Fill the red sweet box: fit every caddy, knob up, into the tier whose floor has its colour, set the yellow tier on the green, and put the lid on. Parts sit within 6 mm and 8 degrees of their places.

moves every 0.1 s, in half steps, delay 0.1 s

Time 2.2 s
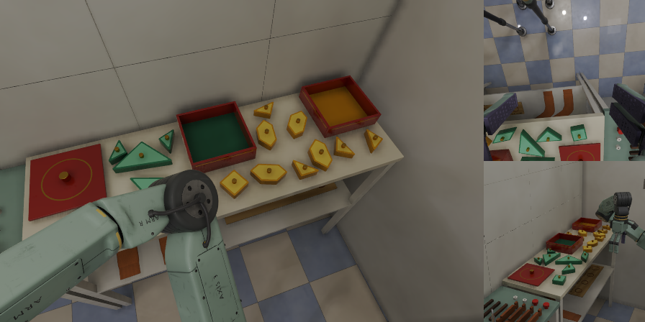C558 R427628235500600500403500477120e480606297

hold
B501498500
B505494500
B511489500
B517483500
B522477500
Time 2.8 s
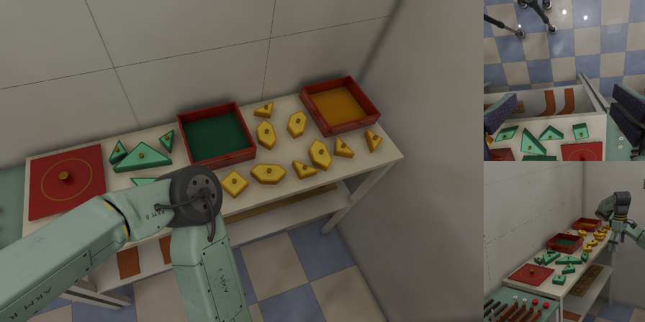C558 R429628239500600500403500477120e482606299

B527471501
B530468501
B534464500
B536461500
B539459501
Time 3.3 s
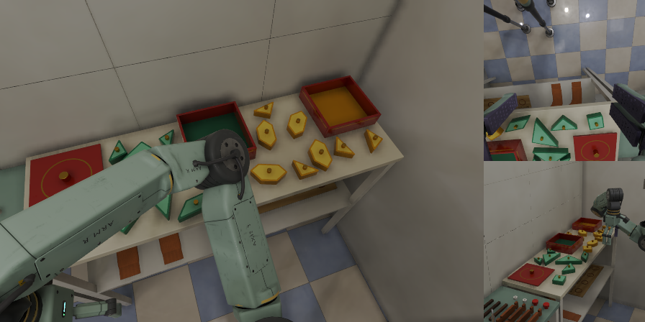C558 R442628258500600500403500477120e493606317

B539459501
B539458500
B539459500
B538460501
B536462501
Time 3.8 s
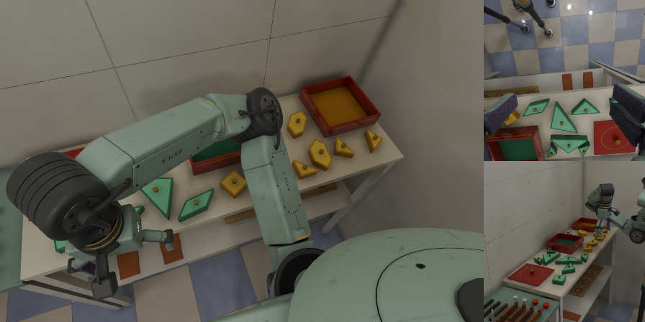C558 R459628284500600500403500477120e510606343

B533465500
B529468500
B526472500
B521477501
B516484500
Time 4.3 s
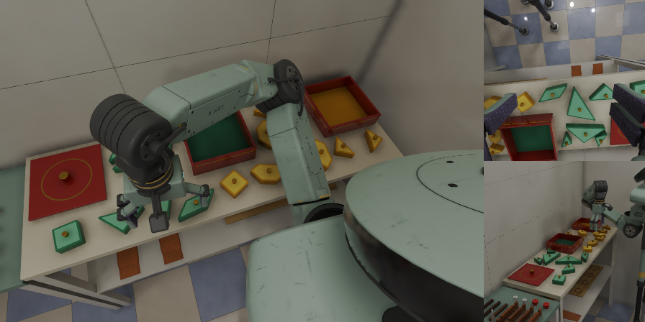C558 R472628304500600500403500477120e524607364

B511489500
B505495500
hold
hold
R476500504500510500460
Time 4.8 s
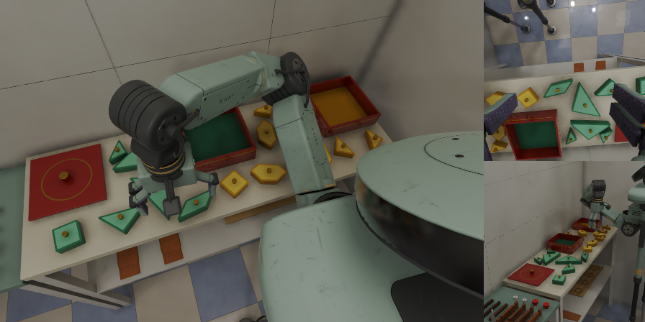C558 R475628308500600500403500477120e528607370

R451502513500522500460
R428508516500532500460
R414512519500538500460
R402522521501542501460
R398532523501544501460
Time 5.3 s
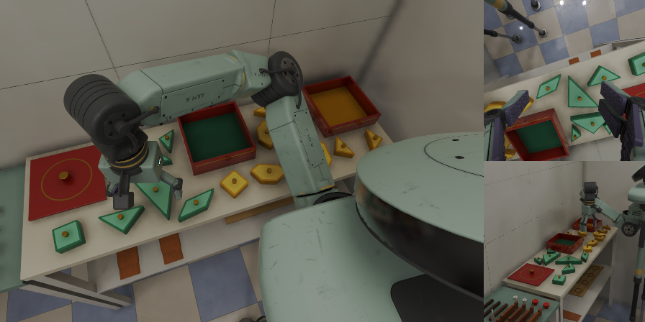C558 R458630312501600500400501503092e523604366

R401546523500544503460
R405560521500542503460
R419574519501536501460
R432586514501530501468
R446598511500524503500
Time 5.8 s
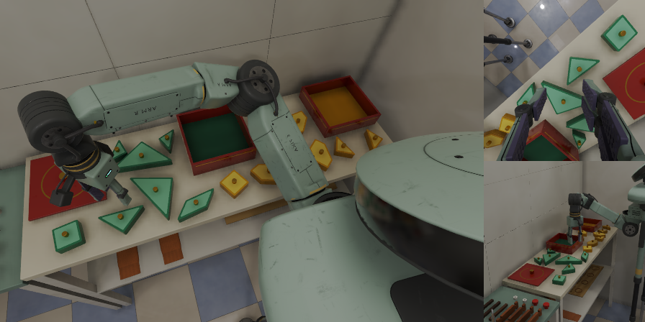C558 R434646317502600500408501539046e510606361

R460604509500516503500
R475600506500510503500
R489586503500506503500
R496564501
R499542501
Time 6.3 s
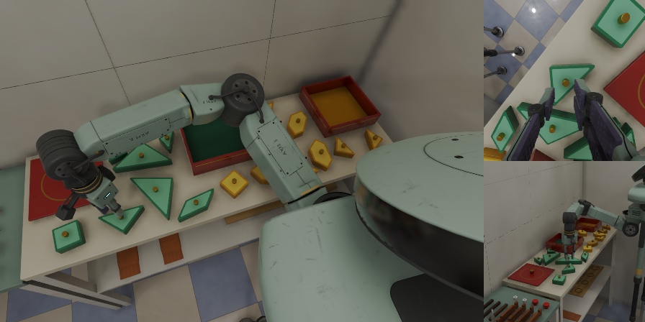C558 R426671319501600500413500549028e504616363

R499522501
hold
hold
hold
hold
R501510499
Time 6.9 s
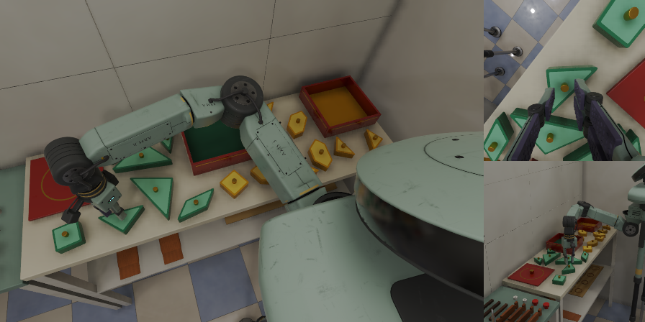C558 R426675319500600500413500549028e504619364

R503522500500502500500
R501530501
R500530500
R499522499
R500514500500500500472
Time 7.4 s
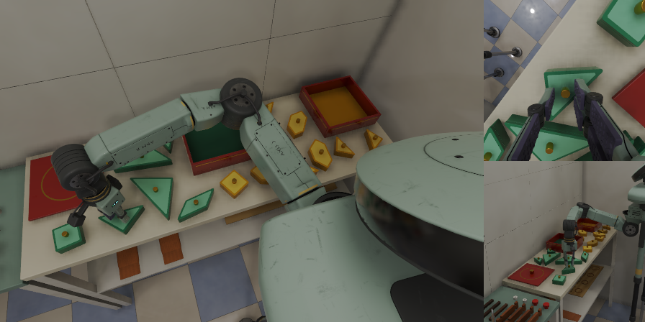C558 R426681319500600500414500550028e504621365

R500508500
R500506500
hold
hold
hold
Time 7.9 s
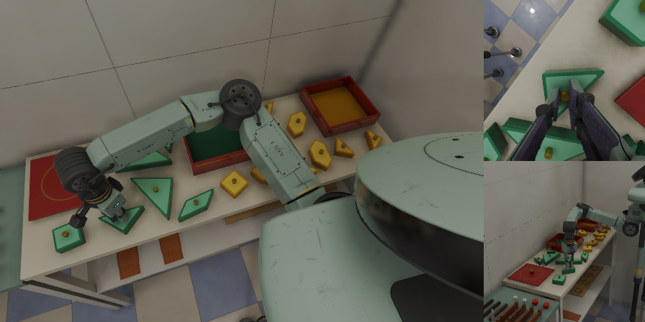C558 R426683319500600500414500550012e504622365

hold
hold
R503476503500498500500
R508452506500496500500
R523436517500494500500
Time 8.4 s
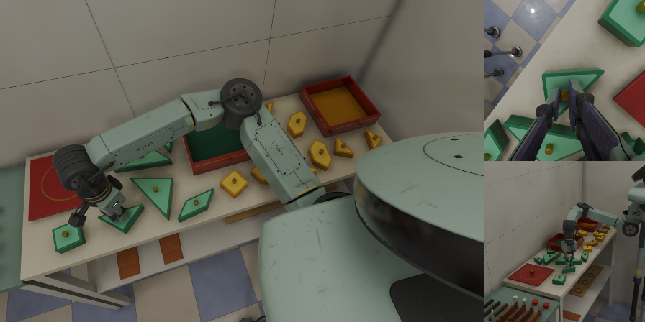C558 R426680320500600500413500550012e504622365

R540432531500490500500
R561442547501482499500
R575456558501478499500
R582474562499476499500
R588486568499476499500
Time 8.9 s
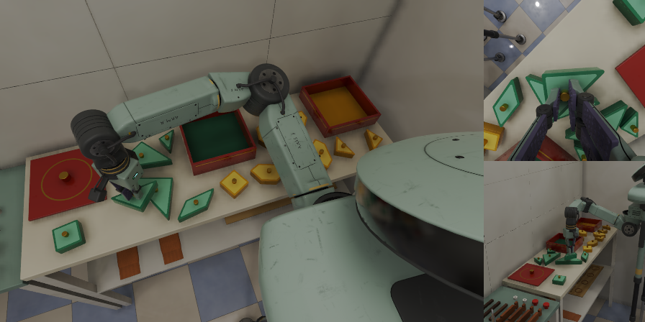C558 R441665331499600501407499537012e518615370

R589496566500476497500
R588498565500474497500
R589500569501474499500
R586500566500476500500
R586500566500476497500e602512505
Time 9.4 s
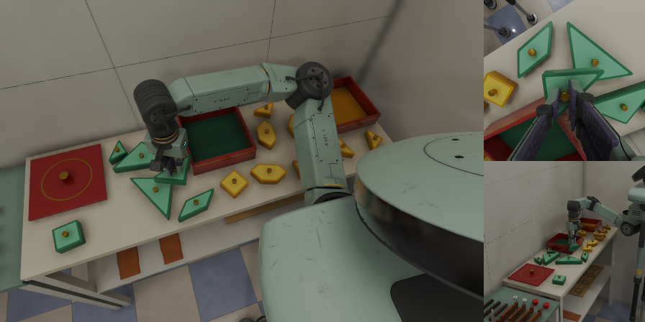C558 R465664348499600501401499514012e546620379

R588500568500474497500e605500494
R588500568500474497500e602502489
R589500566501474499500e606494479
R588500565500476500500e596500474
R586500566500476500500e593500469
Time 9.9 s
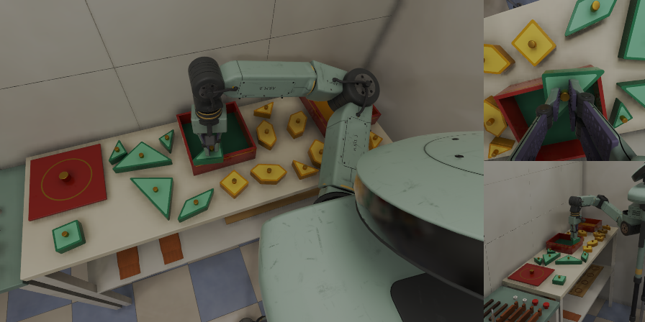C558 R489664366500600501400500490012e574621377

R579500562499478499500e581496467
R568500551500480497500e561500473
R548504537501486499500e542510483
R528508523501492499500
R513506510
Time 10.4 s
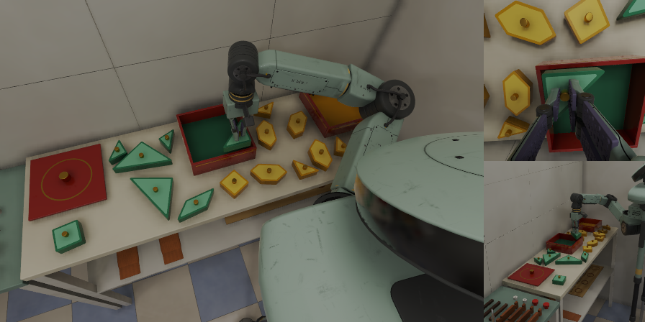C558 R506664379500600500404500473012e594623369

R503502503
hold
hold
R497504500
R496510501500502500500
R499522501
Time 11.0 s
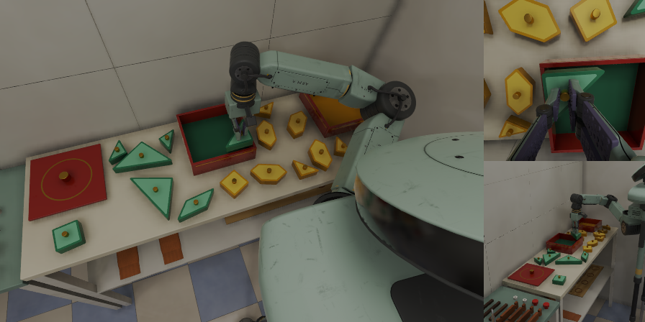C558 R507666380500600500404500473012e595624369

R500532500
R500540500
R500542500
R501534501
R501526499
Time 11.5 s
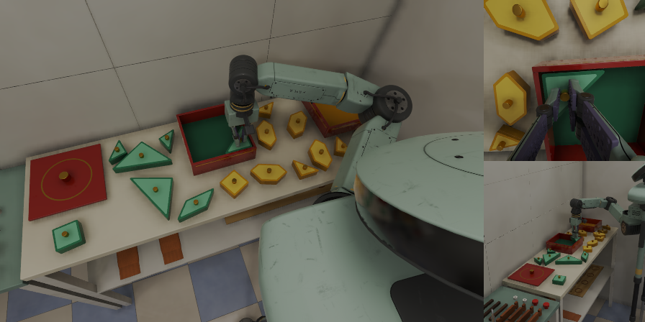C558 R507675380501600500404501473012e595628370

R501518499
R501510499
hold
R500502500
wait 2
R500500500500500500510
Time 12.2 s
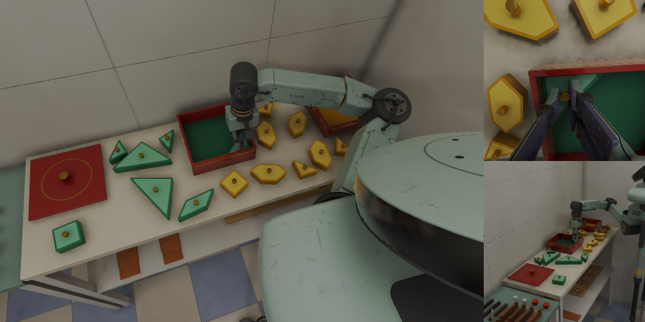C558 R507679380500600500404500473012e596630370

R500500500500500500505
hold
hold
R500488500
R500466500
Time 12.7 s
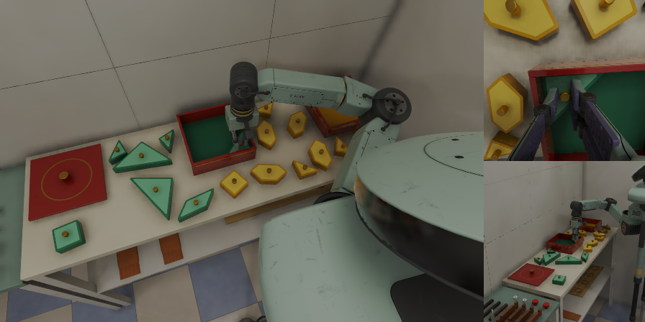C558 R507679380500600500404500473017e596630370

R496446490500500500511
R484434473
R467442451
R453466428
R446486412
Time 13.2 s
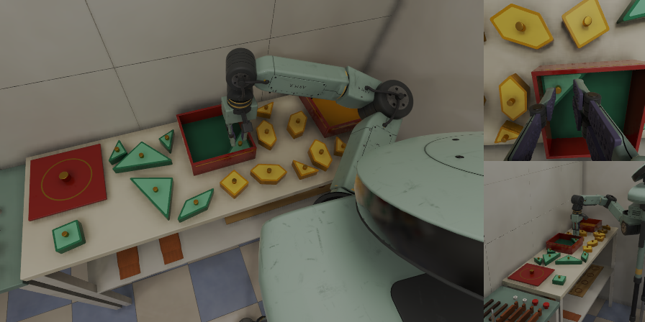C558 R504665374500600500404500473028e592623370

R442496405
R442500405
R442502408499498501500
R440508407
R442518408e408502519
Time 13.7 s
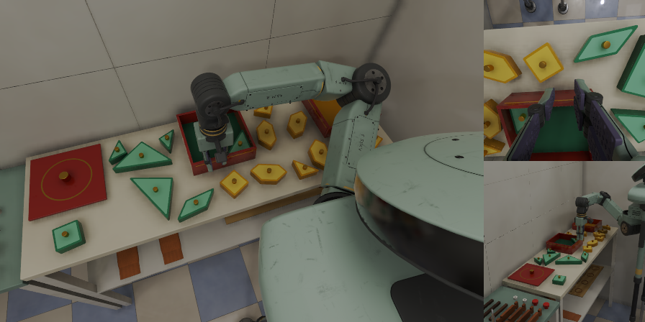C558 R488664350501600501404501473028e574614374

R450534419e411518519
R463550441
R476554462
R489544483
R497528494
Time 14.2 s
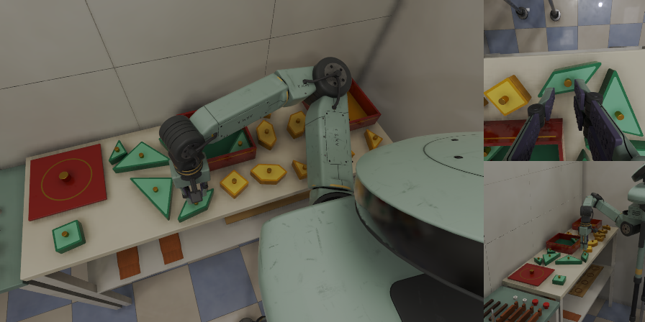C558 R477673332501600501404501473028e554615377

R500512500
hold
hold
hold
hold
R500514500
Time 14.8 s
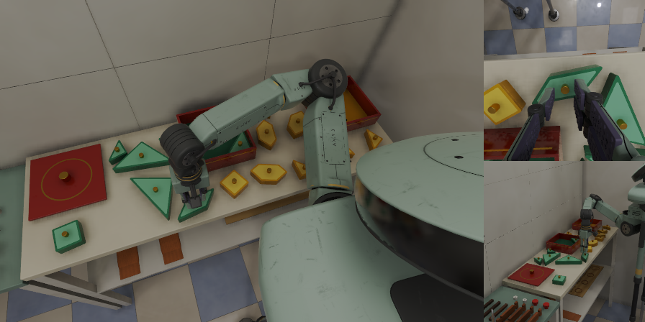C558 R476677331500600500404500473028e553617378

R500526500
R500526500
R500518500500500500472
R500512500
hold
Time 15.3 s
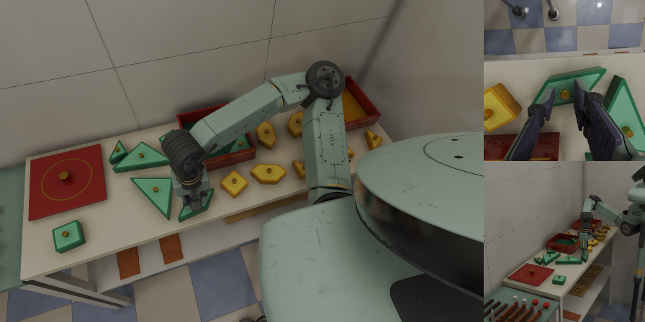C558 R476682331500600500404500473027e553619379

hold
R500500500
hold
hold
hold
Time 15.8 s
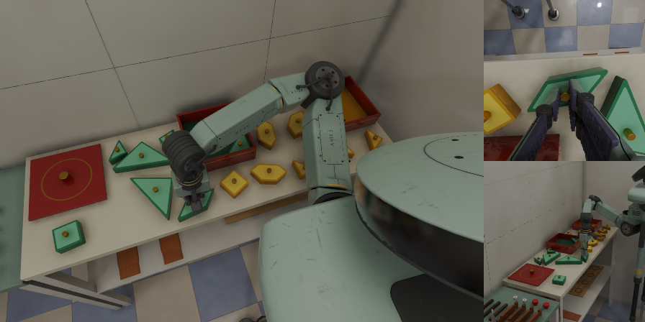C558 R476683331500600500404500473012e553619379

hold
R500478503
R501452510
R509436528500502500500
R514434548500506500500
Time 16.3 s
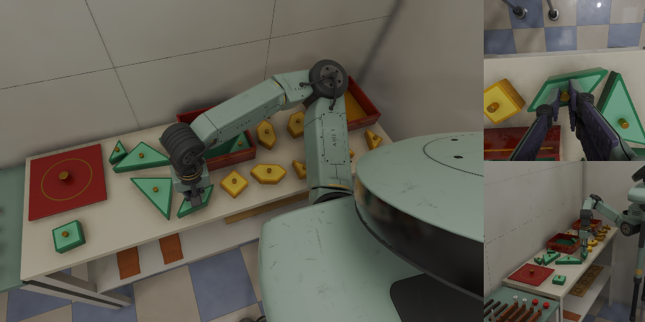C558 R476676333500600500404500473012e554617378

R520444574500508500500
R524456592500510500500
R528474602501512499500
R528486605501512499500
R524496592501510499500
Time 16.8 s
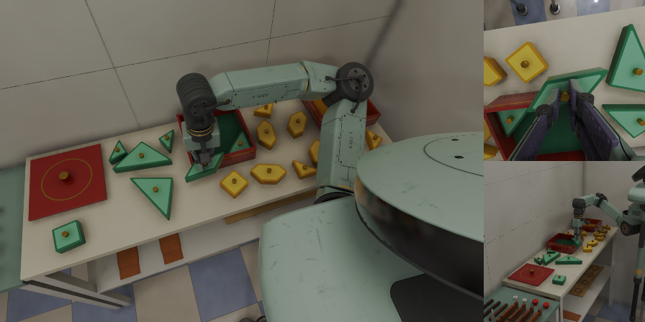C558 R483664355500600500402500481012e568617376

R523500582501508499500
R516506558503506500500
R509510534
R503506517
R500502506500502500500
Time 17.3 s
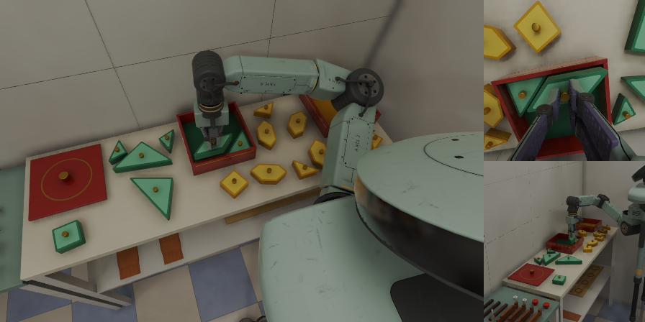C558 R487665371500600500401500487012e576621376

hold
hold
R500520497500498500500
R500540497
R501548499500498500500
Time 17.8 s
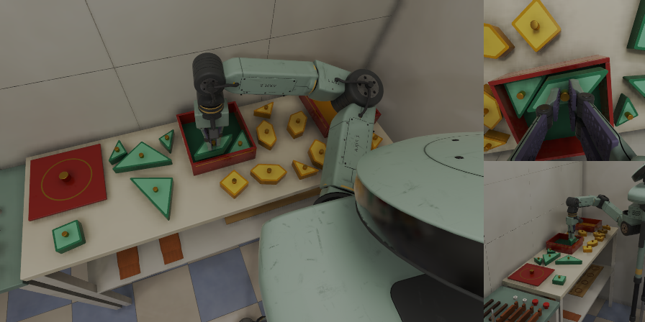C558 R487668371500600500401500487012e576622376

R500542500
R501536499
R501526499
R501518499
R500510500
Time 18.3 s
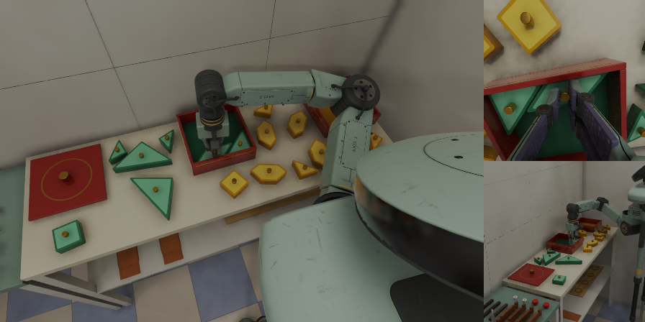C558 R488678371500600500401500486012e577627377

hold
R500502500
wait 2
R500502500500500500510
R500502500500500500505
hold
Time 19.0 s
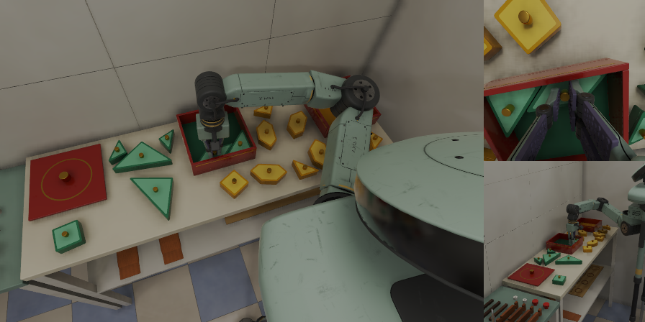C558 R488679371500600500401500486014e577627377

hold
R499486499
R499464499
R484446499500500500511
R462438499
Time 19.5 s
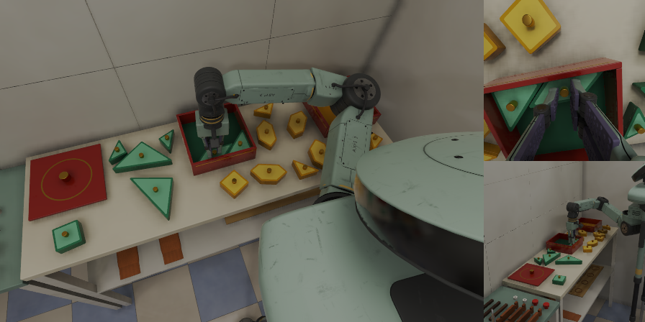C558 R487674371500600500401500486017e577626377

R431444499
R407464497
R394482496500498500500
R390494497
R388500496
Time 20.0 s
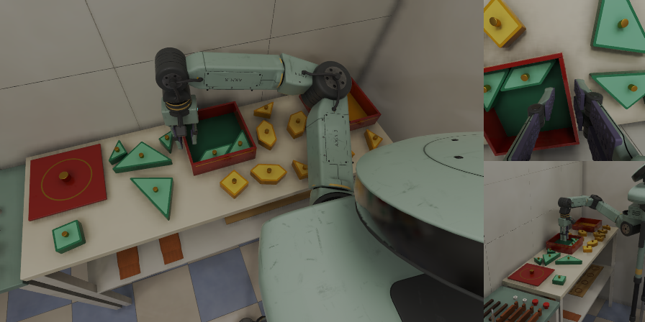C558 R465663370500600500401500485028e557619378

R385502496
R390504497
R391510499
R411530499
R445556499501498501500
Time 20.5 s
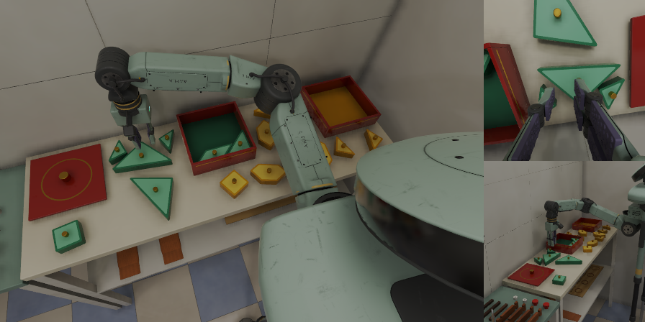C558 R436665370501600499401501485028e527619375

R476566501
R493554501
R500530500
R500512500
hold
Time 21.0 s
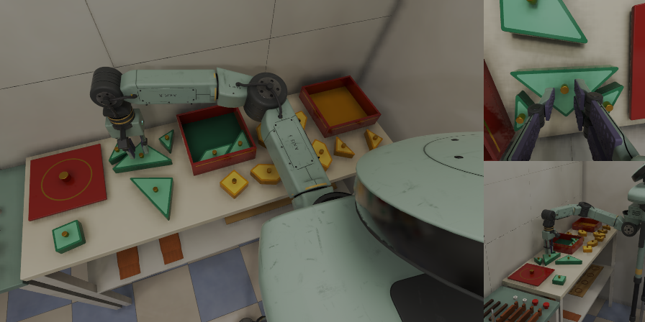C558 R431677370500600500401500485028e520625374

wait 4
R501500501
hold
hold
hold
R501516501
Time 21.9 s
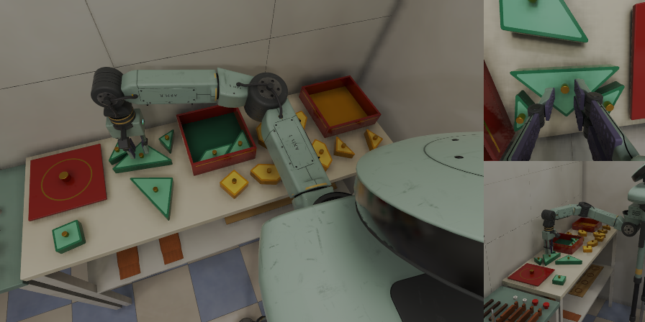C558 R431677370500600500401500485028e520625375

R501528501
R501528501
R499518499500500500472
R499510499
R500506500
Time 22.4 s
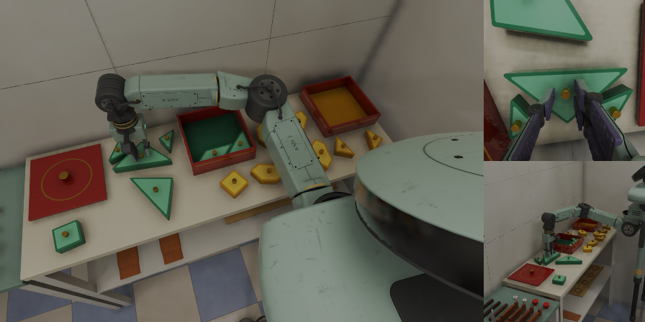C558 R431682370500600500401500485028e521628375

hold
hold
hold
hold
hold
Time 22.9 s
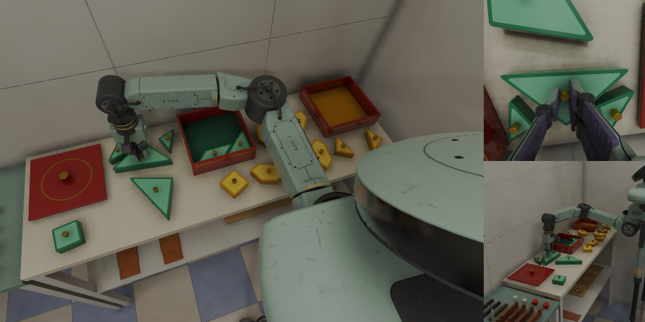C558 R431683370500600500401500485012e521628375

R503476500500502500500
R507450501500506500500
R518432507500518500500
R531430511500532500500
R547442518500548500500
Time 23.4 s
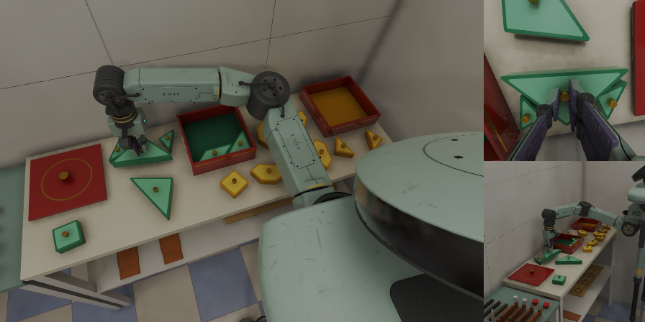C558 R433674371500600500400500491012e522624375

R559456523500560500500
R568474525500568500500
R568488525500568500500
R568496525499568499500e571476503
R569498524499568499500
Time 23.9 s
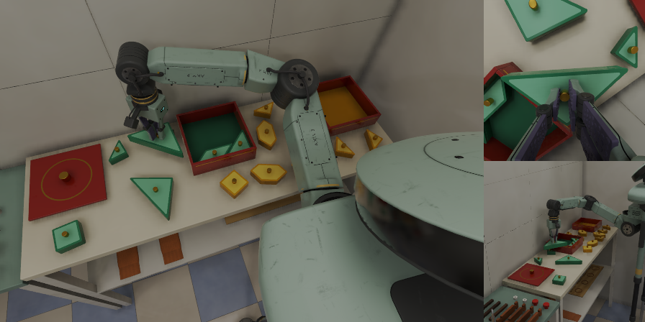C558 R449664376500600501411499545012e538616376

R571498525500568500500e566496504
R567498524500566500500e564514507
R561500524499562499500
R551500520499552499500
R537504514500536500500
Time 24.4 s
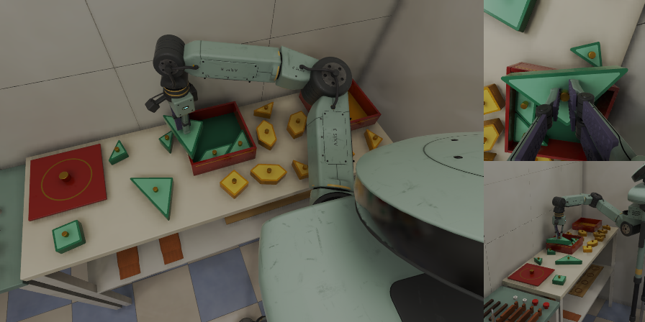C558 R467664383500600500454500589012e557614377

R523508508500522500500
R510506504
hold
R500498500500500500500
hold
R500502500
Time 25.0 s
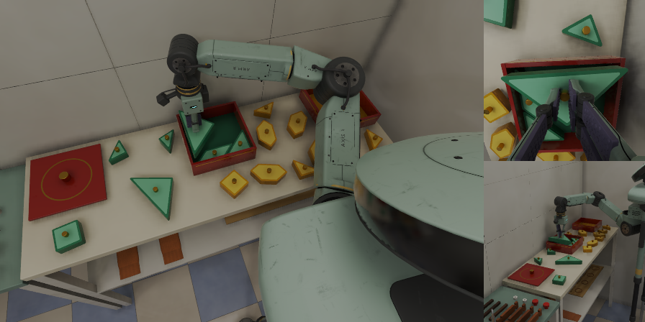C558 R473665385500600500472500596012e562613376

R499518499500502500500
R497536500500506500500
R497544500
R499542499
R500534497
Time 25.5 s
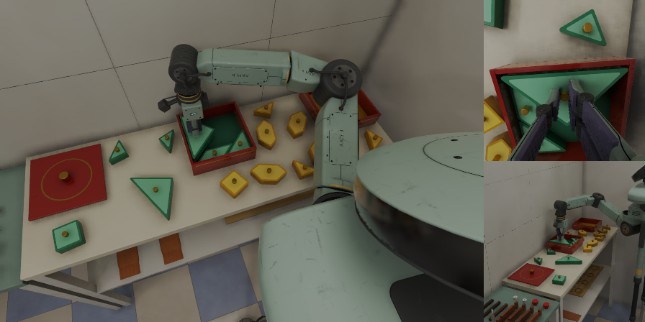C558 R472673385500600500474500597012e562616377

R500528497
R500518497
R501510499
R500504500
hold
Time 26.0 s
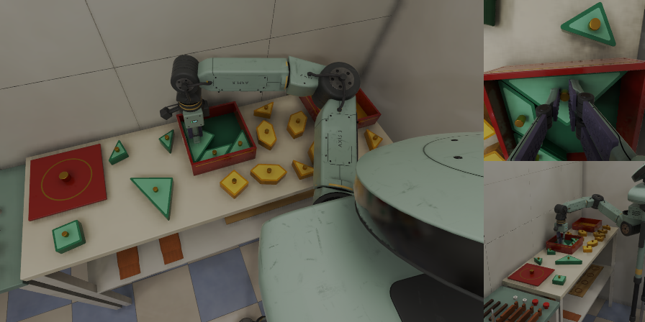C558 R472679384500600500474500597012e562619378

hold
R500500500500500500510
R500500500500500500505
hold
hold
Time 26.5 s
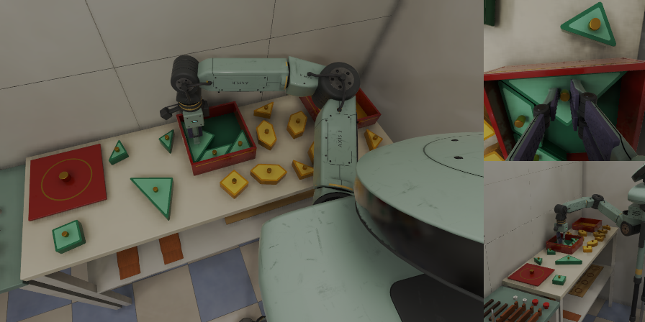C558 R472679384500600500474500597017e562619378

R500496500
R500478500
R496456501500498500511
R475444503500492500500
R449448503500486500500
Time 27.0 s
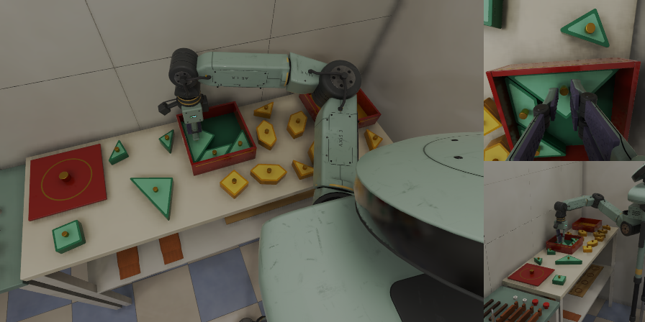C558 R471673385500600500473500596019e562617377

R422472507501480499500
R405498510500476500500
R415528509500478500500
R438546509501482501500
R465546504501490501500
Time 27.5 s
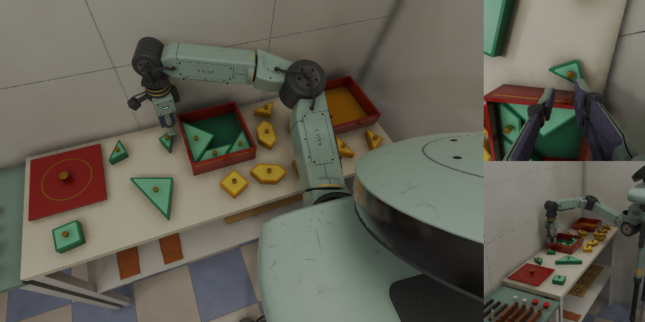C558 R451671387501600499456501590028e542617377

R486536503
R497520500
hold
hold
hold
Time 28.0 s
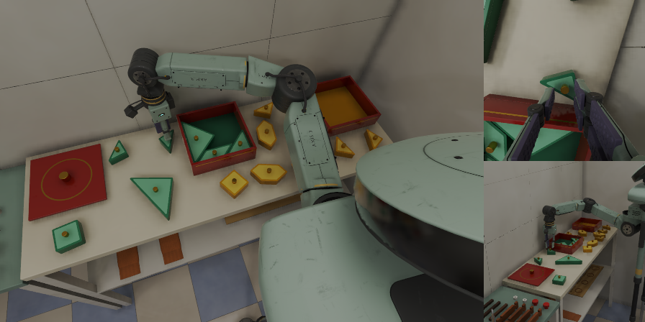C558 R448677387500600500453500588028e538622378

R501514501
R501528501
R500528500
R500520500500500500472
R500512500
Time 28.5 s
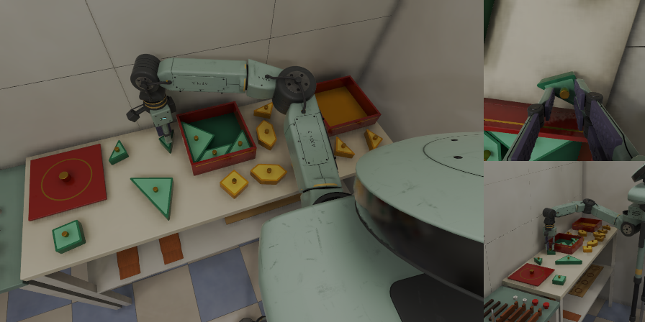C558 R448682387500600500453500588028e538624379

R500506500
hold
hold
hold
hold
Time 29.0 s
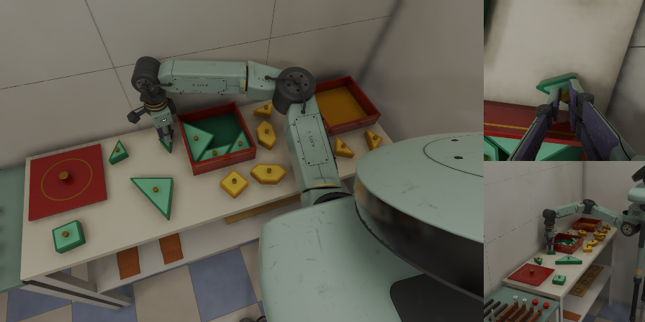C558 R448683387500600500453500588012e538624379

hold
R500476500
R500450500
R500426500
R507416501500498500500
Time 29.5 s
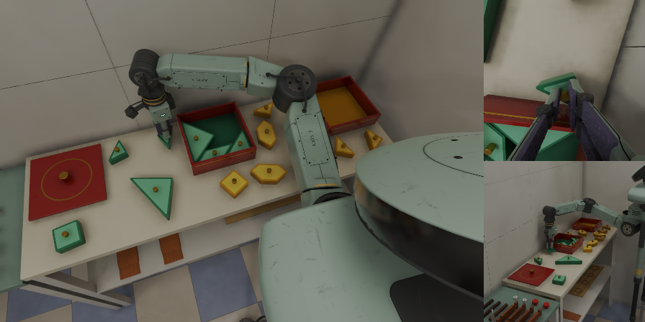C558 R448676387500600500453500588011e538622378

R534430511500492500500
R565450525500488500500
R589478535499484499500
R602494539499480499500
R605500539499480499500
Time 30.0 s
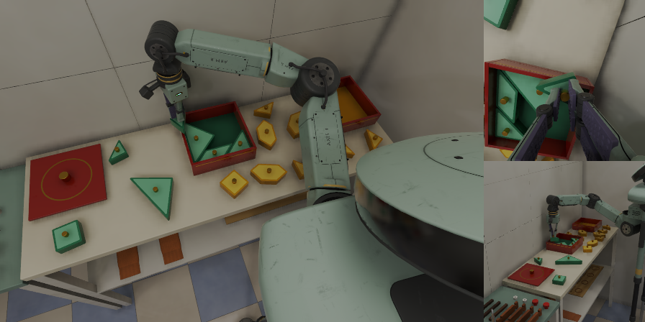C558 R463662393499600500444499583011e549615377

R606500541499480499500
R603500541499480499500
R603500541501480499500
R595502535501482499500
R581506530499484499500
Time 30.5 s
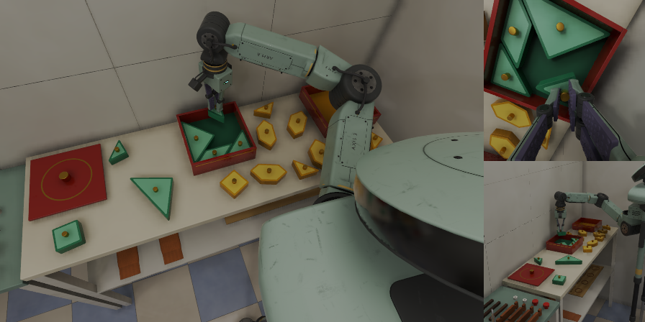C558 R491662403499600501430499571011e574618376

R552514521499490499500
R528520511
R508514503501498499500
hold
R500500500
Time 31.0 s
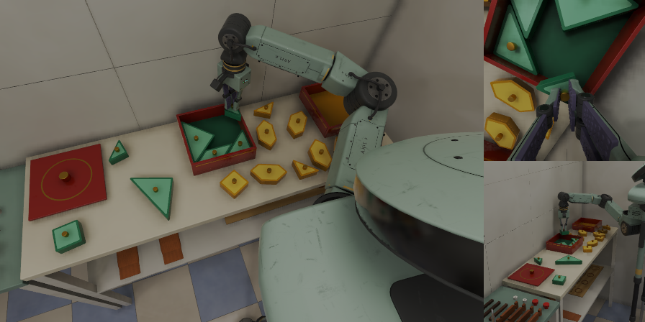C558 R501665407500600500425500566011e584621374

hold
R500504500
R500518500
R500536500
R499544501
R500544500
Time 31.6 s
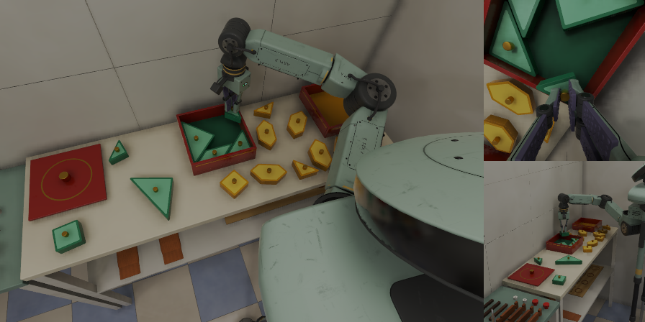C558 R501669407500600500425500566011e584623374

R501536501500502500500
R504526501
R503518500
R501512501
hold
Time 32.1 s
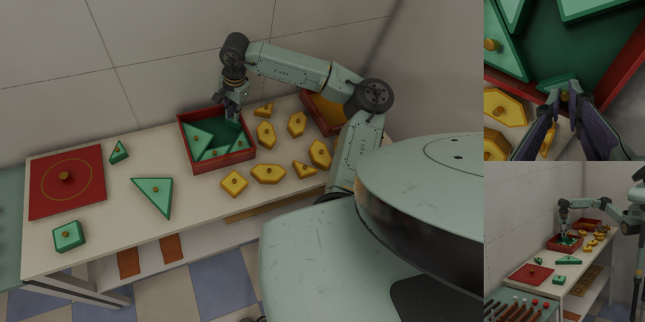C558 R502678407500600500426500567011e585627375

hold
hold
R500500500500500500510
R500500500500500500505
hold
hold
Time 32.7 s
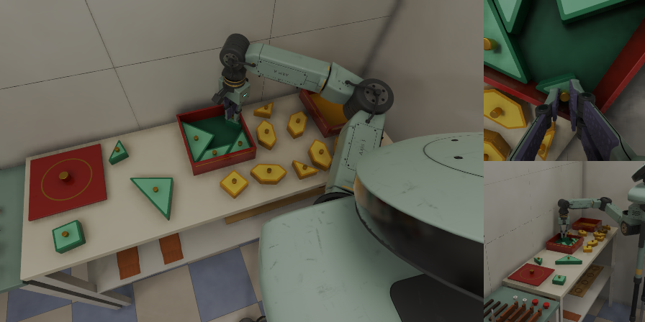C558 R502679407500600500426500567016e585628375

R501496499
R497488497
R496474496
R493460496500502500500
R476462493500504500512
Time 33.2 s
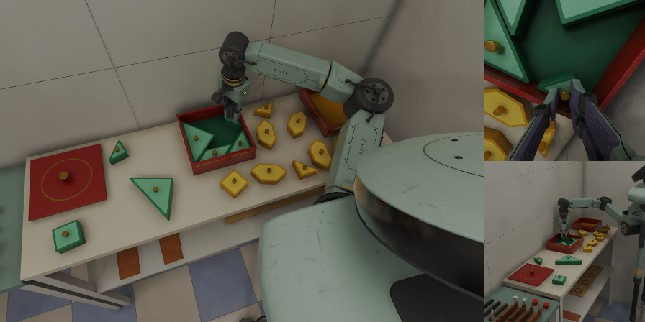C558 R501676407500600500426500567016e585626375

R448478482500508500500
R421492472500512500500
R409498466500514500500
R404498463500514500500
R405500465500514500500
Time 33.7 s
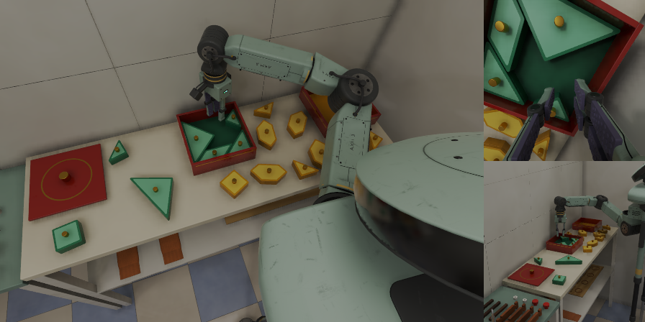C558 R486671402500600500432500573028e572622377

R404500466500514500500
R402500465501514501500
R402500465501514501500
R404500463500514503500
R404500463499514501500
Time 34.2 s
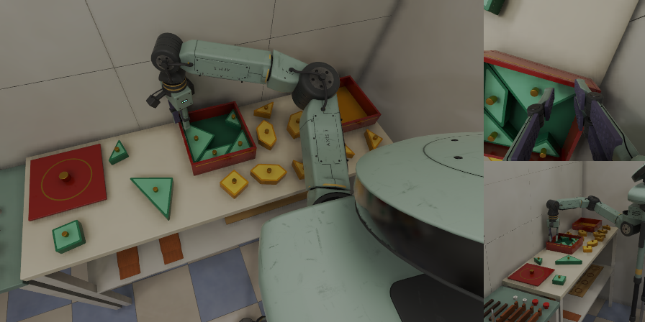C558 R460670392501600500442500582028e548620379

R404500463500516500500
R405500465501516501500
R405500465501514501500
R407502466501514501500
R402502465501514501500
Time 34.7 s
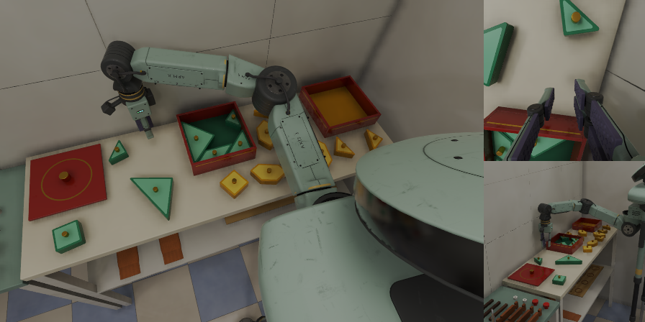C558 R434670383501600500454501589028e522620374

R411508468501512501500
R425520473501510501500
R448528482501508501500
R473530493
R490524499500502503500
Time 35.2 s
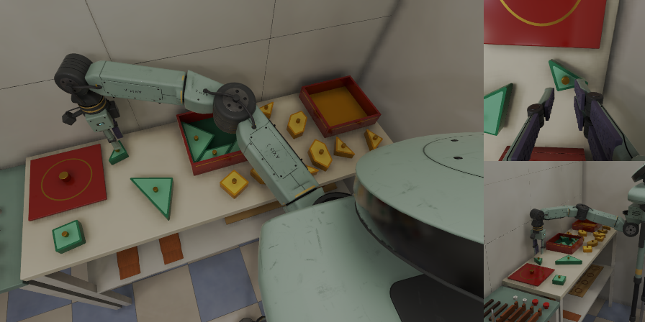C558 R412674375501600500464501593028e500624363

hold
R500502500
hold
hold
R500514500
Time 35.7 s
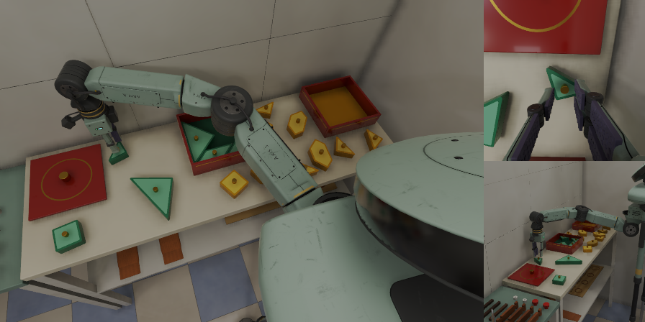C558 R411677375500600500465500594028e500626363

R500528500
R500528500
R500518500500500500472
R501510499
hold
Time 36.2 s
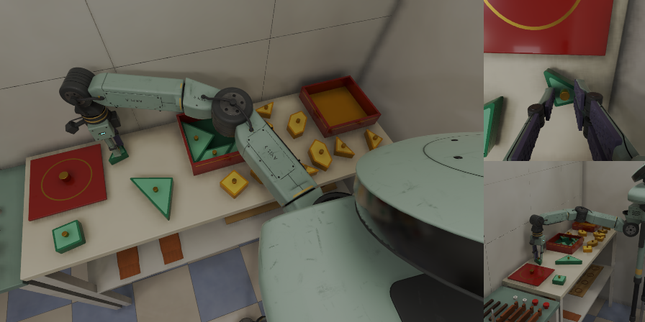C558 R411682375500600500465500594025e500628364

R501502501
hold
hold
hold
R503476500500498500500
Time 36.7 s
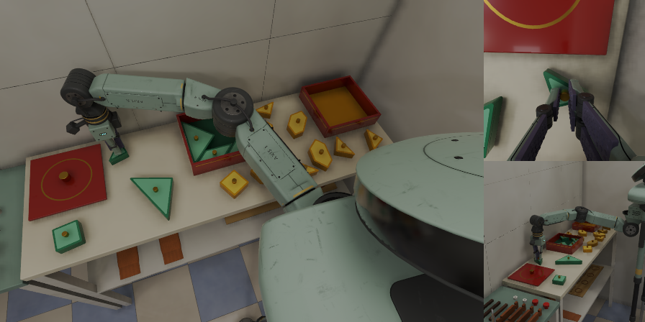C558 R411683375500600500465500594011e501628364

R510448501500492500500
R527430504500480500500
R547428504500464500500
R569442507500448500500
R585462508499438499500
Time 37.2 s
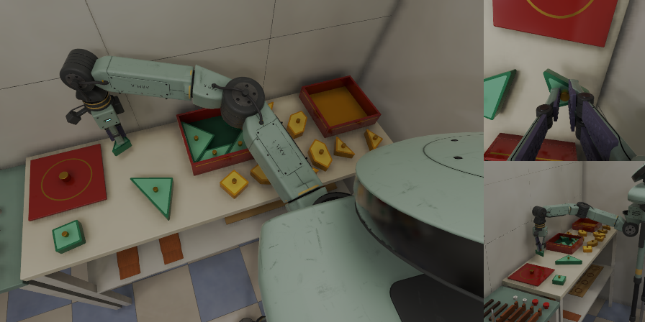C558 R418668375499600500447499585011e506622366

R593478511499430499500
R596490511500426497500
R598498510500426497500
R598500510499426499500
R599500511499426499500
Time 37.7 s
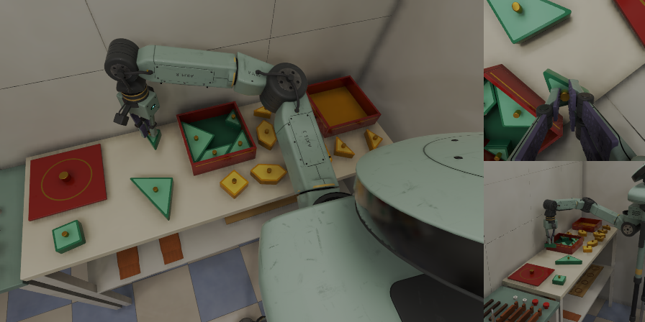C558 R444664378499600501406499535011e530619376

R596502511497428497500
R599502511500426497500
R596502511499426499500
R598500510499426499500e595498496
R595500510500428497500e592494490
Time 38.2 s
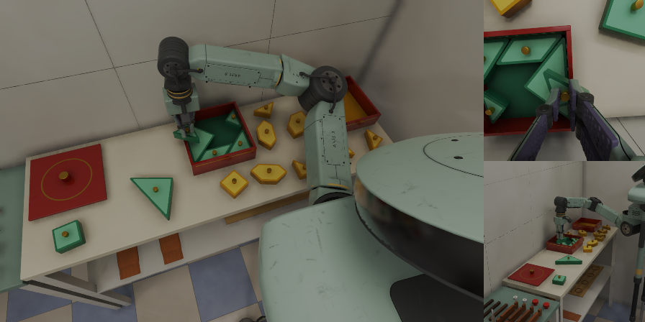C558 R470664381499600500405499468011e556623380

R586500510500434497500e582500489
R574502508499444499500e571492483
R554506506499460499500e552492484
R533508501499476499500
R513506501499488499500
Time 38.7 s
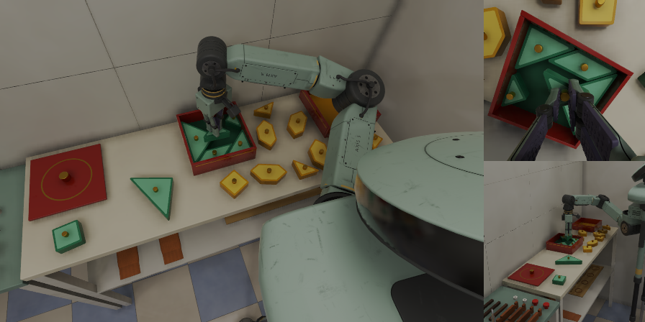C558 R489665382500600500433500426011e577622376

hold
hold
R500500500
R500504500
R500520500500502500500
R500538500500504500500
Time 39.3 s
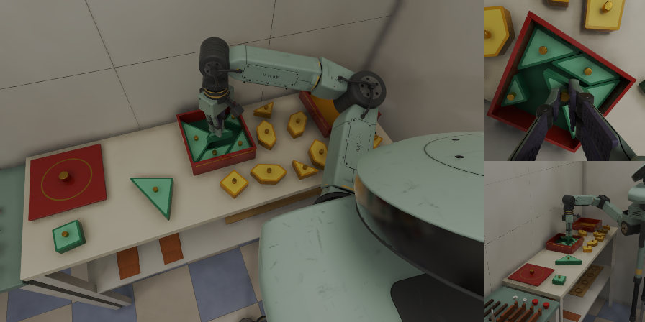C558 R490665383500600500435500424011e578623376

R500546500
R500544500
R501536499
R499526499
R499518499
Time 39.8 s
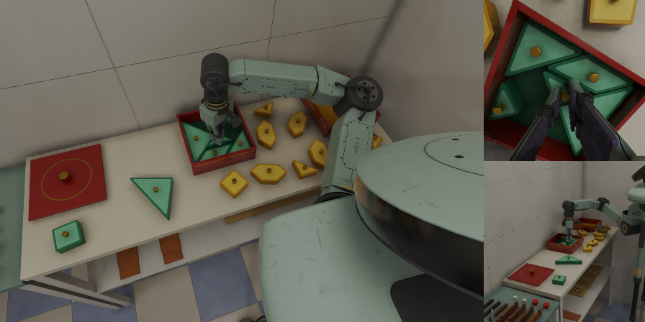C558 R490676382500600500434500425011e579628377

R499512499
R500506500
hold
hold
R500502500500500500510
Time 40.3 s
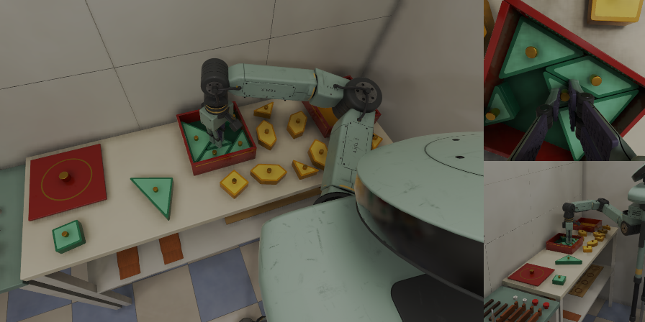C558 R490679382500600500434500425011e579629377

R500502500500500500505
hold
hold
R500486500
R500464500
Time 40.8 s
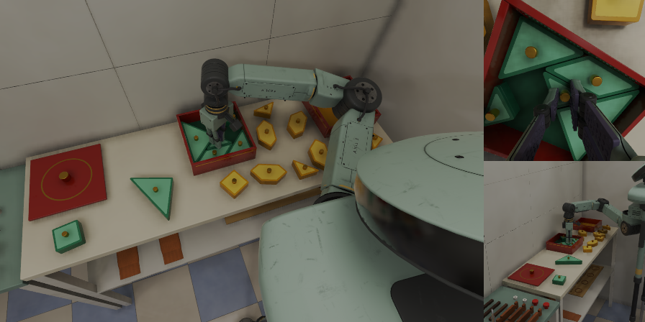C558 R490679382500600500434500425016e579629377

R489448489500500500512
R469444469
R446456449
R429478432
R421494424
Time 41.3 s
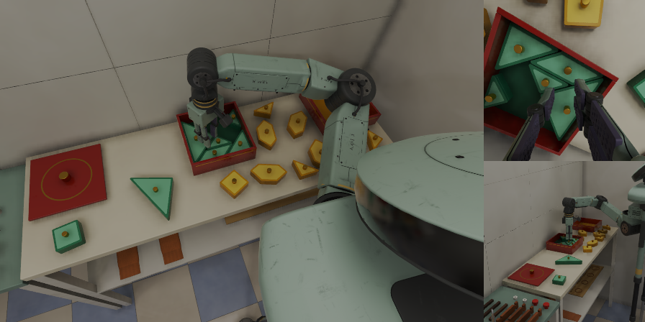C558 R481667374500600500434500425028e572622377

R419500422
R421500424
R419500422
R421502421
R419502420500498503500
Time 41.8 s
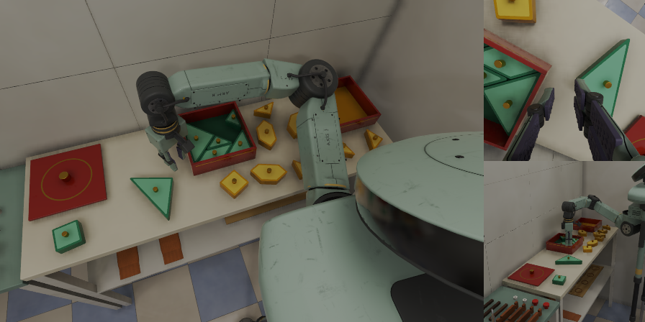C558 R459667353501600500434501425028e548617378

R432514435e422492482
R455538458
R476552476
R493544493
R499528499
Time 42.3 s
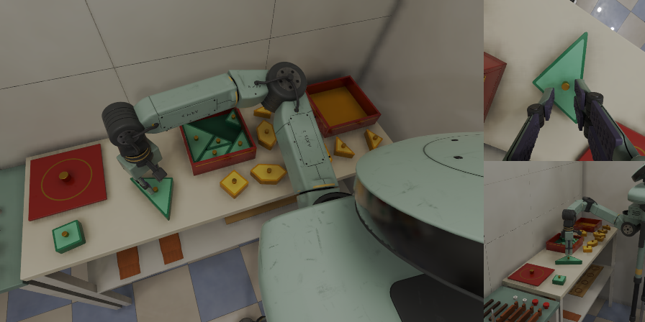C558 R446675341500600500434500425028e530618375

R501512501
hold
hold
R500500500
R500508500
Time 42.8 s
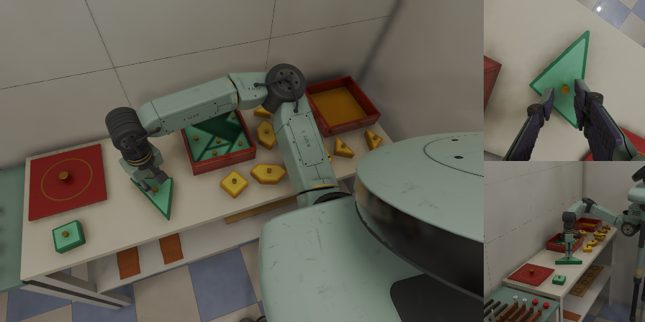C558 R446677341500600500434500425028e530619376

R499522501
R499526501
R500522500
R501514499500500500472
R500508500
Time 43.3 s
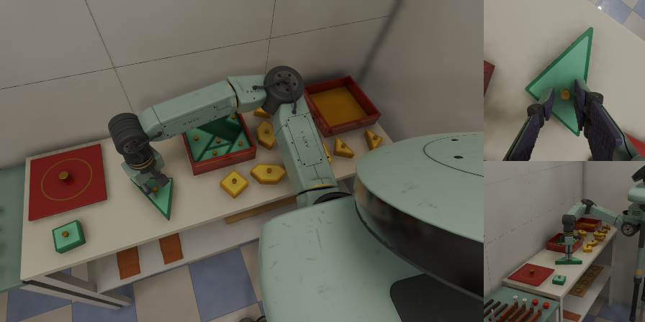C558 R446682341500600500434500425028e529622376

R500504500
hold
hold
hold
hold
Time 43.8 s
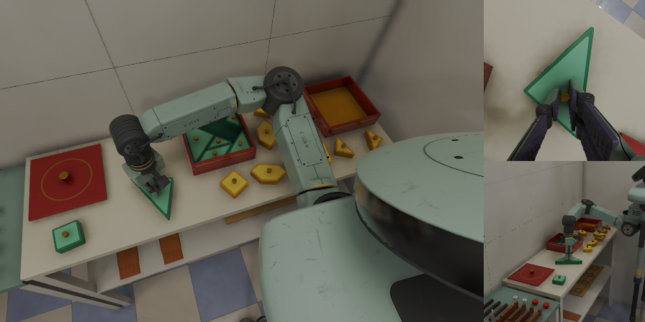C558 R446683341500600500434500425012e529622377

hold
R501474504500502500500
R504448507500508500500
R513432521500520500500
R521428538500534500500
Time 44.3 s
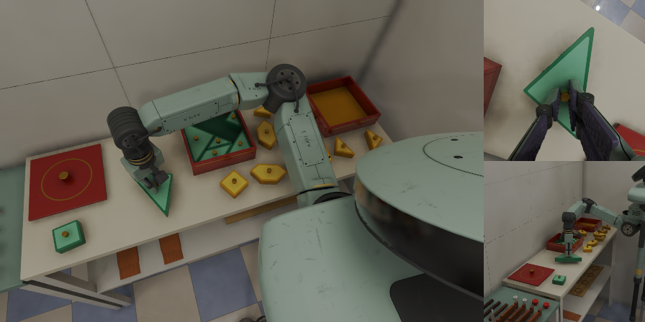C558 R447676342500600500431500428012e530620376

R531442557499550499500
R538458569500562497500e552484504
R540476576501568499500e554506511
R541490578500570500500
R543496579500572500500
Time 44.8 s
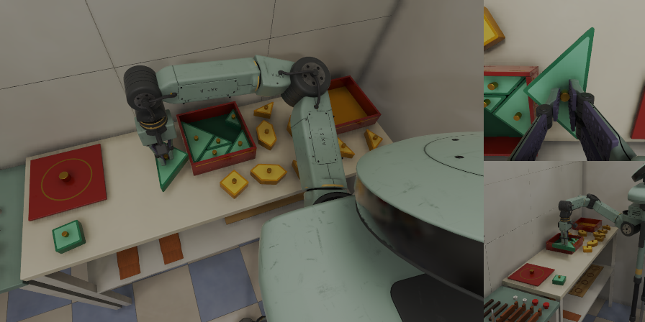C558 R456664359500600500404500472012e543615377

R544498578501572499500
R543500576501570499500
R543500576500572500500
R543498576500570500500e541506501
R544498578500570500500e537518506
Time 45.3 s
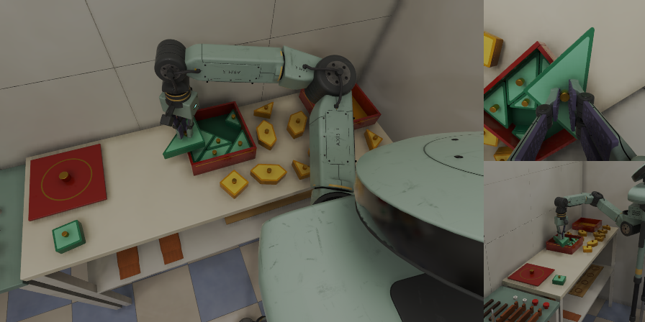C558 R468664380500600499408500539012e557613376

R543500579500570500500e533512501
R541500578501570499500
R538500569501564499500
R533500558503554500500
R523504542503538500500
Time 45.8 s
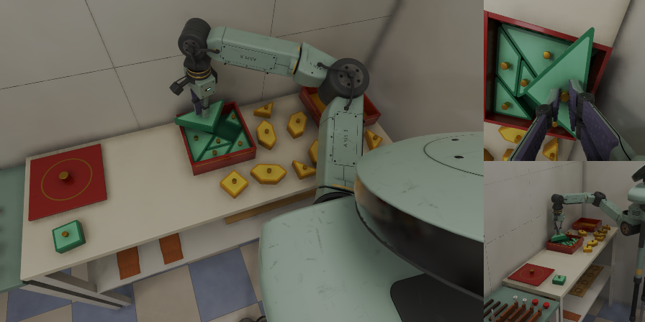C558 R479664400500600499448501585012e565614376

R514506525500524500500
R506506511
hold
hold
hold
hold
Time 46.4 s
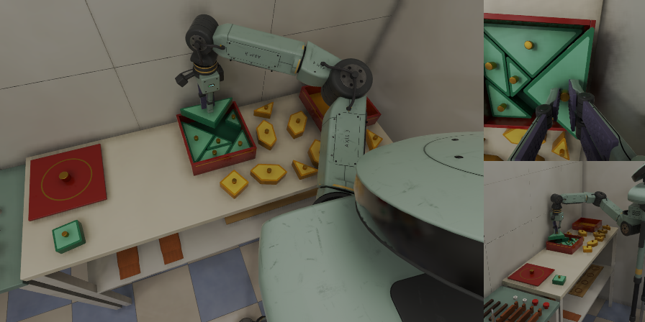C558 R482665405500600500462500592012e567614376

R499502499
R497508497
R499520499
R500530500
R500540500
R500542500
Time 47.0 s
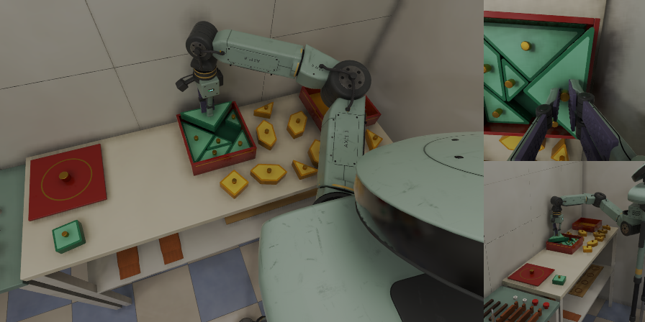C558 R482671404500600500462500592012e567616376

R501534499
R501526499
R500516500
R500510500
R500504500
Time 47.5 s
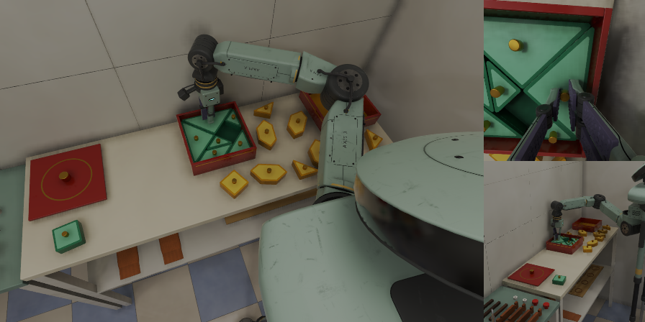C558 R482678404500600500462500592012e568620378

hold
hold
R500500500500500500510
R500500500500500500505
hold
hold
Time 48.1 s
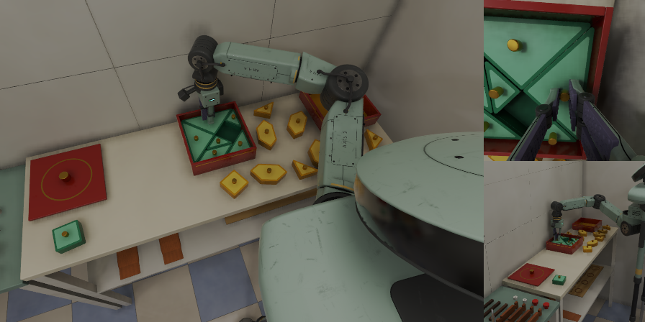C558 R482679404500600500462500592015e568620378

R500488500
R500466500
R493444490500500500511
R480432477
R459440456
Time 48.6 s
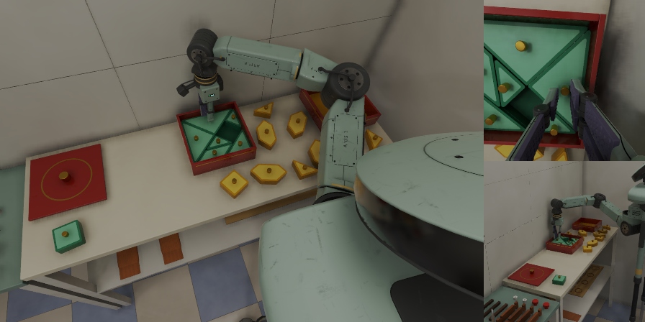C558 R481672404500600500462500592019e567617377

R440464435
R429486421e443496503
R426496418e438514509
R425500417500502500500e432510506
R425500417
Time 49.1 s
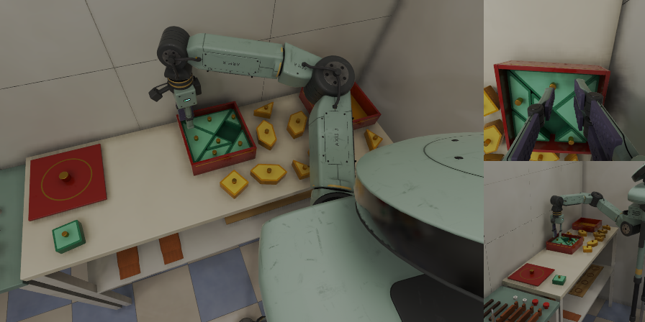C558 R465663387500600500462500592028e554614377

R423500415
R425500417
R428500420
R425500417
R425500417
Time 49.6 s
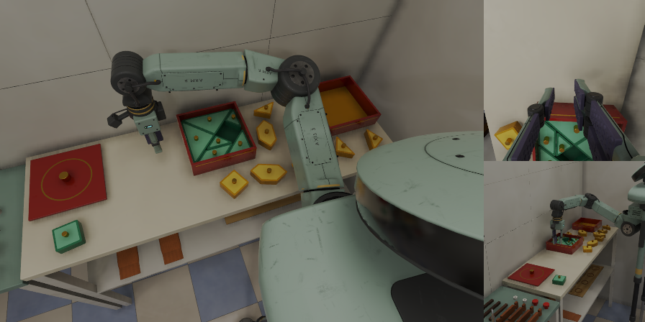C558 R445664364501600500463500593028e534612374

R425500417
R426500418
R426500418500502503500
R426500418
R423500415
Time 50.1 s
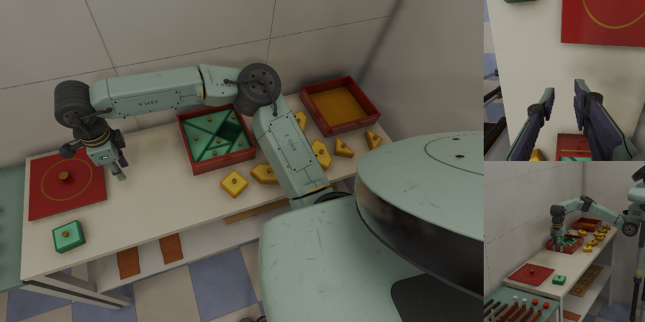C558 R424664342501600500463500593028e511612365

R426502418
R426502418
R425506417
R426516418
R435534429500502500500
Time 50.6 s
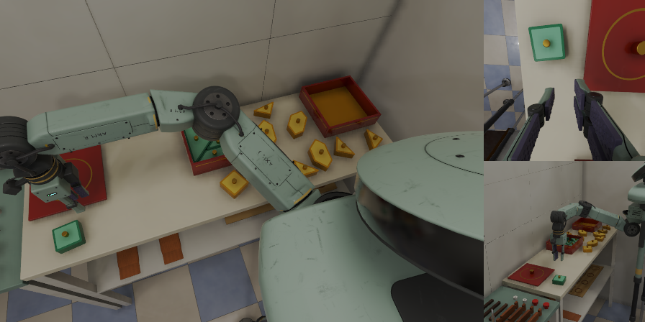C558 R404664320500600500464500593028e489614348

R452552449
R470556470
R486546486
R494528497
R500512500
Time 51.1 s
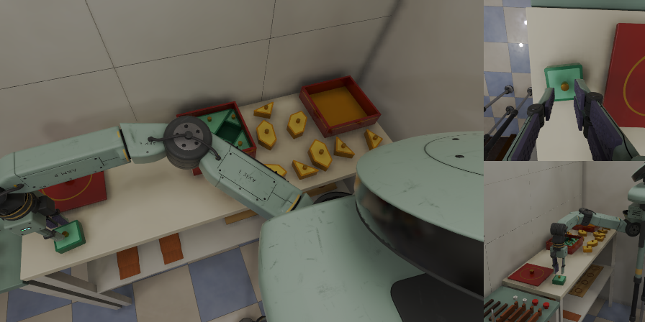C558 R392676307501600500464500593028e477622336

hold
hold
hold
R501514501
R501526501
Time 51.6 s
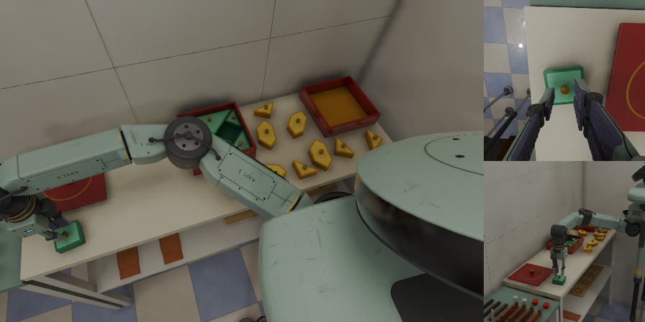C558 R392677307500600500464500593028e477622337

R501526501
R501518501500500500472
R500512500
hold
hold
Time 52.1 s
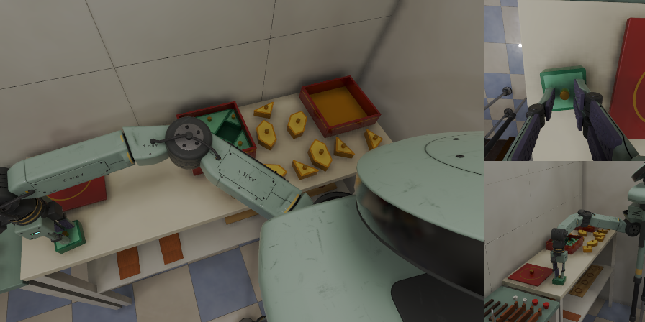C558 R393682307500600500464500593025e477625338

R500500500
hold
hold
hold
hold
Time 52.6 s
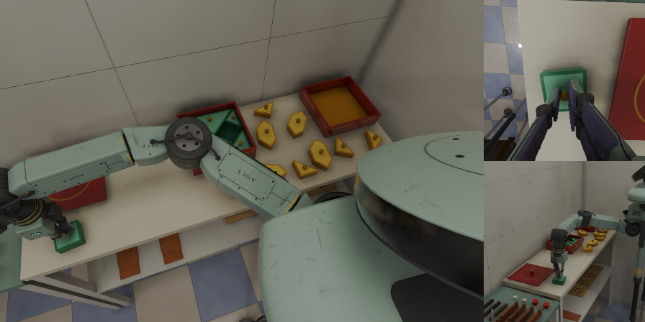C558 R393683307500600500464500593012e477625338

R503478503
R507454507500502500500
R521436518500506500500
R538432530500510500500
R558440549500514500500
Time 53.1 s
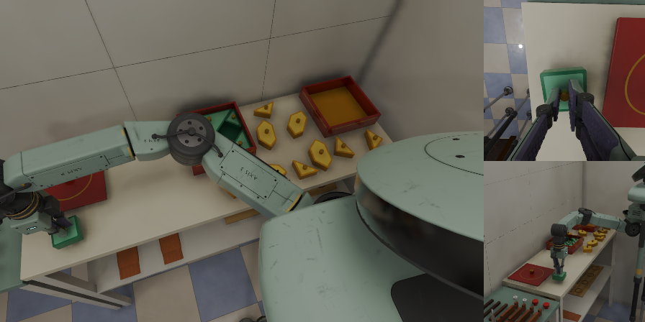C558 R395675309500600500466500594012e480620339

R572456561500518500500
R581474566499520499500
R585486571500520497500e577498573
R585494571500522497500e579508571
R585500573499522499500
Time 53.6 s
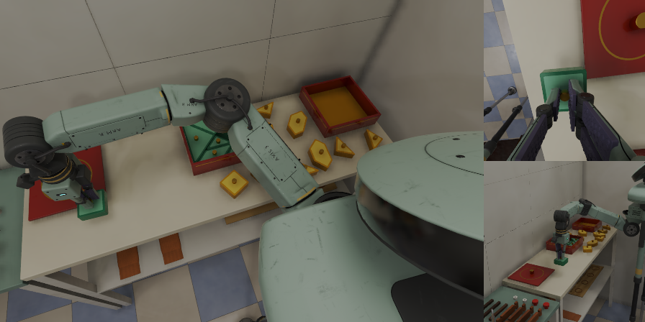C558 R414664324499600501481499598011e498613357

R586500572499522499500
R584500569499522499500
R585500571500522497500
R586500572500522497500e588514539
R586500572500522497500e588530539
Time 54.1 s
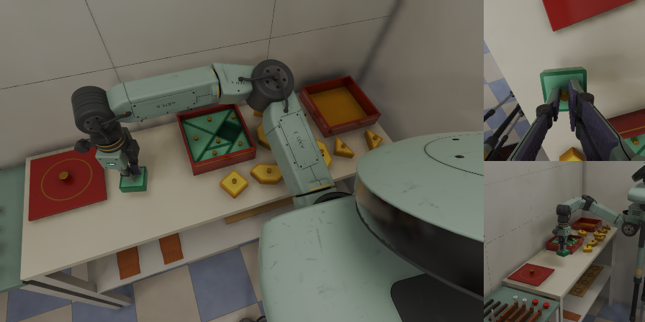C558 R437664343499600500502500600011e523612371

R585500573499522499500e592524532
R585500571499520499500e591510520
R584500569499520499500
R584500569501522499500
R586500572501522499500
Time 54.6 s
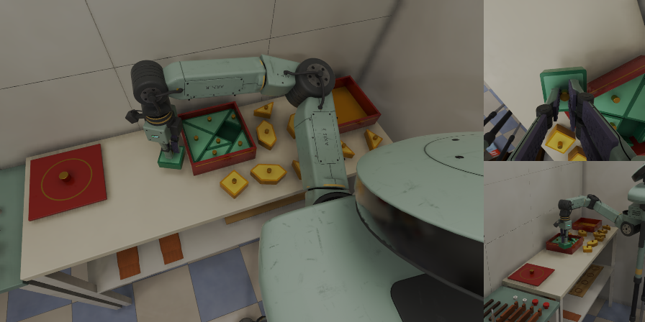C558 R460664362499600500521500598011e548616378

R585500571500522500500
R585500571499522499500
R582500571500520497500
R581500569501520499500e574494480
R572500561500518500500e565494480
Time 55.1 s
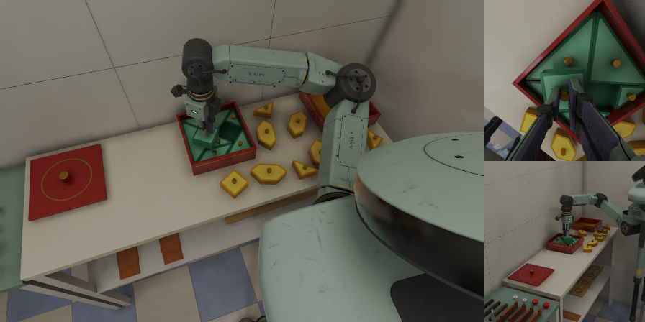C558 R483664381500600500541500591011e572618376

R565500554500516500500
R547504538501512499500
R528508523501508499500
R513506510
hold
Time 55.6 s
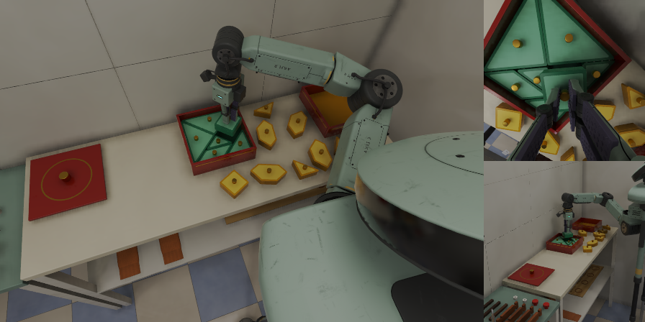C558 R498665393500600500552500585011e585618372

hold
hold
hold
R497520500500498500500
R496538501
R497546500
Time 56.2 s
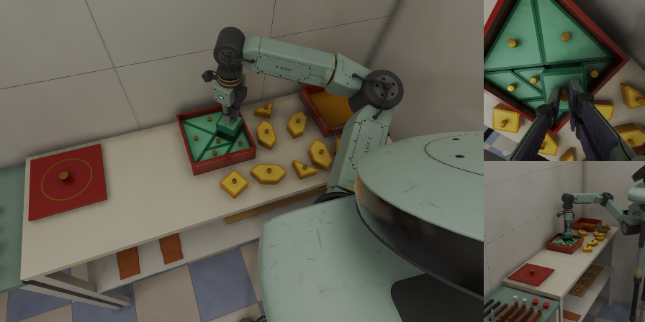C558 R498667393500600500552500585011e585619372

R499544499
R500536500500498500500
R500528500
R500518500
R500510500
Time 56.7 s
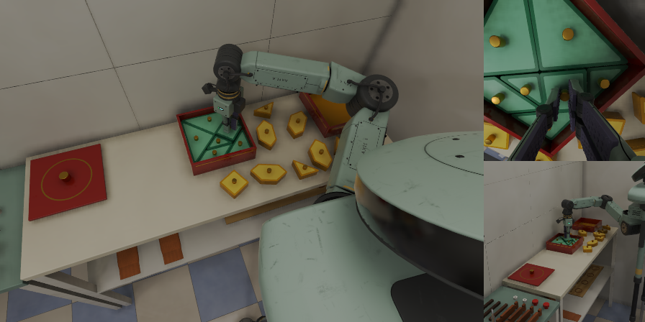C558 R498677394500600500551500586011e586624374

hold
hold
R500500500500500500510
R500500500500500500505
hold
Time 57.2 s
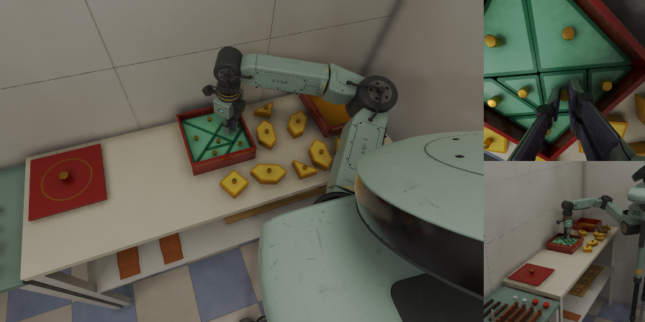C558 R498679394500600500551500586012e586624374

hold
R500496500
R500478500
R500454497500500500511
R503436483
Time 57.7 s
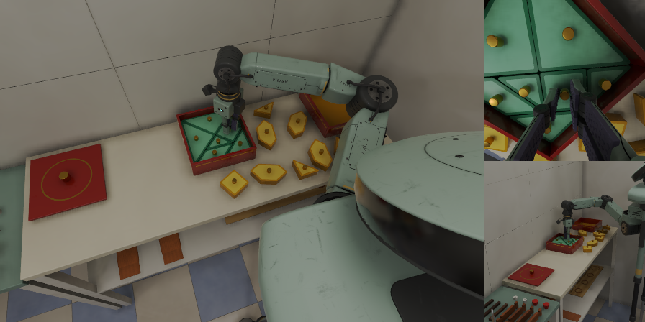C558 R498677394500600500551500586017e586623373

R504432465
R508454432500498500500
R510480405
R514496392499496499500
R513502388
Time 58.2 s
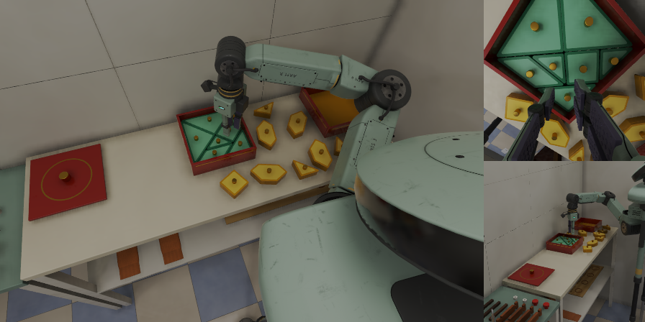C558 R499664380500600501550499586028e588616370

R513512388497498500500
R513526397497498500500
R510542419e503510503
R507554442497498500500
R503552466
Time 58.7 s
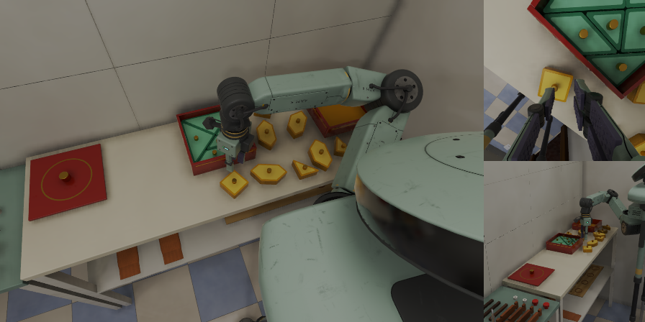C558 R502669353500600501548499588028e591613367

R500538486
R501520496
hold
hold
hold
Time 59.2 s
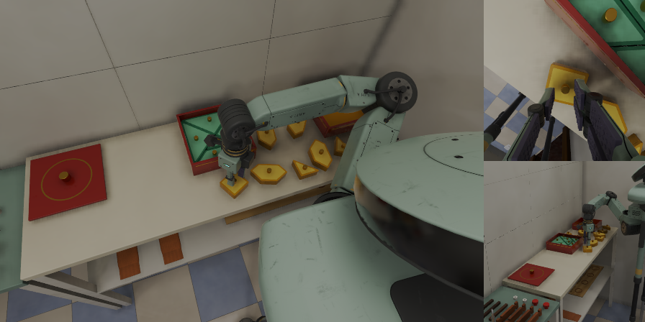C558 R503677348500600500548500588028e591616368

R499514501
R499528501
R500528500
R500518500501498501472
R501510499
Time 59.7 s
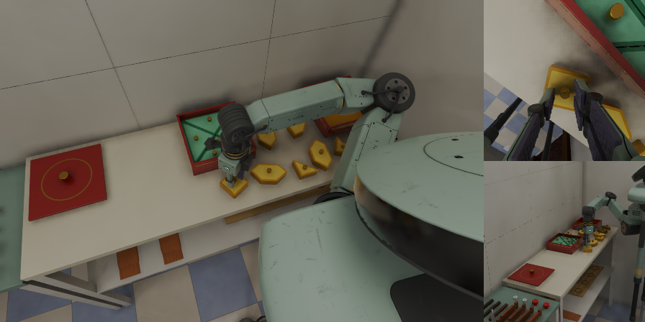C558 R503681348500600500548500588028e591618369

R500504500500500500500
hold
R500500500
hold
hold
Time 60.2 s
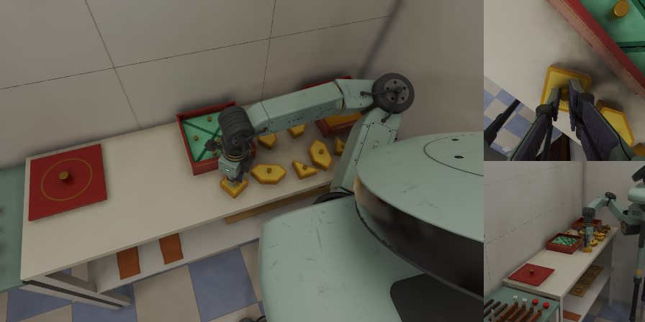C558 R503683348500600500547500588012e591618369

R503478503
R507454507500502500500
R521438518500504500500
R537434531500506500500
R557444548499508499500
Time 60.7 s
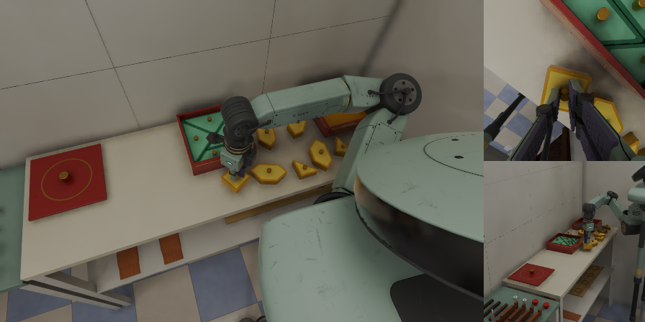C558 R505674350500600500548500587012e594616367

R571456562499510499500
R578474569500512500500
R581488569501512499500
R584494572501512499500
R584500572501512499500e552502445
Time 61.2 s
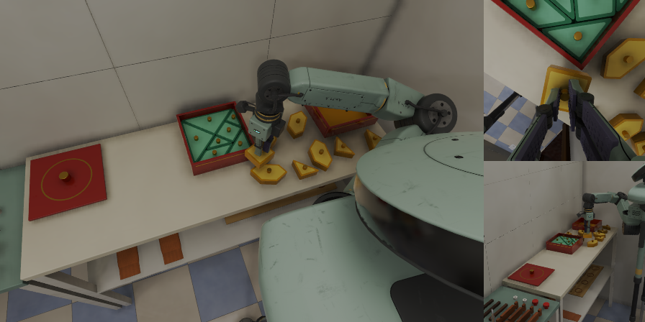C558 R523664366499600500557501582012e612620355

R581502572501512499500e541492448
R584500572501512499500
R582500571501512499500
R582502573501512499500e523496466
R582500573501512499500e514478466
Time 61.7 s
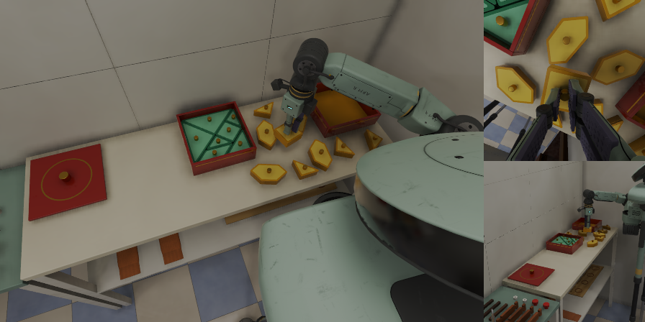C558 R546664385499600500565501576012e624623343

R582498571501512499500e511486475
R584500572501514499500
R582502573501514499500
R581502572501512499500
R582500573501512499500
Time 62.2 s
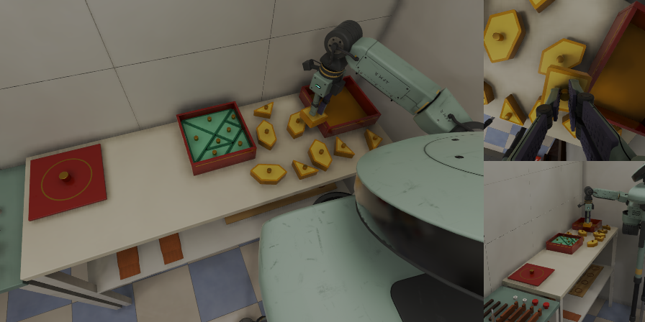C558 R569664404499600500574501567012e627621337

R584500575501512499500
R581502572501512499500
R572502566501510499500
R559504556501508499500
R542510540501506499500
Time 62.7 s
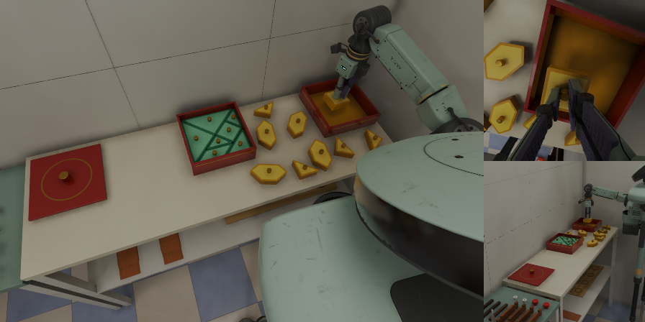C558 R590664423499600499581501559012e624623342

R521518521501504499500
R506514508
hold
R499500501
hold
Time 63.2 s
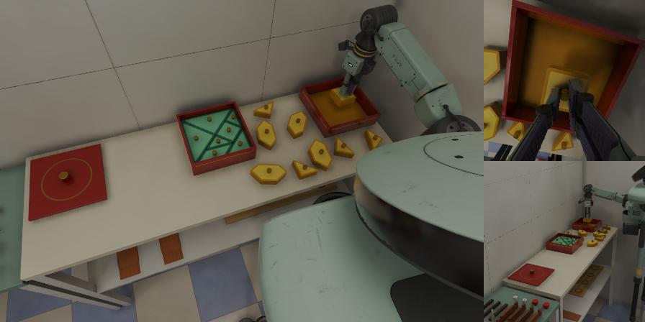C558 R597667428500600500583500556012e623625344

R500504500
R500520500500502500500
R499536501500504500500
R497544500500504500500
R500544500
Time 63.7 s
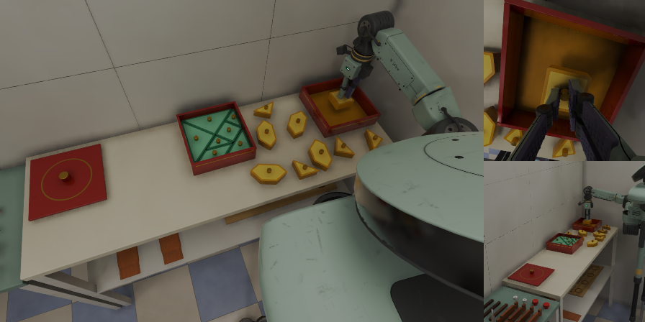C558 R596672428500600500584500555012e624626344

R500536500
R500526500
R500518500
R500512500
hold
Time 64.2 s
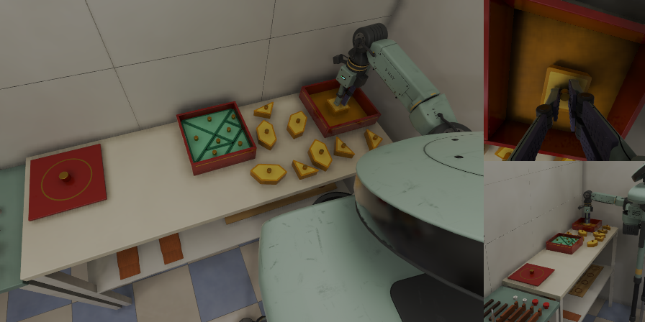C558 R596680428500600500584500554012e625631344

hold
R500502500500500500510
R500502500500500500505
hold
hold
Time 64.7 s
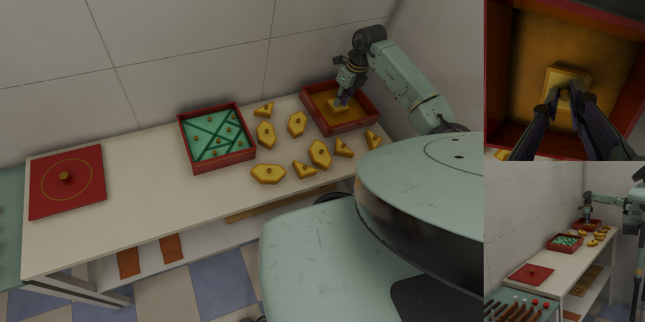C558 R596681428500600500584500554017e625631344

R500494500
R500476500
R496456496500500500511
R480446477
R462448459
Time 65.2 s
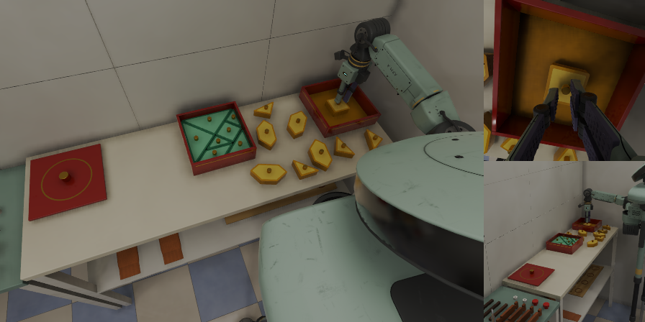C558 R596674428500600500584500554019e625629343

R443466438
R431488425
R425498420499498501500
R425500420
R425500420
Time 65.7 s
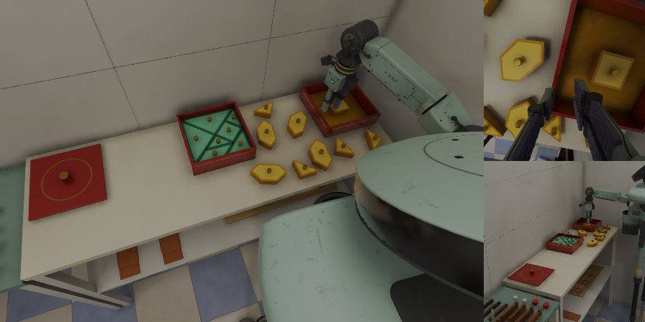C558 R579668410500600501583499555028e628623336

R423500418
R423502418e501494493
R422500417499498501500e497492500
R425500420
R422500417
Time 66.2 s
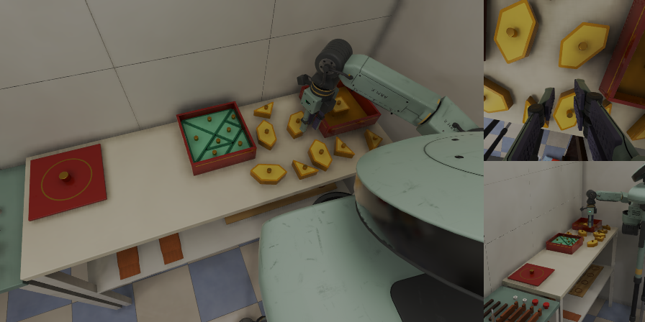C558 R558668388500600501583499556028e629620333

R422502420
R423502421
R423500421
R425504420e468490541
R438522432499498501500e472520554
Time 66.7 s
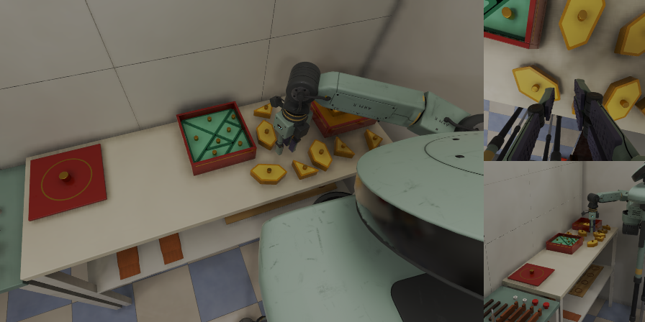C558 R537668366500600501583499556028e624613337

R457538455e476522544
R474542475
R490532493
R499520499
hold
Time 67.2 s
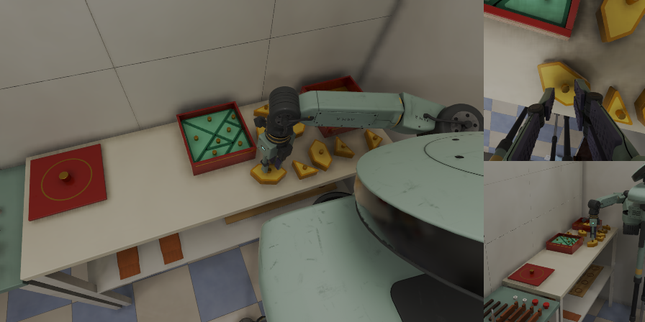C558 R529677358500600500582500557028e619616346

hold
hold
R500514500
R501526501
R501526501
R500518500500500500472
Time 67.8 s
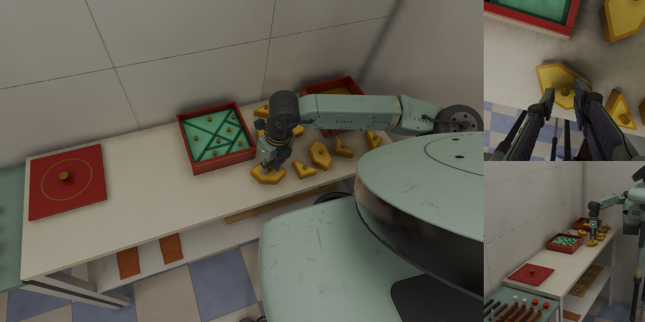C558 R529680358500600500582500557028e619618346

R500510500
R500506500
hold
hold
hold
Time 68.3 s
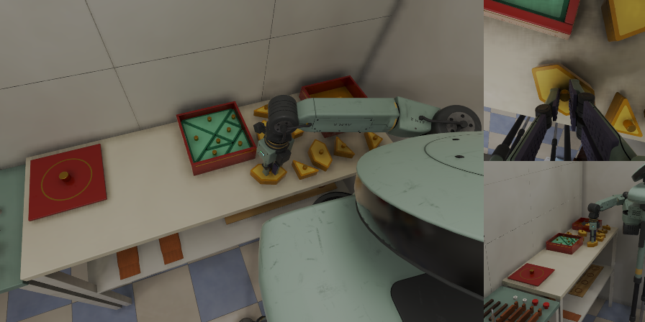C558 R529683358500600500582500557013e619619347

hold
hold
R503474503500498500500
R510448507500494500500
R527436524500482500500
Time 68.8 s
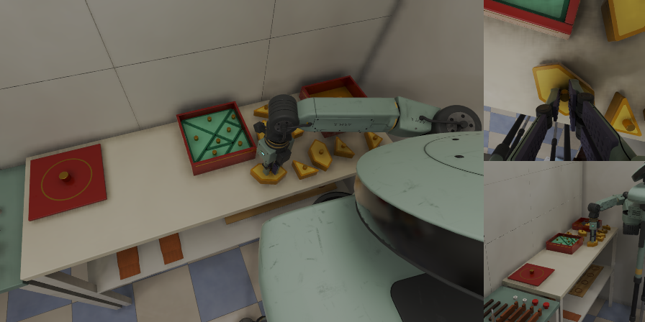C558 R530681358500600500582500557012e619618346

R545436542499470499500
R564448561499458499500
R577466573500448500500e534534469
R586484580500442500500e531514458
R589494583501440499500e523496458
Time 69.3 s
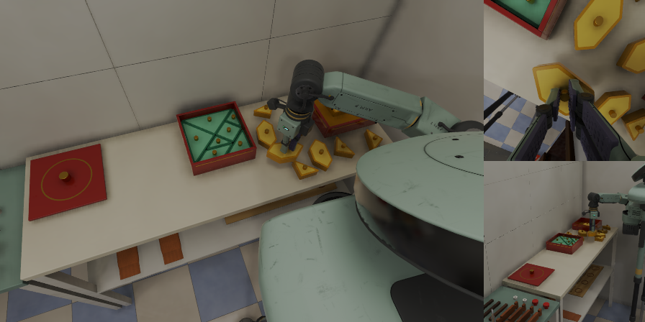C558 R543666370499600500561501580012e626623339

R588498582503440497500e515484462
R588500585503438497500e511498477
R588500582501440499500e506496486
R588502582501440499500e503498494
R588500582501440499500e500508506
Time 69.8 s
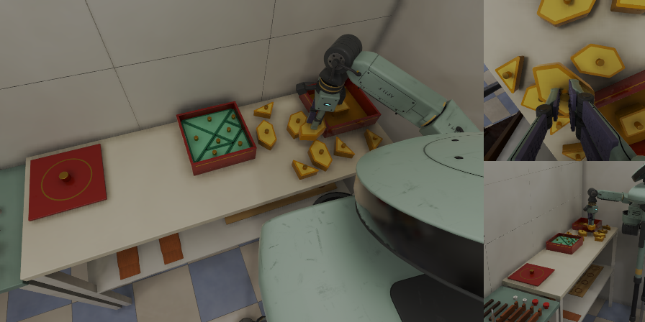C558 R567665392499600499509501600012e630623331

R588502585501438499500e494498508
R588502585501440499500e490496516
R589500583503440497500e489506525
R589502583501440499500
R585502582501442499500
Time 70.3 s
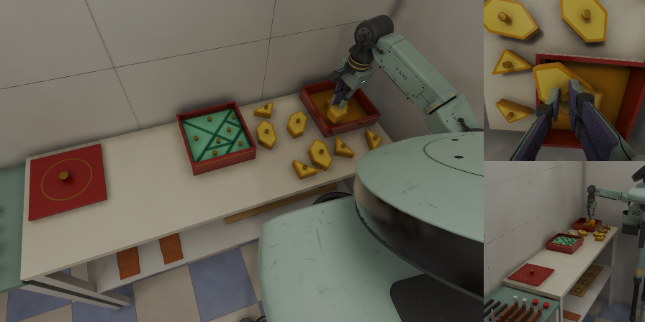C558 R591665414499600499455501589012e629624335

R578502575503446497500
R568502565503452497500
R550506547503466497500
R530510530501480499500
R514508514501490499500
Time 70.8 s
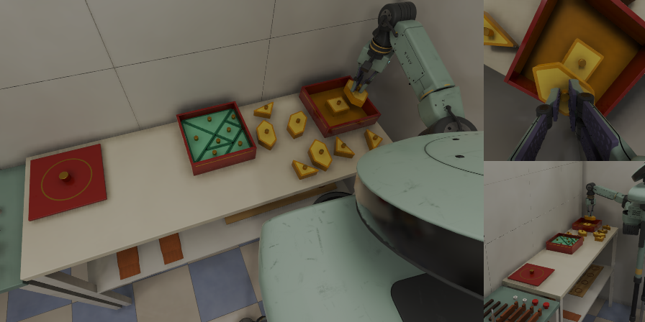C558 R610666432499600499421500561012e623627345

hold
hold
hold
R499520501500496500500
R499540501500492500500
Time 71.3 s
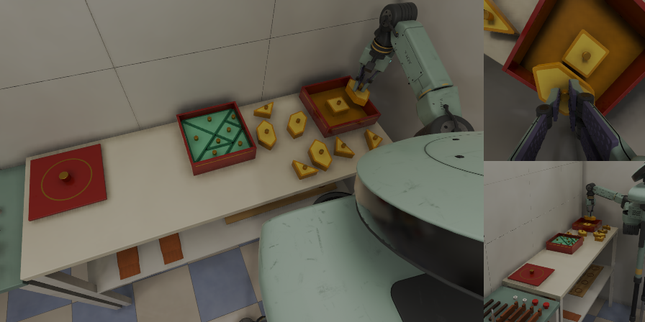C558 R612667433500600500418500557012e622627346

R500546500
R501542499
R500536500
R500528500
R500518500
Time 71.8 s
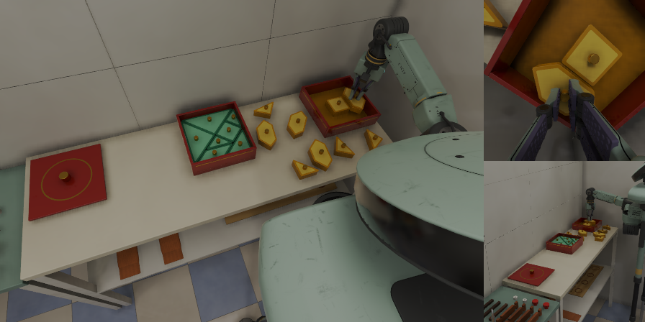C558 R611678433500600500416500554012e624633346

R500510500
hold
hold
R501502499500500500510
R501502499500500500505
hold
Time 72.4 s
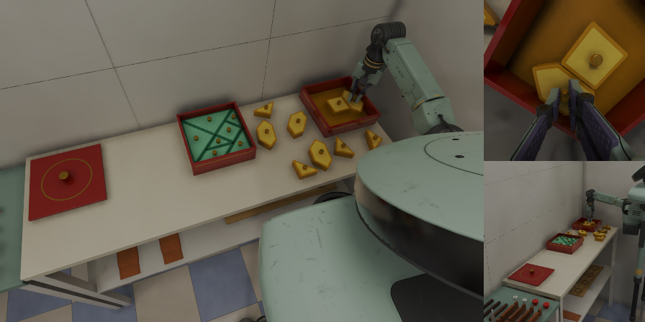C558 R611680434500600500416500554012e625634345

hold
hold
hold
R500494500
R500476500
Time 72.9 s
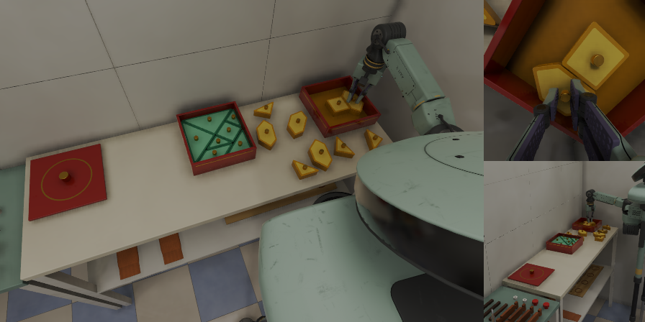C558 R612681433500600500416500554017e625634345

R497456494500500500511
R489450469500496500500
R479458439500490500500e525466449
R470474414500486500500e537462424
R464492400500486500500e539476418
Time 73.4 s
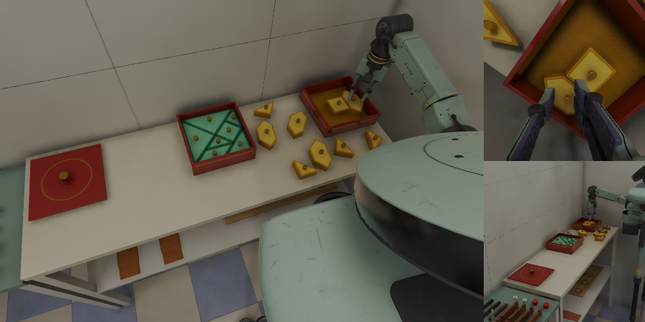C558 R608670425500600500413500550028e627628340

R462500394499484501500
R462502394499484501500
R462502394499484501500
R462504394497484503500
R466514407496486501500
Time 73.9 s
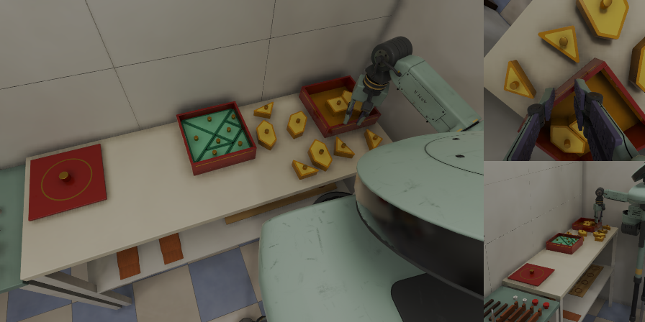C558 R598670397501600502407500537028e636625318

R473526425497490500500
R484532456499494501500
R493530482
R497520494
hold
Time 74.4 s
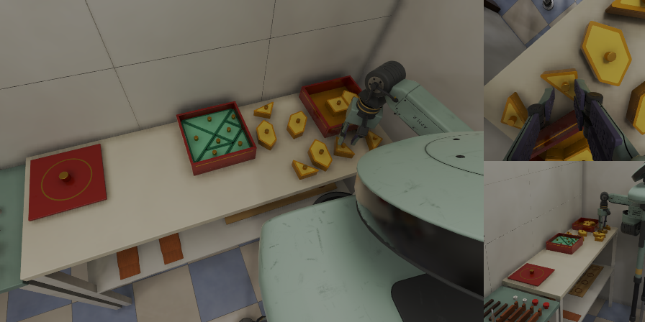C558 R593677383500600501405500531028e640629307

hold
hold
R499514499
R499528499
R500528500
R500518500500500500472
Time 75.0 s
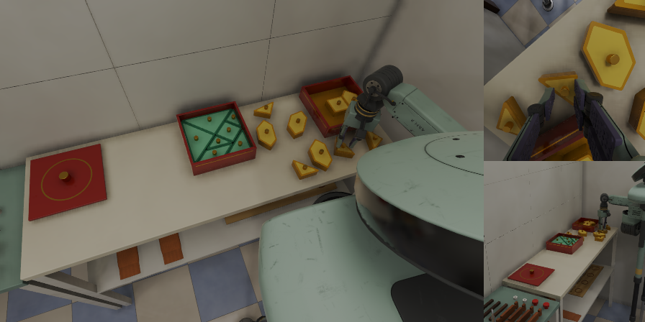C558 R593680383500600500405500531028e640631306

R499510499
R500506500
hold
hold
hold
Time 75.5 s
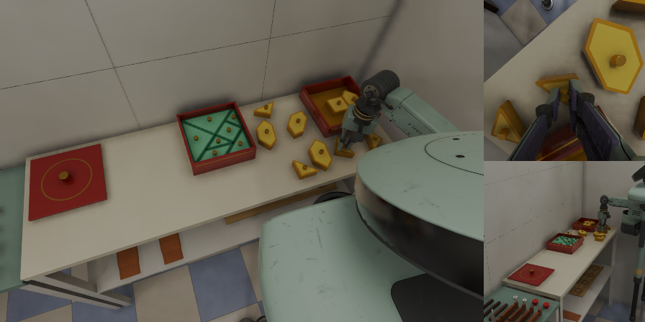C558 R593683383500600500405500531012e640632306

R500476500
R500448500
R499420501
R496408510500506500500
R485416544499522501500e473438544
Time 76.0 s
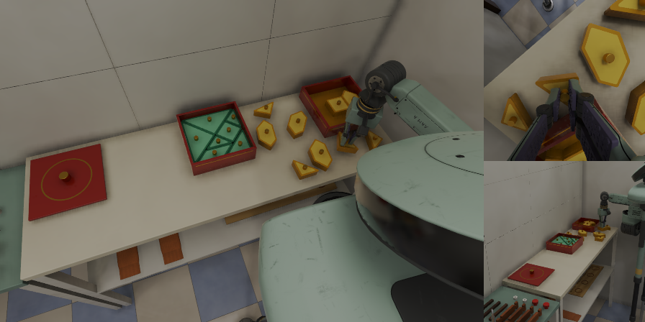C558 R593673383500600501405500531011e640628307

R473438578499540501500e463438571
R466466599499552499500e455452591
R462484609501558499500
R459496615501560499500
R462502615503560500500
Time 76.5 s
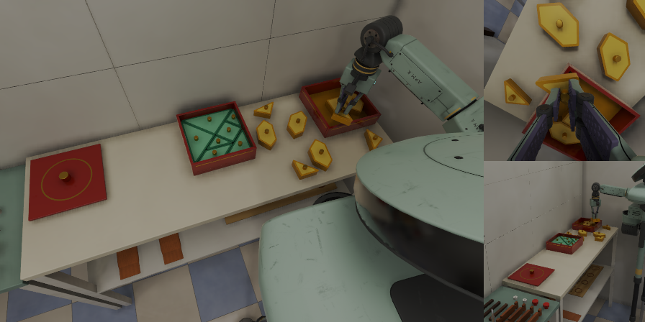C558 R586658403500600499423501564011e629614326

R461504616504560499500
R463506610504558499500
R466518599503552500500
R473534578501542499500
R485540547503526497500
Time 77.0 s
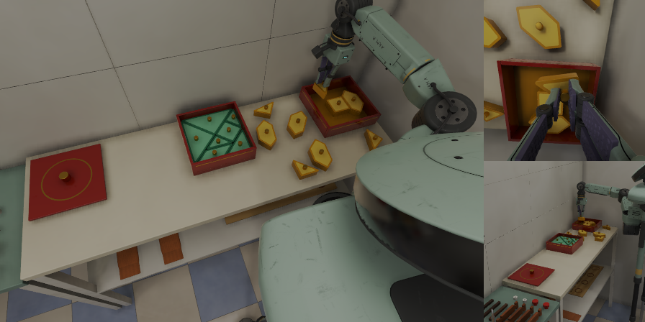C558 R576660432499600499466501594011e612613351

R493536521
R500522506503502500500
hold
hold
hold
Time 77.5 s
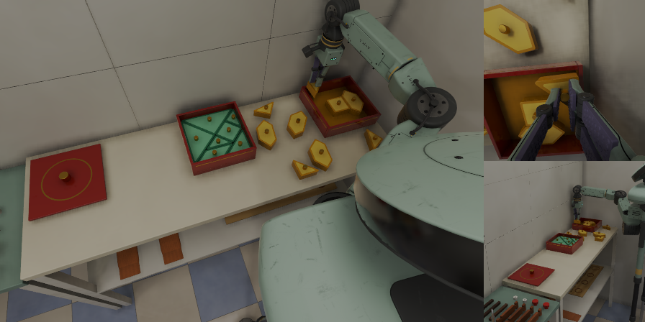C558 R574667439500600500477500597011e609616356

R500520500500502500500
R501540501500504500500
R501548501499504501500
R500544500
R500536500
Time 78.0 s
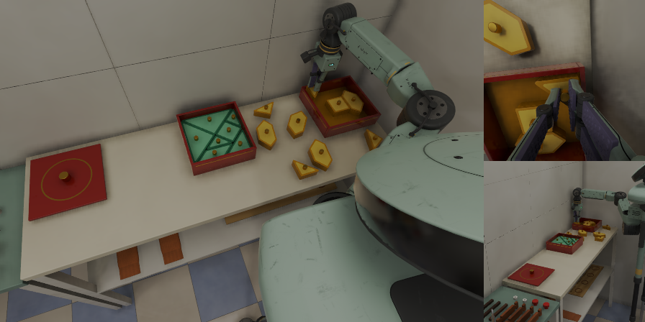C558 R574674439500600500479500598011e610619356

R497528500
R497518500
R499510501
hold
R500502500
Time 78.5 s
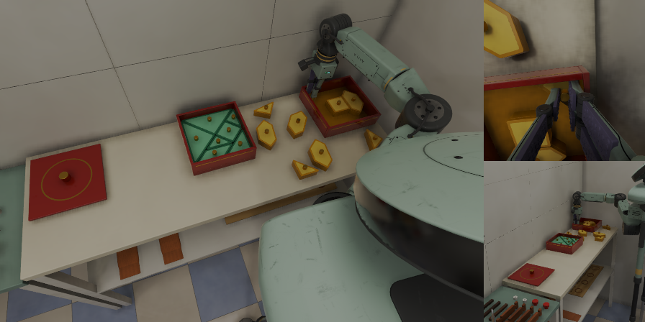C558 R574680439500600500479500598011e611622357

hold
hold
R500502500500500500510
R500502500500500500505
hold
hold
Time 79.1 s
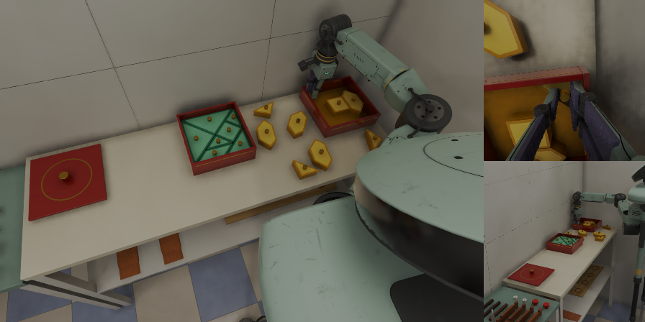C558 R574681439500600500479500598017e611622357

R501494501
R503486500
R503474500
R501462499
R483460492500496500512
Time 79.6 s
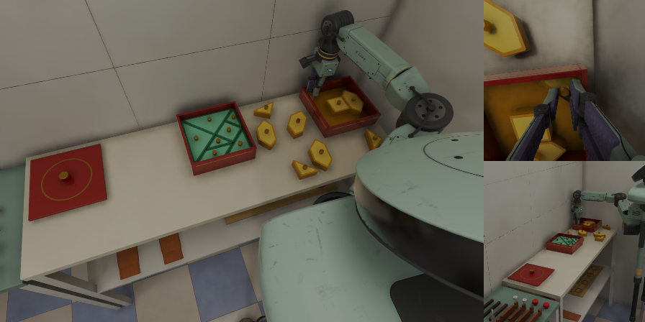C558 R575677439500600500479500598016e611621356

R456466482500490500500
R432476475500484500500
R417490470500482500500
R411498468500480500500
R409500466500478500500e476484513
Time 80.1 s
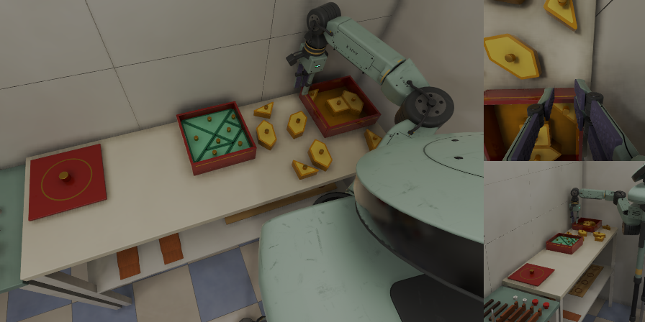C558 R559670433500600500468500595028e608617357

R409500466500480500500e473486516
R412502466500480500500
R415510469499480501500
R432522475499486501500
R453530482499490501500
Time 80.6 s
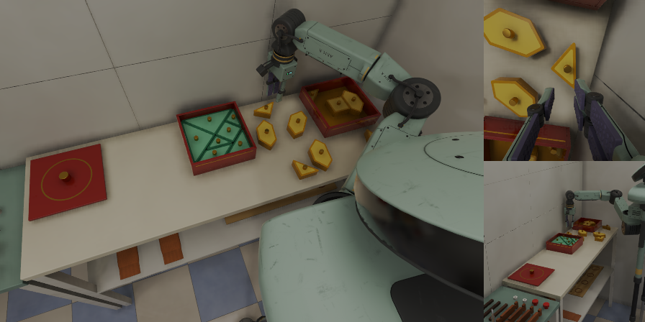C558 R535672425500600500450500587029e601614361

R476532490500494500500
R493522499500498500500
R499510499
hold
hold
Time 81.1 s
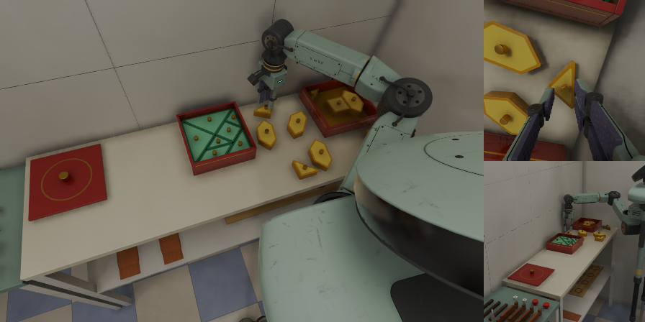C558 R531677423500600500447500585029e599617364

hold
R501514501
R501526501
R500526500
R500518500500500500472
R500510500
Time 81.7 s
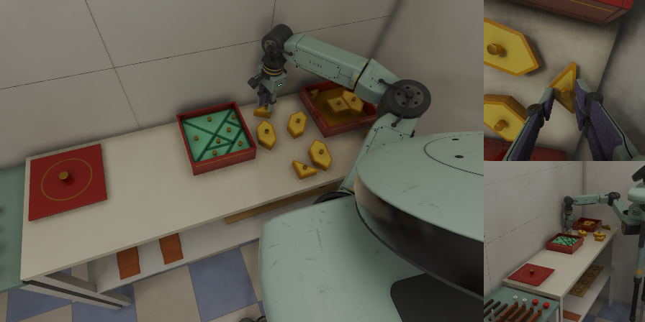C558 R531681423500600500447500585029e600619364

hold
R500502500
hold
hold
hold
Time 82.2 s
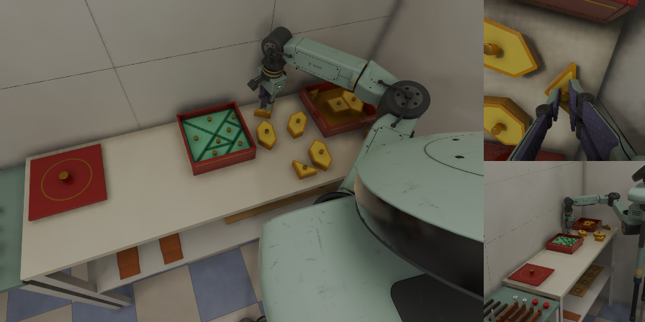C558 R531683423500600500447500585012e600620365

hold
R503478500
R511456500500498500500
R531438500500494500500
R552436498500490500500
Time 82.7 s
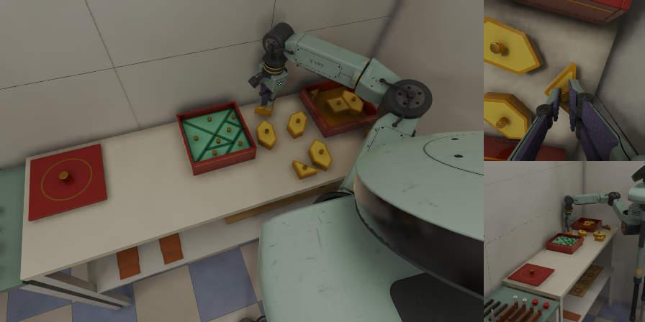C558 R532678423500600500447500585011e600618364

R575448496500486500500
R593464494500484500500
R605480494499482499500
R607492494499480499500
R610496494499480499500
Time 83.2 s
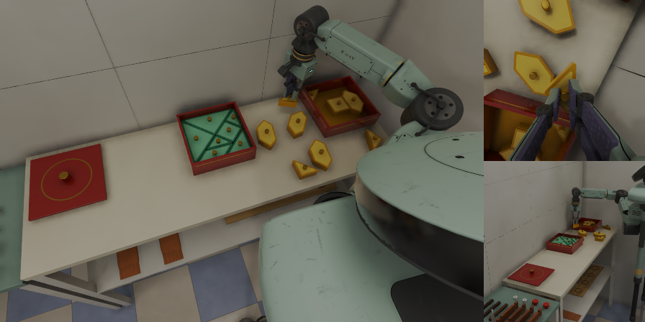C558 R553666422500600500436499577011e611615353

R609498493500480500500
R607500494500480500500
R607502494499480499500
R610500494500480497500e531506458
R610500494501480499500
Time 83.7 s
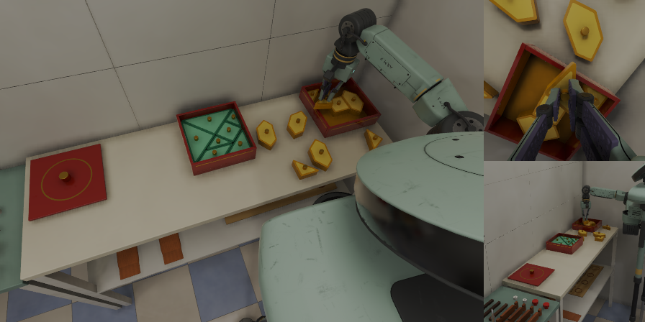C558 R582666420499600500423500563011e624619340

R609500496500482500500
R605502494499482499500
R596500494500482497500
R583500496501484499500
R559504497500490500500
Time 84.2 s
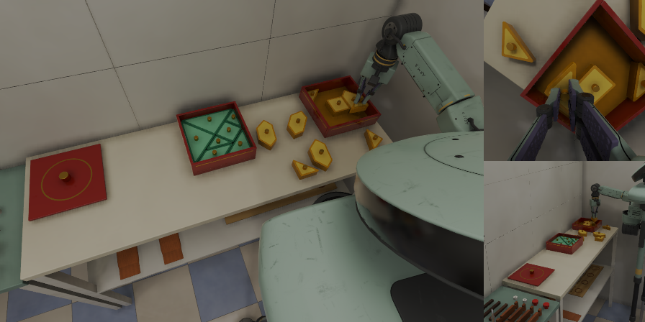C558 R611666418500600500413500548011e630622331

R535508499499494499500
R514506500
hold
R500500500
hold
hold
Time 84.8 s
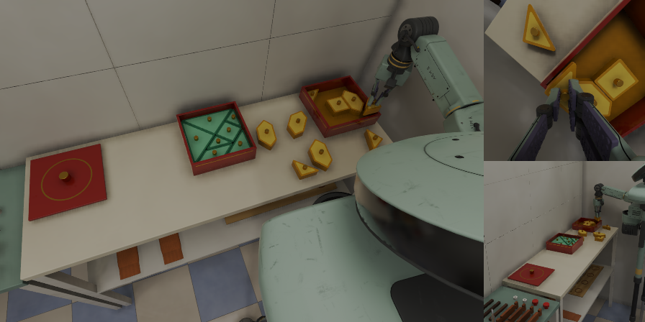C558 R620667417500600500410500544011e631623330

R499504499
R497508500
R497520500
R500532500
R500540500
R500542500
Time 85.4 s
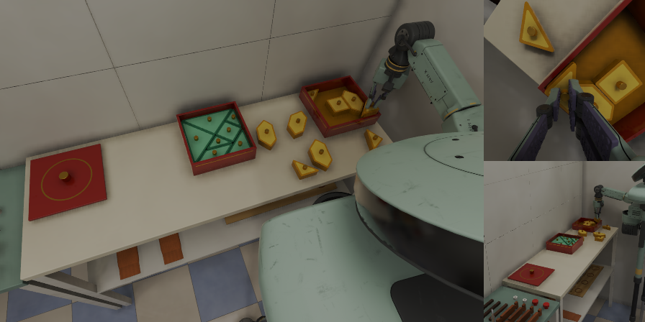C558 R620671417500600500410500544011e632625329

R500536500
R500528500
R500518500
R500512500
hold
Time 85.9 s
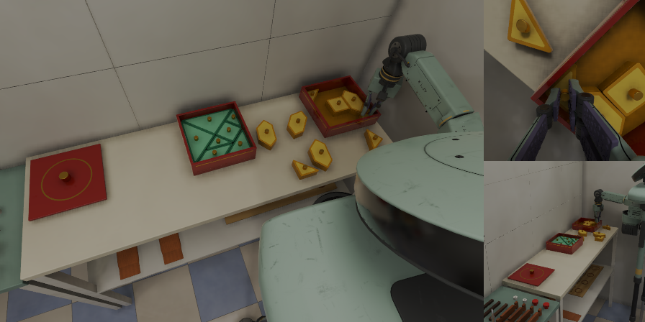C558 R620680417500600500410500544011e633629329

hold
R500502500500500500510
R500502500500500500505
hold
hold
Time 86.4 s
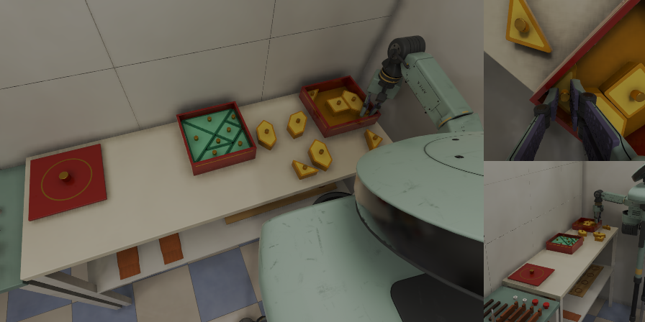C558 R620681417500600500410500544016e633630329

R500496500
R500474500
R497450497500502500512
R483442483500514500500
R463450466500528500500
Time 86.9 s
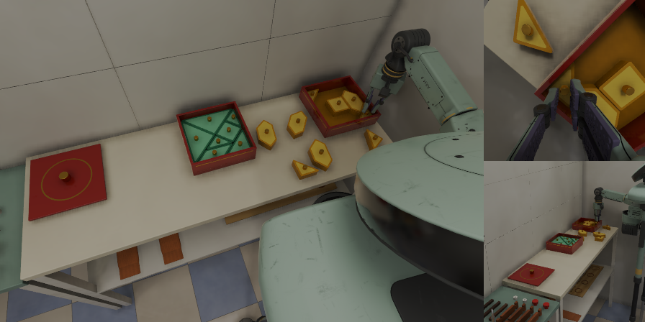C558 R619673417500600500411500545017e633627329

R438470444500544500500
R419490425500558500500
R408498414500568500500e507464445
R408500414499568501500e501460448
R408502414499568501500e503474458
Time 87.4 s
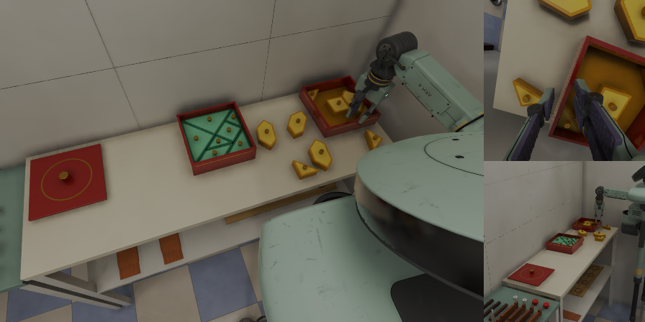C558 R599668399501600501443500582028e634619318

R409500415500568503500e506494469
R409500415499568504500e504498479
R405502414497568503500e501496487
R405502414499568501500e499494496
R408506417499566501500e499496504
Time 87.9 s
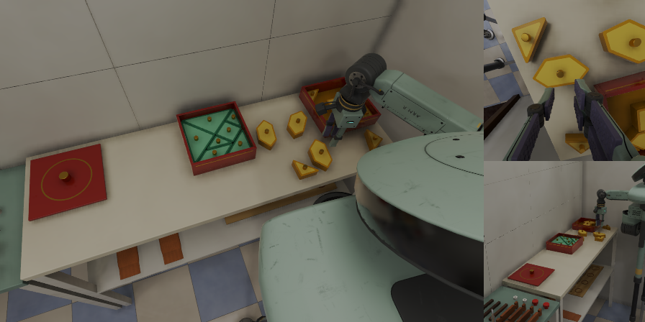C558 R574668376501600501502499600028e635614309

R421520427499558501500e500506517
R439534445497546503500e503518523
R462540468499528504500e503518517
R483536486500512503500e503512508
R494522494
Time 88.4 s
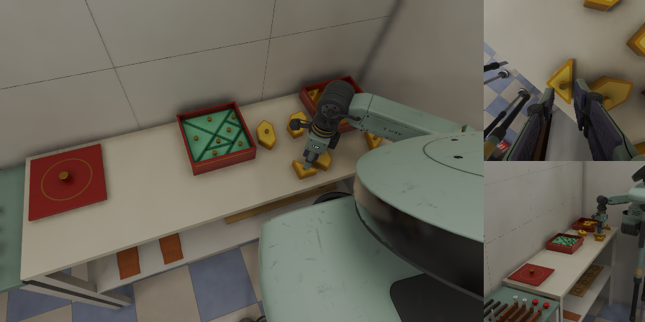C558 R558675361500600500542499591028e634615313

hold
hold
hold
R499514501
R499526501
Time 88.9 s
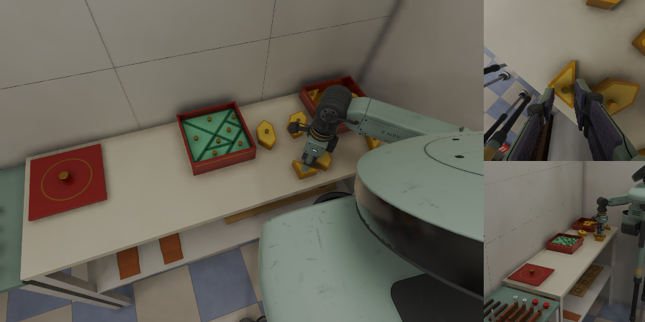C558 R558677361500600500543500590028e635616313

R500526500
R501518501500500500472
R500510500
R500506500
hold
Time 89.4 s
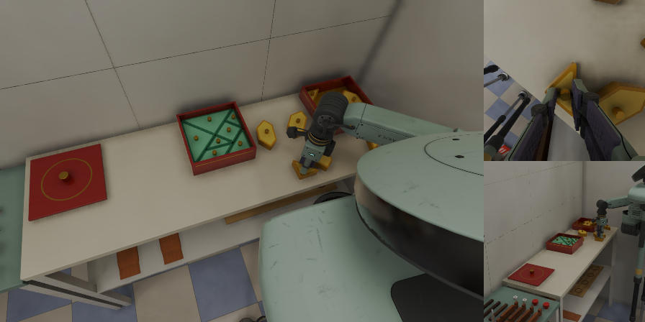C558 R558683361500600500543500590017e635618314

hold
R501478504
R506454508
R516442524
R527438544
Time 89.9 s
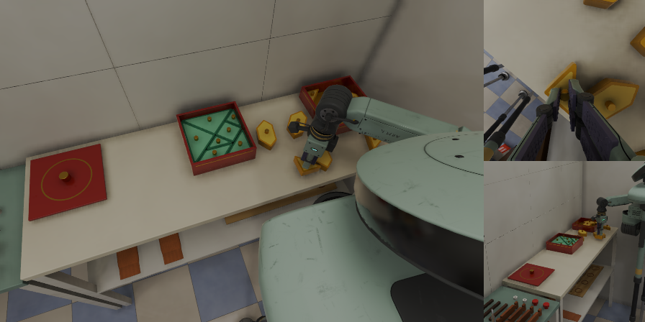C558 R559676363500600500543500590011e635617313

R540448565
R548462579
R554478588
R557490590
R557498590
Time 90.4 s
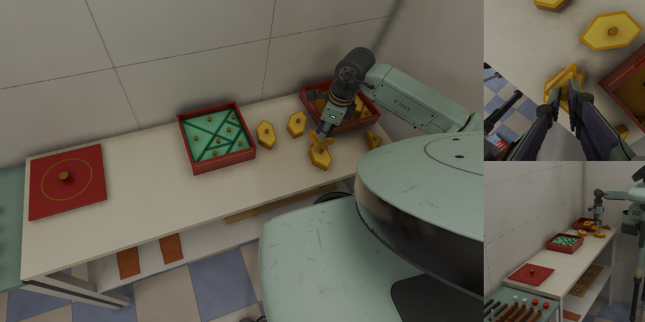C558 R571666382499600500543501590011e634616317

R555500589
R550502581
R543502571501502499500
R530506549
R518510530
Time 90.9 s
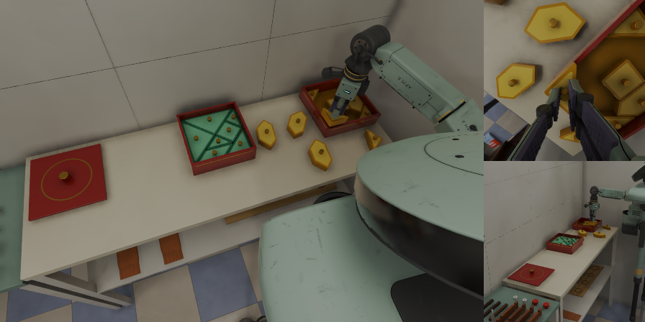C558 R584666403499600499544501590011e631618326

R509508514
hold
hold
hold
R500520500
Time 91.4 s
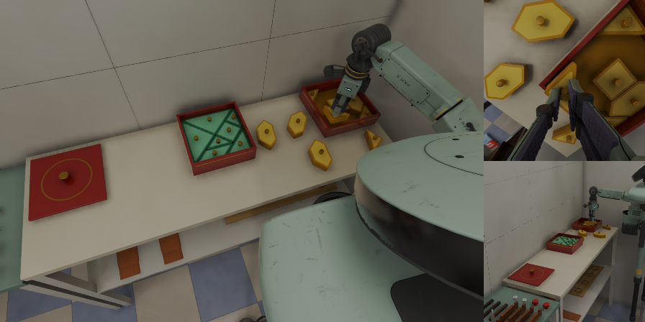C558 R586667406500600500544500590011e631619328

R500540500500498500500
R499546501
R500544500
R499536499
R499526499
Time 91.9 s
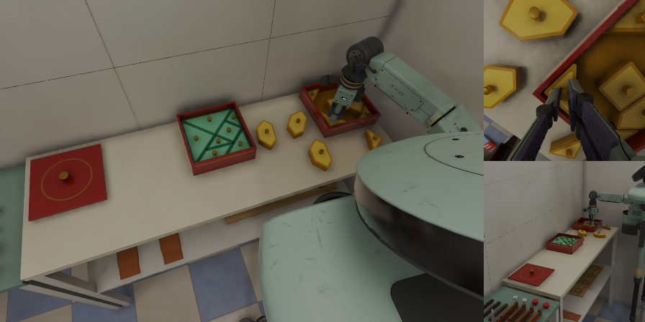C558 R586677406500600500543500590011e632623329

R499518499
R500512497
hold
hold
hold
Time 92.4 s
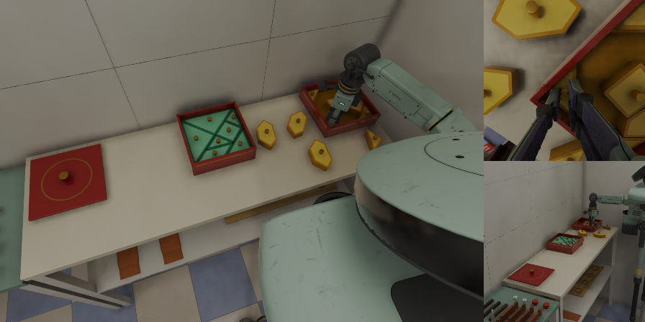C558 R586680405500600500543500590011e633626328

R500502500500500500510
R500502500500500500505
hold
hold
R500496500
R500478500
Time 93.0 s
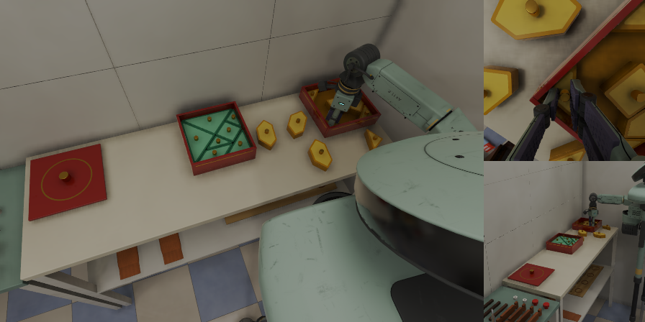C558 R586681405500600500543500590016e633626328

R500458500
R497444494500504500500
R493444484500508500512
R484464462500518500500
R474488441500528500500
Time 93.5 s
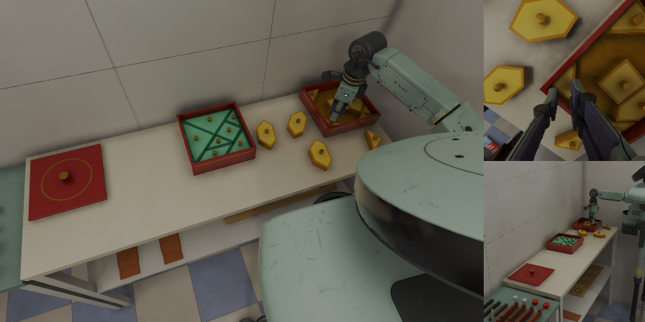C558 R585670404500600500546500589017e632620327

R470500431500534500500
R470502428497534500500
R470504428499534501500
R470510431499534501500e510500465
R476524442499530501500e514526480
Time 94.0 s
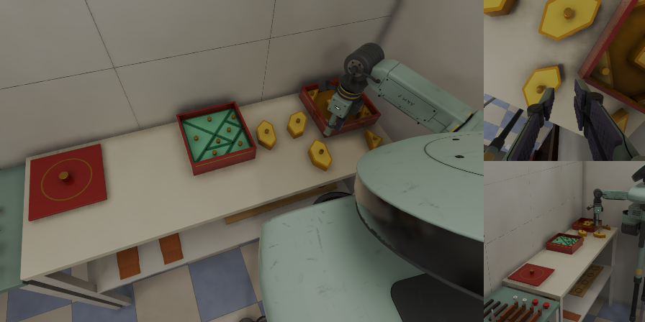C558 R577668386500600501569499572029e634615316

R480536458499522501500e513528487
R489538475499512501500
R496530490
R500518497
R500508500500500500500
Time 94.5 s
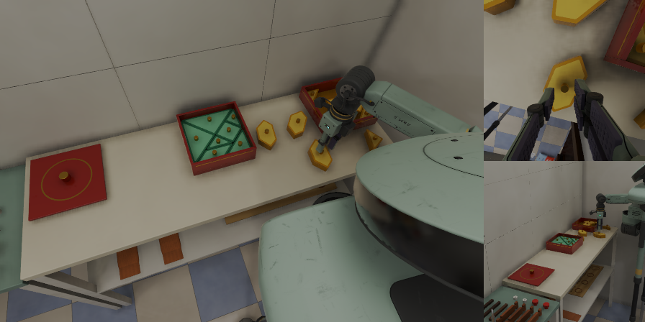C558 R573676376500600500581500559029e636620312

hold
hold
R500514500
R500526500
R500526500
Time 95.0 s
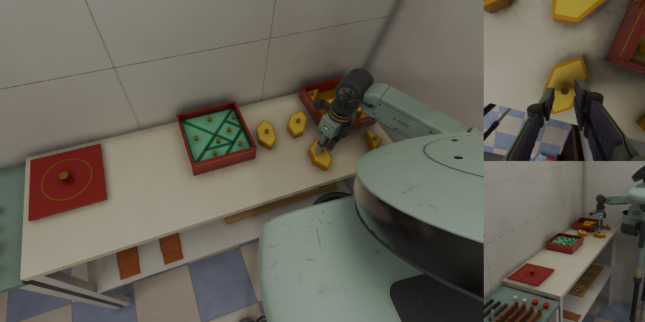C558 R573678376500600500581500559029e636620312

R500518500500502500472
R500510500
R500506500500500500500
hold
hold
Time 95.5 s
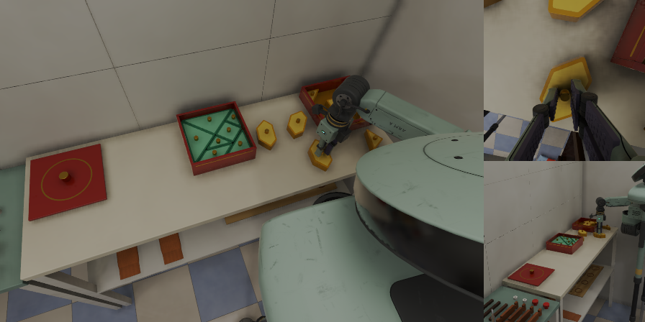C558 R573683376500600500581500559014e637622312

hold
R500478500
R500452500
R501432510
R506424525500498500500
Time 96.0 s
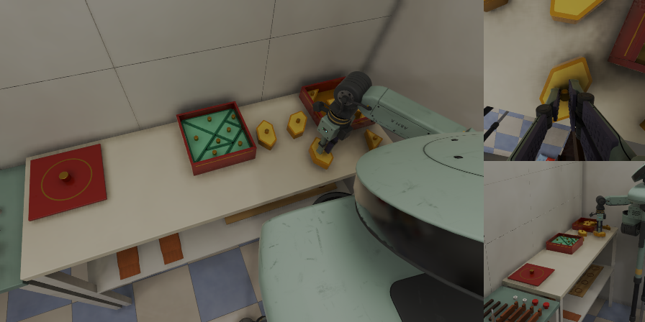C558 R573678376500600500581500559012e636620312

R510436558500494500500
R514454585500492500500
R517476602499492499500
R520494605501492499500
R520500607503492500500
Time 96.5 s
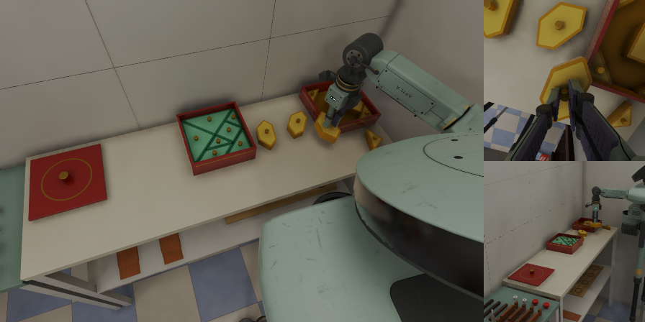C558 R576664393500600499578501563012e631615323

R519502603503492500500
R517502596501494499500
R514506582501494499500
R511514557
R506520528
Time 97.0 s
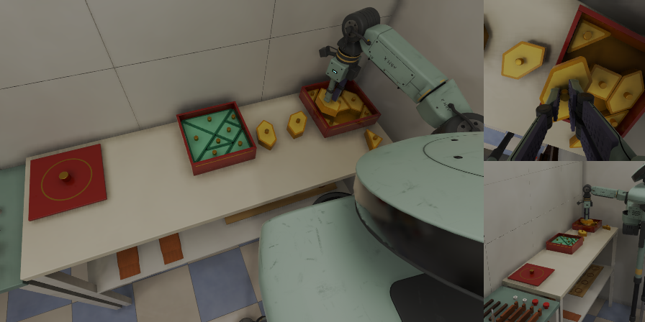C558 R581664419499600499574501568012e623618341

R503516511
hold
hold
hold
R500520500500498500500
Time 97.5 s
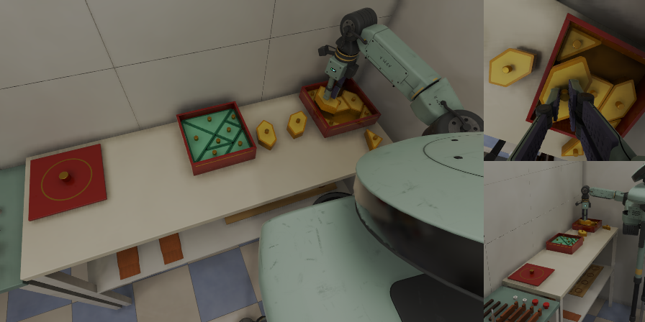C558 R582667423500600500573500568012e622620343

R500540500
R500548500
R500544500
R499536499
R500528500
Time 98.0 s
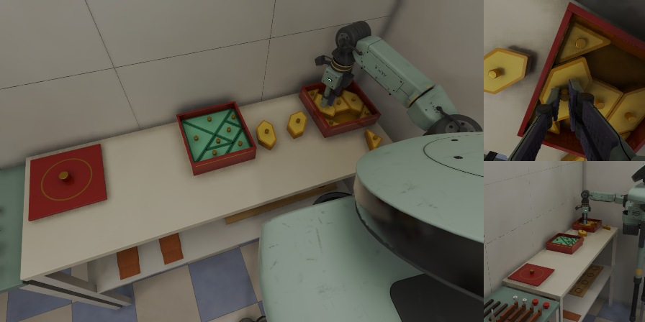C558 R582677423500600500573500569012e623624343

R500518500
R500512500
hold
hold
R500502500500500500510
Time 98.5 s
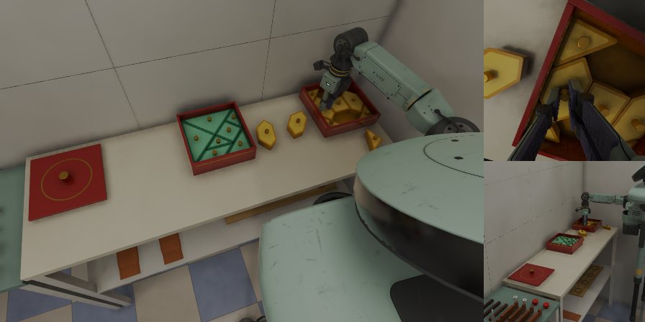C558 R582680423500600500572500569012e624626343

R500502500500500500505
hold
hold
R500486500
R500464500
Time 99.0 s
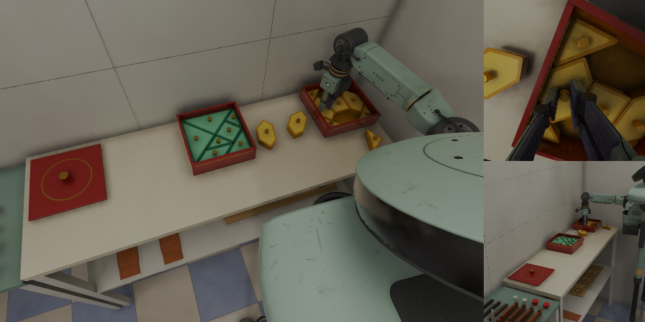C558 R582681423500600500572500569017e624626343

R486448492500510500511
R460444477500528500500
R435458461500546500500
R416480448500560500500
R415508446500560500500
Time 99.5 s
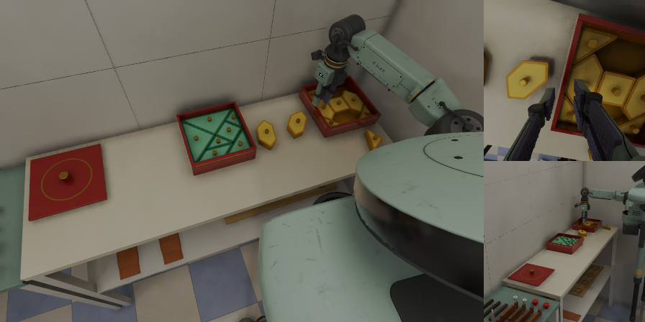C558 R572669417500600500587500549028e622618342

R425530453500552500500e493494507
R449538469499536501500e501526516
R473538484499520501500e506536514
R493528496
R499514499
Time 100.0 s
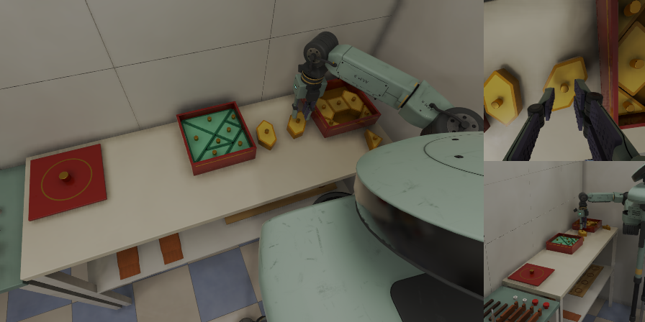C558 R557676408500600500599500516028e621619344

hold
hold
R500514500
R501526501
R500526500
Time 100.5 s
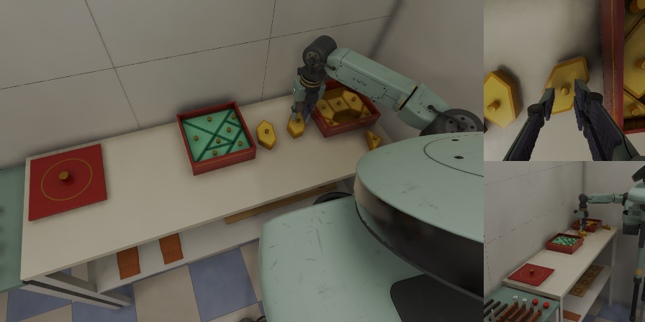C558 R557679408500600500599500516028e621620344

R500518500500500500472
R500512500
R500506500
hold
hold
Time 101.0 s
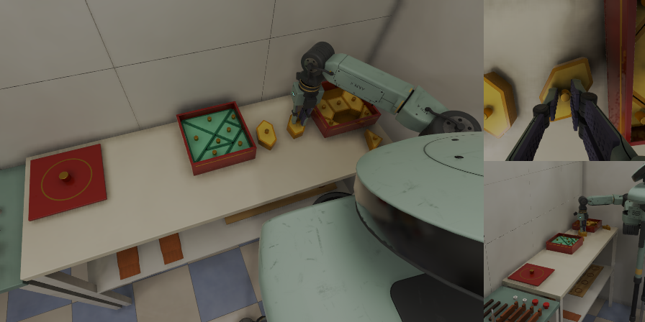C558 R557683408500600500599500516014e622622345

hold
hold
hold
R500476500
R501450501
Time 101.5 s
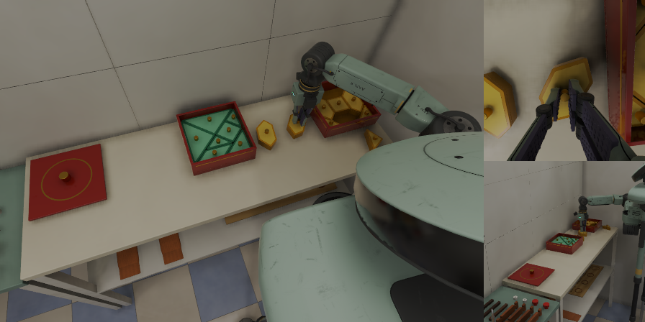C558 R557683408500600500599500516012e622622345

R509426508500506500500
R518416518500514500500
R540430540500532500500
R560450562500548500500
R572472578500558500500
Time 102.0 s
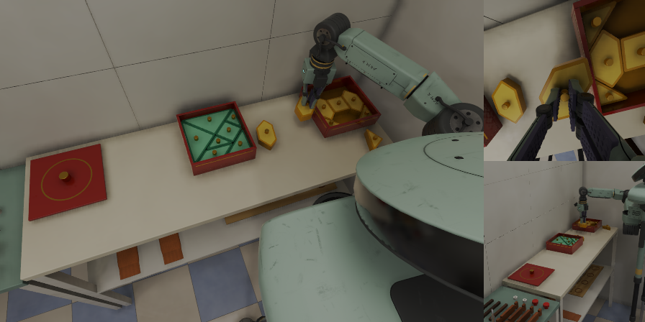C558 R564664415500600500600500498012e619614344

R575492580500560500500
R578498583501562499500
R578502583501562499500
R571508573503556497500
R560518562503546497500
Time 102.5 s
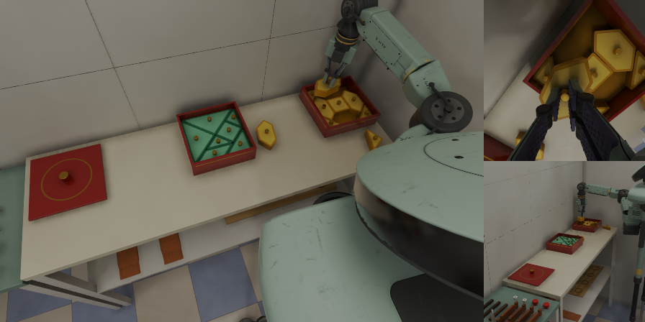C558 R584662436499600499584501446012e613614350

R537524540501528499500
R518528518501514499500
R506520506
hold
R500500500
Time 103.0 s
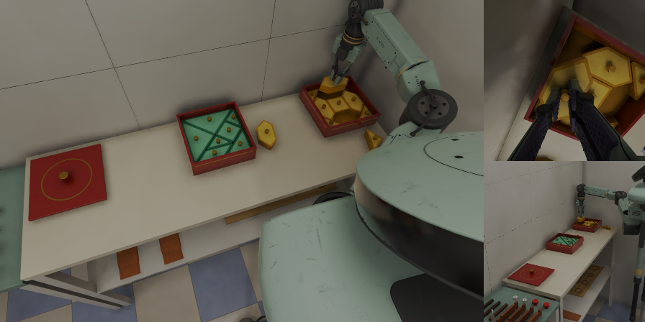C558 R591667443500600500572500431012e610617355

hold
R500504500
R500520500
R500536500
R503546500
R500544500
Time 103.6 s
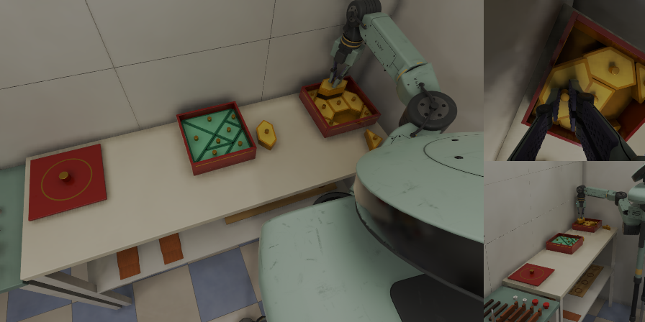C558 R591671443500600500572500431012e611619355

R500536500
R500526500
R500518500
R500510500
R500504500
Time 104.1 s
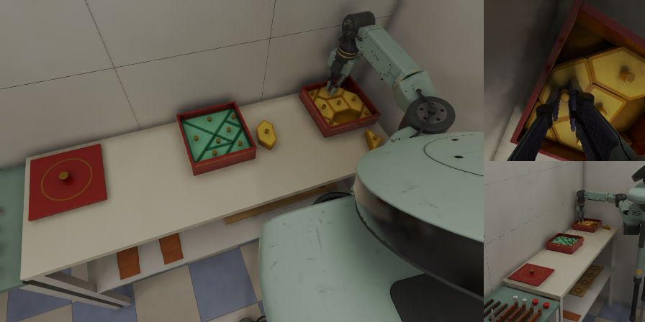C558 R592680443500600500573500431012e613623355

hold
hold
R500502500500500500510
R500502500500500500505
hold
hold
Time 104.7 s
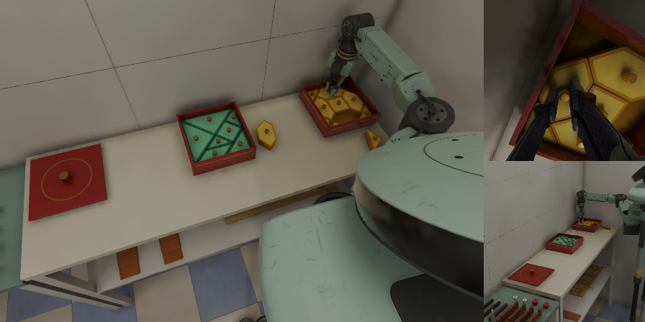C558 R592681443500600500573500431017e613623355

R499488499
R499466499
R484454487500502500511
R458462469
R436480451
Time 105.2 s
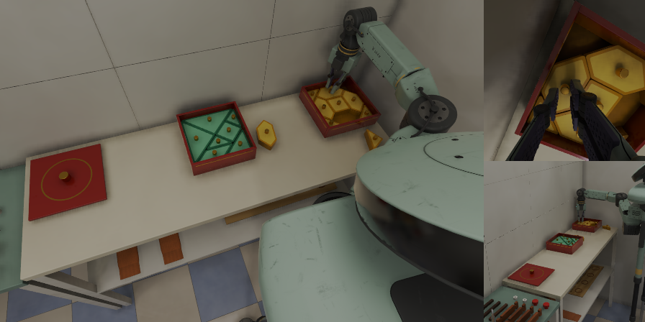C558 R590675442500600500572500431017e613620355

R422492439500502500500
R414498434
R415500432497504500500e510502490
R412500432e510516499
R415500435499502501500e504510501
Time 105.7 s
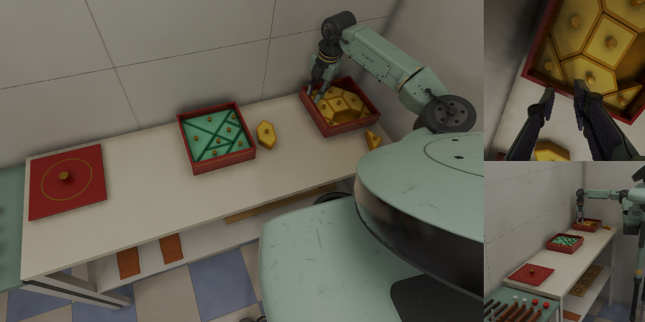C558 R569672426501600501571500429028e616615349

R414500434499502501500e496492501
R411500431499504501500e493504510
R412500432e490516518
R412500432499502501500e484510521
R419504437499502501500e479494518
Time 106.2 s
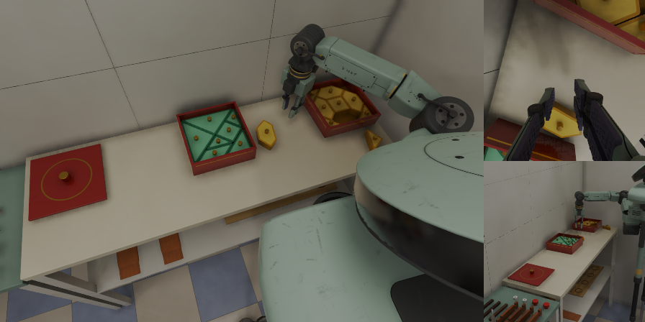C558 R546672409501600501569500427028e615617350

R428510445499502501500
R449518460
R470526479
R489522492
hold
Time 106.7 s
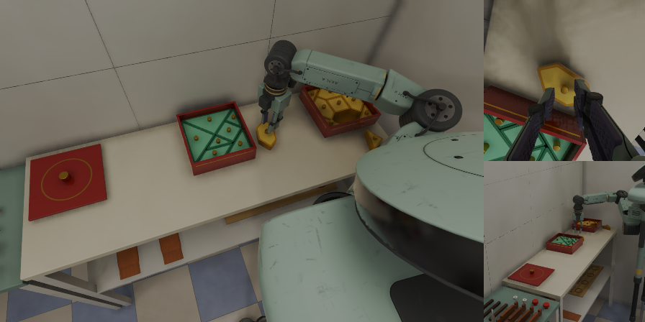C558 R530676397500600501568500426028e610616355

R500502500
hold
hold
R501514501
R501528501
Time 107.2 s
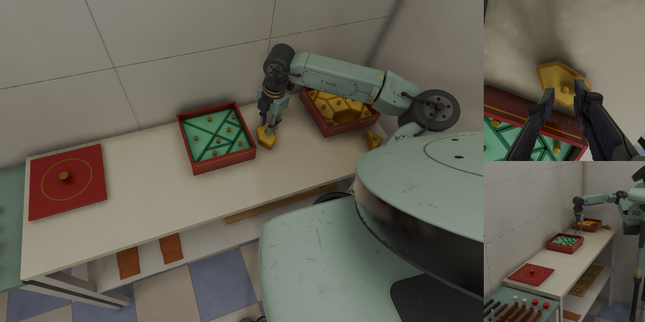C558 R529677396500600500568500427028e610617355

R500526500
R500518500500502500472
R500510500
R500506500500500500500
hold
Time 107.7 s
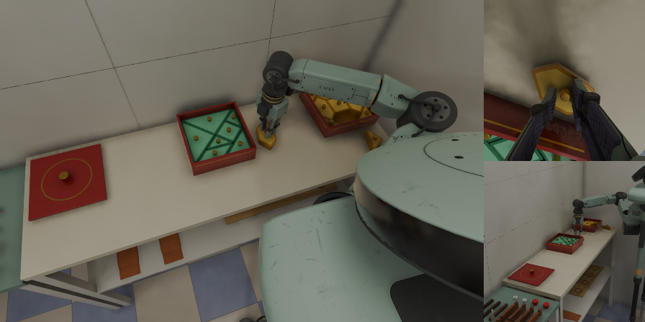C558 R530683396500600500567500426019e611619356

hold
hold
hold
hold
R504476501500498500500
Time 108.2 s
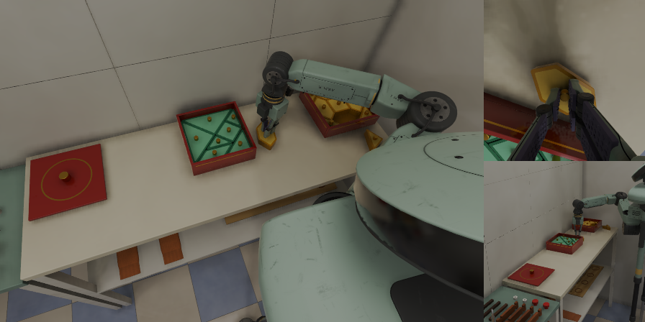C558 R530683396500600500568500426012e611619356

R511452503500492500500
R530436507500480500500
R552432513500464500500
R575446518500448500500
R588466522499440499500
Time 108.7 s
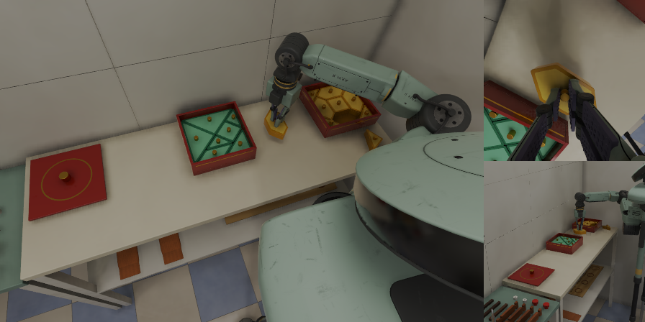C558 R538669398499600500581501442012e614616351

R596484525499434499500e541536470
R599494525501430499500e541538467
R599498525501430499500e535512459
R600500524501430499500e530504459
R602500525500430500500e525500460
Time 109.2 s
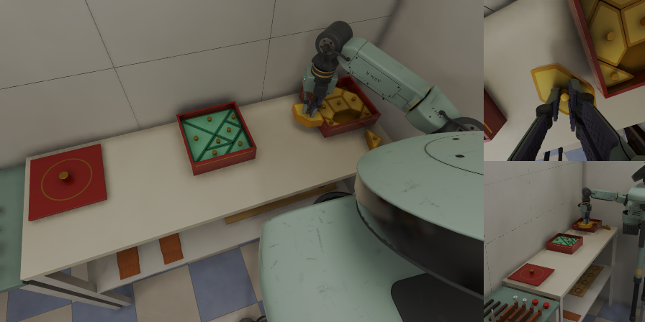C558 R564665405500600500600500500012e625623341

R603502527500428500500e520496463
R599500525501430499500
R598498524501430499500e513504479
R589500521500436497500e508492480
R578500518501446499500e506494486
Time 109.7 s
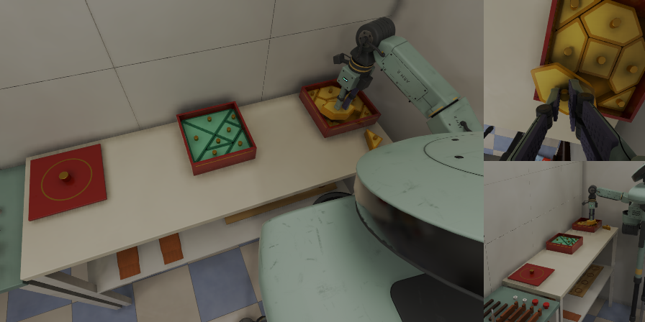C558 R592666411499600500579501561012e630624332

R552504513501462499500e506506492
R534508508500476500500
R516506504500488500500
hold
hold
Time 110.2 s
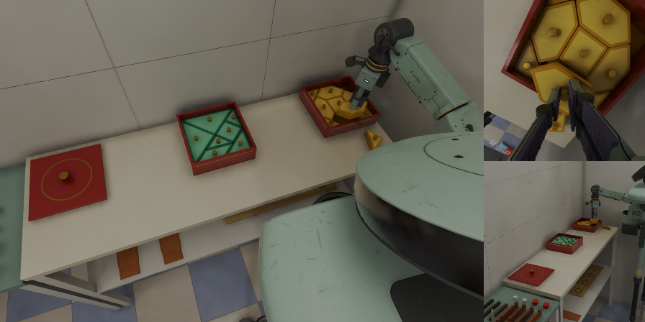C558 R602667414499600500561501579012e631625330

hold
hold
R497518500
R496538501
R497546500
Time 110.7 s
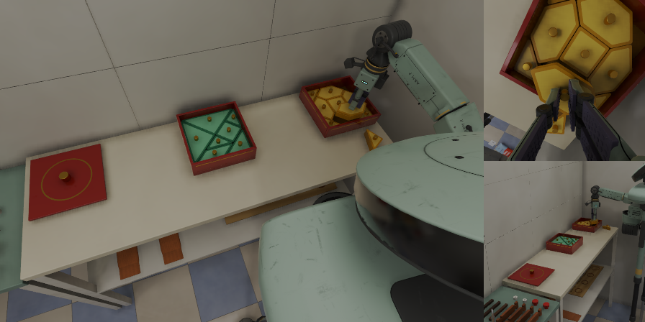C558 R602670414500600500561500579012e632625330

R500544500
R500536500
R500526500
R500518500
R500510500
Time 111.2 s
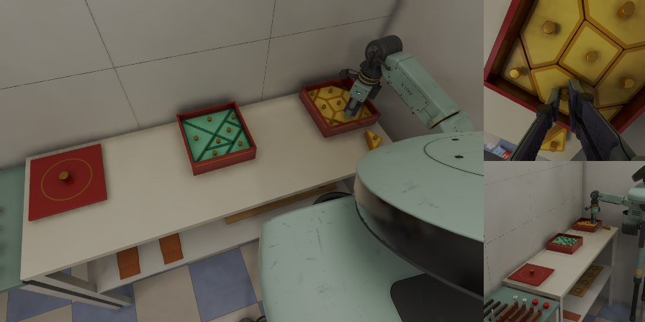C558 R602679414499600500561500579012e633630330

R499504499
hold
R500500500
hold
R500500500500500500510
R500500500500500500505
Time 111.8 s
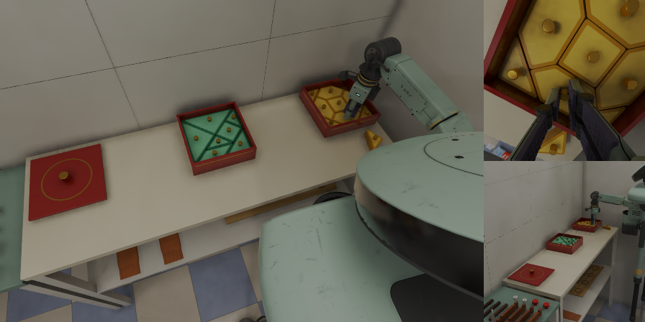C558 R602680414499600500561500579012e633631330

hold
hold
R500496500
R500478500
R504458496500500500511
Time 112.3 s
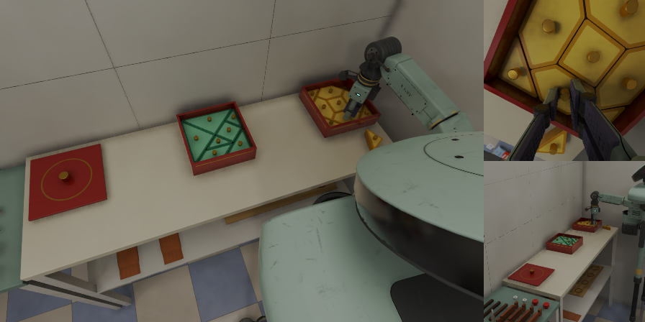C558 R602680414499600500561501579017e633631330

R523452475
R545458452500498500500
R562476432
R569494425500498500500e525490412
R565514429e518484414
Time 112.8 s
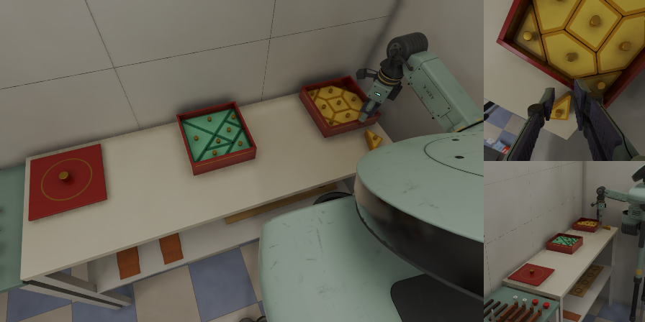C558 R612670402500600500560500580028e636627319

R551526443499498499500e513496434
R531532466e510512459
R514530486e506514483
R504520496e503508494
hold
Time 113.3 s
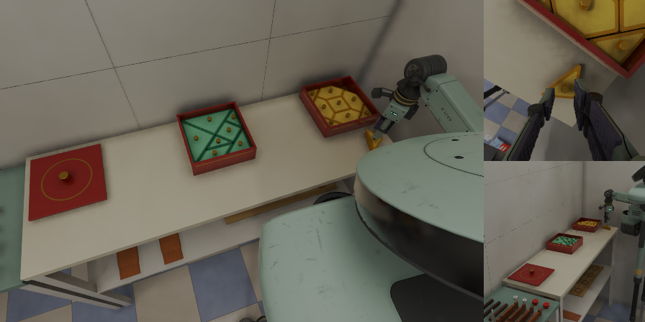C558 R621677392500600500559500580028e640627304

hold
hold
R501514501
R501528501
R501528501
R500520500500500500472
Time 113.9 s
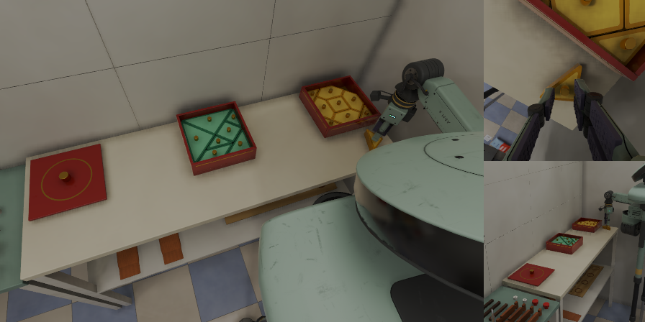C558 R622680392500600500560500580028e640629304

R499510499
R500504500
hold
hold
hold
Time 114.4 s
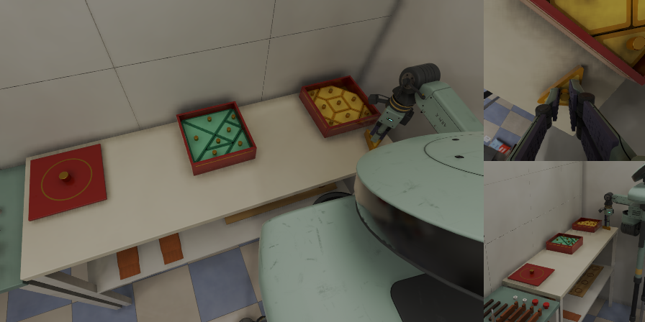C558 R622683392500600500560500580012e640630304

hold
hold
R500476500
R500450500
R499426504500496500500
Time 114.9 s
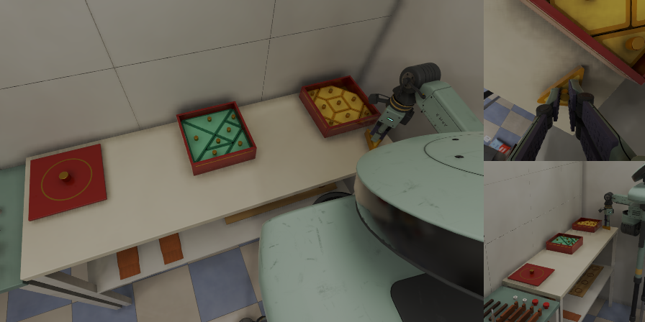C558 R622681392500600500560500580011e640629304

R496416516500490500500
R487426550499474501500
R479450586499456501500
R473476609500446500500
R472492613501442499500
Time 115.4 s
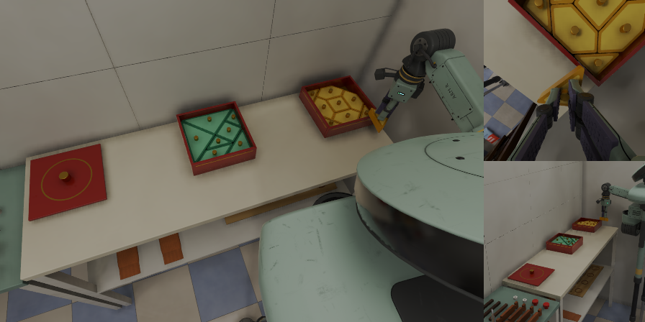C558 R619663402499600499543501590011e636622316

R472500613503440497500
R472502616503440497500
R472504613501442499500
R472504613503442500500
R478510602504446499500
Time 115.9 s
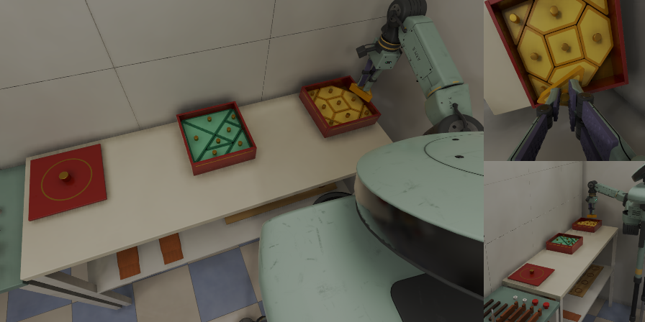C558 R612661432499600499490501600011e621623346

R482516583503456497500
R487524555503472497500
R494530528503486497500
R500520508
hold
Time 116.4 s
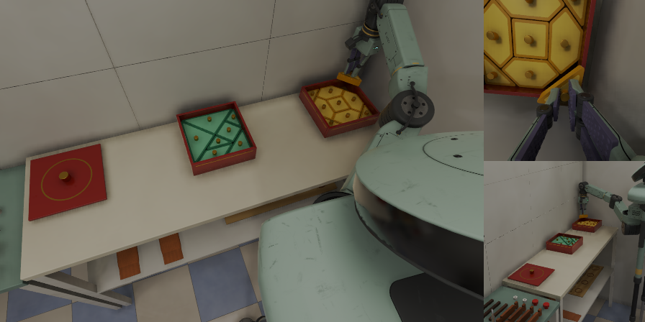C558 R608666451500600500458500591011e605626363

R500500500
hold
hold
R503504500500496500500
R501510499500494500500
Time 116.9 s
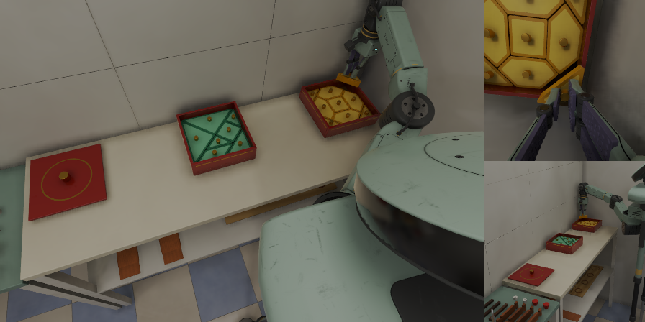C558 R608667451500600500457500590011e605626363

R500522500
R500532500
R500540500
R500542500
R500536500
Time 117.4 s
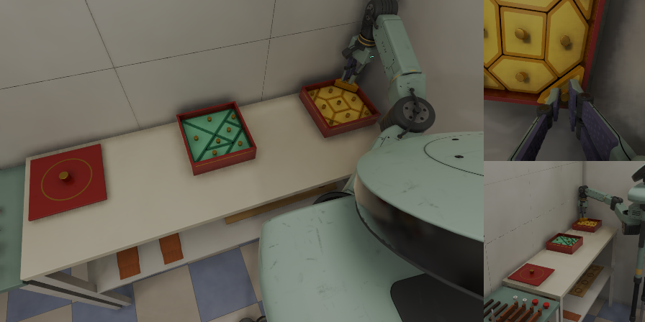C558 R608675451500600500455500589011e608629362

R500526500
R500518500
R500512500
hold
hold
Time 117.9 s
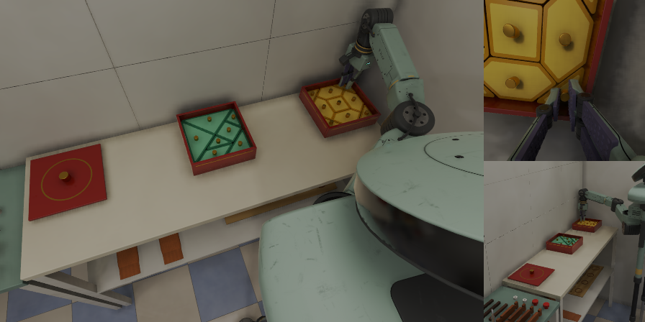C558 R608680451500600500455500589011e609633362

hold
hold
R500502500500500500510
R500502500500500500505
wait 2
R499496499
R497488497
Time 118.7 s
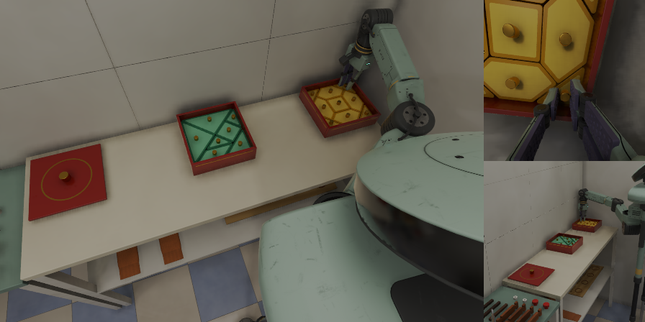C558 R608681451500600500455500589016e609633362

R496472496500502500500
R494456494500506500500
R484456487501518501503
R470472476504538501500
R460486466506552503500
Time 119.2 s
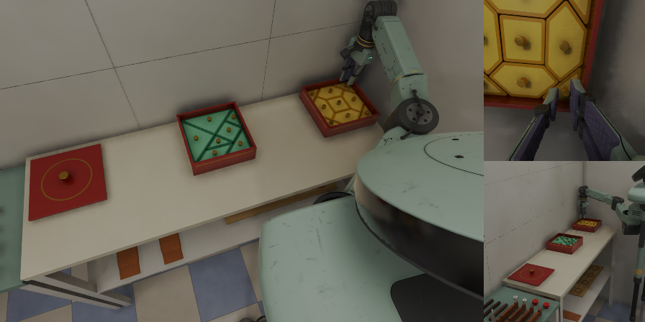C558 R606673449500600501461499592017e610629360

R456494462508558503500
R453498459507562501500
R453500459507564501500
R452502458508564500500
R452500458507564499500
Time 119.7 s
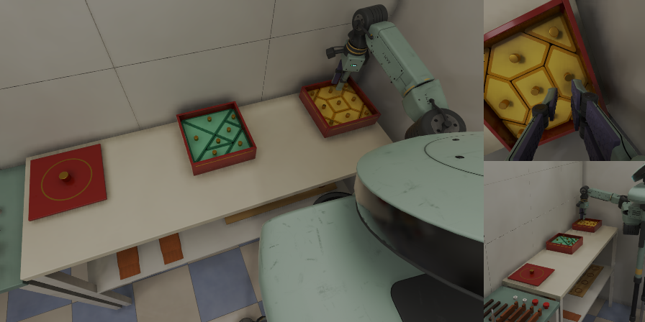C558 R594671439502600508514492599019e620626350

R453500459507564499500
R453500459506566497500
R453500459506564497500
R453500459504564496500
R455500460504560496500
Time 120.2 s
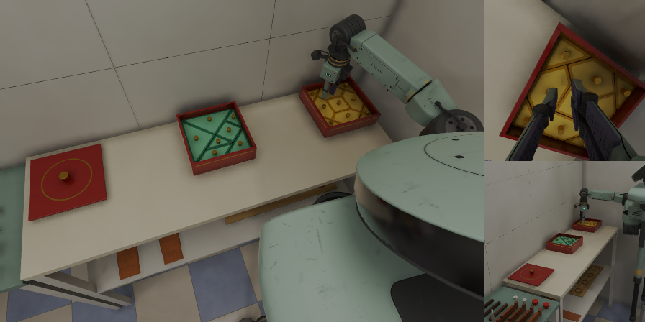C558 R581671428511599512567484572020e621620344

R460500466503554494500
R470500473501544496500
R479500482501530499500
R487500487501518499500
R494500494
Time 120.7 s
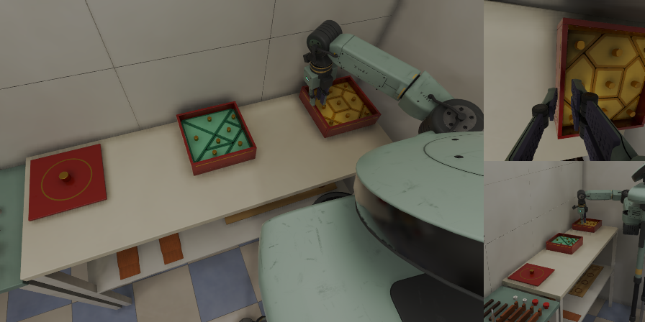C558 R571671420520598508591478535020e618614346

hold
hold
hold
R501514501
R506528503
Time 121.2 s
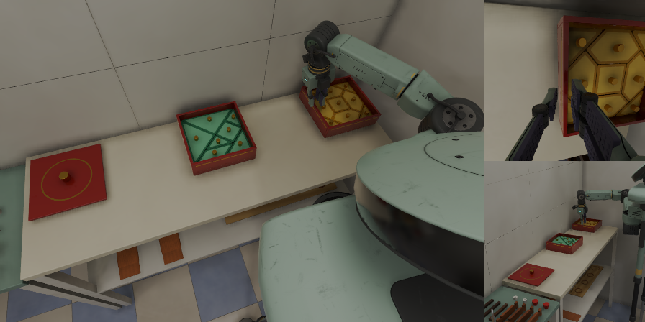C558 R571671419521598508592478532020e617614346

R507536504
R508536503
R507530501
R504520501500500500481
R501512501
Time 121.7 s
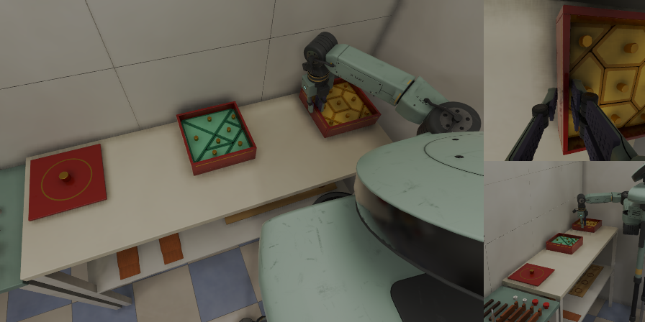C558 R573680420521598507592478532019e619617347

R500506500
hold
R500500500
hold
hold
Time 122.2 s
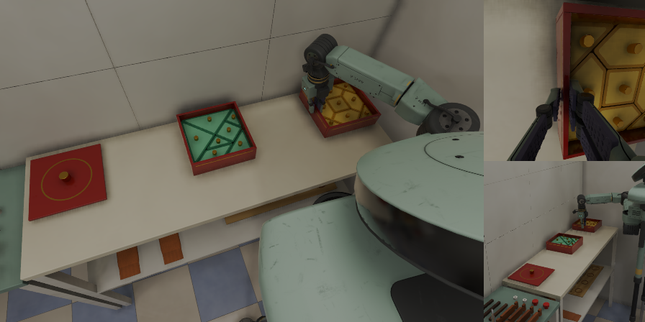C558 R573681420520598507592479532012e619618347

hold
hold
R501494501500500500500
R500490500499500504500
R490486496499500504500
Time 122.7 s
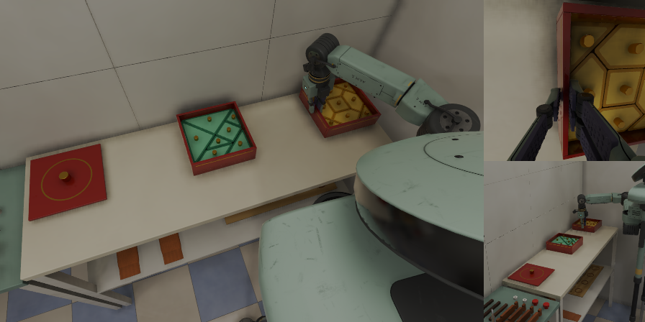C558 R573681420518598506593481532011e619619346

R476484490499500501500
R459482485499500501500
R443474480499498504500e486496514
R433470476499498504500
R428472473497500506500
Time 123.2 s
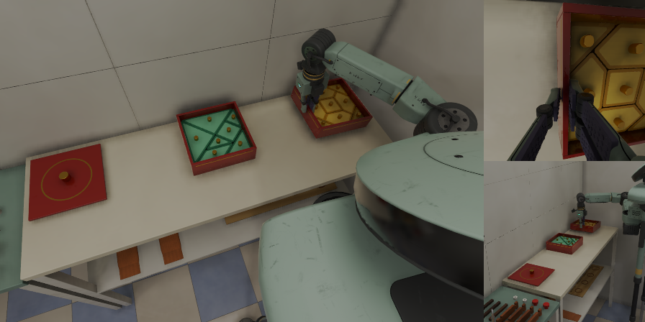C558 R563677417511599504594488533011e618619348

R425474473497500508500
R426476472497498508500
R425476473497498508500
R428476473497500508500
R428476473496500510500
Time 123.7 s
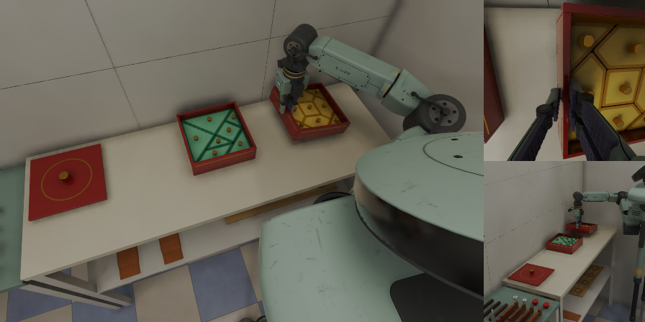C558 R543671410501600500594499533011e613618353

R428476473497500508500
R433476476497498508500
R438478477497498508500
R445480479497500506500
R453484482499500504500
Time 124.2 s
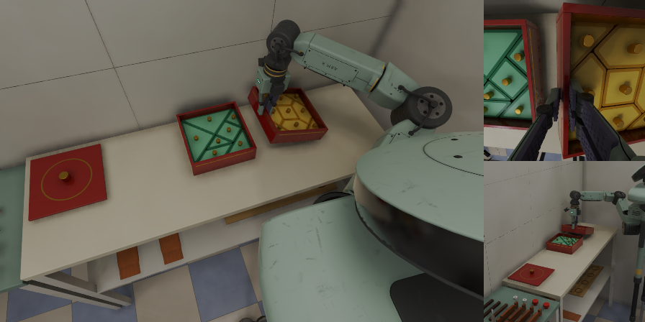C558 R524667403490599496594510533011e607617358

R462486485499500504500
R467486487499500504500
R475486492
R477488492500500500500
R482492493
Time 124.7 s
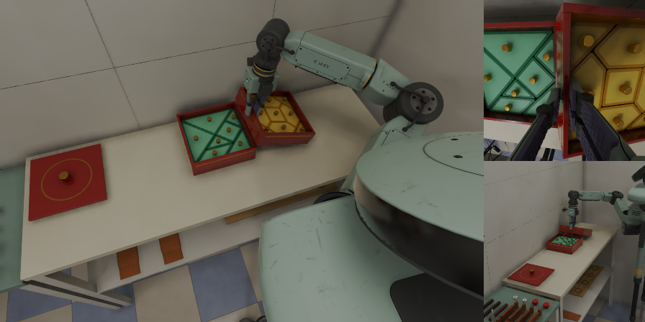C558 R515664400485599495593516533011e603617361

R484494493
R489496494
R490496496
hold
hold
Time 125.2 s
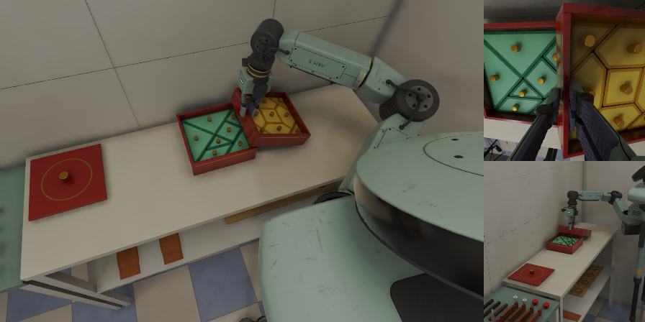C558 R512664399485599494593516533011e601616362

hold
R494494497501500493500
R487492496503500489500
R482492493506500486500e469488514
R477492492507498482500e463494520
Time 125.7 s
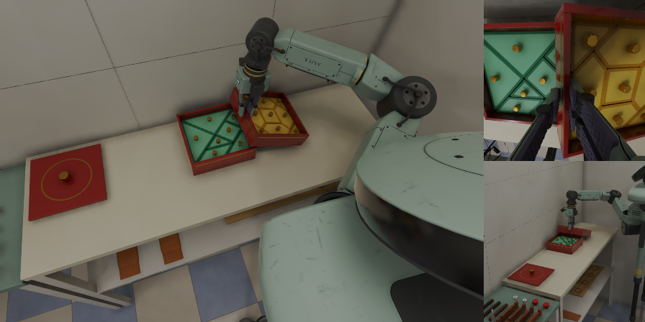C558 R510663398489599495594512532012e599614363

R469494489507500482500e456496524
R460494486507500482500
R452494483506500483500
R446496480506498483500
R439496476506498486500
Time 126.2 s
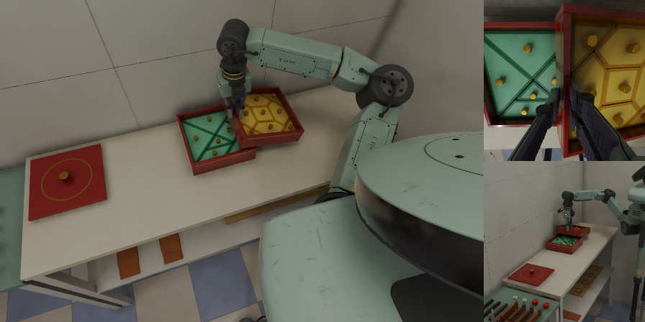C558 R501662395503600500595497532012e586611369

R432494475504498487500e425500524
R428494473503500489500e421516528
R431498473504500490500
R431498473504498490500
R432496475
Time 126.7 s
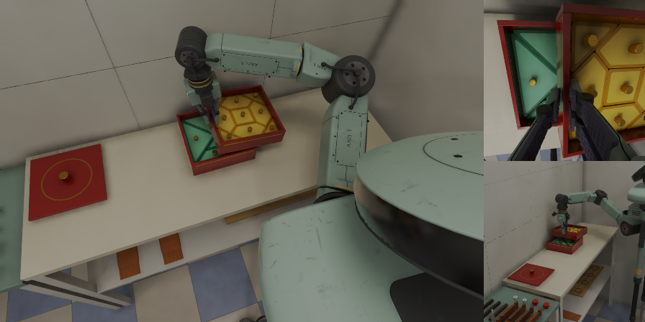C558 R483662388512599503594487533011e566611374

R441498477503500494500
R450498482503500494500
R462496485
R475494489
R487494496
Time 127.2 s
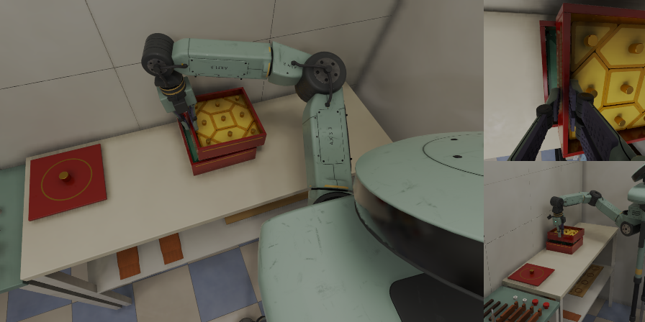C558 R469662384515599504593484533011e550610375

hold
R500496500
hold
R499496499
R494496497501500496500
R489496494
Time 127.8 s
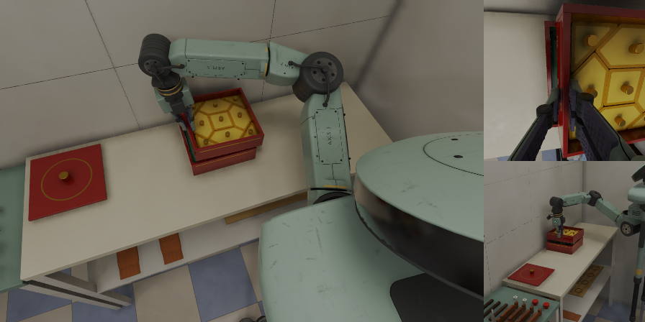C558 R467662383515599504593484533011e548610375

R484496493501498496500
R484496493
R489498494
R492500494
R494502497501500496500
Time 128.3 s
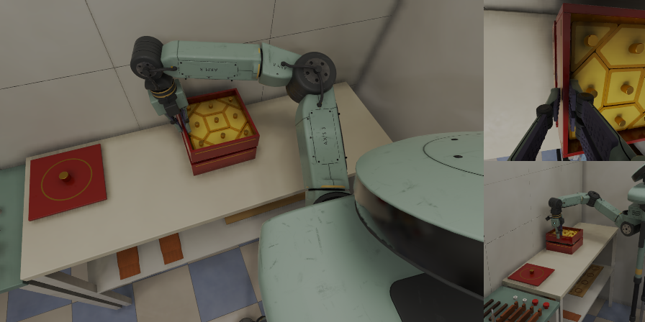C558 R464663382516599505593484533011e544610375

R497506500503500492500
R499506499503500492500
R499506499503500492500
R499504499
R500502500503500494500
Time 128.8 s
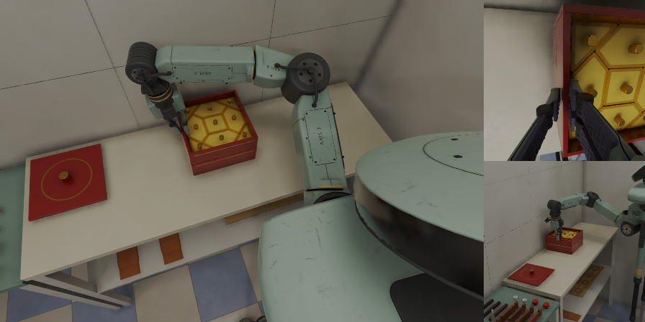C558 R463665382520598506592479533011e541610375

R501498499
hold
hold
R501502499500500500510
R501502499500500500509
hold
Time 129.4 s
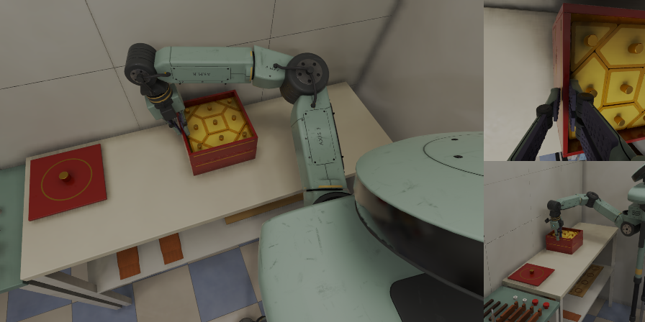C558 R463666381520598506592479533013e541611375

hold
R499494501
R497484500
R494472497
R492466497
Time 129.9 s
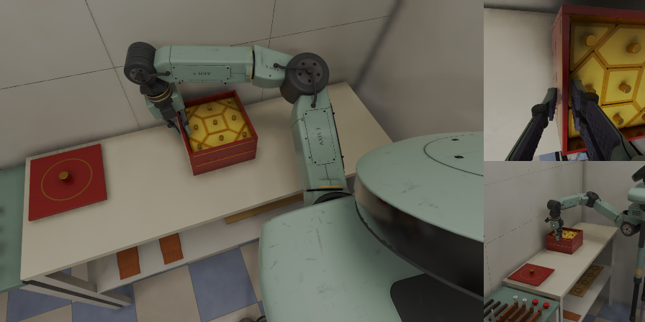C558 R463664381520598506592479532020e540610374

R497466500499500501504
R508470503499500504500
R523478508497500511500
R535490513494500520500
R542502517492500523500
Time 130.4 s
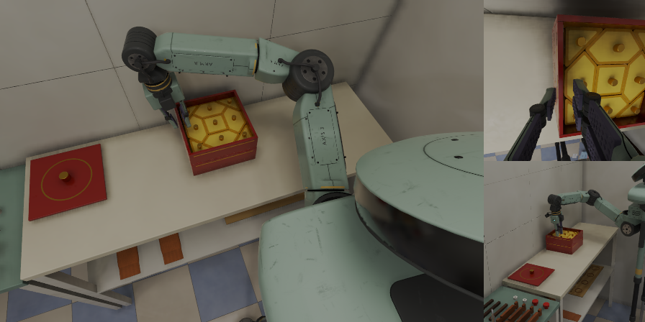C558 R464656382516599505593483533024e544607373

R542510517493500521500
R531516511494500517500
R516520504
R504526501499500501500
R501532501
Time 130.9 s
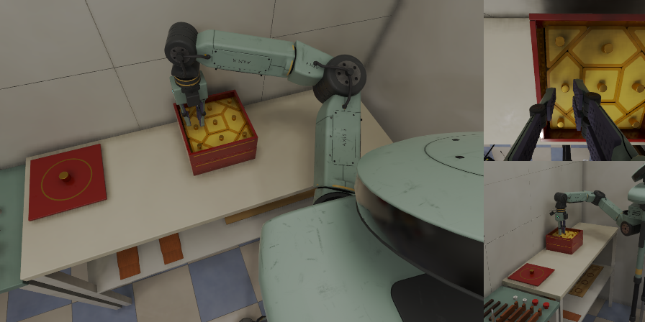C558 R473659385500600500594500533024e562612375

R501528501
R500518500
R500510500500500500476
R500506500
R497502500
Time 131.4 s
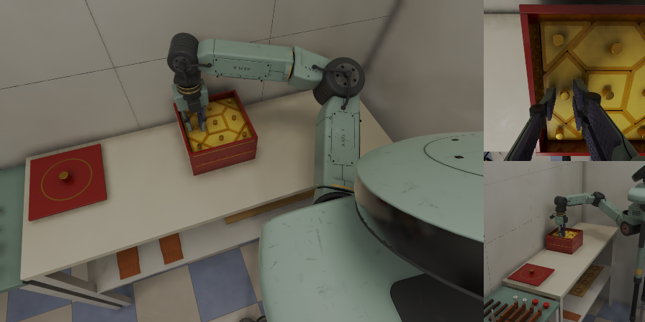C558 R473665385500600500594500533024e562614376

R494500497
R493500496
R494500497
R494500500
R496500499
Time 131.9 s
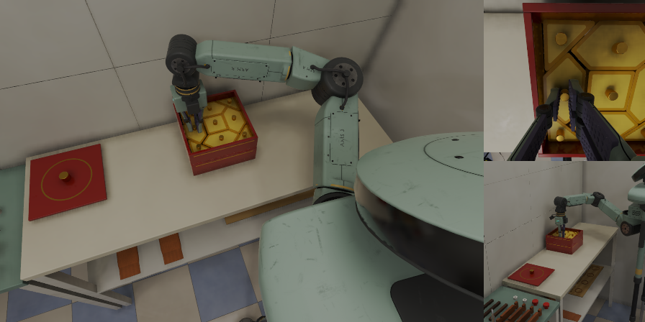C558 R472665385500600500594500533012e561614376

hold
hold
R499500499500500500510
R499500499500500500505
hold
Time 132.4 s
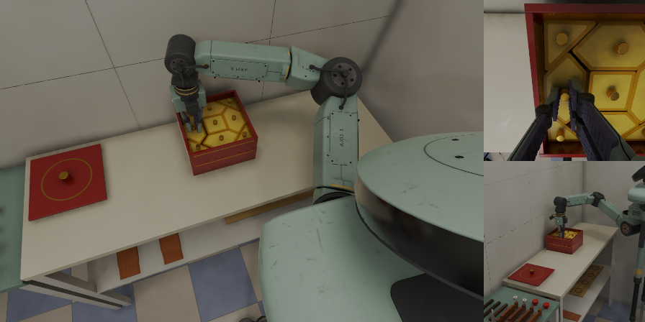C558 R471665384500600500594500533015e561614376

hold
R501488501
R500468500
R501448496
R503434492
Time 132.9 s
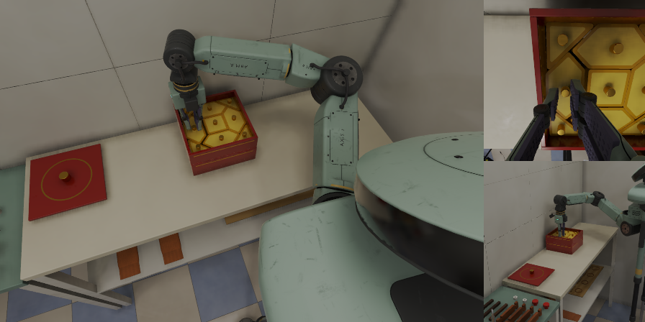C558 R471661384500600500594500533017e561613376

R504440490500500500511e499480490
R506462486
R504482487
hold
R501498499
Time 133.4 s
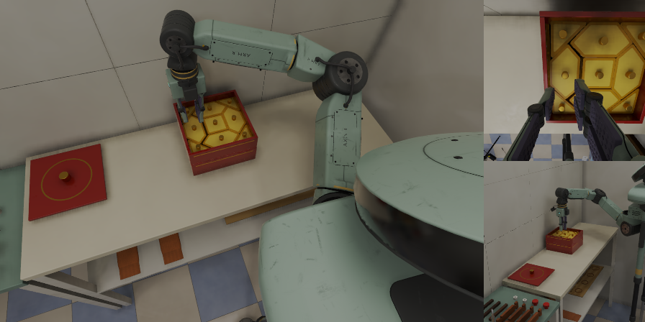C558 R472650381500600500594500533028e560608374

hold
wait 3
B501502500
B502508500
B503518500
B503527500
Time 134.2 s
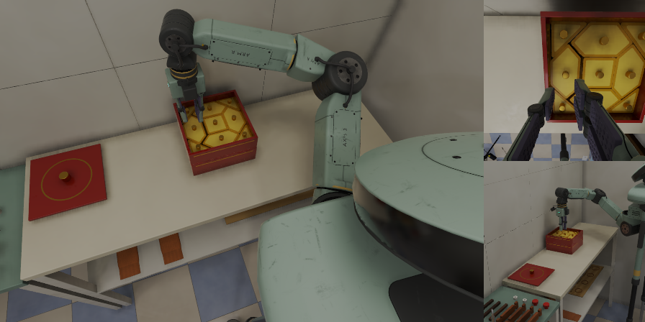C558 R472650382500600500594500533028e559608374

B504533500
B505535500
B505535499
B504532499
B503526500
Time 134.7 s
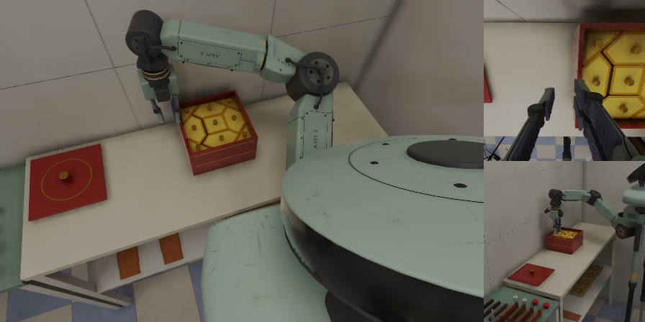C558 R455650380500600500594500533028e543608372

B502517500
B501507500
R503500500
hold
hold
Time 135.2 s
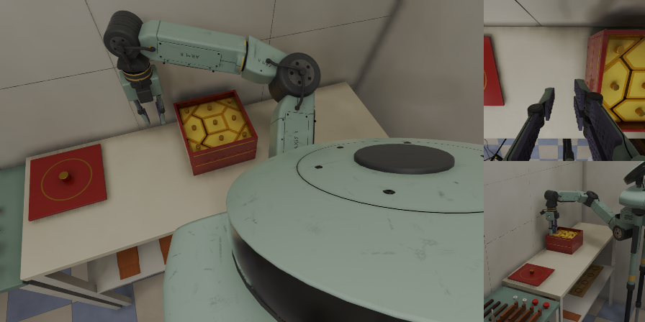C558 R447650379500600500594500533028e534608371

hold
hold
hold
R480500492500500500514
R458500483
R438500475
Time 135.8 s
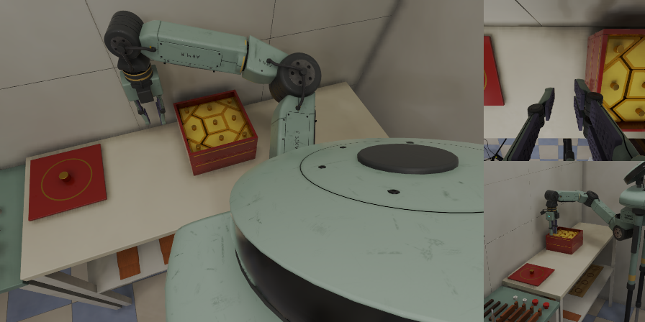C558 R445650378500600500594500533028e533608371

R425500470
R415500463500498500500
R408500462
R407500461
R408500462
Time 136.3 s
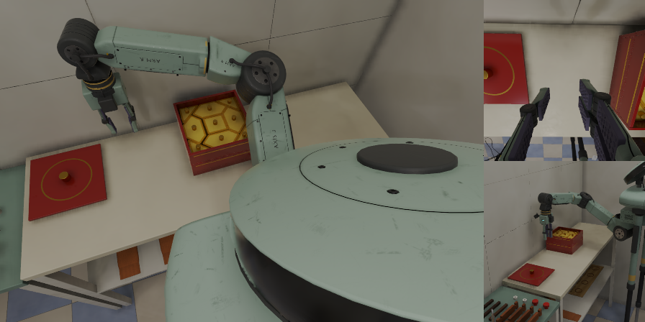C558 R425650370501600499594499534042e513606370

R405502462501498501500
R405504462
R408512462
R409518463
R411532465
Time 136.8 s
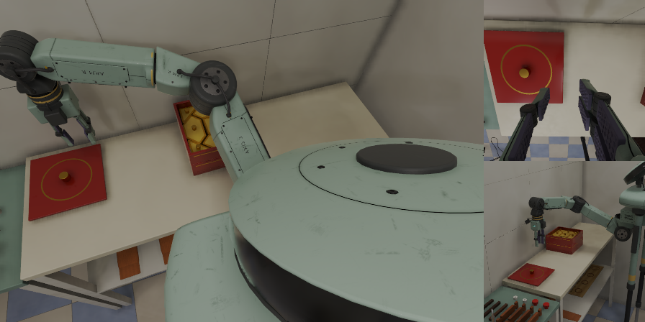C558 R399651360501600500594499535042e487608362

R418546466500498503500
R433564473
R446578480
R467580490
R487576496501500501500
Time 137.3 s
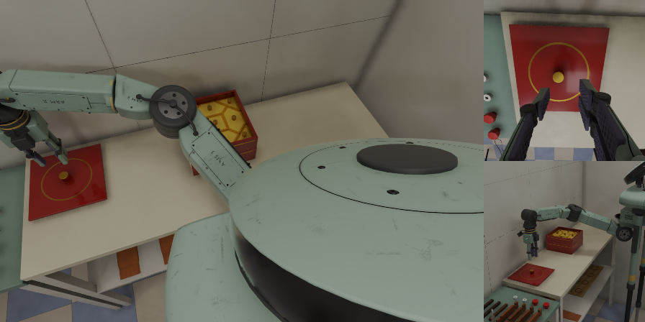C558 R379665352501600499593500536042e468617352

R497558500
R500538503
R501518501
hold
R500500500
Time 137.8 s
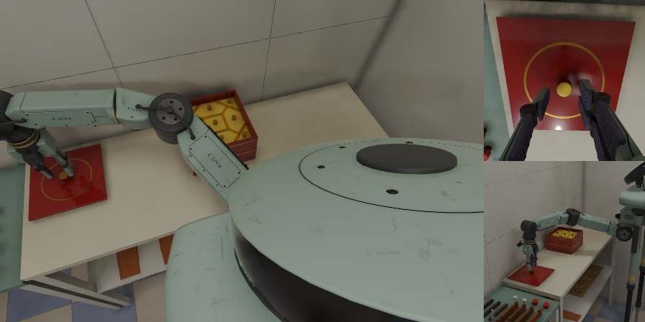C558 R377678351500600500593500536042e467623354

hold
hold
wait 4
R499510499
R500522497
R501528499
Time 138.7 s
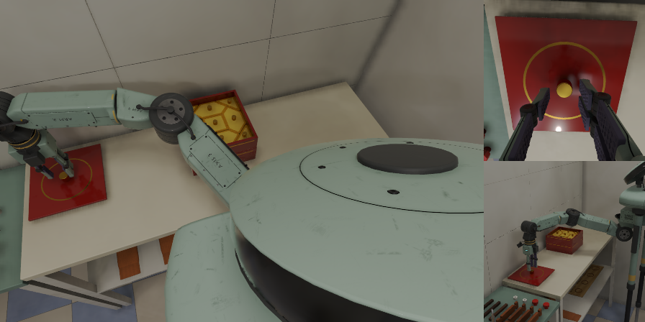C558 R377679351500600500593500536042e467624354

R501528501
R500522500
R500516500500500500460
R500508500500500500460
R500504500500500500460
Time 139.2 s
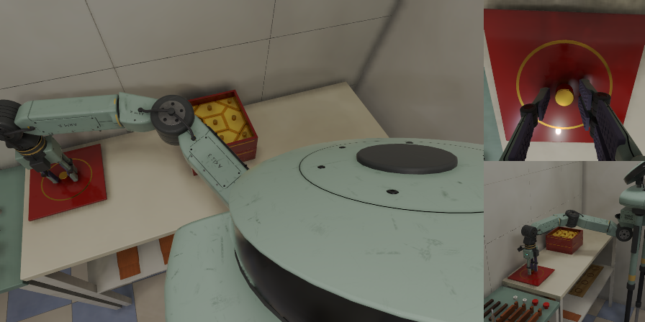C558 R377685351500600500593500536039e468626356

hold
hold
hold
hold
hold
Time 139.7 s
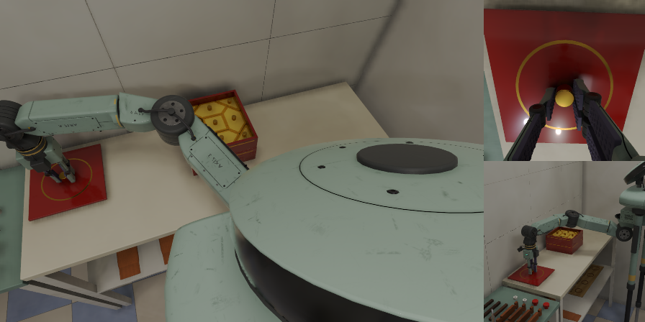C558 R377686351500600500593500536025e468627356

R501478501
R504454501
R514426506
R527412510
R545412517
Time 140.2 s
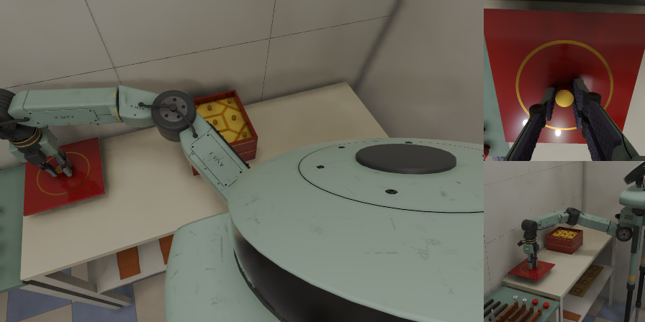C558 R379675352500600500593500536025e469623355

R564420524
R579436528
R589446532
R596460534
R599470537
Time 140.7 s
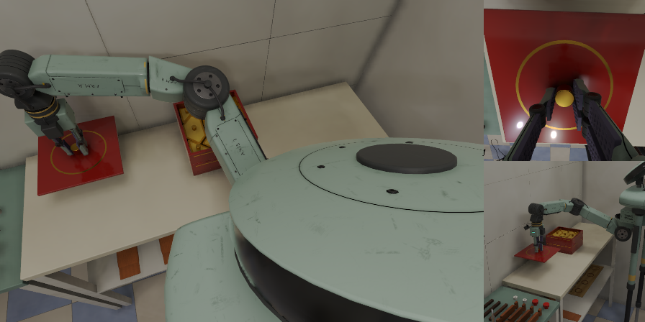C558 R399657359500600500593500536025e486611362

R599480537e598490532
R603486538e599500531
R603492538e596522534
R603496538e595526530
R605498539e599518520
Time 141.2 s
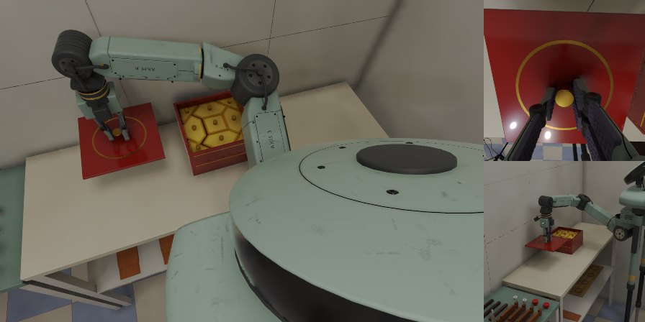C558 R426653368499600500593500536025e512610371

R602498537
R603498538
R602498537
R602498537e596502486
R603498538e598502479
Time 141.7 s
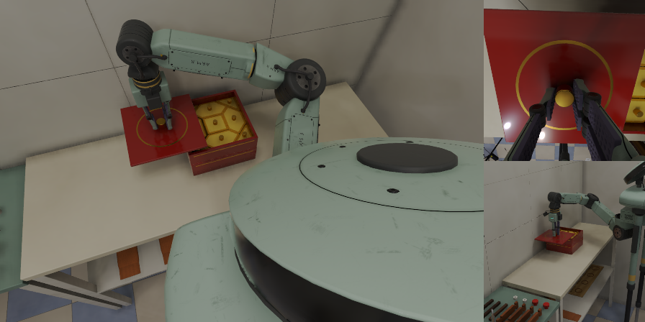C558 R454653378500600500593500536025e539613373

R600498538
R600498538
R589498532
R579498528
R557500520
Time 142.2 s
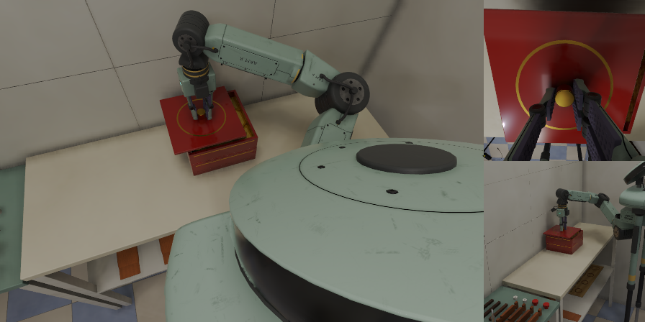C558 R480653387500600500593500536025e563616367

R535502513
R516502507
hold
R500498500
hold
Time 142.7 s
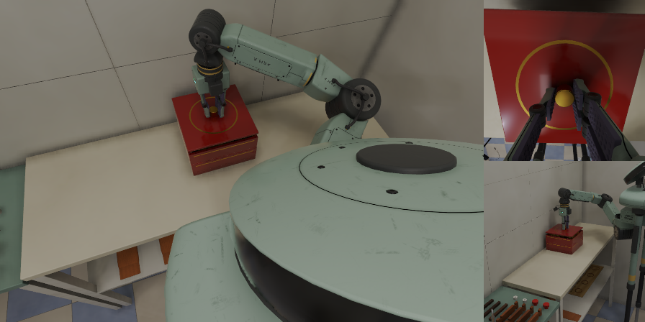C558 R487654390500600500593500536025e569617364

hold
R500504500
R500512500
R501514499
R501510499
R500506500
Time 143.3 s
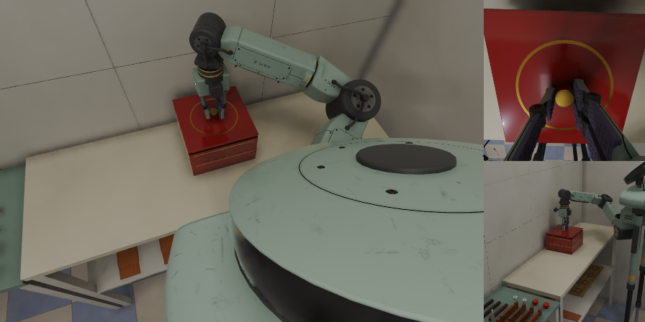C558 R487656390500600500593500536025e570618364

R500506500
R500506500
hold
R500502500
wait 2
R500506500500500500517
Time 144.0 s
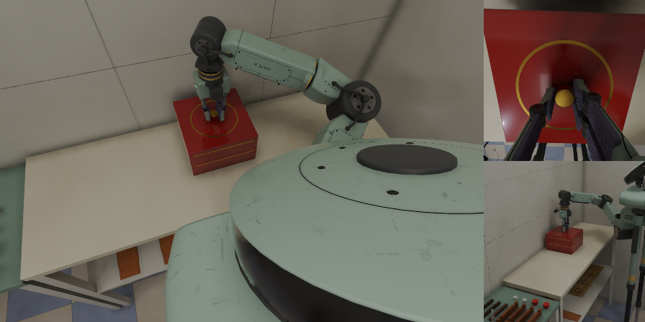C558 R487657390500600500593500536025e570619364

hold
R500504500
hold
hold
hold
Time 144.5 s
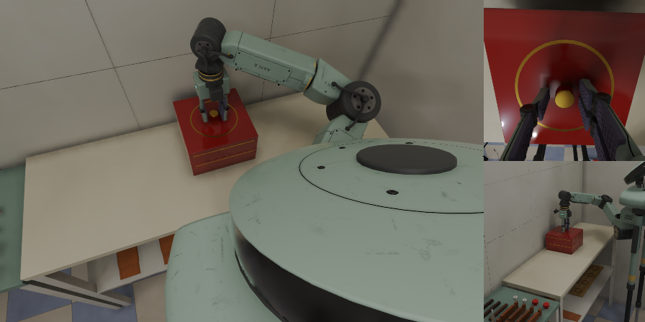C558 R487658390500600500593500536042e571620364

R500488500
R501464496
R506442486
R511428472
R517432455
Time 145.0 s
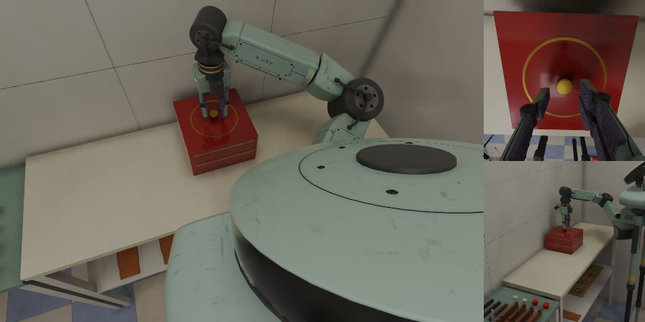C558 R488649387500600500593500536042e570616363

R521450439e520480477
R523470438500500500500
R517488452
R510498473
R503502489
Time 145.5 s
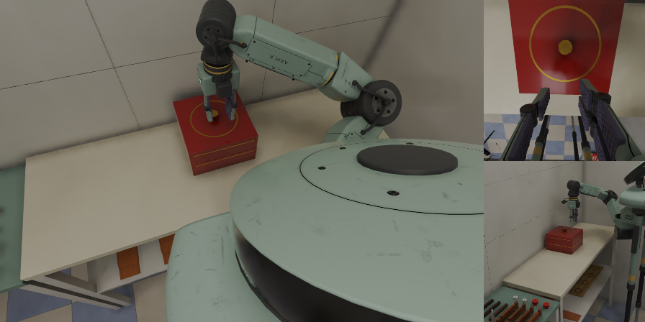C558 R492639374500600501593500536042e575611357

hold
hold
hold
hold
hold
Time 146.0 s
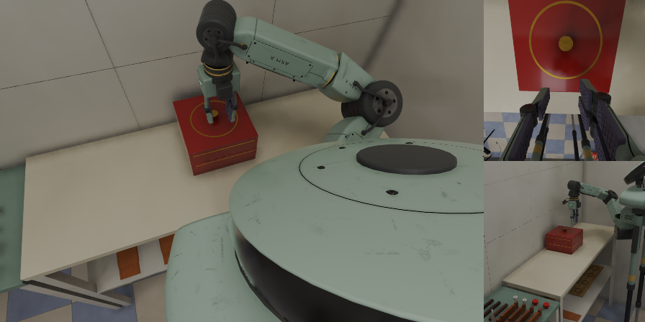C558 R493639373500600500593500536042e576611356

hold
hold
hold
hold
hold
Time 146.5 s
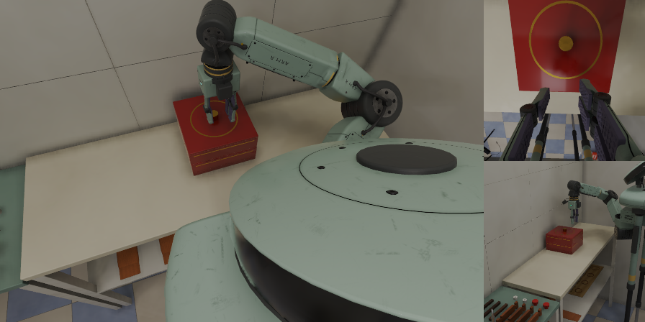C558 R493639373500600500593500536042e575611357

done
